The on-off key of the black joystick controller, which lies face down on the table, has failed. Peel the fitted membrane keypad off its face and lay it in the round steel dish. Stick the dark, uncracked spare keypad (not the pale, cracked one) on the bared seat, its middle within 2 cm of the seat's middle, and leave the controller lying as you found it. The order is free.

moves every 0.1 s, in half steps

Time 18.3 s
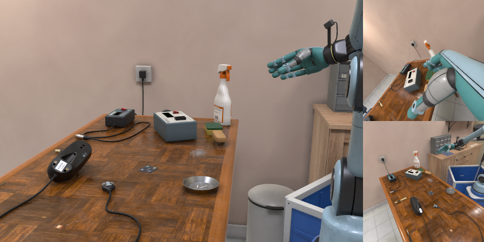C514 R581537573409542499500501600114t518487647i525624648m505625649r485625645l467623622e604470450

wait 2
Ri501500500r500488501l500497501
Ri502500500m502500500r500451492l502474508
Ri503500500r502430465l507437495
Rm502500500r503439437l509428462
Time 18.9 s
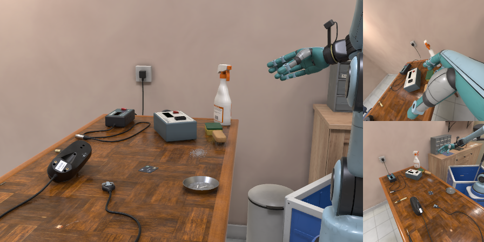C514 R581537573409542499500501600114t518487647i527624649m506625649r485577636l469593630e604470450

Rr503471444l505454445
Rm501500500l502486455
Rl500500480
Ri500499500r500500497l501500494
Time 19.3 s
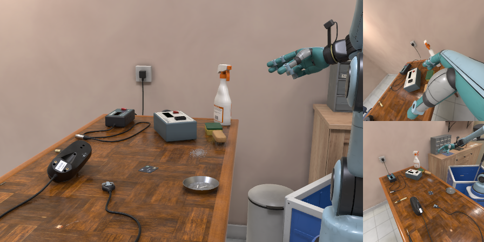C514 R581537573409542499500501600114t518487647i528624648m507625649r488547580l474546574e604470450

R493502499497502499500t500503501i500494501m500496500l501500497
R481504497490504497500t500507501i500493501m500493500
R460508492480508493500t500510501i500494500m500490500
R439512488469510489500t500506500i500496500m500495500
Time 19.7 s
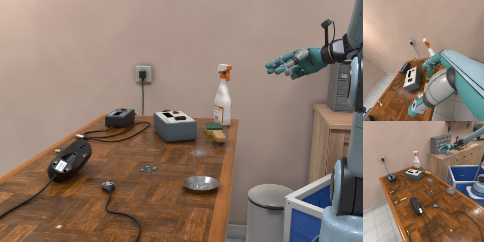C514 R579538573410543499502506600106t518494648i528617649m507618649r488547578l475546571e603470449

R422514484464514485500t500504500i500496500m500495500
R415514483458516482500t499500500i500499500m500499500
R411516482456516483500t500512501i500494501m500493500r500501499l500500499
R412516484456518483500t500502500i500499500m500499500r500501500l500501500
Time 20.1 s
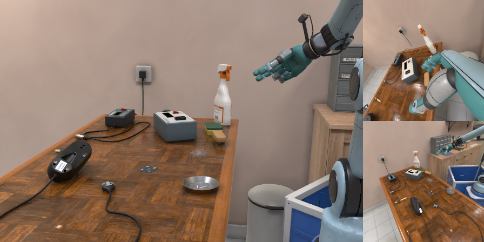C514 R566541570413550495511528595097t518499648i528613649m507613649r488548578l475546571e602469442

R410516485456518483500t500508501i500496500m500496500
R409516483456518483500t501519500i500489500m500489499r500500497l500501498
R409516483456516483500t500497500i500501500m500501500r500500501l501500500
R410518485456516481500t500492499m500503500
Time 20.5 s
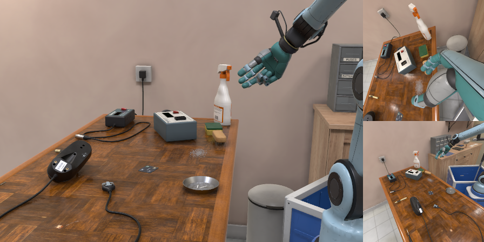C514 R551544567418556491523548584074t518513649i528605650m507605649r488548577l474547569e602468441

R410520485456516481500r500500502l500499501
R410520485454518482500m500502500
R410520485455518484500
R410520485455518484500
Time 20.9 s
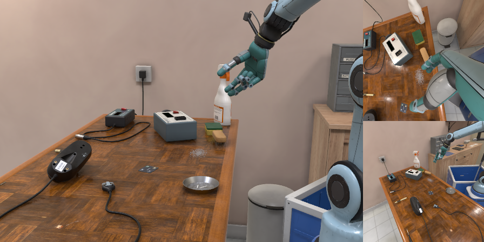C514 R537548564422561483536565567094t518500648i528612650m507611649r488548579l474546571e601467449

R410520485455516484500
R410520485455516484500
R410520485455516484500
R410520485455516484500
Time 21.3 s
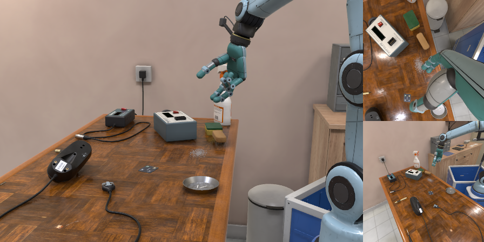C514 R522551561426563475548575545094t518500648i528612650m507611649r488548579l474546571e594468461

R407522484456514483500
R403526485459514484500
R393532485464512485500
R383538487468508485500
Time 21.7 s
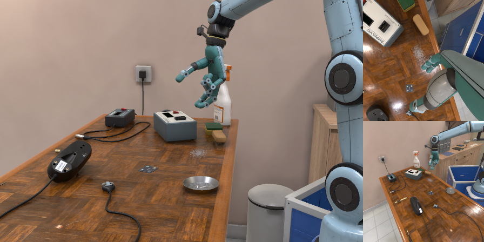C514 R509554558430563468558578525094t518500648i528612650m507611649r488548579l474546571e584472474

R374542486472506483500
R368546489474504483500
R365548488476502484500
R364550488478502483500
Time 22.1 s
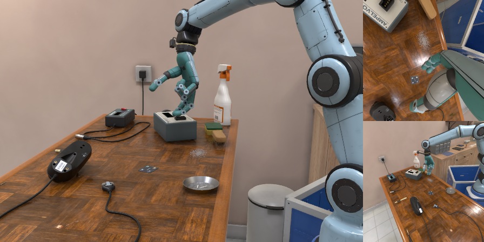C514 R486562556435565459567573510094t518500648i528612650m507611649r488548579l474546571e569479488

R364550488478502483500
R364550488478502483500
R364550488478502483500
R364550488479504485500
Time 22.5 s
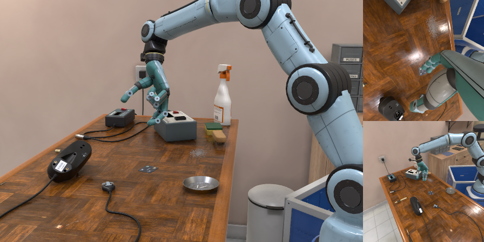C514 R464570554442566452575566500094t518500648i528612650m507611649r488548579l474546571e550493499

R364550488479504485500
R365550488479504485500
R372554483479502485500
R386556475479502485500
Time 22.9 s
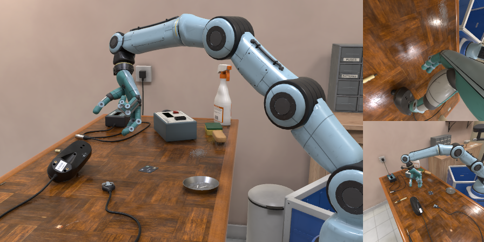C514 R443578551448566446581558492094t518500648i528612650m507611649r488548579l474546571e530513509

R405560463482502488500
R426560455483502490500
R445552455486502493500
R463540463490502496500
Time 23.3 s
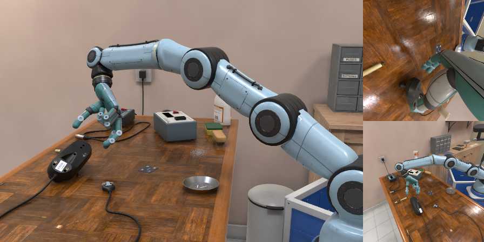C514 R429588544452564440585550486094t518500648i528612650m507611649r488548579l474546571e517532512

R479526476
R491512489497502499500
hold
hold
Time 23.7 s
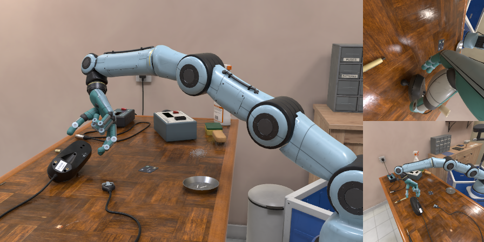C514 R427591541452563439586549484094t518500648i528612650m507611649r488548579l474546571e515535512

hold
R498504496
R494508491
R490518480
R487524473500498500500
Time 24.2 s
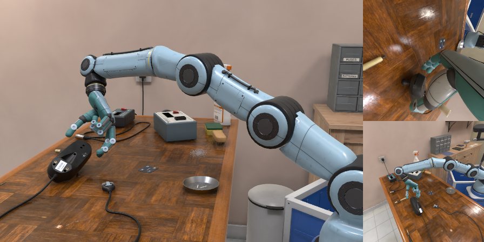C514 R426592540452563439586549484094t518500648i528612650m507611649r488548579l474546571e514534511

R485528469
R485528469
R488522477
R491516484
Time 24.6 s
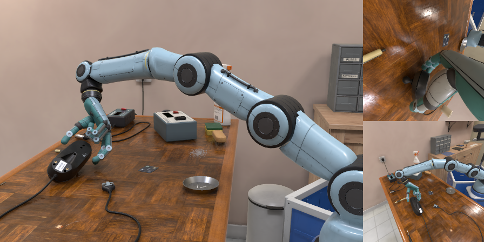C514 R423597535453563439586549484094t518500648i528612650m507611649r488548579l474546571e513534508

R496510491
hold
hold
Rt500501500m500498500
Rt500504500i500497500m500495500
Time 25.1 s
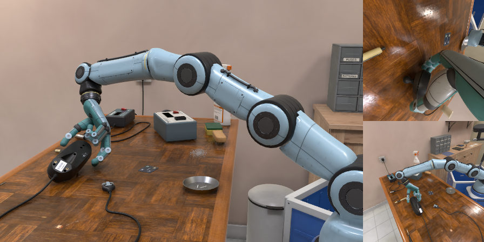C514 R423598534453563439586549484093t518500648i528612650m507611649r488548579l474546571e513534508

hold
Rt500504500i500497500m500495500
Rt500504500i500497500m500495500
Rt500504500i500497500m500495500
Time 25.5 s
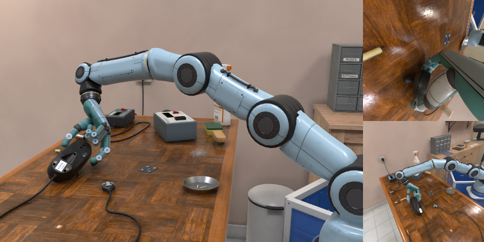C514 R423598534453563439586549484083t518505648i528608650m507604649r488548579l474546571e513534508

Rt500504500i500497500m500495500
Rt500504500i500497500m500495500
Rt500504500i500497500m500495500
Rt500504500i500497500m500495500
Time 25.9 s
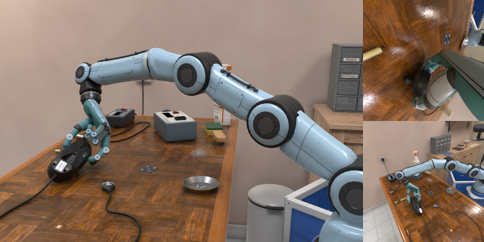C514 R423598534453563439586549484073t518510648i528604650m507598649r488548579l474546571e513534508

Rt500504500i500497500m500495500
Rt500504500i500497500m501500500
Rt500499500i500496500m500501500
hold
Ri500496500
Ri500496500
Ri500496500
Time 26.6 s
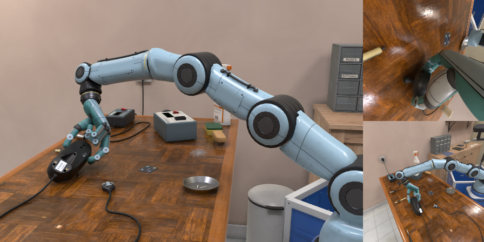C514 R423598534453563439586549484070t518510648i528597650m507598649r488548579l474546571e513534508

Ri500495500
Rt500507499i500497499m500496499l501500500
Rt501522498i499491499m500489498r500500497l501501498
Rt502536494i499484497m500483496l501501497
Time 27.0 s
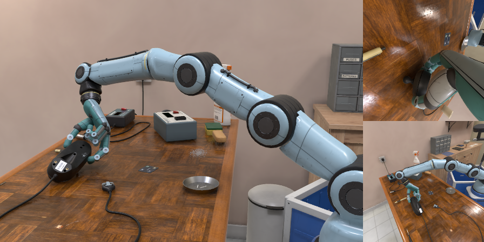C514 R423598534453563439586549484066t518513648i528596649m507597649r488548578l475547570e513534508

Rt502537493i499481497m500482496r500500496
Rt502539492i498478496m500480495r500500497l501501497
Rm499479495r500500497l501501497
Rr500500497
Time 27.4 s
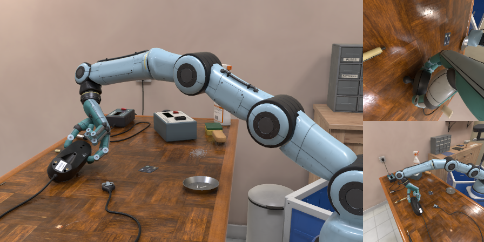C514 R423598534453563439586549484064t518514648i528594649m508595649r488548574l475548566e513534508

Rr500501497l500500497
hold
Rt503540491m500481495r500501497l500500497
hold
Rr500501497l500501498
hold
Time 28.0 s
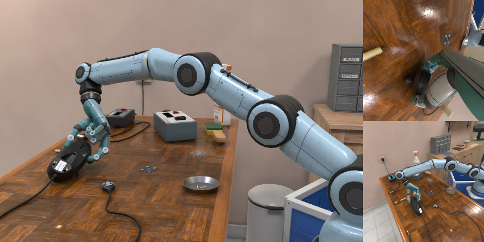C514 R423598534453563439586549484063t518514648i528594649m507595649r488550568l474549561e513534508

hold
R500492500r499501498l500501499
R500484500
R500468500
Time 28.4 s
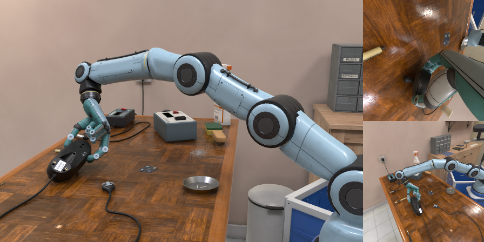C514 R423597534453563439586549484063t519514648i528594649m507595649r488550567l474550560e513534508

R500458500
R502460499
R500468500t501539492r500501500
R500478500
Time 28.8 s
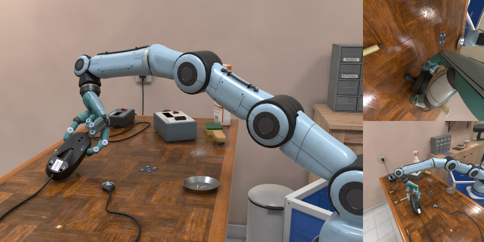C514 R423591534453564439586549485062t519515648i529594649m507595649r488551567l474550560e513533508

hold
hold
hold
hold
R502494499502498506500
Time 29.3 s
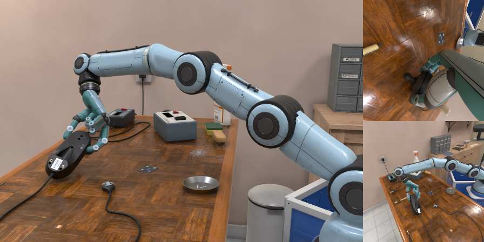C514 R423590534453564439586549485062t519515648i529594649m507595649r488551567l474550560e513533508

R503490497505494511500
R502484495513486521500
R503478492518480527500
R503476490522478532500
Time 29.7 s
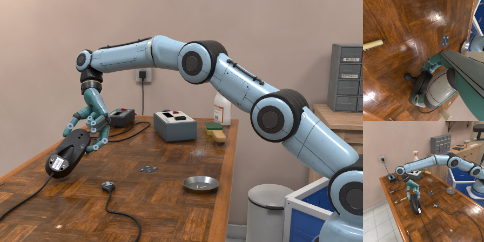C514 R423588533451562439581559495062t519515648i529594649m507595649r488551567l474550560e516526505

R504474490523476536500t500538492m501480495
R504474490524476538500
R504472490526476537500
R503474490525476535500
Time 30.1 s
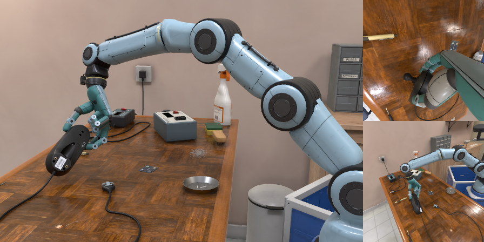C514 R423585532446560440566574514063t518515648i529594649m507596649r488551567l474550560e523512498

R503474490525476535500
R503476490523474536500
R504476488523474536500
R502478488523474536500
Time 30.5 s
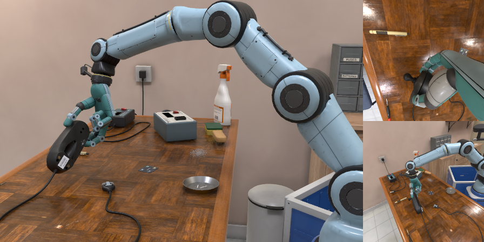C514 R423581530444557440547582533063t517515648i529594649m507596649r488551567l474550560e531502492

R502480488523474536500
R503482490523474536500
R503484490523472536500
R503484490521472535500
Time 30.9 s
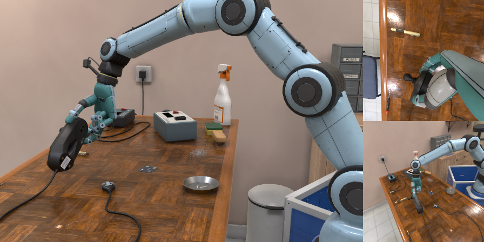C514 R423578528442553438523584550063t517515648i529594649m507596649r488551567l474550560e538494487

R503486490521472535500
R501486491521472535500
R501488491521472535500t504538492
R501490491521470535500
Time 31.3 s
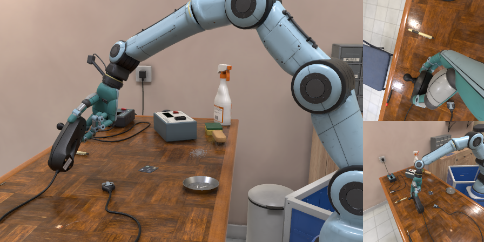C514 R423576526443549435498579561063t517515648i529594649m507596649r488551567l474550560e544490484

R501492491518470534500
R501494491518468534500
R501494491518468534500e512490504
R501494491519468536500
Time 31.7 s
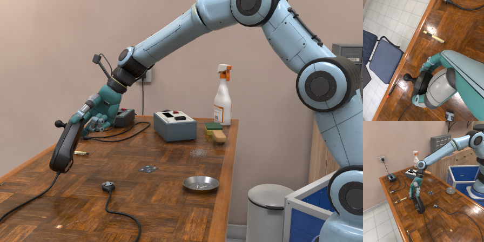C514 R423575524446546430473569566063t517515648i529594649m507596649r488551567l474550560e547489484

R499494492519468536500
R499496492518468534500
R499496492520468533500
R500494489520468533500
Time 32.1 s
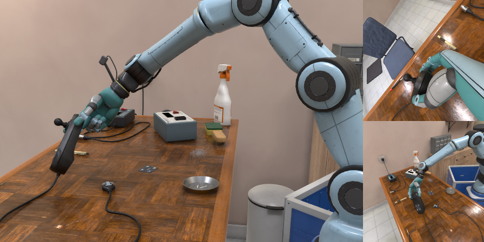C514 R423575523451544425449555566063t517514648i529594649m507596649r488551567l474550560e548489485

R500494489519468536500
R498494490519468536500
R498496490519468536500t505538492
R498494490518468534500
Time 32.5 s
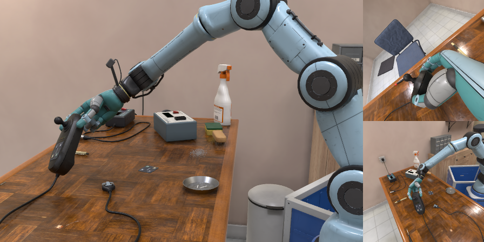C514 R423574521456544422428536560063t518514648i529594649m507595649r488551567l474550560e548491487

R498494490518468534500
R498494490518468534500
R498494490518468534500
R500494489518470534500
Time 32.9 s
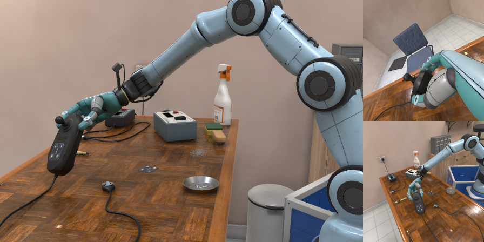C514 R423574519463545419414515548063t519514648i529594649m507595649r488551567l474550560e546495491

R498494490517472532500
R499496492515476526500
R498496494509482518500
R501498497505490511500
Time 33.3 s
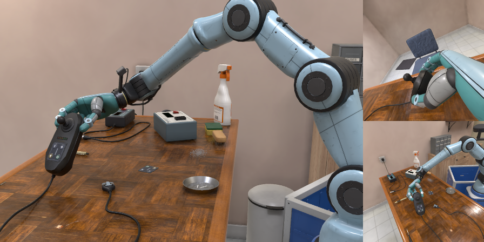C514 R422573517467547418407499537063t519514648i529594649m507595649r488551567l474550560e544498493

hold
hold
R500498500
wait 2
R500506500
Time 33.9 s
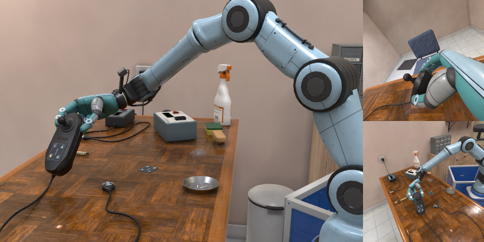C514 R423573517467547418407498536063t519514648i529594649m507595649r488551567l474550560e543499494

R500514500t502539491
R501528502500500500500
R502536504502500499500
R505540513504500498500
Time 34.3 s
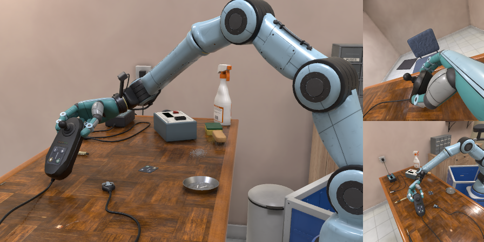C514 R423577518467547418407498536063t519514648i529594649m507595649r488551567l474550560e542500495

R511538521507498497500
R515538531511498495500
R517538532514498497500
R517540532514498497500
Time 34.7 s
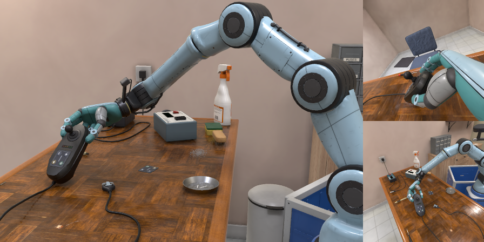C514 R425583523469552420406497535062t519514648i529594649m507595650r488551567l474550560e542502498

R517540532516498496500
R515542531516498496500
R514542529516498496500
R514544524516498496500t501538491i497479497
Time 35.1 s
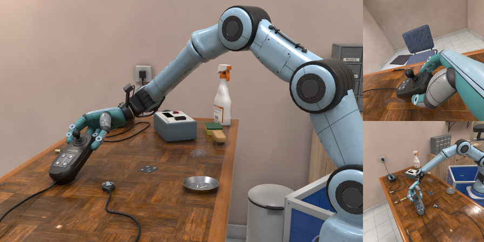C514 R427590528470558424406496534062t519514648i528594648m508594650r488551567l474550560e542504500

R513546523517496495500
R512546519517496495500
R509546516517498493500
R507544512517498493500
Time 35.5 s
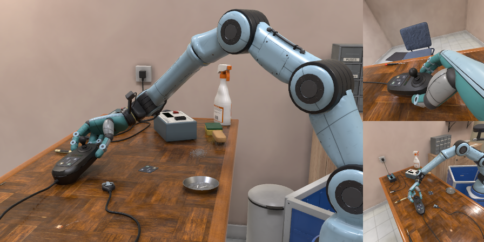C514 R429597532471564429406495533062t519515648i528595648m508594650r488551567l474550560e541506502

R508540510515498494500
R507536506515498494500
R505528502511498495500t499538491
hold
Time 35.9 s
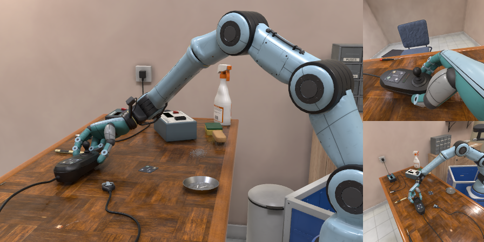C514 R430602534472569433406494533062t520515648i528595648m507594650r488551567l474550560e541507503

R501512497
hold
hold
hold
R500504496505496496500t498529495i498483498m500485495
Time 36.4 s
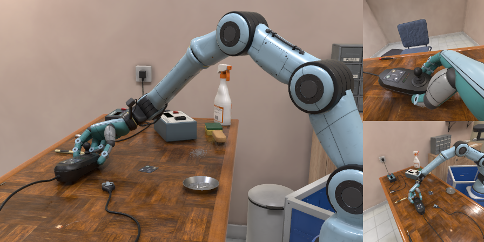C514 R430603534472569433406494533062t520515648i528595648m507594650r488551567l474550560e541507503

R500502496t499510499i499494500m500495499
Rt500499500i500500501m500501500
Ri500501500
R501498497t501500500m500501500
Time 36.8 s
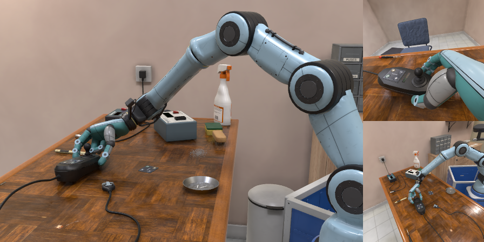C514 R430604533474570434405494532066t519513648i528597649m507596651r488551567l474550560e540507502

Rt501500500i500500499
Rt501498500i500502500m500503500
R500498500500500500500t500494500i500506501m500507499r500498503l501498502
Rt499492500i500511501m501510499r500497504l500499504
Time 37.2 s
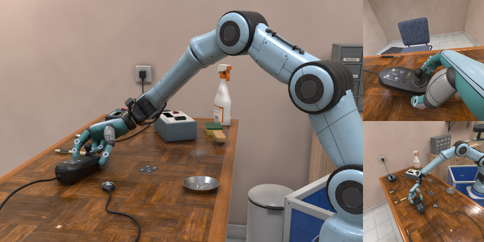C514 R430603533474571434405495531072t520510648i528600649m507599650r488551567l474549561e540507502

R500498500t499491500i500511501m500509499r500498507l501498507
R500486500t499493500i500510500m500508499l501498506
R500472500i500505500r500500503l500500504
R498446496506500498500i500501500r500500502l500500502
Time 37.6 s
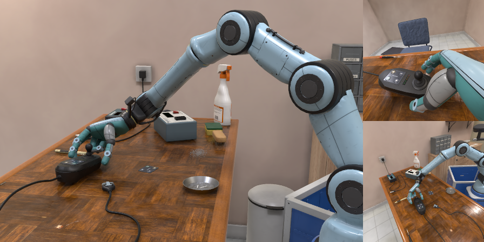C514 R430602533474571434405495532093t518501648i528613649m507610649r488549574l474547568e541506502

R497426493511502495500t500498500i500501500m500503500r500500502l500500502
R495408487520502490500t500495500i500504500m500506500r500500502l501499503
R494404485525502488500t500492500i500508500m500509500r500500502l501500502
R494418485523502488500i500506500r500500502l501500501
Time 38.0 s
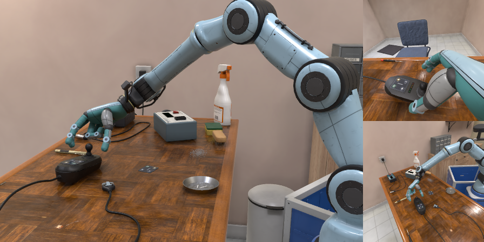C514 R429589532476577441405496532104t518495648i528617649m507616649r488548576l475547570e545499495

R495440489519502492500r500500502
R498466494511500495500
hold
hold
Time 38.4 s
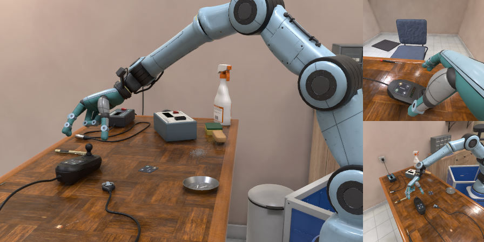C514 R429582531479582447405497532111t518492648i528620649m507620649r488548578l475547571e547494491

hold
hold
Ri499500500m500499500
Rt500499500i497501500m499483498
Rt500497499i494503499m498450481
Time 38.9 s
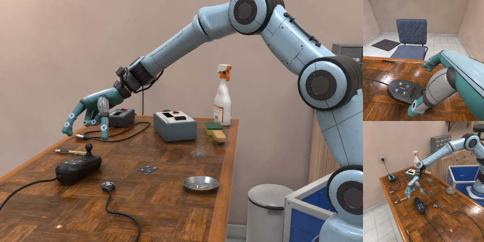C514 R429581531479582447405497532107t518491648i526621649m507609648r488548578l475547571e547494491

Rt500496499i492503499m499437453
Ri493502499m501454446
Rm502481459
hold
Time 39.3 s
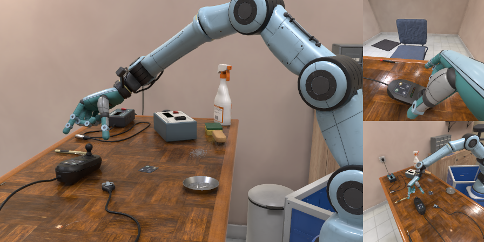C514 R429582531479582447405497532083t518487647i519623648m507552591r488548578l475547571e547494491

Ri499501500
hold
R499500498502500499500t500506501i500497501
R497502493504500498500t500510501i500495501
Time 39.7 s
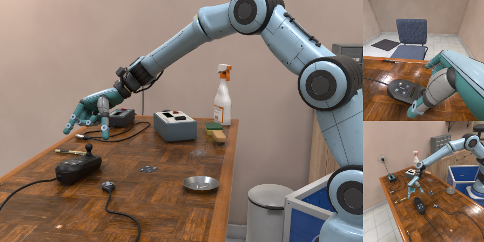C514 R429582531479583448405497532078t518491648i518621649m508552589r488548578l475547571e547494491

R496506484507500497500t500512501i500492501
R493508477511502495500t500511500i500491500
R492510469514502492500t500511500i500494499
R488508466516502491500t500511500
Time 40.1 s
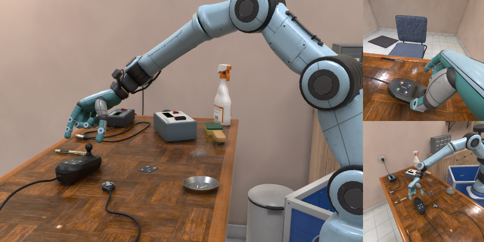C514 R428583527481586453406498533057t518505648i518609650m508552589r488548578l475547571e547493488

R488510464518502491500t500510497i500496499
R490510465519502492500t500510490i500493500
R489512463519500492500t500510484i499490496
R490510465519500492500t501509483i500489490
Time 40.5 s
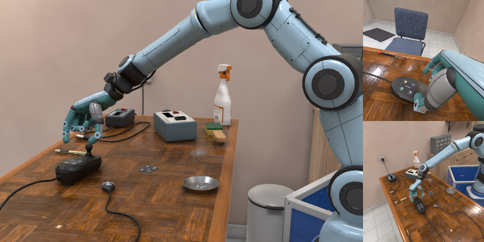C514 R426585522485591462406499533038t518519636i518599648m508552589r488548578l475547571e547491483

R488512464518500491500t500504490i500490485
R488512466519502492500t501505495i502491484
R489512468517502493500t500502498i501494493
R490514470515502494500t501509497i500496502m500500498r500500499l500500499
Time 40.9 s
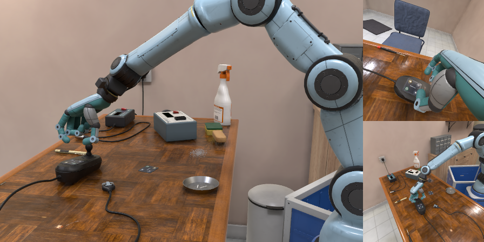C514 R425587518488595470406499534028t519525629i519588631m508552589r488548578l475547571e546489478

R491516473511500495500t500498499i500501499m500500499r500499500l500499500
R493520477509500496500t501500500i500499496
R495522483507500497500t500498501m500500501r500500501l500500501
R497526488i500499500
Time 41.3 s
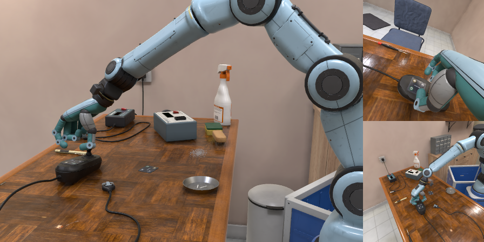C514 R423591514491597476406500534026t520526628i519587629m508552588r488548578l474546571e545489475

R497528493t501511497i502489496m500500498r500501498l500501498
R498528496t500501500i500499500m500500501r500500501l501500500
R498524496t500498501m500500501r500500501
R499518498
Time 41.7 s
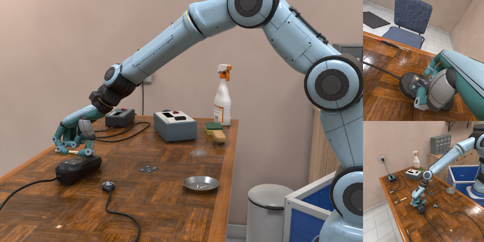C514 R423595513491597476406500534023t520528628i520585629m508552589r488548579l475546571e543490475

R499512498
Rt500499500
hold
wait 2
R502502499
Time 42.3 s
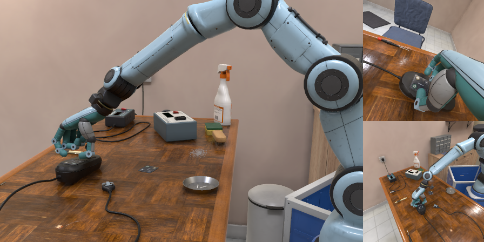C514 R423596513491597476406500534025t520526628i520586630m508552589r488548579l475546571e543490475

R502504499
R501508497
R500512496500498500500
R500516496
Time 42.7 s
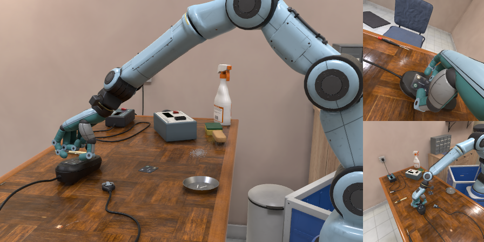C514 R423598512491597476406500534025t520526628i520586630m508552589r488548579l475546571e543491475

R500516496
R501514497
R499512498
hold
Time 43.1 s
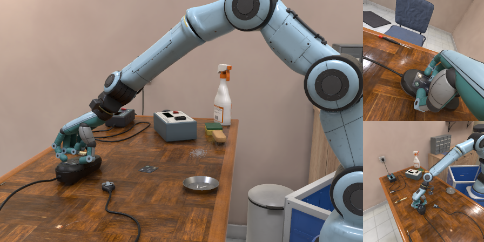C514 R423600512491597476406500533025t520526628i520586629m508552589r488548579l475546571e542492476

R500506500
Rt500502500i500498500
Rt500501500i501495500
hold
Ri500499500
Rt500503499i500498499m500500497r500500498l500500498
Rm500500496r500500496l500500497
hold
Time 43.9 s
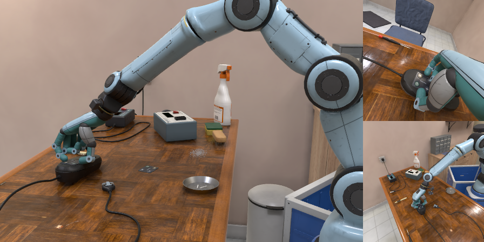C514 R423600512491597476406500533024t520526628i520585629m508552586r488548576l475547569e542492476

R499506498m500500496r500500496l500500497
hold
hold
Rm500500498r500501498l500501498
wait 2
R500504500
hold
R500500500
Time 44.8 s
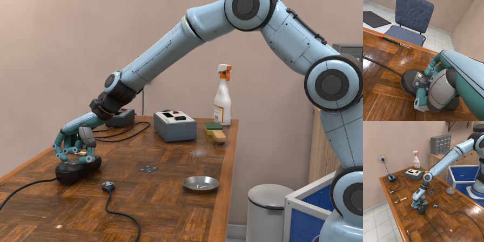C514 R423600512491597476406500533024t520526628i520585629m508552581r488549572l474548565e542492476

R500496500
R501490502
R501482502
R501476502
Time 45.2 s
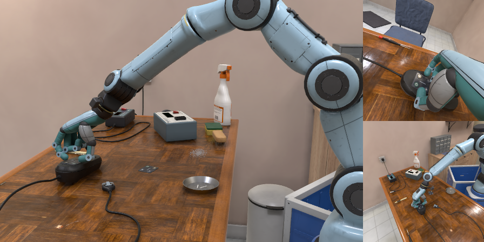C514 R423598512491597476406500533021t520528627i520582629m508552581r488549572l474548565e542491476

R501476502t500502500i500498500
R501482502
R501486502t500501501i500498501m500500507r500499507l501499506
Rt500504501i500496501
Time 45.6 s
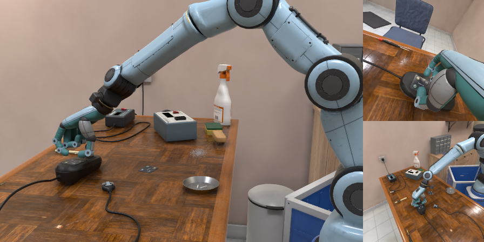C514 R423595512491597476406500533018t520530628i520580629m508551585r489548575l475547568e543490475

Ri500496500
Rt501504500i501495500
Rt501503500i501495500
Ri500495500
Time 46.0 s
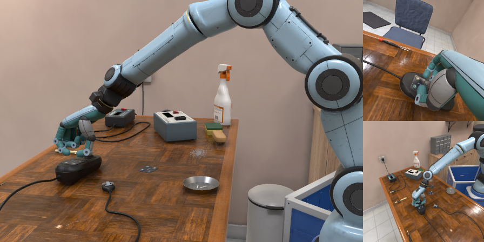C514 R423595512491597476406500533011t521534628i521575630m508552588r488548579l475547571e544490475

Rt500502500i501495500
Rt499503500i500495500
Rt500503500i501495500
Rt500503500i501495500
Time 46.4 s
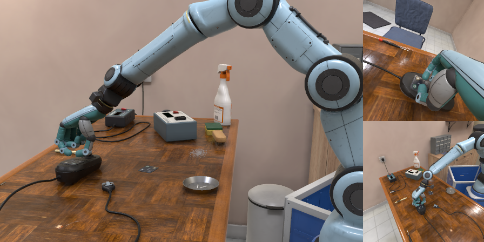C514 R423595512491597476406500533005t521538628i522569630m508552588r488548579l475547571e544490475

Rt500504500i501495500
Rt500504500i500495500
Rt500504500i500495500
Rt500505500
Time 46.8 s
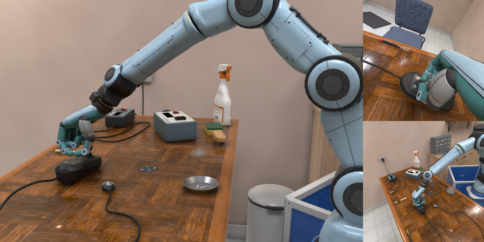C514 R423595512491597476406500533000t521542629i522563630m508552588r488548579l475547571e544490475

Rt500500499i499506500
R500502500498500501500t500495499i499511499
R499504498496500502500t500491500i499514500
R499508498493500503500t499489501i498512500
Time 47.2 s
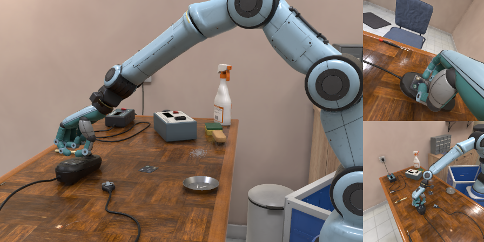C514 R423595512491596475406500533008t521537628i521575630m508552588r488548579l475547571e543490475

R498512496489500505500t499489501i498511500
R498514496487500505500t499490500i499510500
R498514496488500503500i499506500
R499508498491500504500
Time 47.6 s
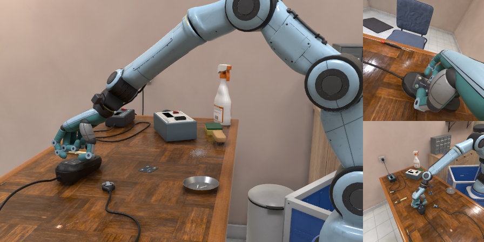C514 R423597511489595470406500533024t520527628i520585630m508552588r488548579l475547571e543492477

R499506498
R502504499496500502500
hold
hold
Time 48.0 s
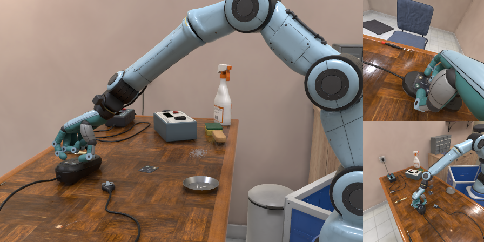C514 R423598511488594467406500533025t520526628i520586630m508552588r488548579l475547571e542492478

R500500500
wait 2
R500502500
R500504500
R499508498
R499510498
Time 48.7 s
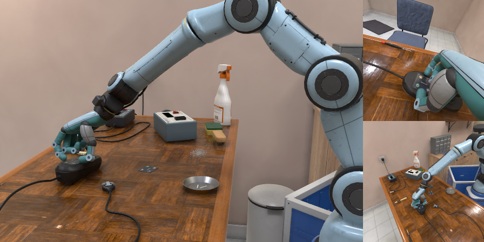C514 R423599511488594467406500533025t520526628i520586630m508552588r488548579l475547571e542493478

R499510498
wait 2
Ri500501500
Ri501496500
Ri501495500
hold
Rt500502500i500499500
Rt500504499i500497498m500500498r500500498l500500498
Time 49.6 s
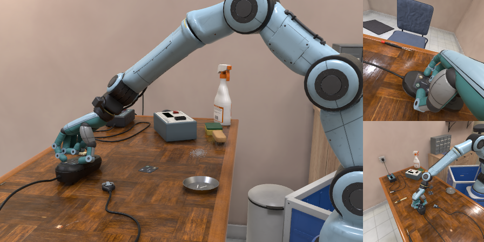C514 R423599511488594467406500533024t520526628i520584630m508552588r488548579l475547571e542493478

Rt500505499m500500496r500500496l500500497
hold
Ri501495499m500500496r500500496l501500497
R500504500m500500496r500500497l501501497
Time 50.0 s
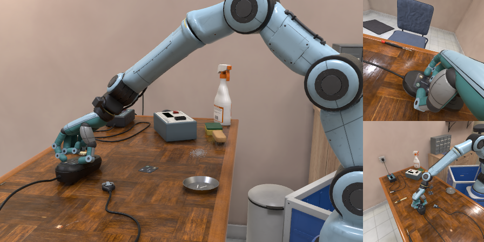C514 R423599511488594467406500533024t520526628i520584630m508552583r489548574l475547567e542493478

Rm500500496r500500497
Rm500500496r500500497l500500497
hold
Rm500501497r499501497l500501498
hold
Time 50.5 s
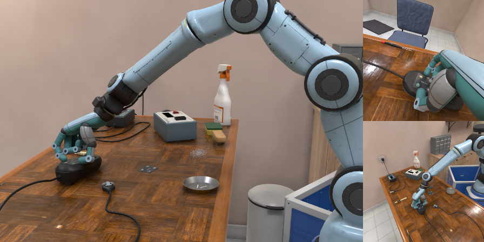C514 R423599511488594467406500533024t520526628i520584630m508553578r488548570l475548563e542493478

hold
Rr500502499l500501499
hold
R500502500
R500500500
hold
R500498500
R500496500
hold
R500494500
Rt500502499i500497499
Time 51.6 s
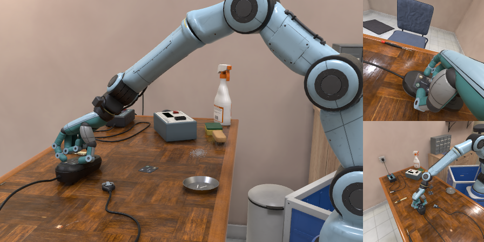C514 R423599511488594467406500533025t520526629i520584630m508553577r488550569l474549562e542493478

Rm500500502r500500501l501499501
Rt500503499i500498499r500500502l501499502
Ri500498499
Rt500500501i500499501m500499510r500498509l500498508
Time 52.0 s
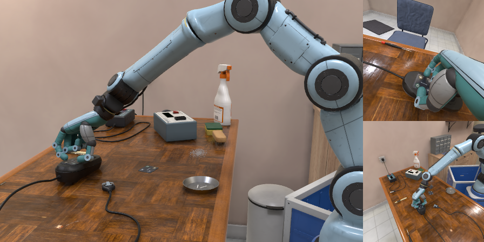C514 R423599511488594467406500533019t520530627i520580629m508553579r488550570l475548564e542493478

Rt500502501i500497501
Rt500504501i500496501
Ri501495500
Rt501504500i501495500
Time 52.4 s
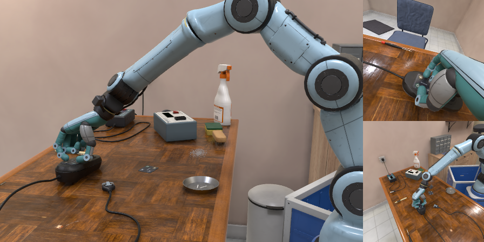C514 R423599511488594467406500533013t520533628i521576630m508552588r488548579l474546571e542493478

Rt501503500i501495500
Ri500495500
Rt500503500i500495500
Rt499503500i500495500
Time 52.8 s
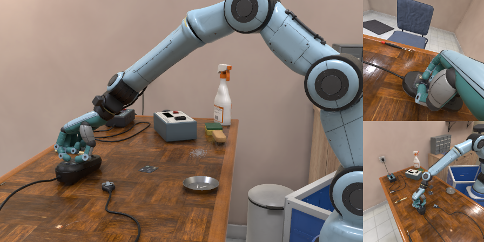C514 R423599511488594467406500533007t521537628i521570630m508552588r488548579l474546571e542493478

Rt500503500i501495500
Rt500504500i501495500
Rt500504500i501495500
Rt500505500i500495500
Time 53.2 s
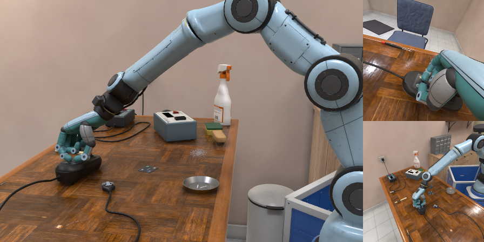C514 R423599511488594467406500533000t521541629i523564630m508552588r488548579l474546571e542493478

Rt500502500i499505500
R500500500506500498500t500497499i499510499
R501498502511500495500t500492499i499513499
R503498501515500494500t500489500i499512500
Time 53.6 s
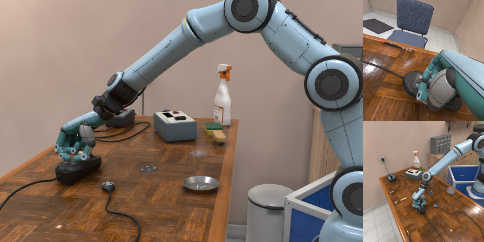C514 R423599511489595469406500533004t521540628i522572629m508552588r488548579l474546571e542492477

R501496502517500493500t499489500i498511500
R501498502513500495500t499489500i498511500
R500498500t499490502i499510500
Rt499493500i499506500
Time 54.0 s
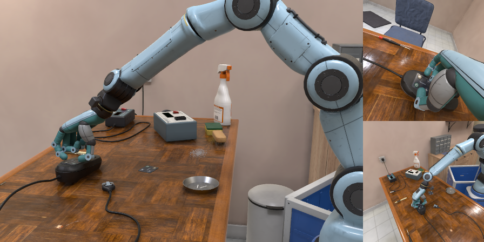C514 R423598512492597476406500533025t520526628i520586629m508552588r488548579l474546571e542491475

hold
hold
hold
R500502500
R500504500
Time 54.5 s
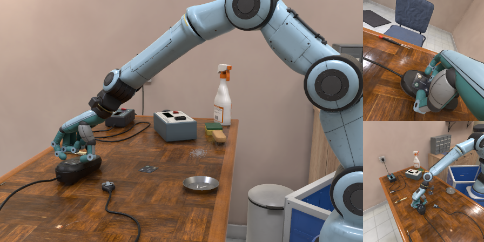C514 R423599512492597477406500533030t519523628i519588629m508552588r488548579l474546571e542491475

R499508498
R499512498
R499510498
R500508500
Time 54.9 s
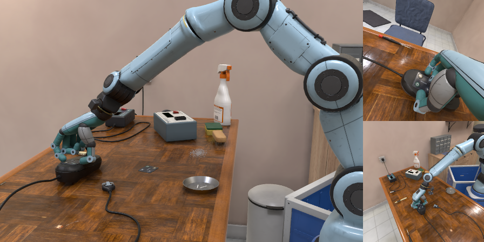C514 R423600512492597477406500533030t519522628i519588629m508552588r488548579l474546571e542492476

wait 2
Rt500502500i500499500
Rt501505500i501496500
hold
Rt500499501i501496501
Rt500501500i500499500l501500499
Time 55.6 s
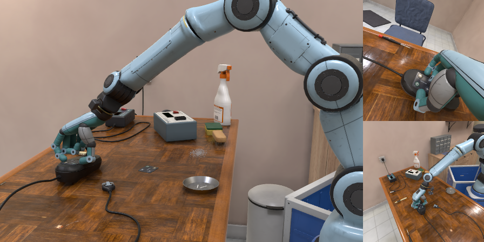C514 R423600512492597477406500533027t520524628i520586629m508552588r488548579l474546571e542492476

Rt500502500i500498500m500500497r500500497l501501497
Rt500504499m500500496r500500496l501500497
Rl500500497
Rm500500496r500501497l500500497
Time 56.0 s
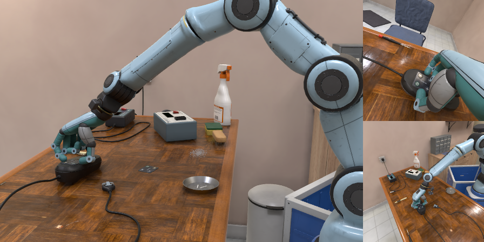C514 R423600512492597477406500533027t520525628i520587630m508552585r488548575l475547568e542492476

hold
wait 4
R499504498t500501500i500498500r500500499
R500502500t500499500i500499500r500500501
R498494501i500501500r500500501
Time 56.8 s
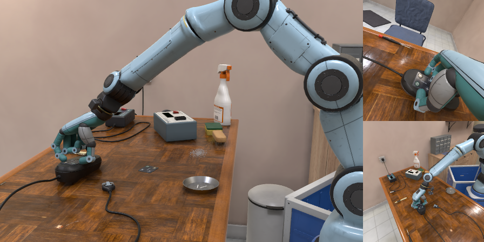C514 R423600512492597477406500533027t520525628i520587630m508552582r489549573l475547566e542492476

R499488503t500499500r500500501
R495482504501500497500t500499500i500502500
R491480506502498495500t499497502i499503502m500500501l500500501
R486484508500498489500t497496505i498505506m500500504r500500502l500500502
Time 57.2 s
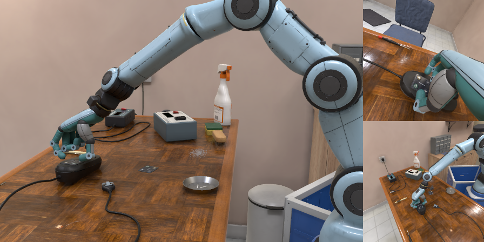C514 R422598512494597477406502533031t519522629i519589631m508552582r489548574l475547566e542491475

R482488509500498485500t497497505m500500505
R484496509500498483500m500500504r499500502l500500502
R487502505499498481500t500499502m500500503r499500502l500500502
R493506503498498479500t500499502r500500502l500500502
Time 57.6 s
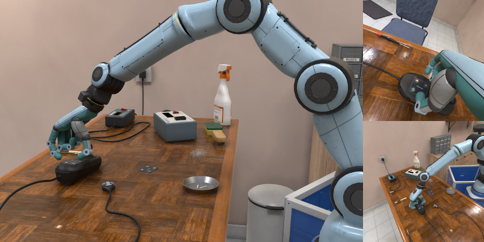C514 R420597514503597477406511532035t517520634i518593636m508552588r488548577l474547569e537493477

R496508502498498479500r500500502
R498508501498498484500t501499500l501500501
R500506500497498488500t501500500r500499501l501500501
hold
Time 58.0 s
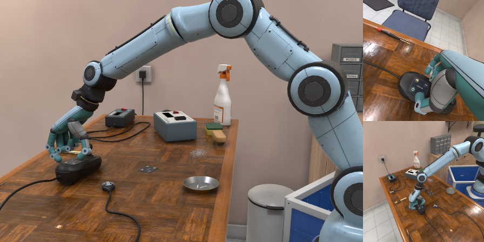C514 R420598514512596475407520530036t518519635i518593636m508552588r488548578l475547570e533496478

hold
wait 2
R499502498
R499504498
R499506498
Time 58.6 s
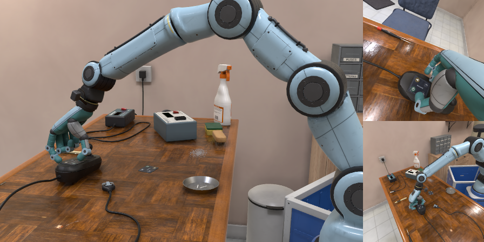C514 R420598514513596475407521530035t518519635i518593636m508552588r488548579l475547571e533496478

R499508498
R500508500
R500508500
hold
hold
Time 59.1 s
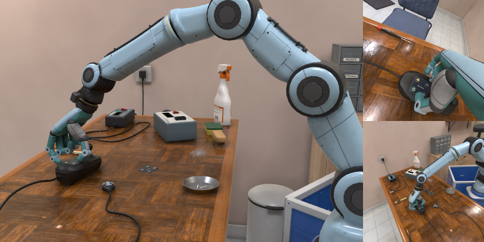C514 R420599514513596475407521530036t518519635i518593636m508552588r488548579l475547571e532497478

R502504499
R504504498t499500500
hold
R504504498
R504504498
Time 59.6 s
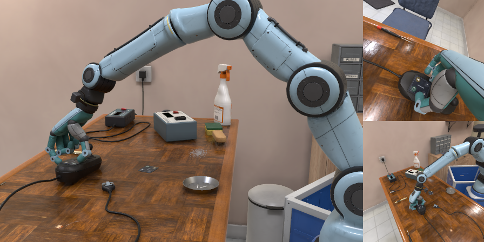C514 R421599513513596475407521530035t518519634i518593636m508552588r488548579l475547571e533496478

hold
Rt499499501
hold
hold
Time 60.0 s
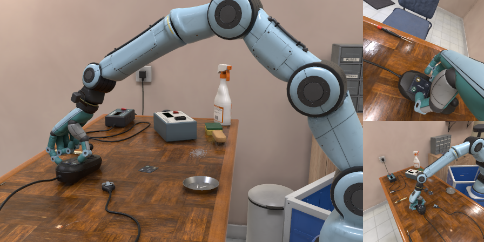C514 R421599513513596475407521530036t518519635i518593636m508552588r488548579l475547571e533496478

R500502500
R500500500
R500498500
hold
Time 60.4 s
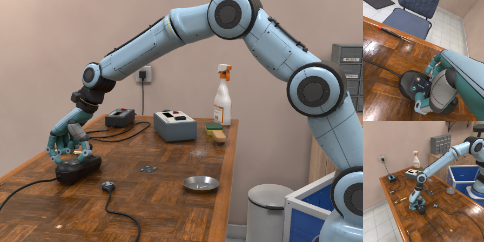C514 R421599513513596475407521530036t517518635i518593636m508552588r488548579l475547571e533496478

R500502500
R500504500
hold
Rt501500499
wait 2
Rt500501500
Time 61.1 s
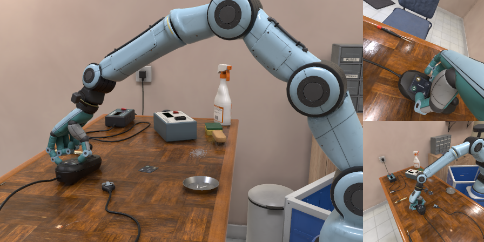C514 R421600513513596475407521530036t518519634i518593636m508552588r488548579l475547571e533496478

hold
Ri501496494
Rt500503500i500497500
Rt501506499i501496500m500500497r500500497l500500498
Ri500497503m500500496r500500496l501500497
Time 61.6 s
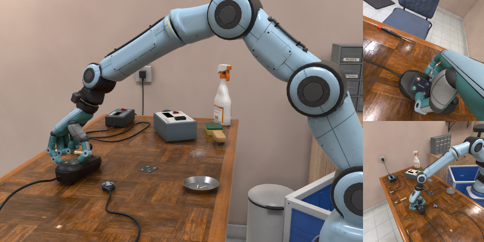C514 R421600513513596475407521530034t518519634i518590634m508552588r488548578l475547570e533496478

R500504500t501507498i501496499
Rm500500496r500500496l501501497
Ri500496499m500500496l501500497
Rm500500496r500500497l500500497
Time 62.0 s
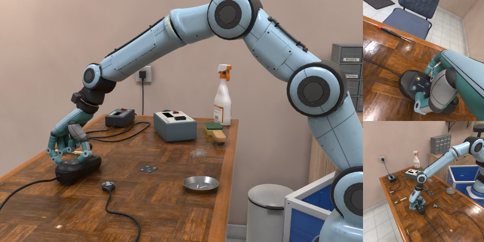C514 R421600513513596475407521530034t518519634i519589634m508552582r488547573l475547566e533496478

R499502498m500500496r500501497l500500497
Rm500500496r500501497
Rr500501497l500501497
Rm500501497r500501497
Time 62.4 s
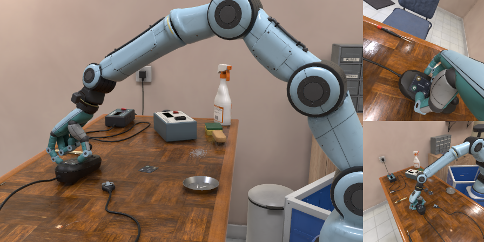C514 R421600513513596475407521530034t518519634i518590635m508552577r489548569l475548562e533496478

hold
Rm500501498r499501498l500501499
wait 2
Rt501510498i501493498r500502500
Rt501513498i502490497
Rr500502499
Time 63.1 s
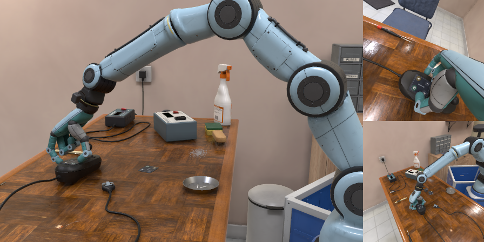C514 R421600513513596475407521530035t518519634i518590634m508553575r488550567l474549561e533496478

Rt501513497i502489497l500501500
Ri501490497
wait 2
R500500500499498498500
R500500500498498494500
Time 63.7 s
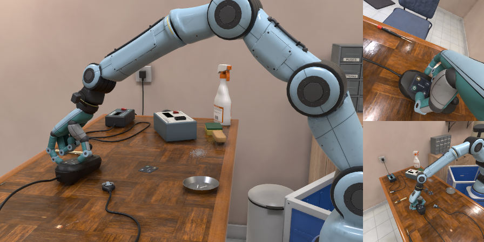C514 R421600513514596475407521530035t518519634i518590634m508553575r488551567l474550561e533496478

R498498501498498490500
R498498501497500488500
R498498501497500488500
R500496500495498489500
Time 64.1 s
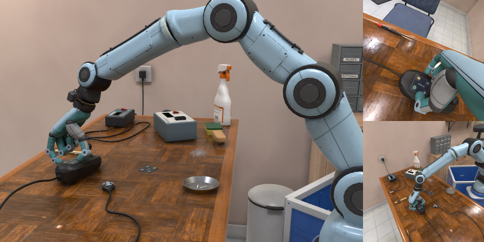C514 R421600513520594474408527529034t518520634i518590634m508553575r488551567l474550561e530498479

R500496500496498491500
R500496500497498493500i502489497
hold
R500498500498500496500
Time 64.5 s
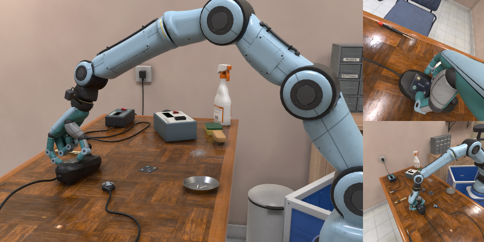C514 R421599513523593472409531528034t518520634i519590634m508553575r488551567l474550561e529500480

hold
hold
R500498500
hold
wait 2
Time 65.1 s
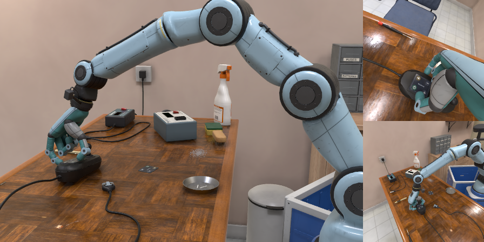C514 R421599513524593472409532528034t518520634i519590634m508553575r488551567l474550561e528500480

hold
hold
hold
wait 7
Rt500506499i500494499m500501497r500501497l500501498
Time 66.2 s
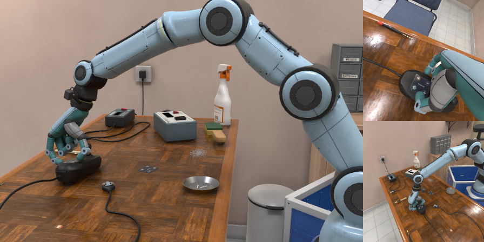C514 R421599513524593472409532528034t518520634i519590634m508553575r488551567l474550561e528500480

R498498501t500501499i499500500m500501498r500501499l500500499
R498496501502500504500m500499503r500499503l501498502
R500494500505502511500m500498507r500497506l502497505
R502492499506502519500m500498508r500497507l501498506
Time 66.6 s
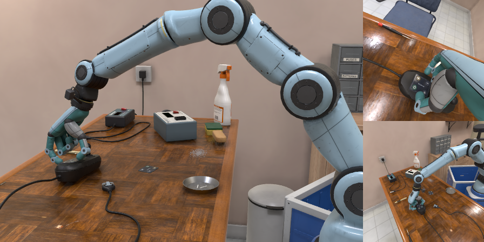C514 R420599513521594473408528528033t518520633i518590634m508552578r488550570l474548563e529499480

R504488500509504527500m500499506r500498505l501499505
R506488500510504530500m500500504r500499504
R506484500512504534500m500500503
R506484500511504532500l500500501
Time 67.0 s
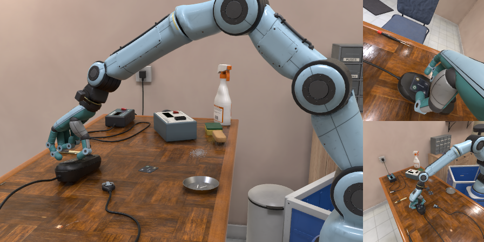C514 R420597513504597478406511531033t518520633i518590634m508552584r488548574l475547567e536494477

R507486501512504530500
R507490501509504522500
hold
hold
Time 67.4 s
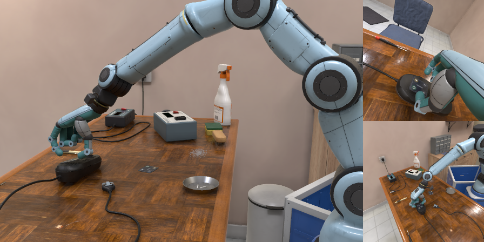C514 R421595514492598482406499533033t518520633i518590634m508552584r488548575l474547568e542491475

hold
hold
hold
Rt501508498i501493498
Rt501517496i502484495m500500498r500501498l501500499
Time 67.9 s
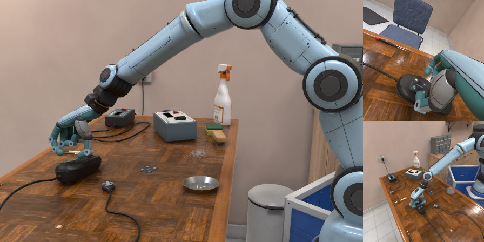C514 R421595514492598482406498533028t519524632i519587633m508552584r488548575l474547568e542490474

Rt502525493i504477492m500500496r500500497l501501497
Rt502519495i503484494r500500497
Rt500488499i498513500m500500506r500498504l500498503
Rt499480501i497520502m500500504r500499504l501497504
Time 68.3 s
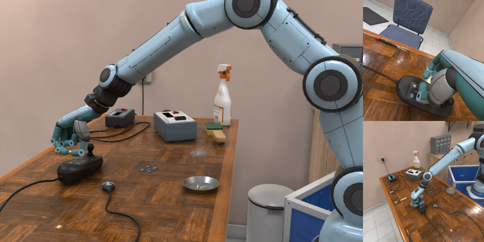C514 R421595514492598482406498533011t520535628i521578629m508551584r489547574l475547567e542490474

Rr500499504
Rm500501503r500500502l500500502
Rt500498500
Rr500501502
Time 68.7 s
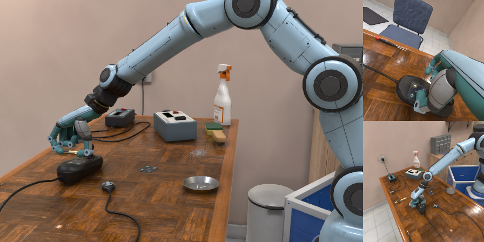C514 R421595514492598482406498533030t519523628i519589629m508552588r489547577l475546570e542490474

Rl500501501
hold
R500498500501500502500
R500494500502500506500
R497490499505502511500
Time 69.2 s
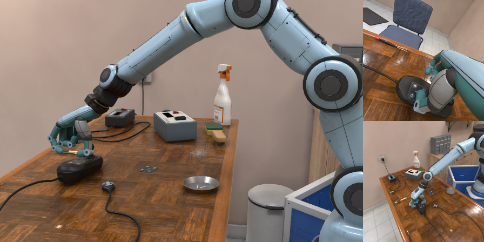C514 R421595514492598483406498533030t519523628i519589629m508552588r489548579l475546571e542490474

R498484501505502517500
R496482502506504521500
R495480504507504523500
R493480505509504522500
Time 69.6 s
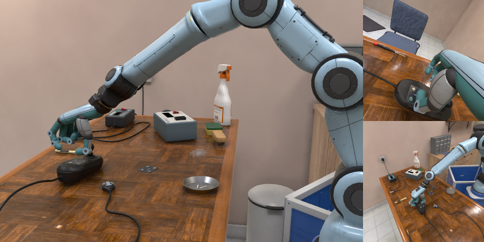C514 R420593514482597486407488534030t519523628i519589629m508552588r489548579l475546571e546490473

R492482507508502520500
R494486507507502517500
R493490505505502511500
R495494504503502507500
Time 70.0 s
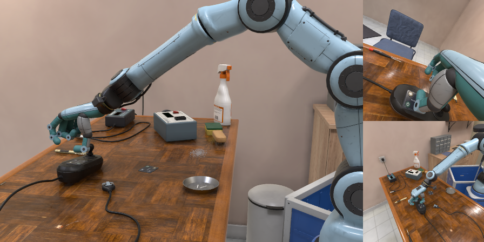C514 R418590515471595490409476535030t519523628i519589629m508552588r489548579l475546571e549493471

hold
hold
hold
hold
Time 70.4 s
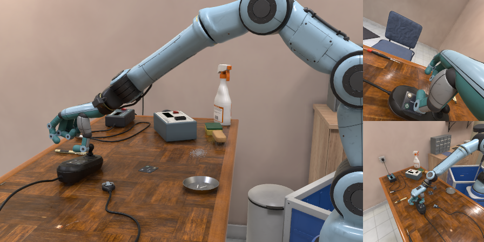C514 R417589516469595491410474535030t519523628i519589629m508552588r489548579l475546571e550493471

hold
R504502498497498497500
R509508496495496493500
R519518492490490485500
R526528489487486477500
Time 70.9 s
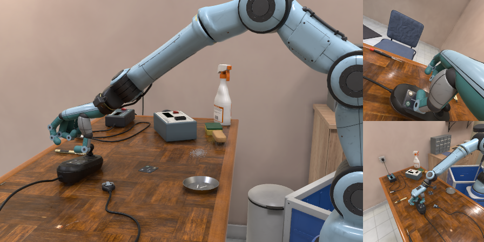C514 R418590515472595489409477534030t519523628i519589629m508552588r489548579l475546571e549492472

R533536486484484472500
R535538486484484472500
R530536488486486476500
R520530492491490482500
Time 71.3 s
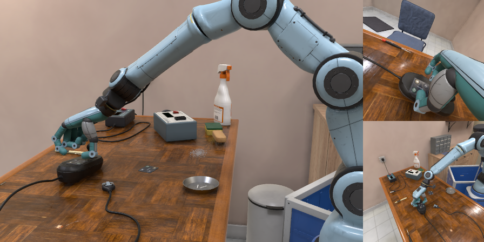C514 R424596512488597479404494527030t519523628i519589629m508552588r489548579l475546571e545491475

R511526495
R505520496
R502514499
R499510498e493498503
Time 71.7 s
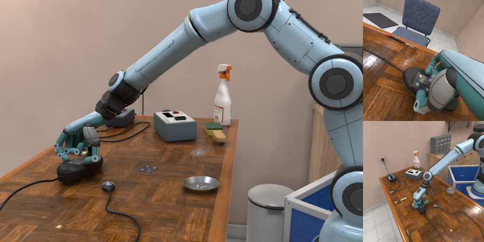C514 R426600512493597476403499524030t519523628i519589629m508552588r489548579l475546571e544492476

hold
hold
hold
Rt500502500i500498500
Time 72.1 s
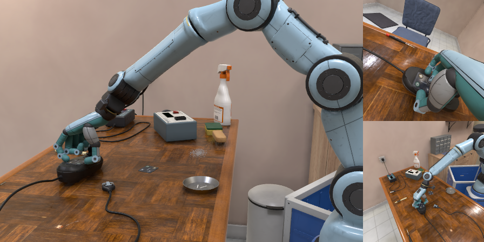C514 R426600512493597476403499524030t519523628i519589629m508552588r489548579l475546571e543492477

Rt501505500i501495500
hold
Rt501505501i501496501
Ri500496501
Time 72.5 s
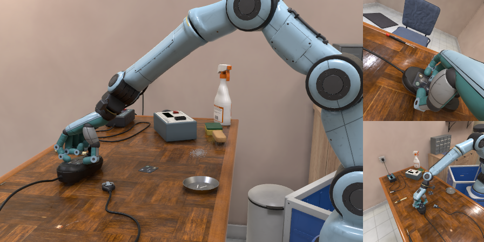C514 R426600512493597476403499524024t520527628i520584629m508552588r489548579l475546571e543492477

Rt499500500i500499500m500500499r499500499l500500499
Rt500500499m500500497r499500497l500501497
Ri500499499m500500496r500500496l501500497
Rt500502500i500497500m500500496l501501497
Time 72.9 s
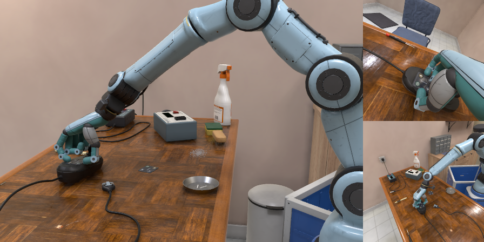C514 R426600512493597476403499524024t520526628i520584629m508552585r488548575l475547568e543492477

R502504499m500500496r500501497l501501497
hold
hold
hold
R504506498
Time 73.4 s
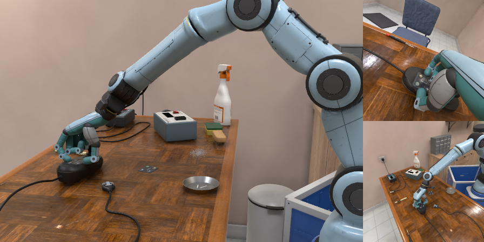C514 R426600512493597476403499524024t520527628i520584630m508552582r488549573l475548566e543492477

R506504498
R506500498
R506492500
R503486501
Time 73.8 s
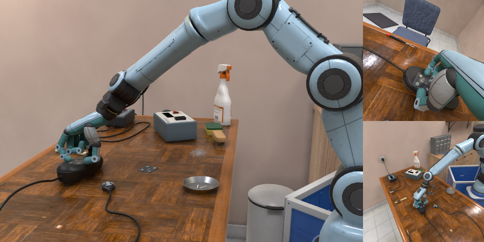C514 R427600511493597476403499524024t520527628i520584630m508552582r488549573l475548566e544491476

R502480504
R501482502
R501486502t500503499i501497499m500500499r500501499
hold
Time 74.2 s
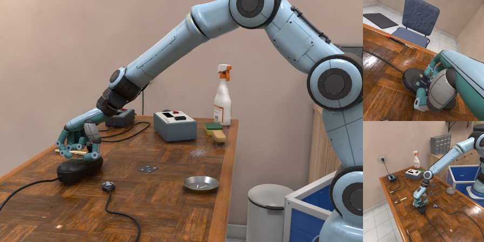C514 R427597512493597476403499524023t520527628i520583630m508552581r488549573l475548566e545490476

hold
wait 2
R502492499
R506484498
R509470496
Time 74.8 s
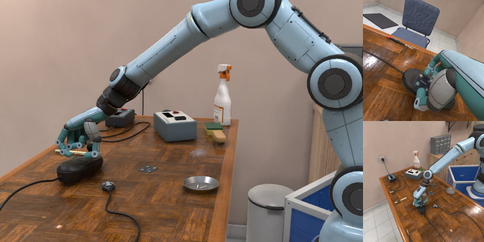C514 R427596512493597476403499524023t520527628i520584630m508552581r488549572l475548566e545490476

R516460496
R529458492502502499500
R547466489
R574480485506504498500
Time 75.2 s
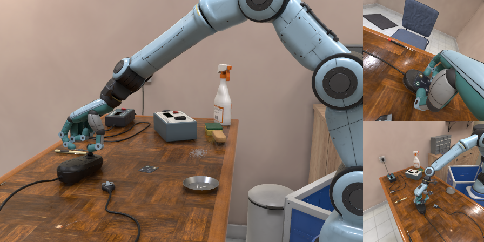C514 R431590511493597477403499525023t520527628i520584630m508552581r488549572l475548566e550486473

R592494482507506495500
R606502479509508494500
R612506478510508494500
R616510477511508495500
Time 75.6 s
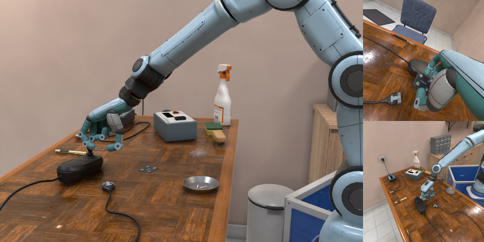C514 R447589508494598481404499529023t520527628i520584630m508552581r488549572l475548566e563480467

R616510477511508495500
R616510477511508495500
R616510477510508494500
R617510479510510494500
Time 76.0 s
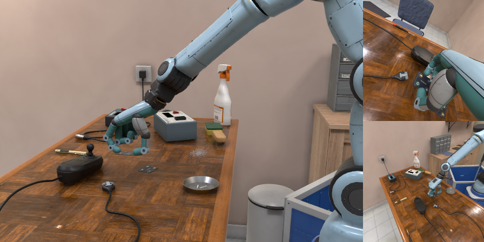C514 R466591505495599488406499534023t520527628i520584630m508552581r488549572l475548566e577475459

R617510479510510494500
R617510479510510494500
R614510478510508494500
R612512478510508494500
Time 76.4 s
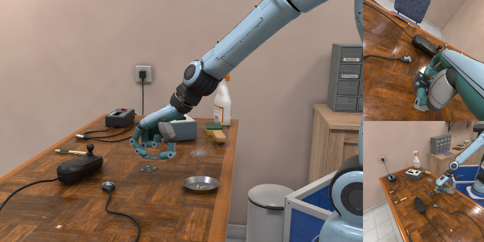C514 R482592502496600493408499538023t520527628i520584630m508552581r488549572l475548566e591472451

R610514479509508494500
R602518480509506494500
R592524482507504495500
R580532485505504496500
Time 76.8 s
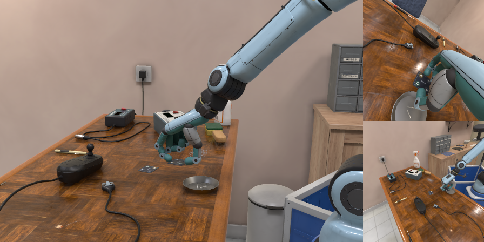C514 R500595498498600498409499542023t520527628i520584630m508552581r488549572l475548566e604472443

R568540487
R558546489
R546546492
R536538494
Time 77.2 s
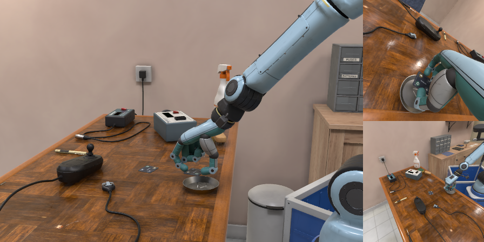C514 R511602496500600499410500543023t520527628i520584630m508552581r488549572l475548566e609475439

R524528495
R514516497
hold
hold
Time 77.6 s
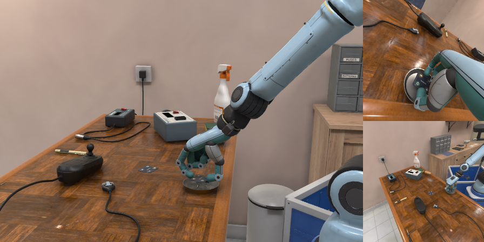C514 R515606495500600499410500543023t520527628i520584630m508552581r488549572l475548566e611478438

hold
R500502500t500503499i500496498
R502504499t500504499i500495498
R502510499m500500501
R502514499
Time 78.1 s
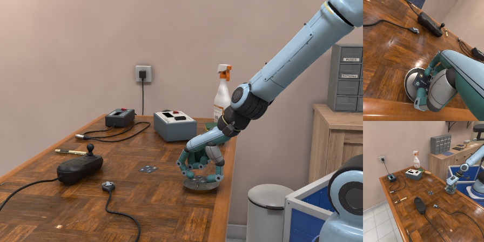C514 R515606495500600499410500543023t520527628i520583630m508552581r488549572l475548566e611478438

R502518499r500500501
R502518499
R502514499l500499501
R500508500t500503499i500496498
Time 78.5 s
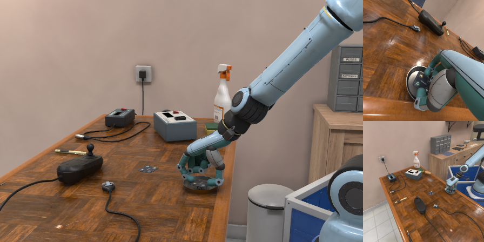C514 R515609495500600499410500543023t520527628i520583630m508552582r488549573l475548566e610480438

Rt500501500i500499500l500500499
R500502500t500499500i500501500l500501499
hold
Rt500498500i500502500
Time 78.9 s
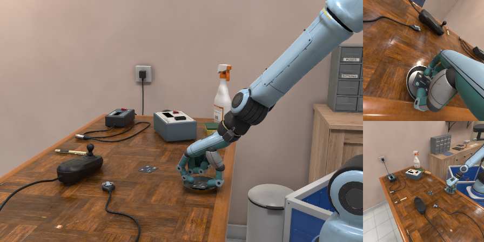C514 R515609495500600500410500543024t520527628i520584630m508552582r488549573l474548565e610480438

hold
Rt499496500i499503500
Rt499495501i499504500
Rt499495501
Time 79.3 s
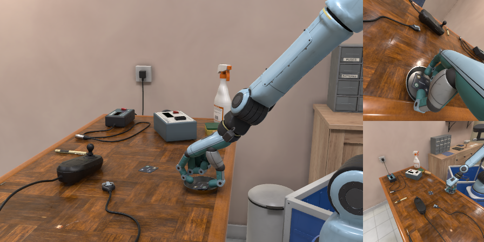C514 R515609495500600500410500543029t519523628i519587630m508552582r488549573l474548565e610480438

hold
hold
Ri500501500
hold
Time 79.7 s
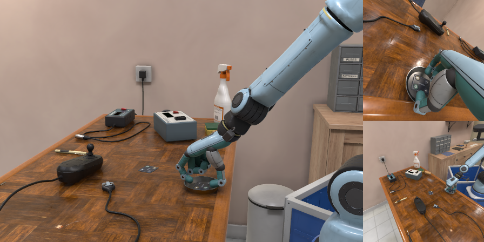C514 R515609495500600500410500543032t519521629i519588630m508552582r488549573l474548565e610480438

hold
hold
R500492500500492500500
R498484501500482500500t501500500i500502500
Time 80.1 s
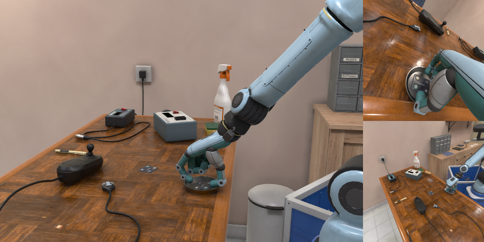C514 R515609495500600499410500543032t519520629i519588629m508552582r488549573l474548565e611480438

R497476503500470500500i500501500e513524484
R495472504498458501500e506526487
R494472507498452501500t500501500i500499500e493524494
R492474507496448502500e483518505
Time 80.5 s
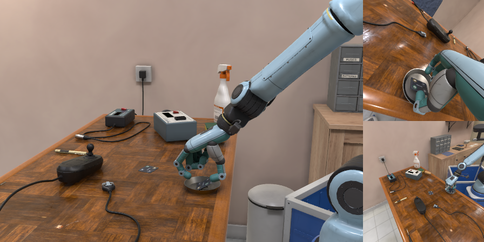C514 R514605496500600499403501524032t520521629i519589629m508552582r488549573l474548565e612484436

R489476511496448502500
R486478512496448502500
R484480515498448501500
R481480516498448501500
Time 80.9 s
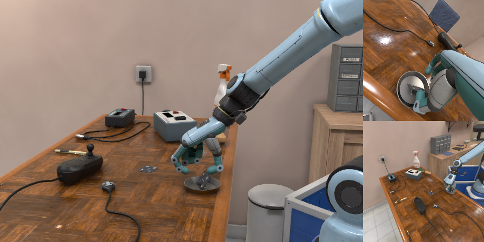C514 R512602497500600498400500494031t519522629i519589629m508552582r488549573l474548565e607486439

R480484519498448501500
R477486522496448500500
R474488526496450500500
R470490527496450500500
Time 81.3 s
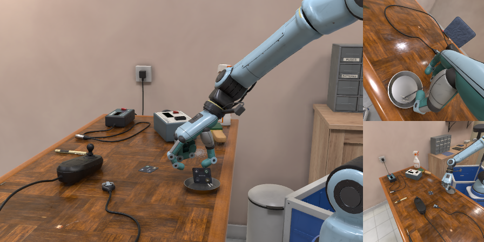C514 R509599501501600497406500466031t519522629i519589629m508552582r488549573l474548565e598486448

R466494529497448499500
R465496531497448499500
R463498532497448499500
R462498535497448499500
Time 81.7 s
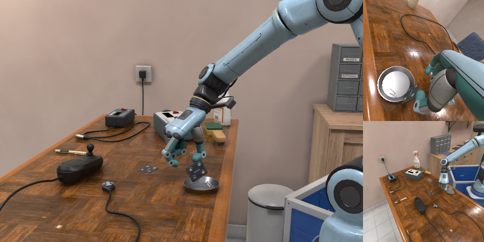C514 R503598505503600496420500440031t519522629i519589629m508552582r488549573l474548565e588488460

R460500535497448499500
R461502537499450498500t500501499m500500502r500499502l500500502
R459506536498450496500m500500504r500500502l501498503
R459506536498450496500m500500504r500499503l501498503
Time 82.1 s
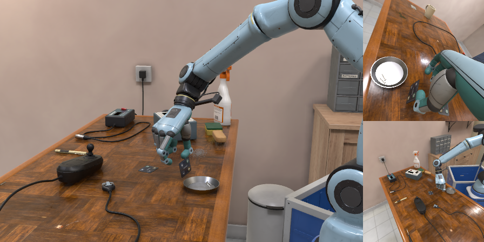C514 R497598511505600497440500420031t519522629i519589629m508552584r488549575l474548567e576491471

R457506537498448496500l500500502
R459508536499448498500l500500501
R459508536499448498500m500500501r500500501l500500501
R462510535499448498500
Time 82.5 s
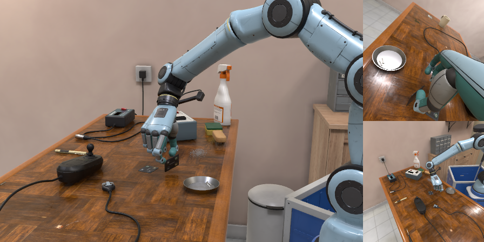C514 R490599517507600498466500406030t519522628i519589629m508552586r488548577l474547569e564496481

R462510535499448498500
R463512532499448498500
R464512530498448496500
R468512528500448496500
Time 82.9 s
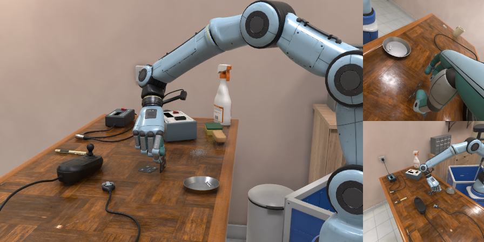C514 R484601523508600499495500400030t519522628i519589629m508552587r489548577l474547570e552503488

R472512526501450497500
R472512522501450497500
R476512521501448497500m500500501r500500501l500500501
R477512518501448497500
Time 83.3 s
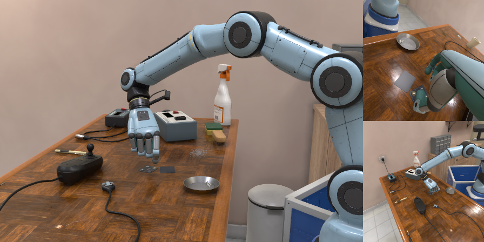C514 R480603527509600502524500403030t520523628i519589629m508552587r489548577l474546570e543508491

R481514516501448497500
R484514515501448497500
R487514510503448497500
R489514509503448497500
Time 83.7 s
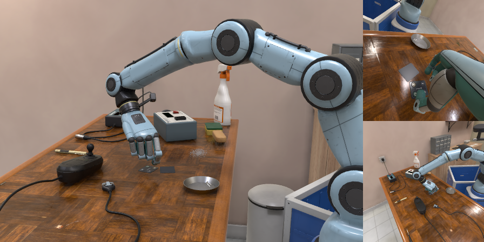C514 R477605529509599505551500414030t520523628i519589629m508552588r489548578l474546570e536513491

R490514506503448497500
R493514505501450497500
R497512503502458499500
R498512501502466499500
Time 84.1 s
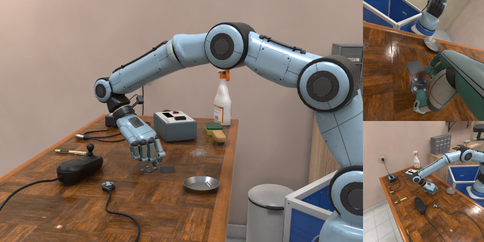C514 R476607530508599509573500432030t520523628i519589629m508552588r489548578l474546570e532514488

R500508500502478499500
hold
R500502500
hold
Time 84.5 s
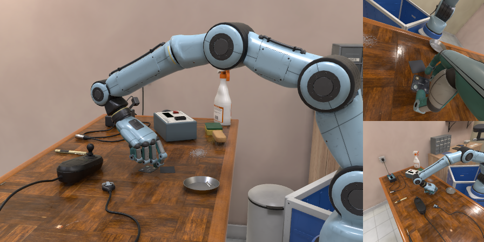C514 R476608531508599510579500439030t520523628i519589629m508552588r489548578l474546570e531514487

hold
R500502500
R503506501
R503512501
R504516500
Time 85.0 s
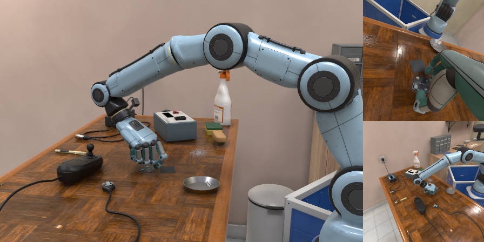C514 R476609531508599510579500439030t520523628i519589629m508552588r489548578l474546570e531515487

R502518499
R502518499
R502514499
R502510499
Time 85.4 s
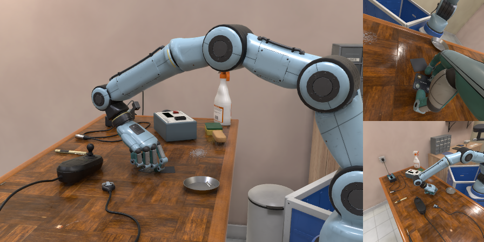C514 R476612531508599510579500439030t520523628i519589629m508552588r489548578l474546570e531515488

R500506500
Rt500503500i500497500
Rt500505500i500495500
hold
Rt500505501i500496501
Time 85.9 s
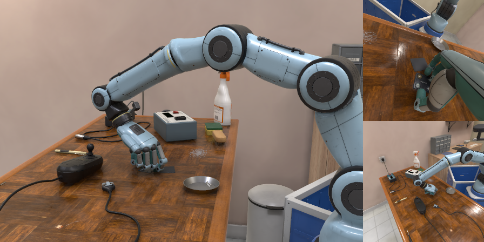C514 R476612531508599510579500439026t520525628i520585629m508552588r489548578l474546570e531515488

Rt500501500i500499500
Rt500502500i500498500m500500498r500500498l501500499
Rm500500496r500500497l501501497
Ri500497500r500500496
Rm500500496r500500497l500500497
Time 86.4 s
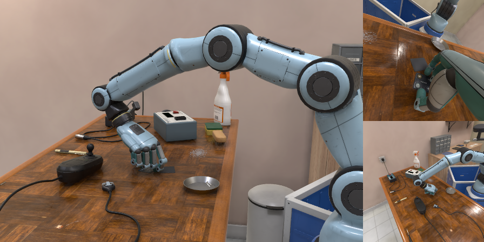C514 R476612531508599510579500439025t520526628i520585629m508552584r489548575l475547568e531515488

Rr499501497l500500498
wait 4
R500506500
R499506503
R495506504
R492504507
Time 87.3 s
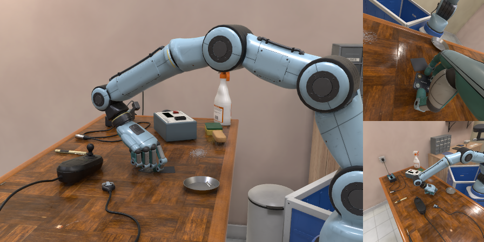C514 R476612531508599510579500439025t520526628i520586629m508552582r488549573l474547566e531516488

R490500508
R492494507m500500499l501500499
R493488505
R494482502
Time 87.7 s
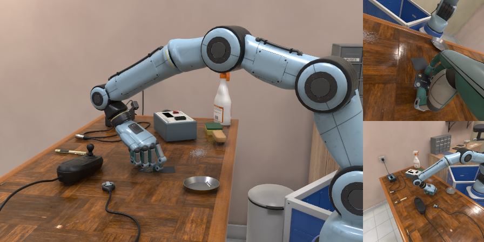C514 R475612532508599510579500439024t520527628i520585630m508552581r488549572l475547566e530516488

R498482501t500501500
R500486500t500502499i500498499
Rt500502500i500497500m500499507r500499506l500499506
Rt501504500i501496500
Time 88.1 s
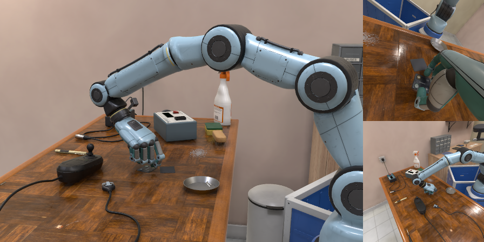C514 R475609532508599510579500439020t520529627i520581629m508552582r488549573l475547566e530515488

Rt501504501i501496501
Ri501496500
Rt500503500i500495500
Rt500503500i500495500
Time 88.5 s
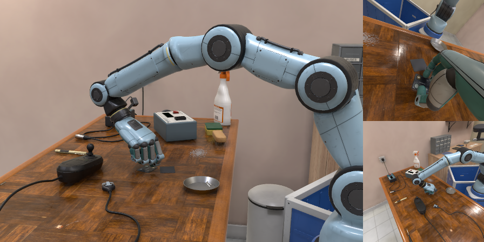C514 R475609532508599510579500439013t521533628i521576629m508551588r488548578l474546571e530515488

Rt500503500i500495501
Rt500503500i500495500
Rt500503500i501495500
Rt500503500i501494500
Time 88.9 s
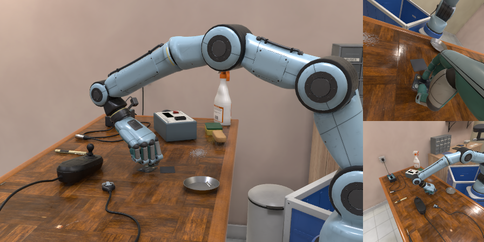C514 R475609532508599510579500439006t521537628i521570630m508551588r488548578l474546571e530515488

Rt500503500i501495500
Rt500504500i500495500
Rt500504500i500495500
Rt500505500
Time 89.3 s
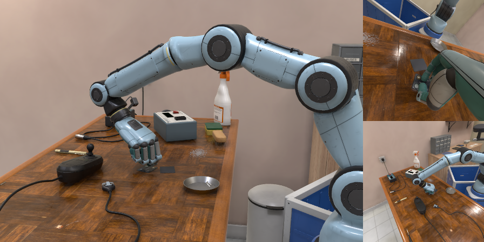C514 R475609532508599510579500439000t521541628i522564630m508551588r488548578l474546571e530515488

Rt500501500i499506500
R502502499t500496499i499510499
Rt500492499i499513499
R503506497t500490500i499512500
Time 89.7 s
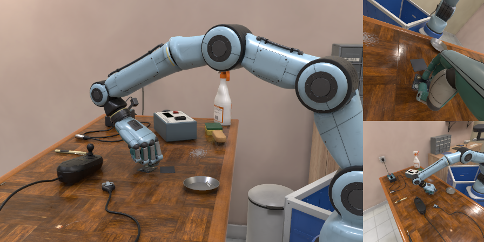C514 R475609532508599510579500439005t521539628i521572629m508551588r488548578l474546571e530515488

R503508497t499489500i498511500
R503512497500498500500t499489500i498511500
R503514497t499490502i499509500
R501514497t499494500
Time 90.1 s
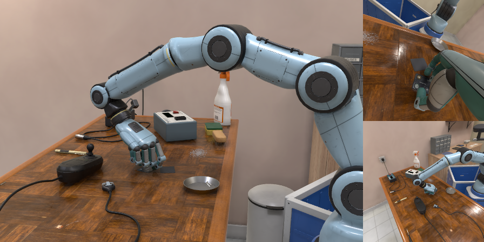C514 R475611531508599510580500439025t520526628i520586630m508551588r488548578l474546571e530516488

R502512499
R498508501
R495504504
R492504507
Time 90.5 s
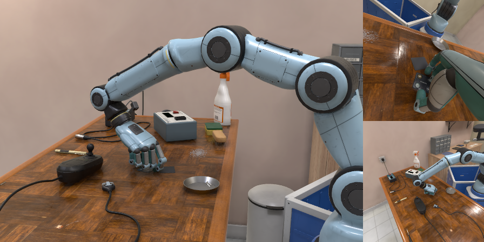C514 R475612531508599510580500440029t519523628i520589629m508551588r488548578l474546571e530516488

R487504510i499500500
R486504512
R484504513
R482504514
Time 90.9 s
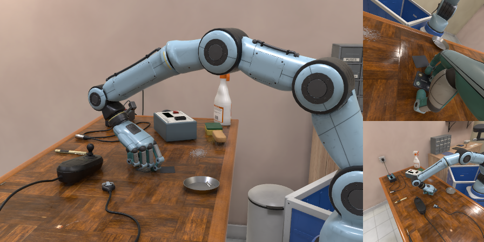C514 R473612533508599510580500440029t519523627i519589629m508551588r488548578l474546571e528518489

R484504513t500499501
R487504510
R490504508t500501501i500498501
Rt501504501i501495501
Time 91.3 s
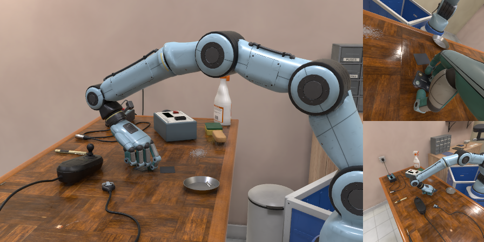C514 R471612535508599510580500440028t519524628i519589629m508551588r488548578l474546571e527519490

R495504504
Rt501504500i501495500
Ri500495500
Rt500500499i500498499l501500499
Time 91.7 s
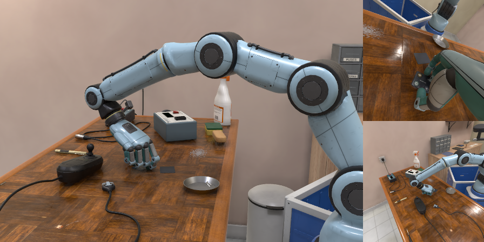C514 R470612535508599510580500440024t520527628i520585630m508551588r488548578l474546571e526520491

Ri500497499m500500497r500500497l501501497
R500506500t500501499m500500496
Rt500502500r500500496l500500497
Rm500500497r500501497l500500497
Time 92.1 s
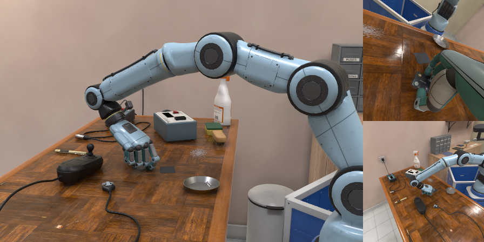C514 R470612535508599510580500440024t520526628i520585629m508551585r488548575l475547568e526520491

hold
Rm500501497r500501498l500501498
hold
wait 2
R499504503
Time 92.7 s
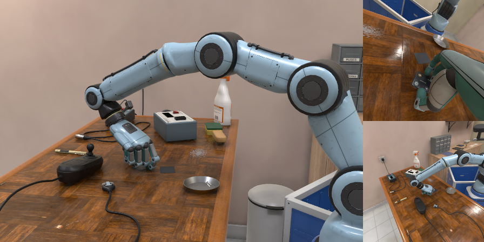C514 R470612535507599510580500440024t520527628i520585629m508552581r488549572l474548565e526520491

R497504503
R493504505
R493504505
hold
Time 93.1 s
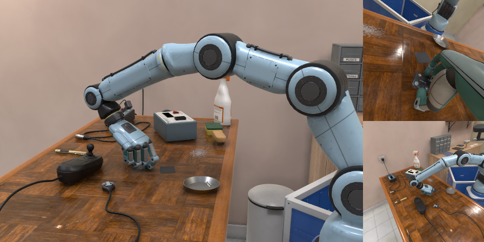C514 R469612536508599510580500440024t520527628i520585629m508552581r488549572l474548565e526521491

R497502503
R499500503
R499494503
R498488501
R500484500
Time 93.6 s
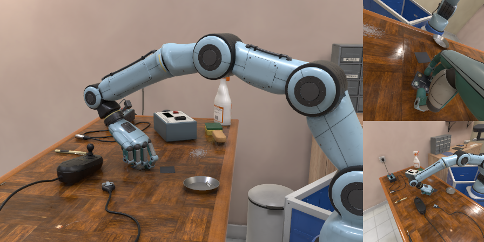C514 R469612536508599510580500440024t520527628i520585629m508552581r488549572l474548565e525521491

R500482500
R500486500
R500490500
R500494500
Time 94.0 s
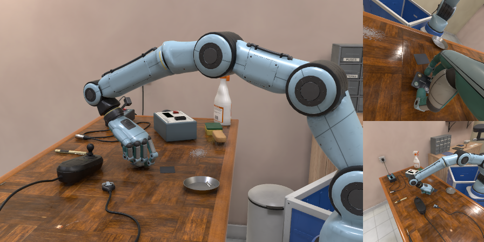C514 R469609536508599510580500440024t520527628i520585629m508552581r488549572l474548565e526520491

hold
hold
hold
R501484497500508500500
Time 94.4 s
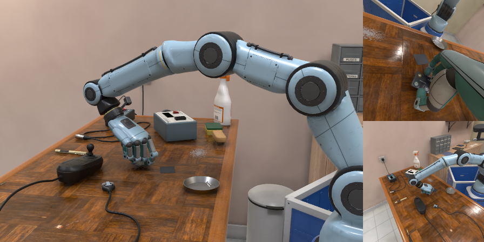C514 R469609536508599510580500440024t520527628i520585629m508552581r488549572l474548565e526520491

R501470493500518500500
R501458491500530500500
R499456487498540501500
R497454488498546501500
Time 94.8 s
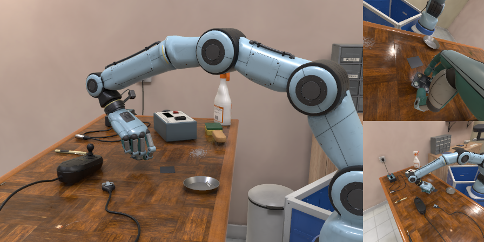C514 R469604535509599509571500429024t520527628i520585629m508552581r488549572l474548565e527518492

R497452486496550500500
R495454483496550500500
R494456481496550500500
R492456480498550501500
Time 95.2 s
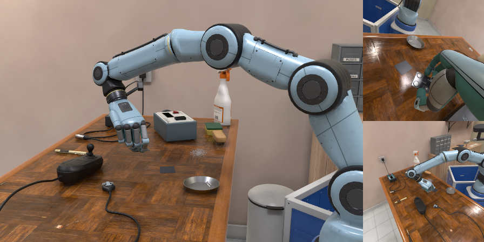C514 R468595531511599504546499411024t520527628i520585629m508552581r488549572l474548565e530515494

R489456479498550501500
R486458476496550502500
R483462474496550500500
R482466473496550500500
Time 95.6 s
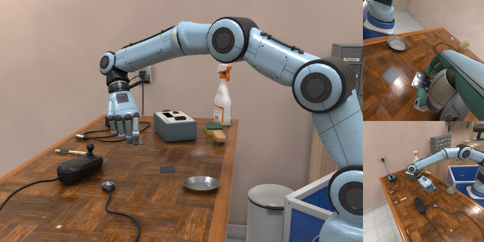C514 R466589527512599500519498402024t520527628i520585629m508552581r488549572l474548565e534511494

R481468473496550500500
R476470473496550500500
R474474472497550499500
R471480471497550499500
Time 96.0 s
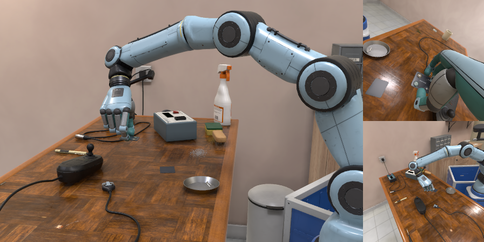C514 R462584523513599495491496401024t520527628i520585629m508552581r488549572l474548565e538507493

R469480472498550501500
R466486475496550502500
R464488476496550502500
R461492477497550499500
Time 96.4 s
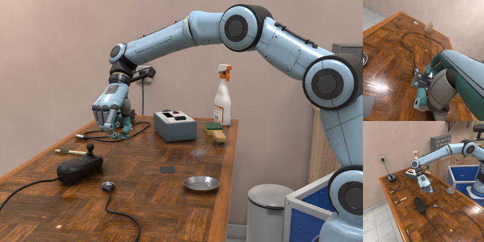C514 R456582518511599490463495407024t520527628i520585629m508552581r488549572l474548565e541504490

R461494477497550499500
R457498479497550499500
R458502481497550499500
R456504483497550499500
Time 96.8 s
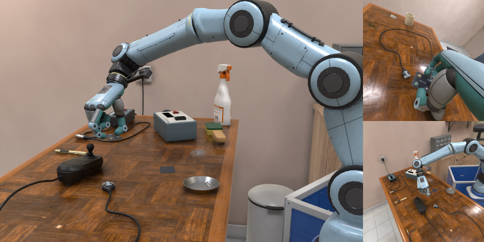C514 R449582515509599486439494421024t520527628i520585629m508552581r488549572l474548565e544501487

R458506487497550499500
R457508489497550499500
R458512491497550499500
R458516491497550499500
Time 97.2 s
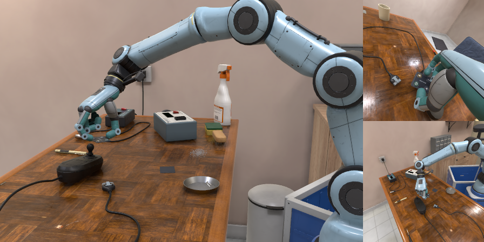C514 R442583513506598481419494441024t520527628i520585629m508552581r488549572l474548565e546499485

R458516493497550499500
R461516494497550499500
R462520496499550498500
R465520499499550498500
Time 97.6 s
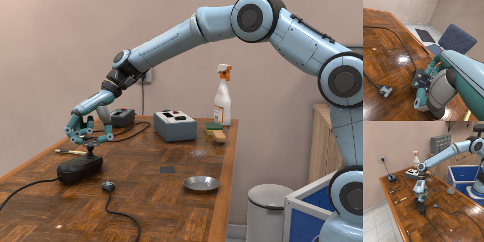C514 R436586512502598478406495466024t520527628i520585629m508552581r488549572l474548565e547498481

R466522501499550498500
R468522502498550496500
R470522501498550496500
R475522502498550496500
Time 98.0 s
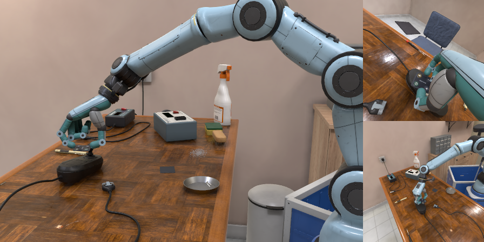C514 R430589512498597477400497494024t520527628i520585629m508552581r488549572l474548565e548497478

R477522503498550496500
R480522504498550496500
R483520505498548496500
R484520504499542498500
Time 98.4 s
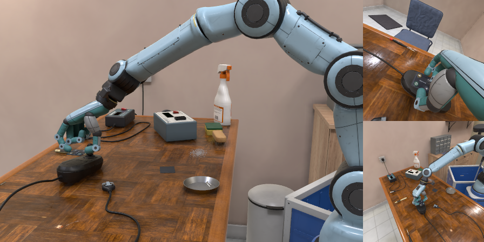C514 R427593513494597476402499522024t520527628i520585629m508552581r488549572l474548565e548496475

R487518501499532498500
R492512501500520500500
R496506502500510500500
R498502501
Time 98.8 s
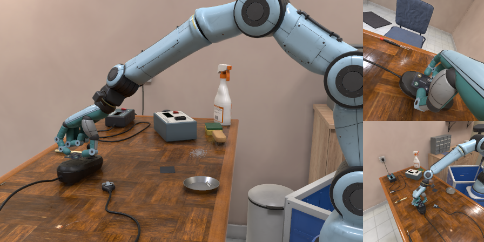C514 R425595513492597476406500533024t520527628i520585629m508552581r488549572l474548565e547495474

hold
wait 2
R500502500
R500506500498500501500
R499514498496500502500
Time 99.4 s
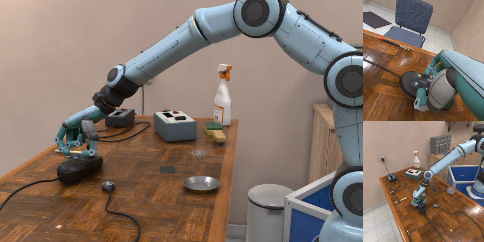C514 R425595513491597476406500533024t520527628i520585629m508552581r488549572l474548565e547495474

R497518499494500502500
R497520499494500502500
R497520499494500502500
R499518498
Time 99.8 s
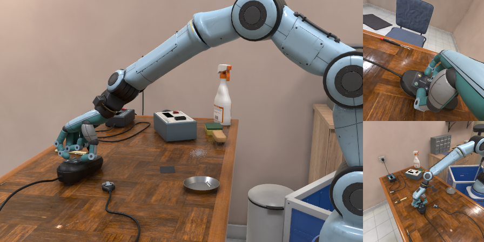C514 R425598512490596473406500533024t520527628i520585629m508552581r488549572l474548565e546497475

R499514498
hold
R500506500t499501499
Rt500501500i500499500
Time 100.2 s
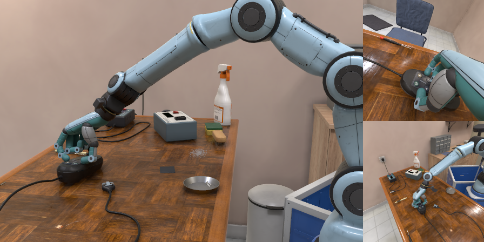C514 R424600512490596473406500533024t520527628i520585629m508552581r488549572l474548565e546498475

Rt500499500i500501500
hold
Rt500498500i500502500
hold
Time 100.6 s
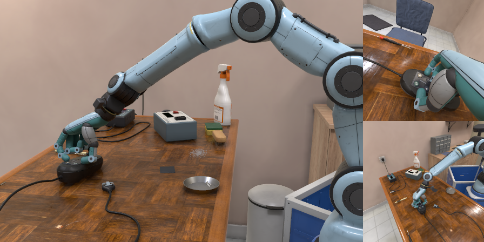C514 R424600512490596473406500533025t520526627i520585629m508552581r488549572l474548565e546498475

Rt499496501i499504501
Rt499496501
Rt499496501i499504500
Ri500502500
hold
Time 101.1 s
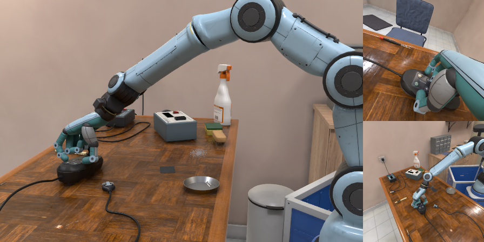C514 R424600512490596473406500533031t519522628i519590629m508552581r488549572l474548565e546498475

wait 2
R502500499
R502496499i500499500
R502492499
R500488500
Rt500501500m500500502r500500502l500500501
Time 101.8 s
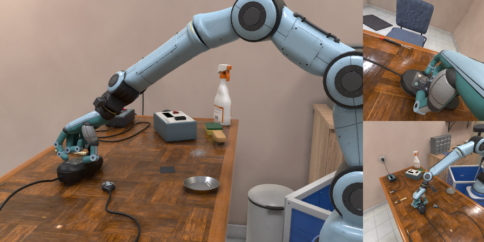C514 R425599512490596473406500533032t519521628i519589629m508552581r488549572l474548565e546497475

Rm500499504l500500502
Rm500499505r500500502
Rm500500505r500500502l500500502
Rr500500502l501500502
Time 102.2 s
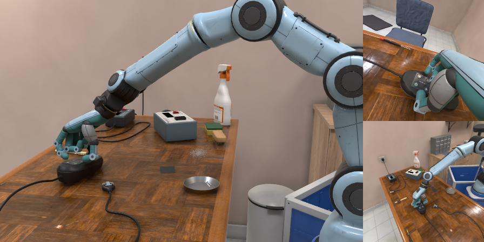C514 R425598512490596473406500533030t519522628i519589629m508552587r488549575l474548568e546497475

Rr500500502
R500498500504500498500t500503500i500497500r500499503l501499503
R499498498511500495500t501507500i501493500
R498500496515500494500t501510500i501490500
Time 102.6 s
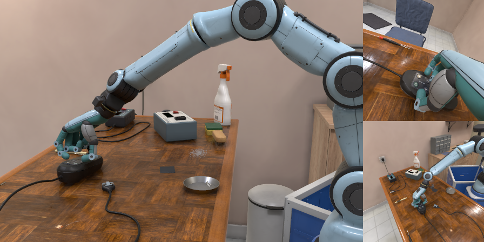C514 R425598512491597476406500533024t519527628i520584630m508552588r488548578l475547571e546497475

R498506494513500495500t502510500i501495500
R498510496509500496500t501502499i501495500
R498514496
R499514498t500499500i500497500
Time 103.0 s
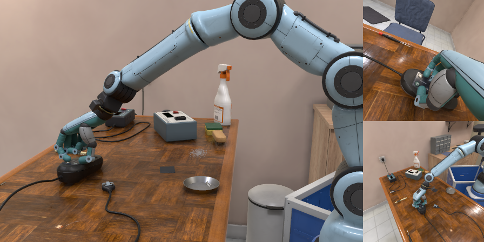C514 R424600512493598480406500533016t521531628i521578629m508552588r488548578l475547571e545496473

R499514498t500502500
R501516497t500503500
R501518497t500503499i501496499l500500499
Rt501510497i502488496m500500497r500500497l500500497
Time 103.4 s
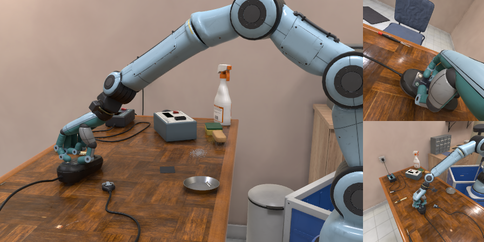C514 R424600512493598481406500533011t521535626i521575628m508552588r488548578l474547571e545496473

Rt501517494i503483493m500500496l501500497
Rt501513496i502489495r500500496l501501497
Rt501505500i500500501m500500496r500500497l501501497
Rt500496503i499507504m500500496r500500497l501501497
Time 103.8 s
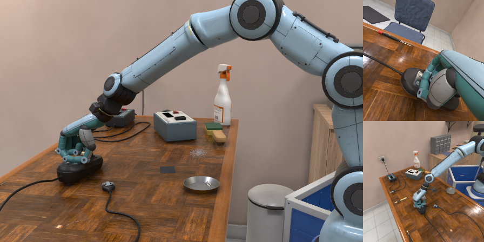C514 R424601512493598481406500533000t521547622i523563623m508552583r488548574l475548566e545497473

Rt500494504i498508505r500500497l501501497
Rt499492504i498508504m500500496r500501497l500501497
Rt499493504i498508504m500500496r500501497
Rt500493503m500501497l500501498
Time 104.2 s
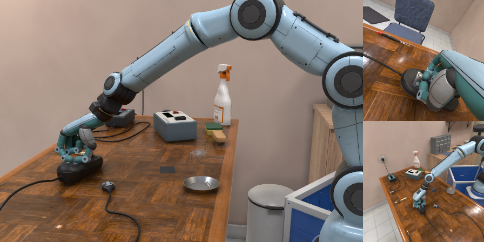C514 R424601512493598481406500533000t521543624i522570626m508552577r489549570l475549563e545496473

Rt500494503i499506503m500501500r499501499l501500500
Rt500494503i499505503m500500503r499501501l500499502
R503514497i499505503m500499505r500500503l500499503
R503516497m500499505r500499504l500499503
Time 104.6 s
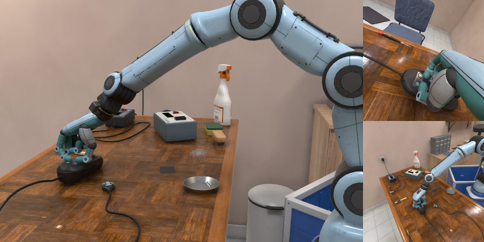C514 R424600512493598481406500533004t521540625i522572627m508552581r488549572l474548565e545496473

R503520497t499495503m499500504r500499504l501499503
R503522497m499500503
R502524495m500500503r500500502l501499502
R502526495i499504503
Rr500500501l500500501
Rm500500501r500500501l500500501
hold
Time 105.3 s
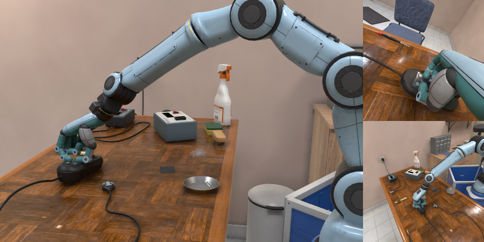C514 R424600512492598481406499533004t521540625i522572627m508552586r488548577l475547569e545496473

Rr500500501
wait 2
R503520497
R503512497m500500501
R504498498
R506482500
R519462499t500493502i499507502r500500501l500500501
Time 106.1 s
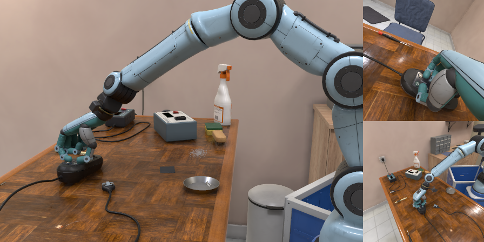C514 R424600512493598481406500533008t520537627i521574629m508551587r488548577l475547569e545496473

R533446497t499489503i498510501m500500501
R556440499500496500500t499488500i498512500m500500502r500500502l500500501
R575452504502492499500t499490500i499509500
R599474516504484498500
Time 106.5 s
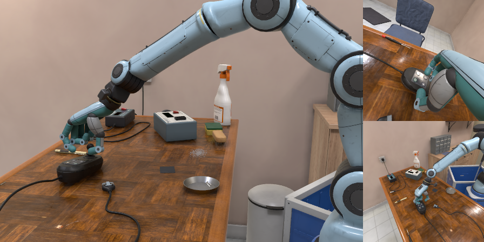C514 R432592512494598481405500532027t519524628i519587630m508551588r488548578l474547570e553491471

R615496527504476498500t500498500
R629512536506470498500
R635520540506468498500
R638522541506466500500
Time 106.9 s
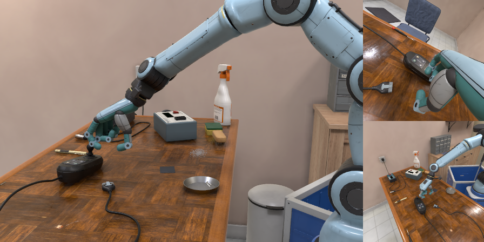C514 R451592517496599483402500518030t520522628i519588630m508551589r488548579l474547570e565489470

R638524541506466498500
R633526541506468498500
R626530540504470498500
R610538533504476498500
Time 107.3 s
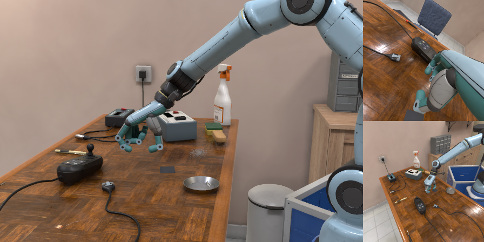C514 R471595523499599486400499502030t520522628i519588630m508551589r488548579l474547570e574489471

R594546529
R574554522501492497500
R560556519
R542548513e506520510
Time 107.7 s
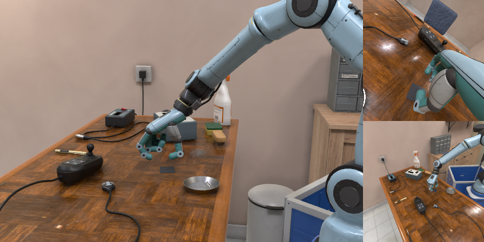C514 R487604528500599487400500493030t520522628i519588630m508551589r488548579l474547570e577490472

R530534510
R517520506
hold
hold
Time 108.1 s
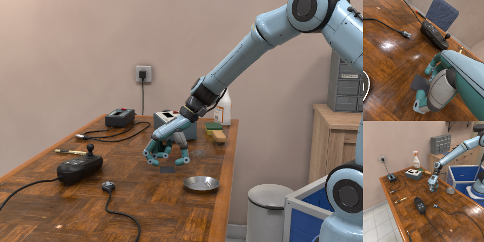C514 R491608529501599487400500493030t520522628i519588630m508551589r488548579l474547570e578492473

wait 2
R500502500
R499506498
R499510498
R499516498
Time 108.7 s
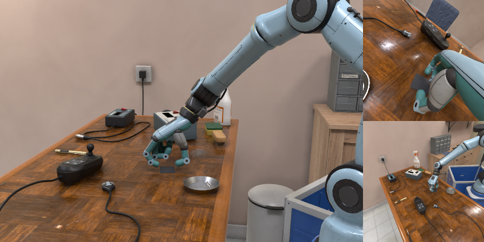C514 R491609529501599487400500493030t520522628i519588630m508551589r488548579l474547570e578493473

R501518497
R501520497
R502516499
R500512500
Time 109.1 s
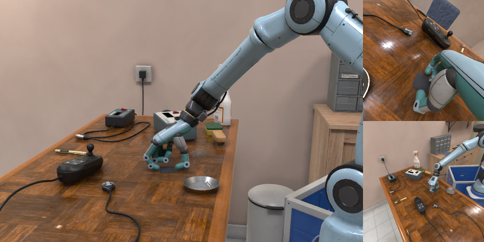C514 R491612529501599487400500493030t520522628i519588629m508551589r488548579l474547570e577494474

hold
hold
Rt500504500i500497500
Rt500505500i500495500
hold
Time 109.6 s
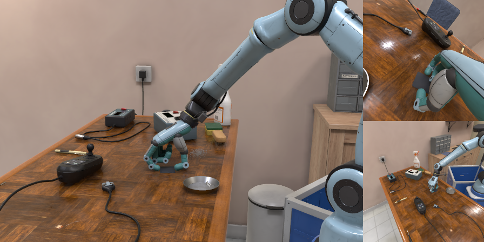C514 R491612529501599487400500493025t520526628i520585629m508551589r488548579l474547570e577494474

Rt500504501i500496501
Rt500502501i500499501
Rt499501500i500498500m500500498r500500499
Rm500500497r500500497l501500498
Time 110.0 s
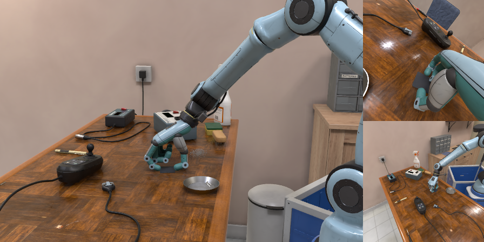C514 R491612529501599487400500493024t520526628i520584629m508552588r488548578l474547570e577494474

Rt500502499i501497499m500500496r500500496l501500497
Rm500500496
Ri500497500m500500496r500500497l500501497
hold
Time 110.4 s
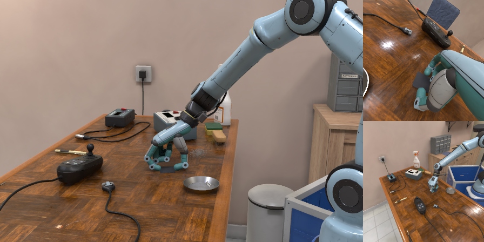C514 R491612529501599487400500493023t520527628i520584629m508552583r488548574l475547567e577494474

Rr500501498
hold
R502506499
R504506498
R508506499
R511506500
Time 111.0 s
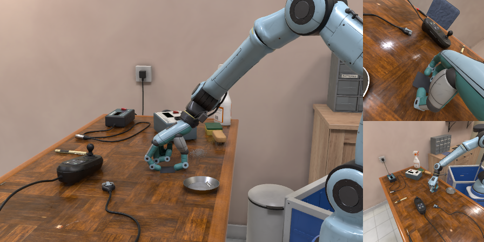C514 R491612529501599487400500493023t520527628i520584629m508552582r488549573l475548566e577494474

hold
R506504500
R504502500
R504496498
R502490499
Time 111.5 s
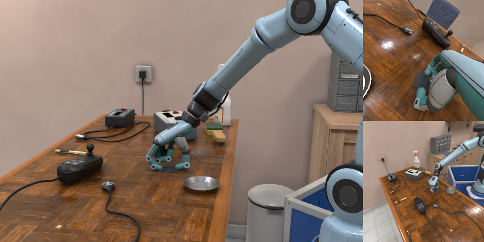C514 R492612529501599487400500493023t520527628i520584630m508552582r488549573l475548566e578494474

R502484499
R500480500
R500482500
R500486500
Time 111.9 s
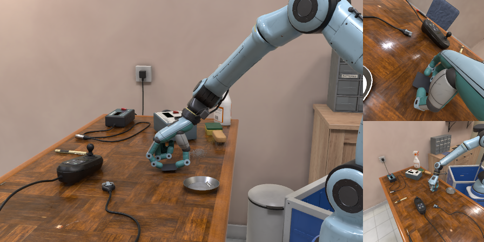C514 R492610529501599487400500493023t520527628i520584630m508552582r488549573l475548566e579493473

R500490500
hold
hold
hold
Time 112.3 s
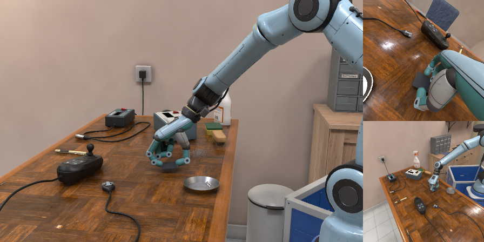C514 R492608529501599487400500493023t520527628i520584630m508552582r488549573l475548566e579492473

hold
R503492497
R507482491
R515468479504500500500
R524460464509502501500
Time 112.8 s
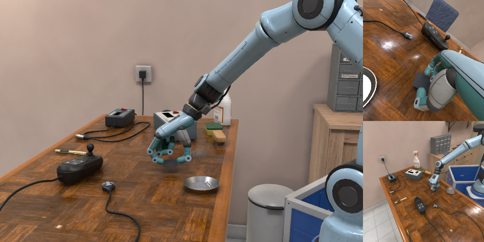C514 R493605527501599488400500493023t520527628i520584630m508552582r488549573l475548566e580491471

R537464442517506500500
R547472425528512500500
R556480410536514498500
R561484406540516499500
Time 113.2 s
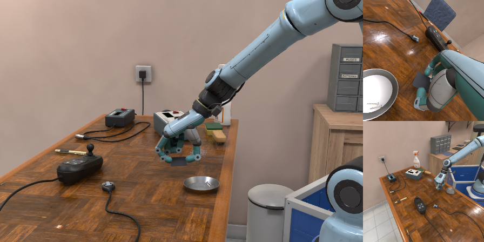C514 R501601516501600503400501499023t520527628i520584630m508552582r488549573l475548566e592486454

R562488404540516499500
R559492407540516499500
R553498418534514499500
R543508431526510500500
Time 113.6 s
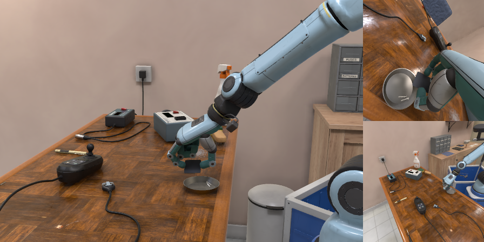C514 R511600502503597525400501509023t520527628i520584630m508552582r488549573l475548566e611483437

R533518448
R525526462506502500500
R518524475
R511518485
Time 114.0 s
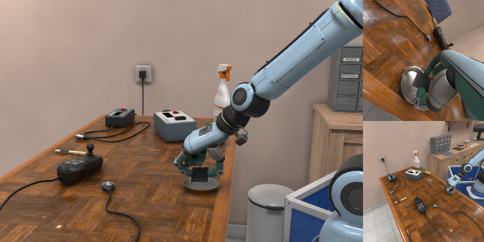C514 R515603496503596529401500510023t520527628i520584630m508552582r488549573l475548566e617481435

hold
R503504497
hold
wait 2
R500502500
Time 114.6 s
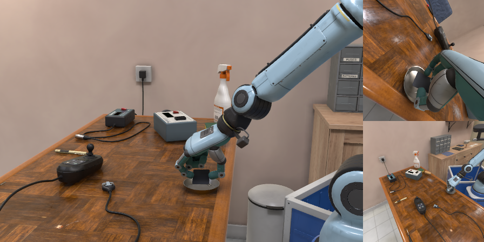C514 R515604496503596529401500510023t520527628i520584630m508552582r488549573l475548566e617481435

R500506500
R500510500
R500514500
R500516500
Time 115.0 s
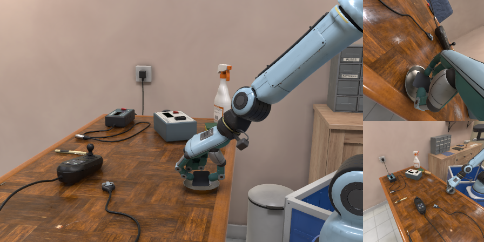C514 R515606496503596529401500510023t520527628i520584630m508552582r488549573l475548566e617482435

R500516500
R500514500
R500510500t500501500r500500499
Rt500501500i500499500r500500499
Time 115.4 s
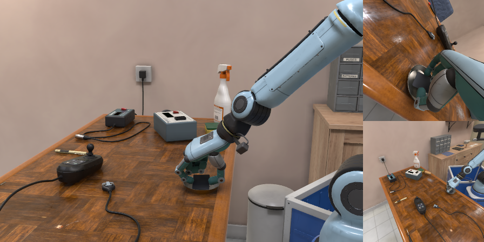C514 R515608496503596529401500510023t520527628i520584630m508552582r488549573l475548566e616484435

Rt500499500i500501500r500500501
Rr500500501
Rt500498500i500502500
hold
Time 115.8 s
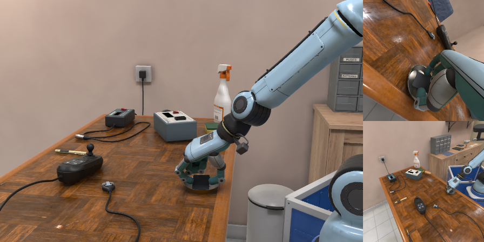C514 R515608496503596529401500510024t520526628i520585630m508552582r489549573l475548566e616484435

Rt499497500i499504500
hold
Ri500503500
Ri500502500
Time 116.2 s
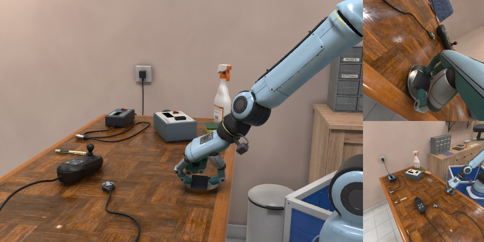C514 R515608496503596529401500510028t519524628i519589630m508552582r489549573l475548566e616484435

hold
hold
hold
R500498500i500499500
R500494500
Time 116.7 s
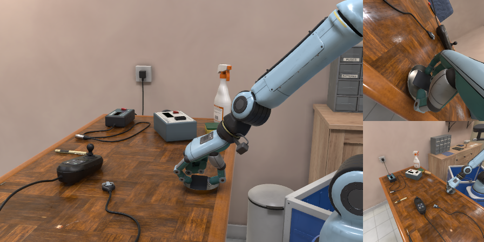C514 R515608496503596529401500510029t519524628i519589630m508552582r489549573l475548566e616484435

R500490500
R500488500i500499500
R500488500
R500492500
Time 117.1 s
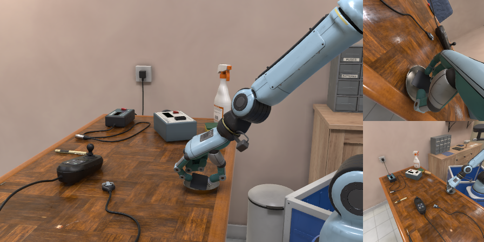C514 R515606496503596529401500510028t519524628i519588630m508552582r489549573l475548566e617483435

R500494500
hold
hold
hold
R504498498
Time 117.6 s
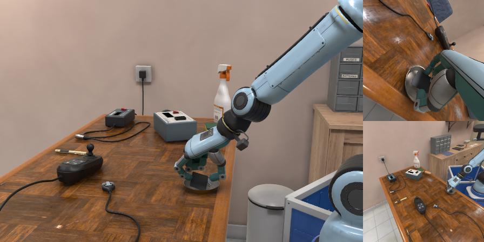C514 R515606496503596529401500510028t519524628i519588630m508552582r489549573l475548566e617482435

R506496500496500502500t500497503i499502502m500500501l500500501
R512492497494500500500i499503502m500500503r500500502l500500502
R516488496490500502500m500500504
R516486496489500500500t497497505i498505506m500500504r500500502l500500502
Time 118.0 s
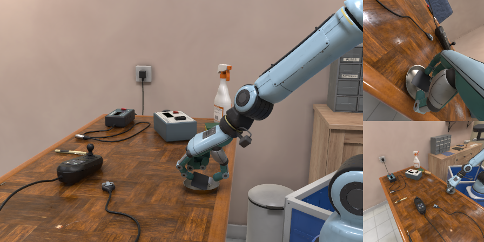C514 R517605495503597525401500510032t519521631i519591632m508551585r489549575l474548568e619484433

R516484496487500501500t499498503i499503504m500500503r500500502l500500502
R514486498487500501500t498496507i498505508r500500502
R514484498487500501500t500499502i499501503m500500502r500500502l500500502
R512484497490500502500t499496507i500505508r500499502
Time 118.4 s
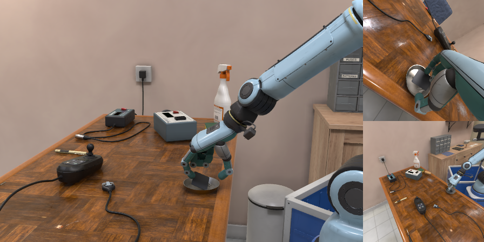C514 R519602494502598519401500510038t517518637i517596640m508551588r489549577l474547570e622487429

R510486498492500501500t500498505i500501504l501499501
R506490498492500501500t501496506i501505507
R501494502t501495507i501505507
R498498501496500500500t499496506i502502507
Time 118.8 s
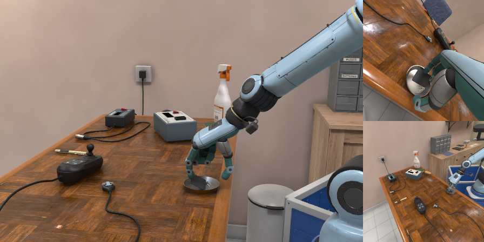C514 R520601494501599515401500510048t518512646i517604650m508551589r489548578l475547571e622487428

R496498502t500498504i502498504
Rt502499501i501495501
Rt503499500
Rt500499500i500498499
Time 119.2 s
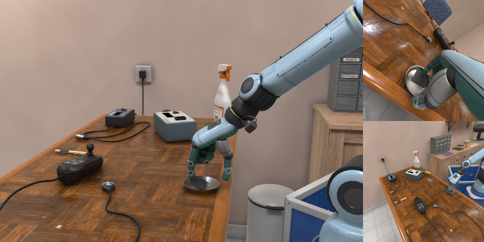C514 R520600494502599514401500510047t519510648i519599652m508551589r489548578l475547571e622487428

Ri500500498
Ri499501498
Ri499502498
hold
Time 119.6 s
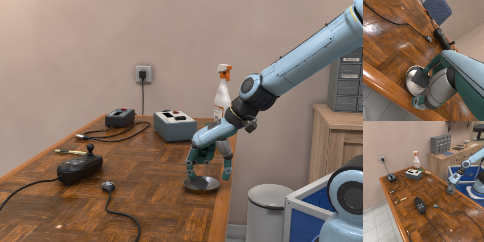C514 R520600494502599514401500510048t518510648i518600649m508551589r489548578l475547571e622487428

Ri499502499
hold
hold
hold
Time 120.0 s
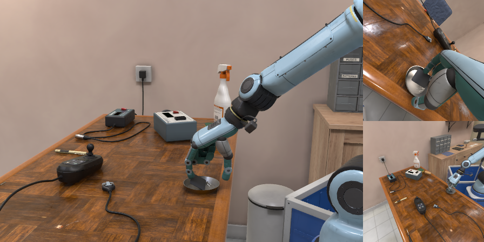C514 R520600494502599514401500510049t518510648i517601649m508551589r489548578l475547571e622487428

hold
R498502501
R496502500i501500500
R492502501
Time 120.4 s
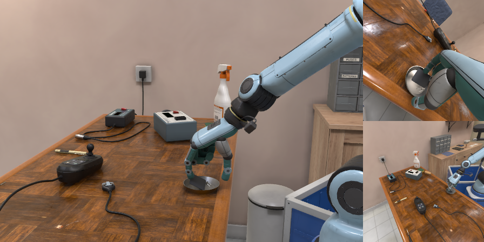C514 R519601494502599514401500510049t518510648i518601649m508551589r489548578l475547571e621487428

R490502502
R488500503
R487496501
R489488500
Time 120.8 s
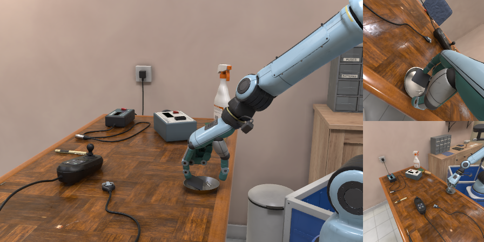C514 R517601494502599514401500510049t518510648i518601649m508551589r489548578l475547571e620487430

R491482499i500500501
R494482500
R494484500
R496490502i499499500
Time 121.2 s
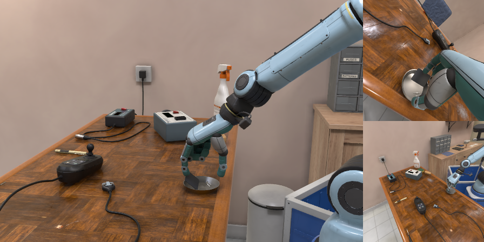C514 R516598494502599514401500510049t518510648i518601650m508551589r489548578l475547571e620485430

hold
hold
hold
hold
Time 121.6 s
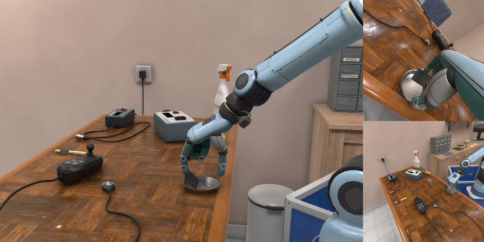C514 R516597494502599514401500510049t518510648i517601650m508551589r489548578l475547571e620485430

hold
Ri501500499
hold
hold
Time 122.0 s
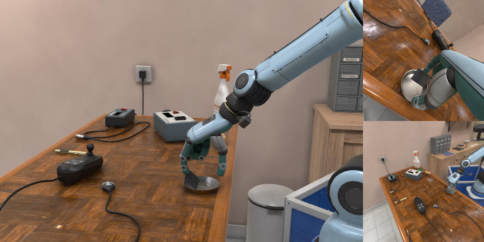C514 R516597494502599514401500510048t518510648i518601649m508551589r489548578l475547571e620485430

hold
R504500500498500501500i500501500
R508498499496500502500t500497500i500505500
R517496500492500501500t500493500i500509500
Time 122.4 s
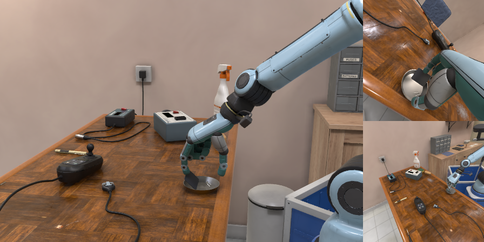C514 R517597494501599513401500510051t518509648i518604649m508551589r489548578l475547571e620486430

R522496500487500501500t500490500i500513500
R526496500486500502500t500489500i500515500
R529496501484500502500t500493500i500512499
R528496500484500502500
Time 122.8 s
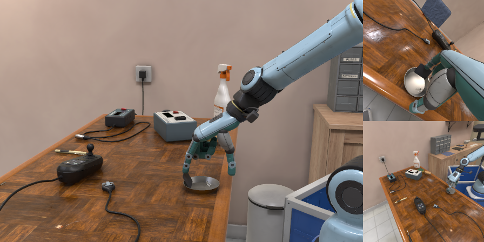C514 R521597494500600505401499510071t518497648i518620648m508551589r489548578l475547571e621487427

R528496500483500500500
R528498500485500500500i500499500
R528498500487500499500i500497501
R528500500487500501500i500496501
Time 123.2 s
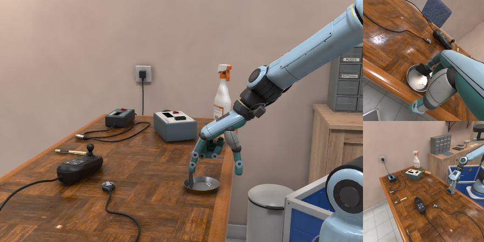C514 R525596493500600498401500510072t518497648i518621648m508551589r489548578l475547571e619488425

R525502498487500501500i500495501
R522506500488500503500i500495501
R515510500491500504500i500495501
R504516500494500507500
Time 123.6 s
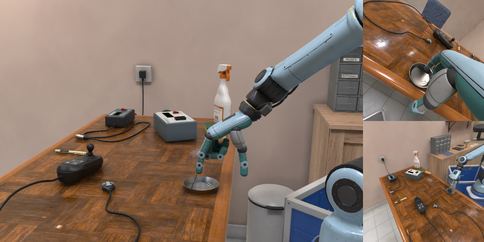C514 R529597493497600491401498510068t518497648i518614649m508551589r489548578l475547571e618488423

R496522502499500509500
R492524501500500511500
R489524500501500513500i500501500
R489526500502500514500
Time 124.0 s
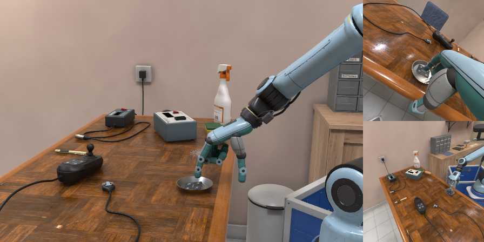C514 R527600493492599490401493510068t518497648i518614650m508551589r489548578l475547571e616490424

R489526500502500514500
R490528502502500516500
R490526502502500516500
R493528503502500516500
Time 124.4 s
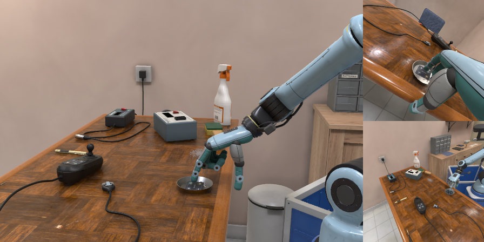C514 R525605493484598491402485510069t518497648i518615650m508551589r489548578l475547571e615494424

R494528502502500514500
R498524501501500513500
R498518501502500510500
R500510500
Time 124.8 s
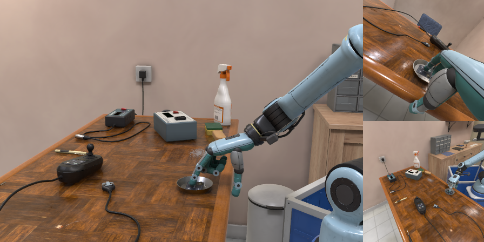C514 R524609494476597492403477509069t518497648i518615650m508551589r489548578l475547571e614498424

hold
hold
hold
R500498500
R500494500
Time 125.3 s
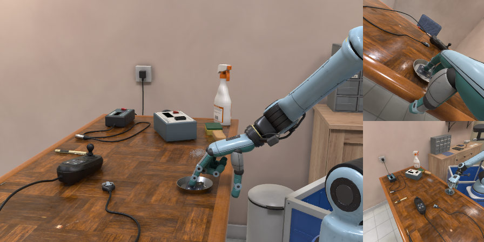C514 R524609494475597492403476509069t518497648i518615650m508551589r489548578l475547571e614499424

R500488500
R500480500
R497464499498500496500
R496448500499500492500
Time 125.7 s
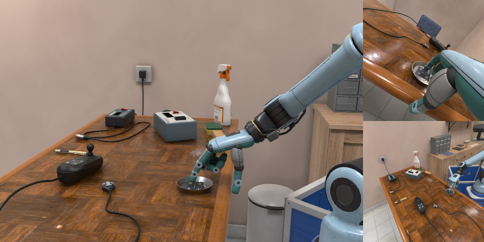C514 R524605493476597492403477510069t518497648i518615650m508551589r489548578l475547571e615498423

R494436500499500487500
R494432502498500486500
R494442502498500486500
R496456502
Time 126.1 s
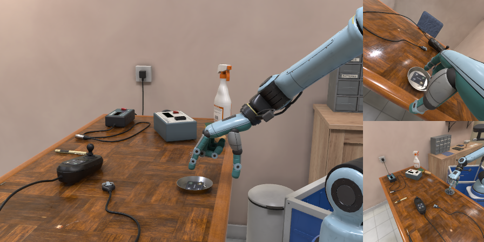C514 R523596494483598492402483510069t518497648i518615650m508551589r489548578l475547571e618492421

hold
R497488499
hold
hold
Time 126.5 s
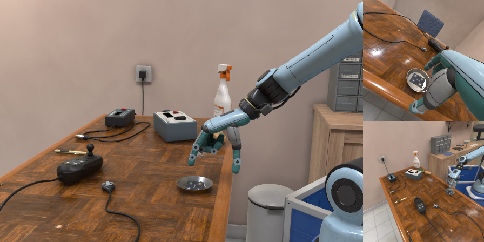C514 R523593493485598491401486510069t518497648i518615650m508551589r489548578l475547571e618491421

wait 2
Rt500499500i501502500m499500505
Rt500496500i505505500m498503524
Rt500493499i508508499m498527549
Rt500492499i508507499m500564553
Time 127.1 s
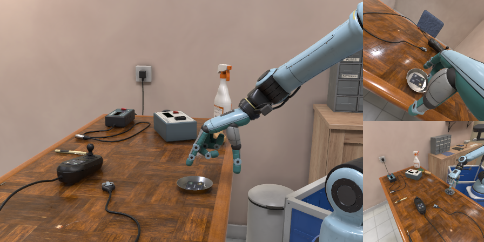C514 R523593493485598491402486510083t518492648i524621649m506563627r489548578l475547571e618491421

Ri506505499m501562535
Rm502543512
Ri501500500m501520500
hold
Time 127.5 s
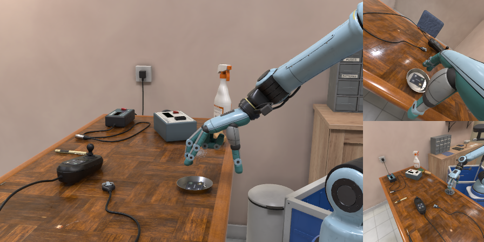C514 R523593493485598491402486510114t518487647i528624648m507621650r489548578l475547571e618491421

R499500503t500505501i500498501m500499499
R487496510496502500500t500508501i500495501m500492500
R472488522491502499500t500511501i500492501m500488500
R446478541485504500500t500505500i500491500m500495500
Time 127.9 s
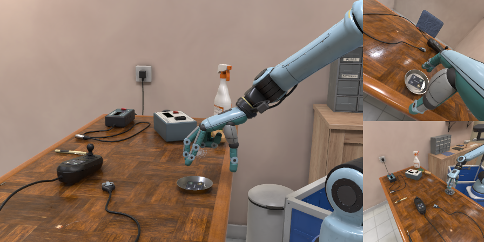C514 R521592495485598489402486511099t518497648i528614651m507613649r489548578l475547571e617490424

R423468559478506500500t500504500i500495498m500495500
R404464571472508500500t500504500m500497500
R395462577470508501500t500505500i500507499
R391466577470508501500t500519500i500498501m500490499r500501498l500500498
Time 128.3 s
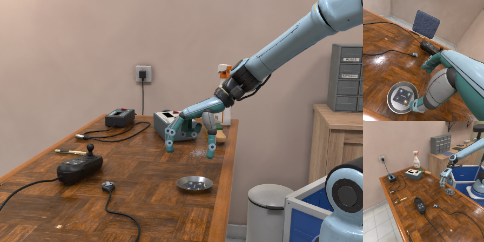C514 R508587504485596477402488516093t518501648i528612649m507610649r489548578l475547571e605486440

R388472576473508502500t500501500i500497500m500499500r499500500l500500501
R387480574473508502500t500509500i500491500m500495500r500500499l500500499
R385486573475508502500t500491499i500499499m500505500r500500501l500500501
R382492571475508502500r500500501
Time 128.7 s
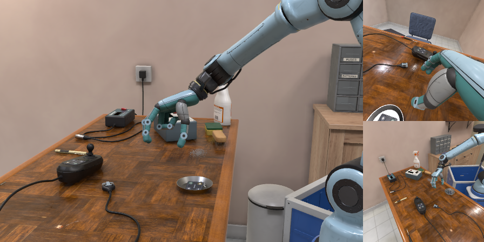C514 R487582517484591461403492522083t518507648i528608649m507607649r488548578l475547570e590486459

R381496570477508503500t500493500m500504500
R381502568477508503500t500497500
R378502567477508503500
R378504567477508503500
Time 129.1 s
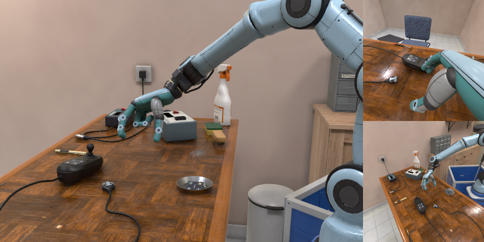C514 R470582526482586452404495526090t518502648i528609649m507610649r488548579l474547571e575490475

R378504567477508503500
R378504567477508503500
R379506564477508503500
R389510556479508502500
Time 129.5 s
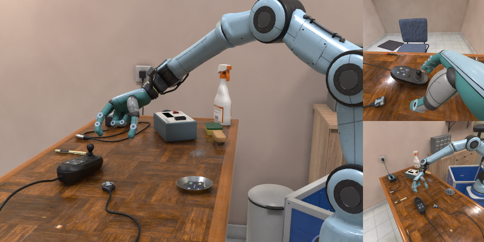C514 R448583538480578441405498530090t518502648i528609649m507610649r488548579l474547571e560499490

R402518546482508503500
R426532526486506503500
R448546506490504502500
R469556489
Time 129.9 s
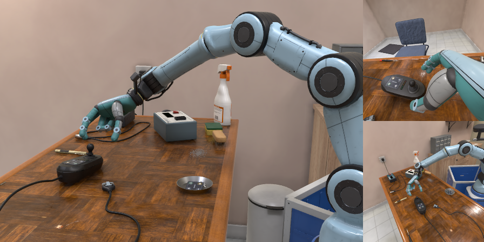C514 R436588541478573435405501533090t518502648i528609649m507610649r488548579l474547571e549508499

R482558482
R490550480
R494538485
hold
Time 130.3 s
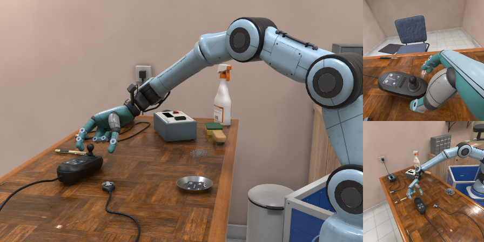C514 R434596539478572435406501533090t518502648i528609649m507610649r488548579l474547571e547511499

hold
hold
hold
R500504496t500503500i500498500m500498500
R498510490t500502500i500499500m500499500
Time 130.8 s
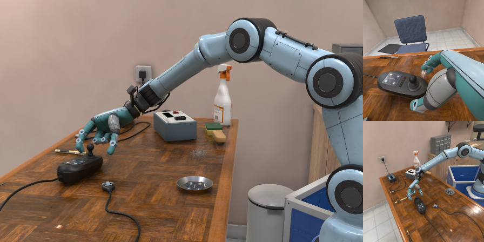C514 R434597538477573435406500533088t518503648i528609649m507609649r488548579l474547571e546511499

R495520483t500510501i500495501m500495500r500500499l500500499
R492526475t500502500i500498500m500499500r500501500l501500500
R491530471t500505500i500497500m500498500r500500499
R491530471t500497499i500500499r500500501l500500501
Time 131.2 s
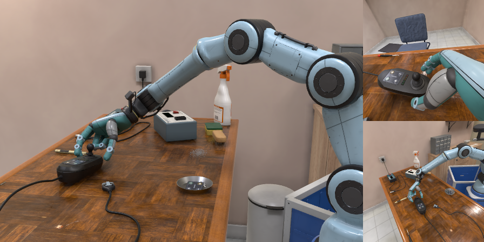C514 R432601534478573435406500533080t518508648i528605649m507606649r488548578l475547571e545512498

R492524480t500498500
R494516485i500501500
hold
hold
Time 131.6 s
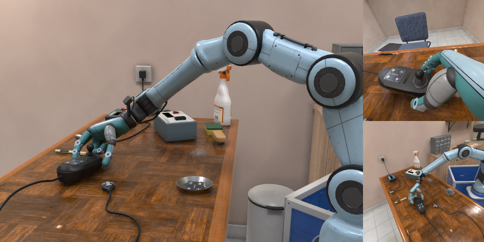C514 R432603532477573435406500533083t518506648i528606649m507606649r488548579l474547571e545513497

R499502498
Rt500501500i500498500m500498500
Rt500505500i500495500m500495500
Ri500495500m500495500
Ri500495500m500495500
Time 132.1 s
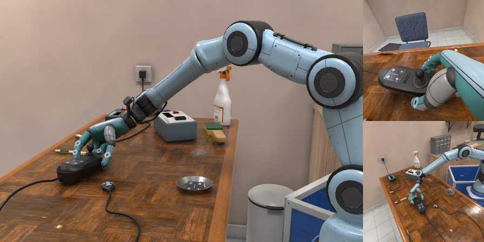C514 R431604532477573435406500533075t518509648i528602649m507602649r488548579l474547571e544513497

Rt500504500i500495500m500495500
Rt500504500i500495500m500495500
Rt500504500i501500500m500495500
Rt500499500m500495500
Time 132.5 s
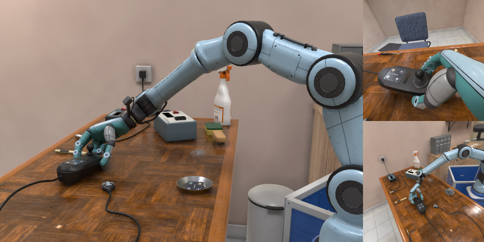C514 R431604532477573435406500533069t518511648i529600649m507596649r488548579l474547571e544513497

Rt500501500i500499500m501500500
Rt501513499i499492500m500495499r500500498l501500498
Rt501526497i499487499m500490498r500500496l501500497
Rt502534494i499483498m499485496
Rr500500496l501501497
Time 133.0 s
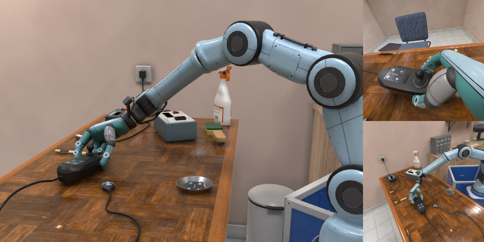C514 R431604532477573435406500533064t518514648i528598649m507595649r488548576l475547568e544513497

Rt503534494i498482498m500483496r500500497l501501497
Rr500500497
Rr500500497l500500497
Ri499482498r500501497
Rr500501497l500500497
Rt503534493r500501497l500501497
hold
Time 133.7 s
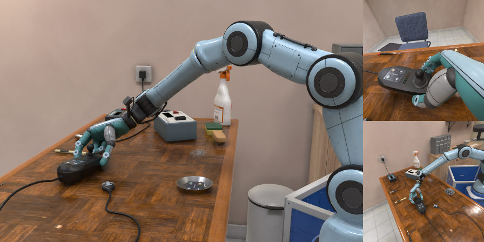C514 R431604532477573435406500533064t518514648i529598649m508595649r489549569l475548562e544513497

Rm499484496r499501498
Rl500501499
hold
Rr500502499l500501499
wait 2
R500486496498500501500t503532494i498483498
R499472492496500502500
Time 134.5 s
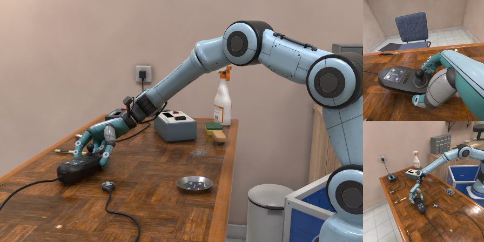C514 R431603532477572435406500533064t518514648i528598649m507595649r488551567l474550560e544513497

R497456486493500503500t503530495m500485497
R494448481489500505500i499484498m500486497
R493442477485500506500
R492440475481500508500t503529495
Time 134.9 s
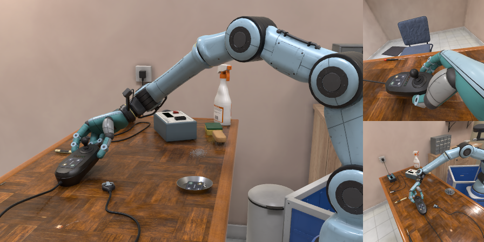C514 R430595528476568431406500533063t517514648i528597649m507595649r488551567l474550560e546511496

R489440474480500508500
R488444470480500508500
R488448466479500506500
R486452460477500507500i499487498
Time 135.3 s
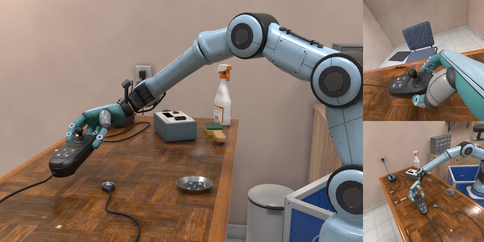C514 R428586523473559424406500533063t517514648i528596649m507595649r488551567l474550560e546508494

R487456458477500507500
R485462457478500509500
R487470462481500508500
R490476470485500506500
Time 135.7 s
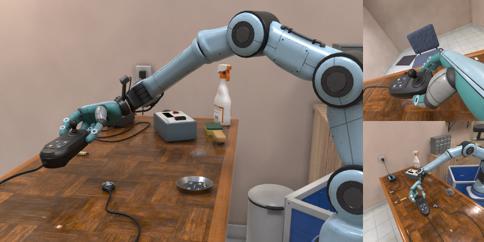C514 R426580516471550418406500533063t517514648i529596649m507595649r488551567l474550560e546507492

hold
hold
R499496498
hold
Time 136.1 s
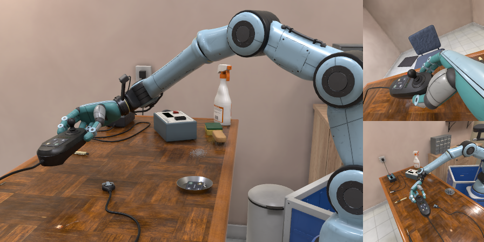C514 R425579514470547417406500534063t517514648i529596649m507595649r488551567l474550560e546507491

hold
hold
hold
hold
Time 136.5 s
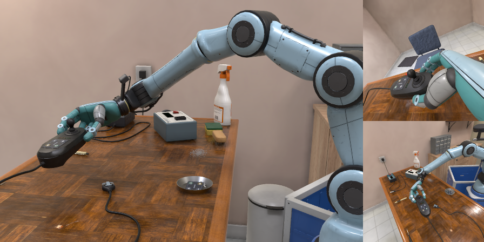C514 R425579514470547417406500534063t517515648i529596649m506595649r488551567l474550560e546507491

hold
hold
hold
hold
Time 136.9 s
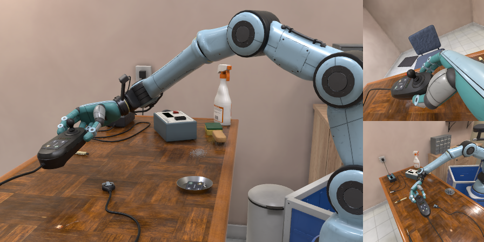C514 R425579514470547417406500534063t517515648i529596649m506595649r488551567l474550560e546507491

hold
hold
R502498499496502495500t504533494i498485499m501484497
R503496501492506490500t504536493i498484498m501483496
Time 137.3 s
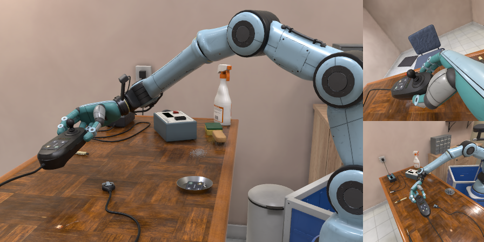C514 R425579514471547417406501534063t517515648i528595649m507595649r488551567l474550560e546507491

R503496501488514481500
R503494501484520472500m500482496
R503494501484524466500t504536492
R503494501482524462500i498483497
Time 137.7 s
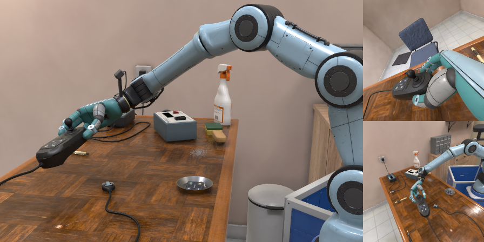C514 R426578514469545417412519543062t517515648i528595649m506595649r488551567l474550560e548504489

R503494503482526462500
R503494501481526463500
R504492500481526463500
R503492501482526462500
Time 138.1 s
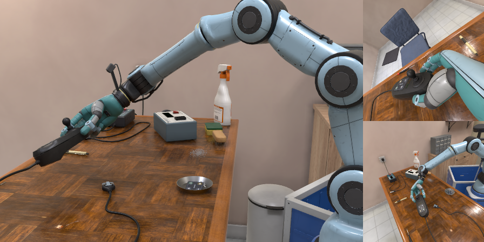C514 R426578514466544417425542552062t517515648i528596649m506595649r488551567l474550560e549499486

R505494502482524462500
R503494503482526462500
R503496503482526460500
R503494501480526461500
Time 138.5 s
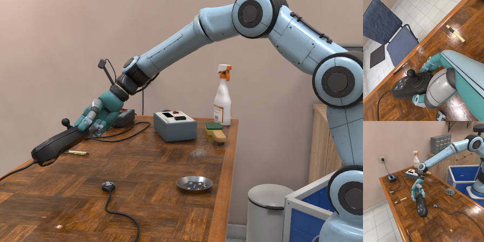C514 R427577515464544418445561556062t517515648i528596649m506595649r488551567l474550560e548496485

R503494501481526463500
R503496503481526463500
R503496503482524462500
R503496503482524462500
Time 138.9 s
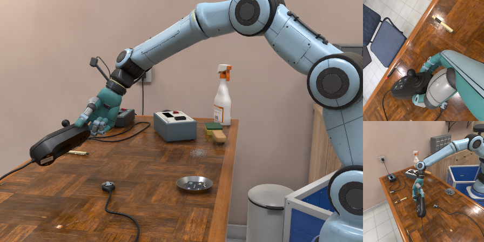C514 R427577515462543418465575556062t518515648i528596649m506595649r488551567l474550560e546495484

R503496501482524462500
R503496501481526463500
R503498501481526463500
R505498502481526463500
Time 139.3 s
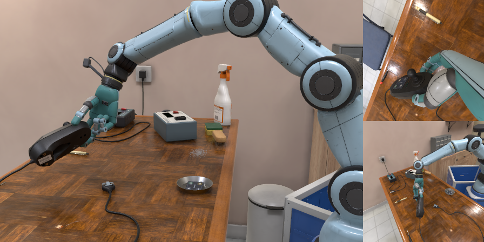C514 R427576515459544420494586550062t519516648i528596649m506595649r488551567l474550560e543495485

R505498502481526463500
R503498503481526463500
R503498501481524463500t501535493m501482496
R503500501480524461500
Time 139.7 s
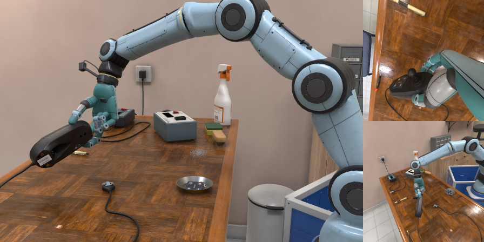C514 R428577516457545422520589540062t519516648i528597649m506595649r488551567l474550560e538498487

R503498501482524462500
R503500501482526462500
R503500501481526463500
R503500501481526463500
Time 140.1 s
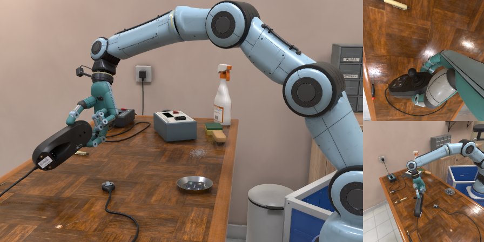C514 R428577516456547424545585527062t519516648i528597649m506595649r488551567l474550560e533502490

R503500501481524463500t500534492m501481495
R503500501481524463500
R503502501481524463500
R503502501481526463500
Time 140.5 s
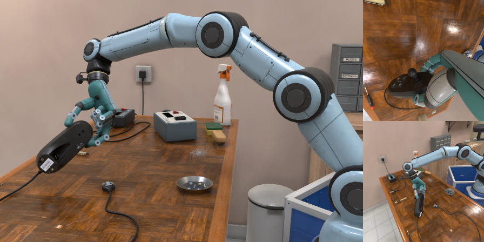C514 R429577516456549425565575511062t519516648i529597649m507595649r488551567l474550560e527508493

R503502501481526463500
R503502501481526463500
R503502501481524464500t499534492
R503502501482522466500
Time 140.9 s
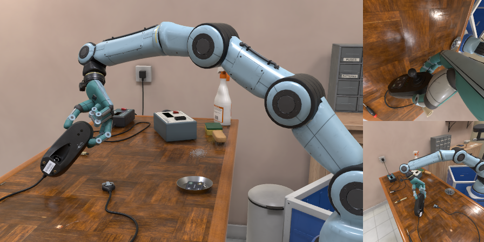C514 R429578516456551426579561495062t518516648i529596649m507595649r488551567l474550560e522515497

R503502501485518474500
R501500502490512480500
hold
R501498502498504494500
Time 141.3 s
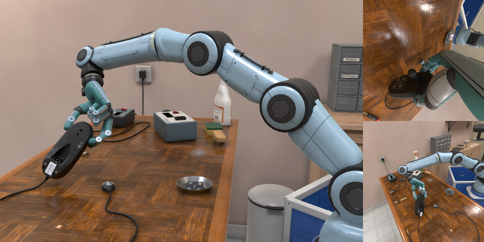C514 R429578517456552427585550485062t516516648i529596649m507596649r488551567l474550560e519519500

Rt503535493
hold
hold
R502502499t502533494i497483498m500482496
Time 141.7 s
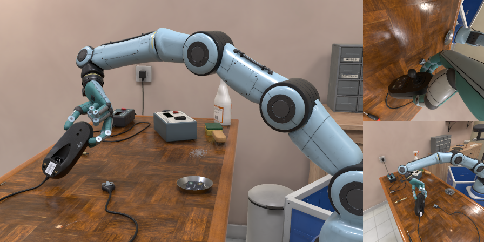C514 R429578517456552427585550484062t517516648i529596649m507595649r488551567l474550560e519519500

R500506500t502531494i498484498m500483496
R501514502t502529495i498485498m500484496
R500520506t502528495i498486498
R499524520502502499500t502527496m501485497
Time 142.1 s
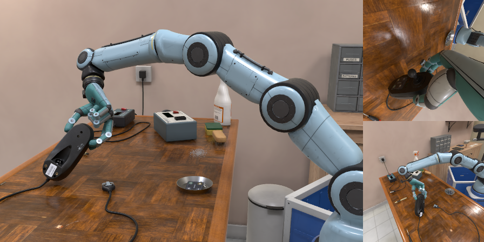C514 R429581517456552427585550484063t517516648i529596649m507596649r488551567l474550560e519520500

R496526532506502498500t502526496i498487499
R494528543507504497500
R493530546510504498500
R493532546510506498500t503525497m500486497
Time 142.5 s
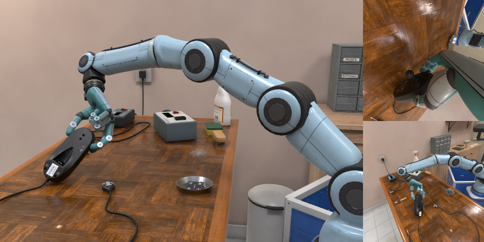C514 R428585524455555430585550484063t516515648i529596649m508595649r488551567l474550560e518524504

R489534543510506498500
R487536542509506496500i498488498
R485538538509506496500i498489498
R486538534510506498500
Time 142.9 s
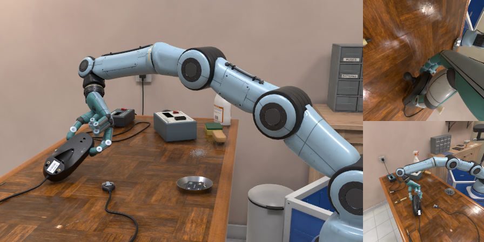C514 R426590530453558433585549483062t517514648i528595649m508594649r488551567l474550560e516530507

R487534527510504498500
R489526520510504498500
R492518512
R494512507507502497500
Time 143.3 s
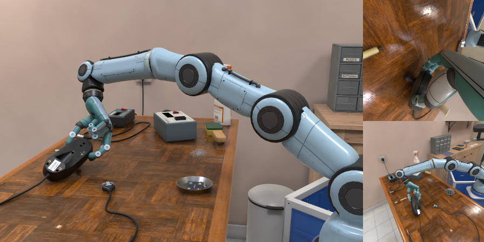C514 R424595534452561437585549483062t518514648i528595649m507594648r488551567l474550560e514534508

hold
hold
hold
hold
R500502500503498501500
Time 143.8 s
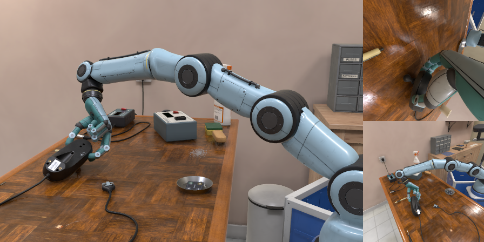C514 R424596535453562438586549484062t519514648i528595649m507594648r488551567l474550560e513535508

R498502501503494503500
R499504503504490505500
R497506503504486505500t500526496m500489499
R495508504505482507500
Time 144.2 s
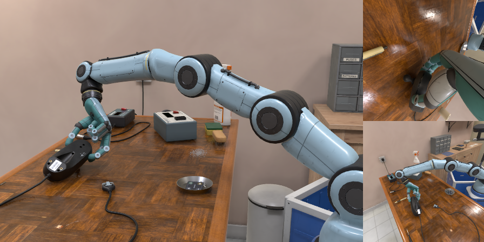C514 R424597535454561436585552489062t519514648i528595649m507594649r488551567l474550560e513535508

R495510504505482507500
R497508503504484505500
R497506503t500520497i499492499m501491498
R499506503504494500500t500507500i500498500m500497500
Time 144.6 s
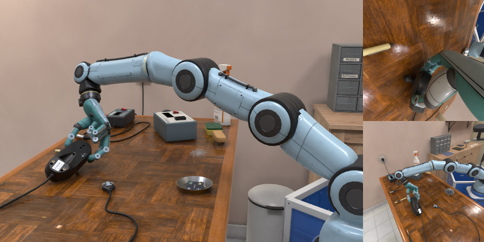C514 R423597536457561433584555496063t519514648i528595649m507594649r488551567l474550560e512538509

Rt500499500i500501500m500501500
hold
Ri500502500m501501500
R499502498t501500500m501501500
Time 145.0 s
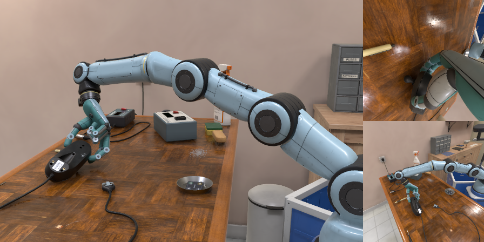C514 R423598536458562434584555498067t518511648i528596649m507595649r488551567l474550560e512538509

Rt501499500i500504500m500504500
Rt501495500i500506500m500509500r500499502l501498502
Rt500492500i500509500m500511500r500496504l500499504
Rt499489500i500511500m501511500r500498507l501498507
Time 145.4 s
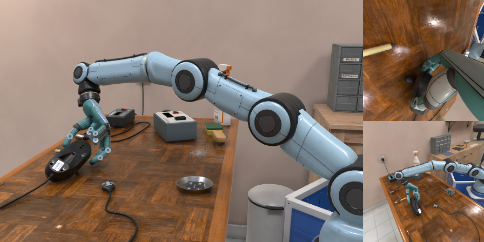C514 R423598536458562434584554498082t519505648i528604649m507605649r488548570l474548563e511538508

Rt499492500i500509500m500508500r500499504
Rm500505500r500500503l500500504
Rt500499500r500500502l500500502
Rt500501500r500500502l500500502
Rt500501500r500500502
Rr500500502l501500502
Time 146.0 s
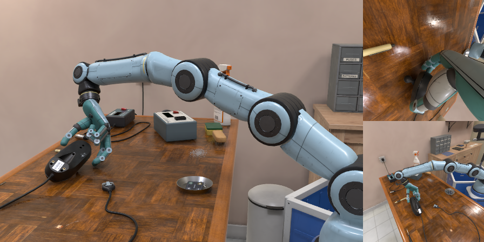C514 R423598536458562434584554498094t518500648i528611649m507612649r488548576l475547570e511538508

Rr500500503
Rl501499501
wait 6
R504492500
R511482500
R521466498500504500500
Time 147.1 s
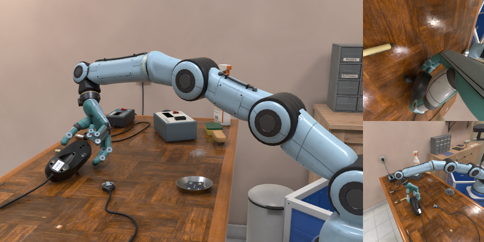C514 R424597536458562434584554498094t518500648i528611649m507612649r488548578l475546571e512537508

R527452498500506500500
R533440495500510500500
R535436496502514499500
R538430493503522497500
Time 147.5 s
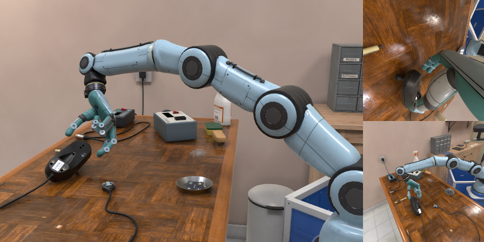C514 R427590535456562435584554495094t518500648i528611649m507612649r488548578l475546571e517527506

R542428492505528496500
R542428487506536493500
R543426485508542493500
R543424483510546492500
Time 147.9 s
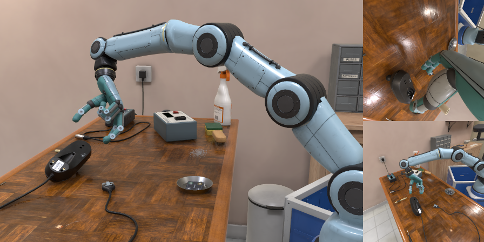C514 R434578534446565447583552480094t518500648i528611649m507612649r488548578l475546571e527512501

R543424483509548490500
R543426483507548491500
R539430484507544491500
R531444485506536493500
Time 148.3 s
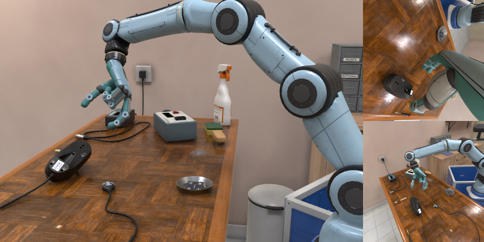C514 R440566532437570466577550461094t518500648i528611649m507612649r488548578l475546571e538499494

R521460489505524496500
R513478495503514497500
hold
R502496499
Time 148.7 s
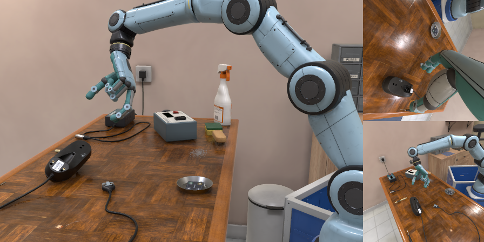C514 R443561532436572475573549453094t518500648i528611649m507612649r488548578l475546571e542494490

hold
hold
hold
hold
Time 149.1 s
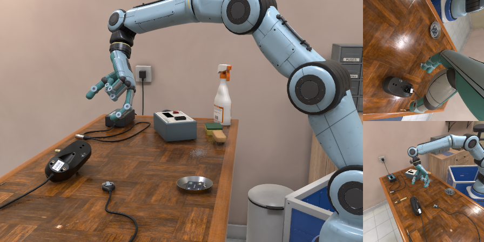C514 R443561531436572475573549453094t518500648i528611649m507612649r488548578l475546571e542494490

hold
hold
hold
hold
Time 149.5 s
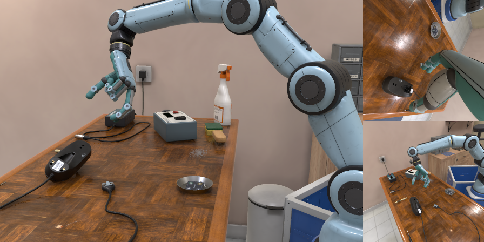C514 R443561531436572475574549453094t518500648i528611649m507612649r488548578l475546571e542494490

done
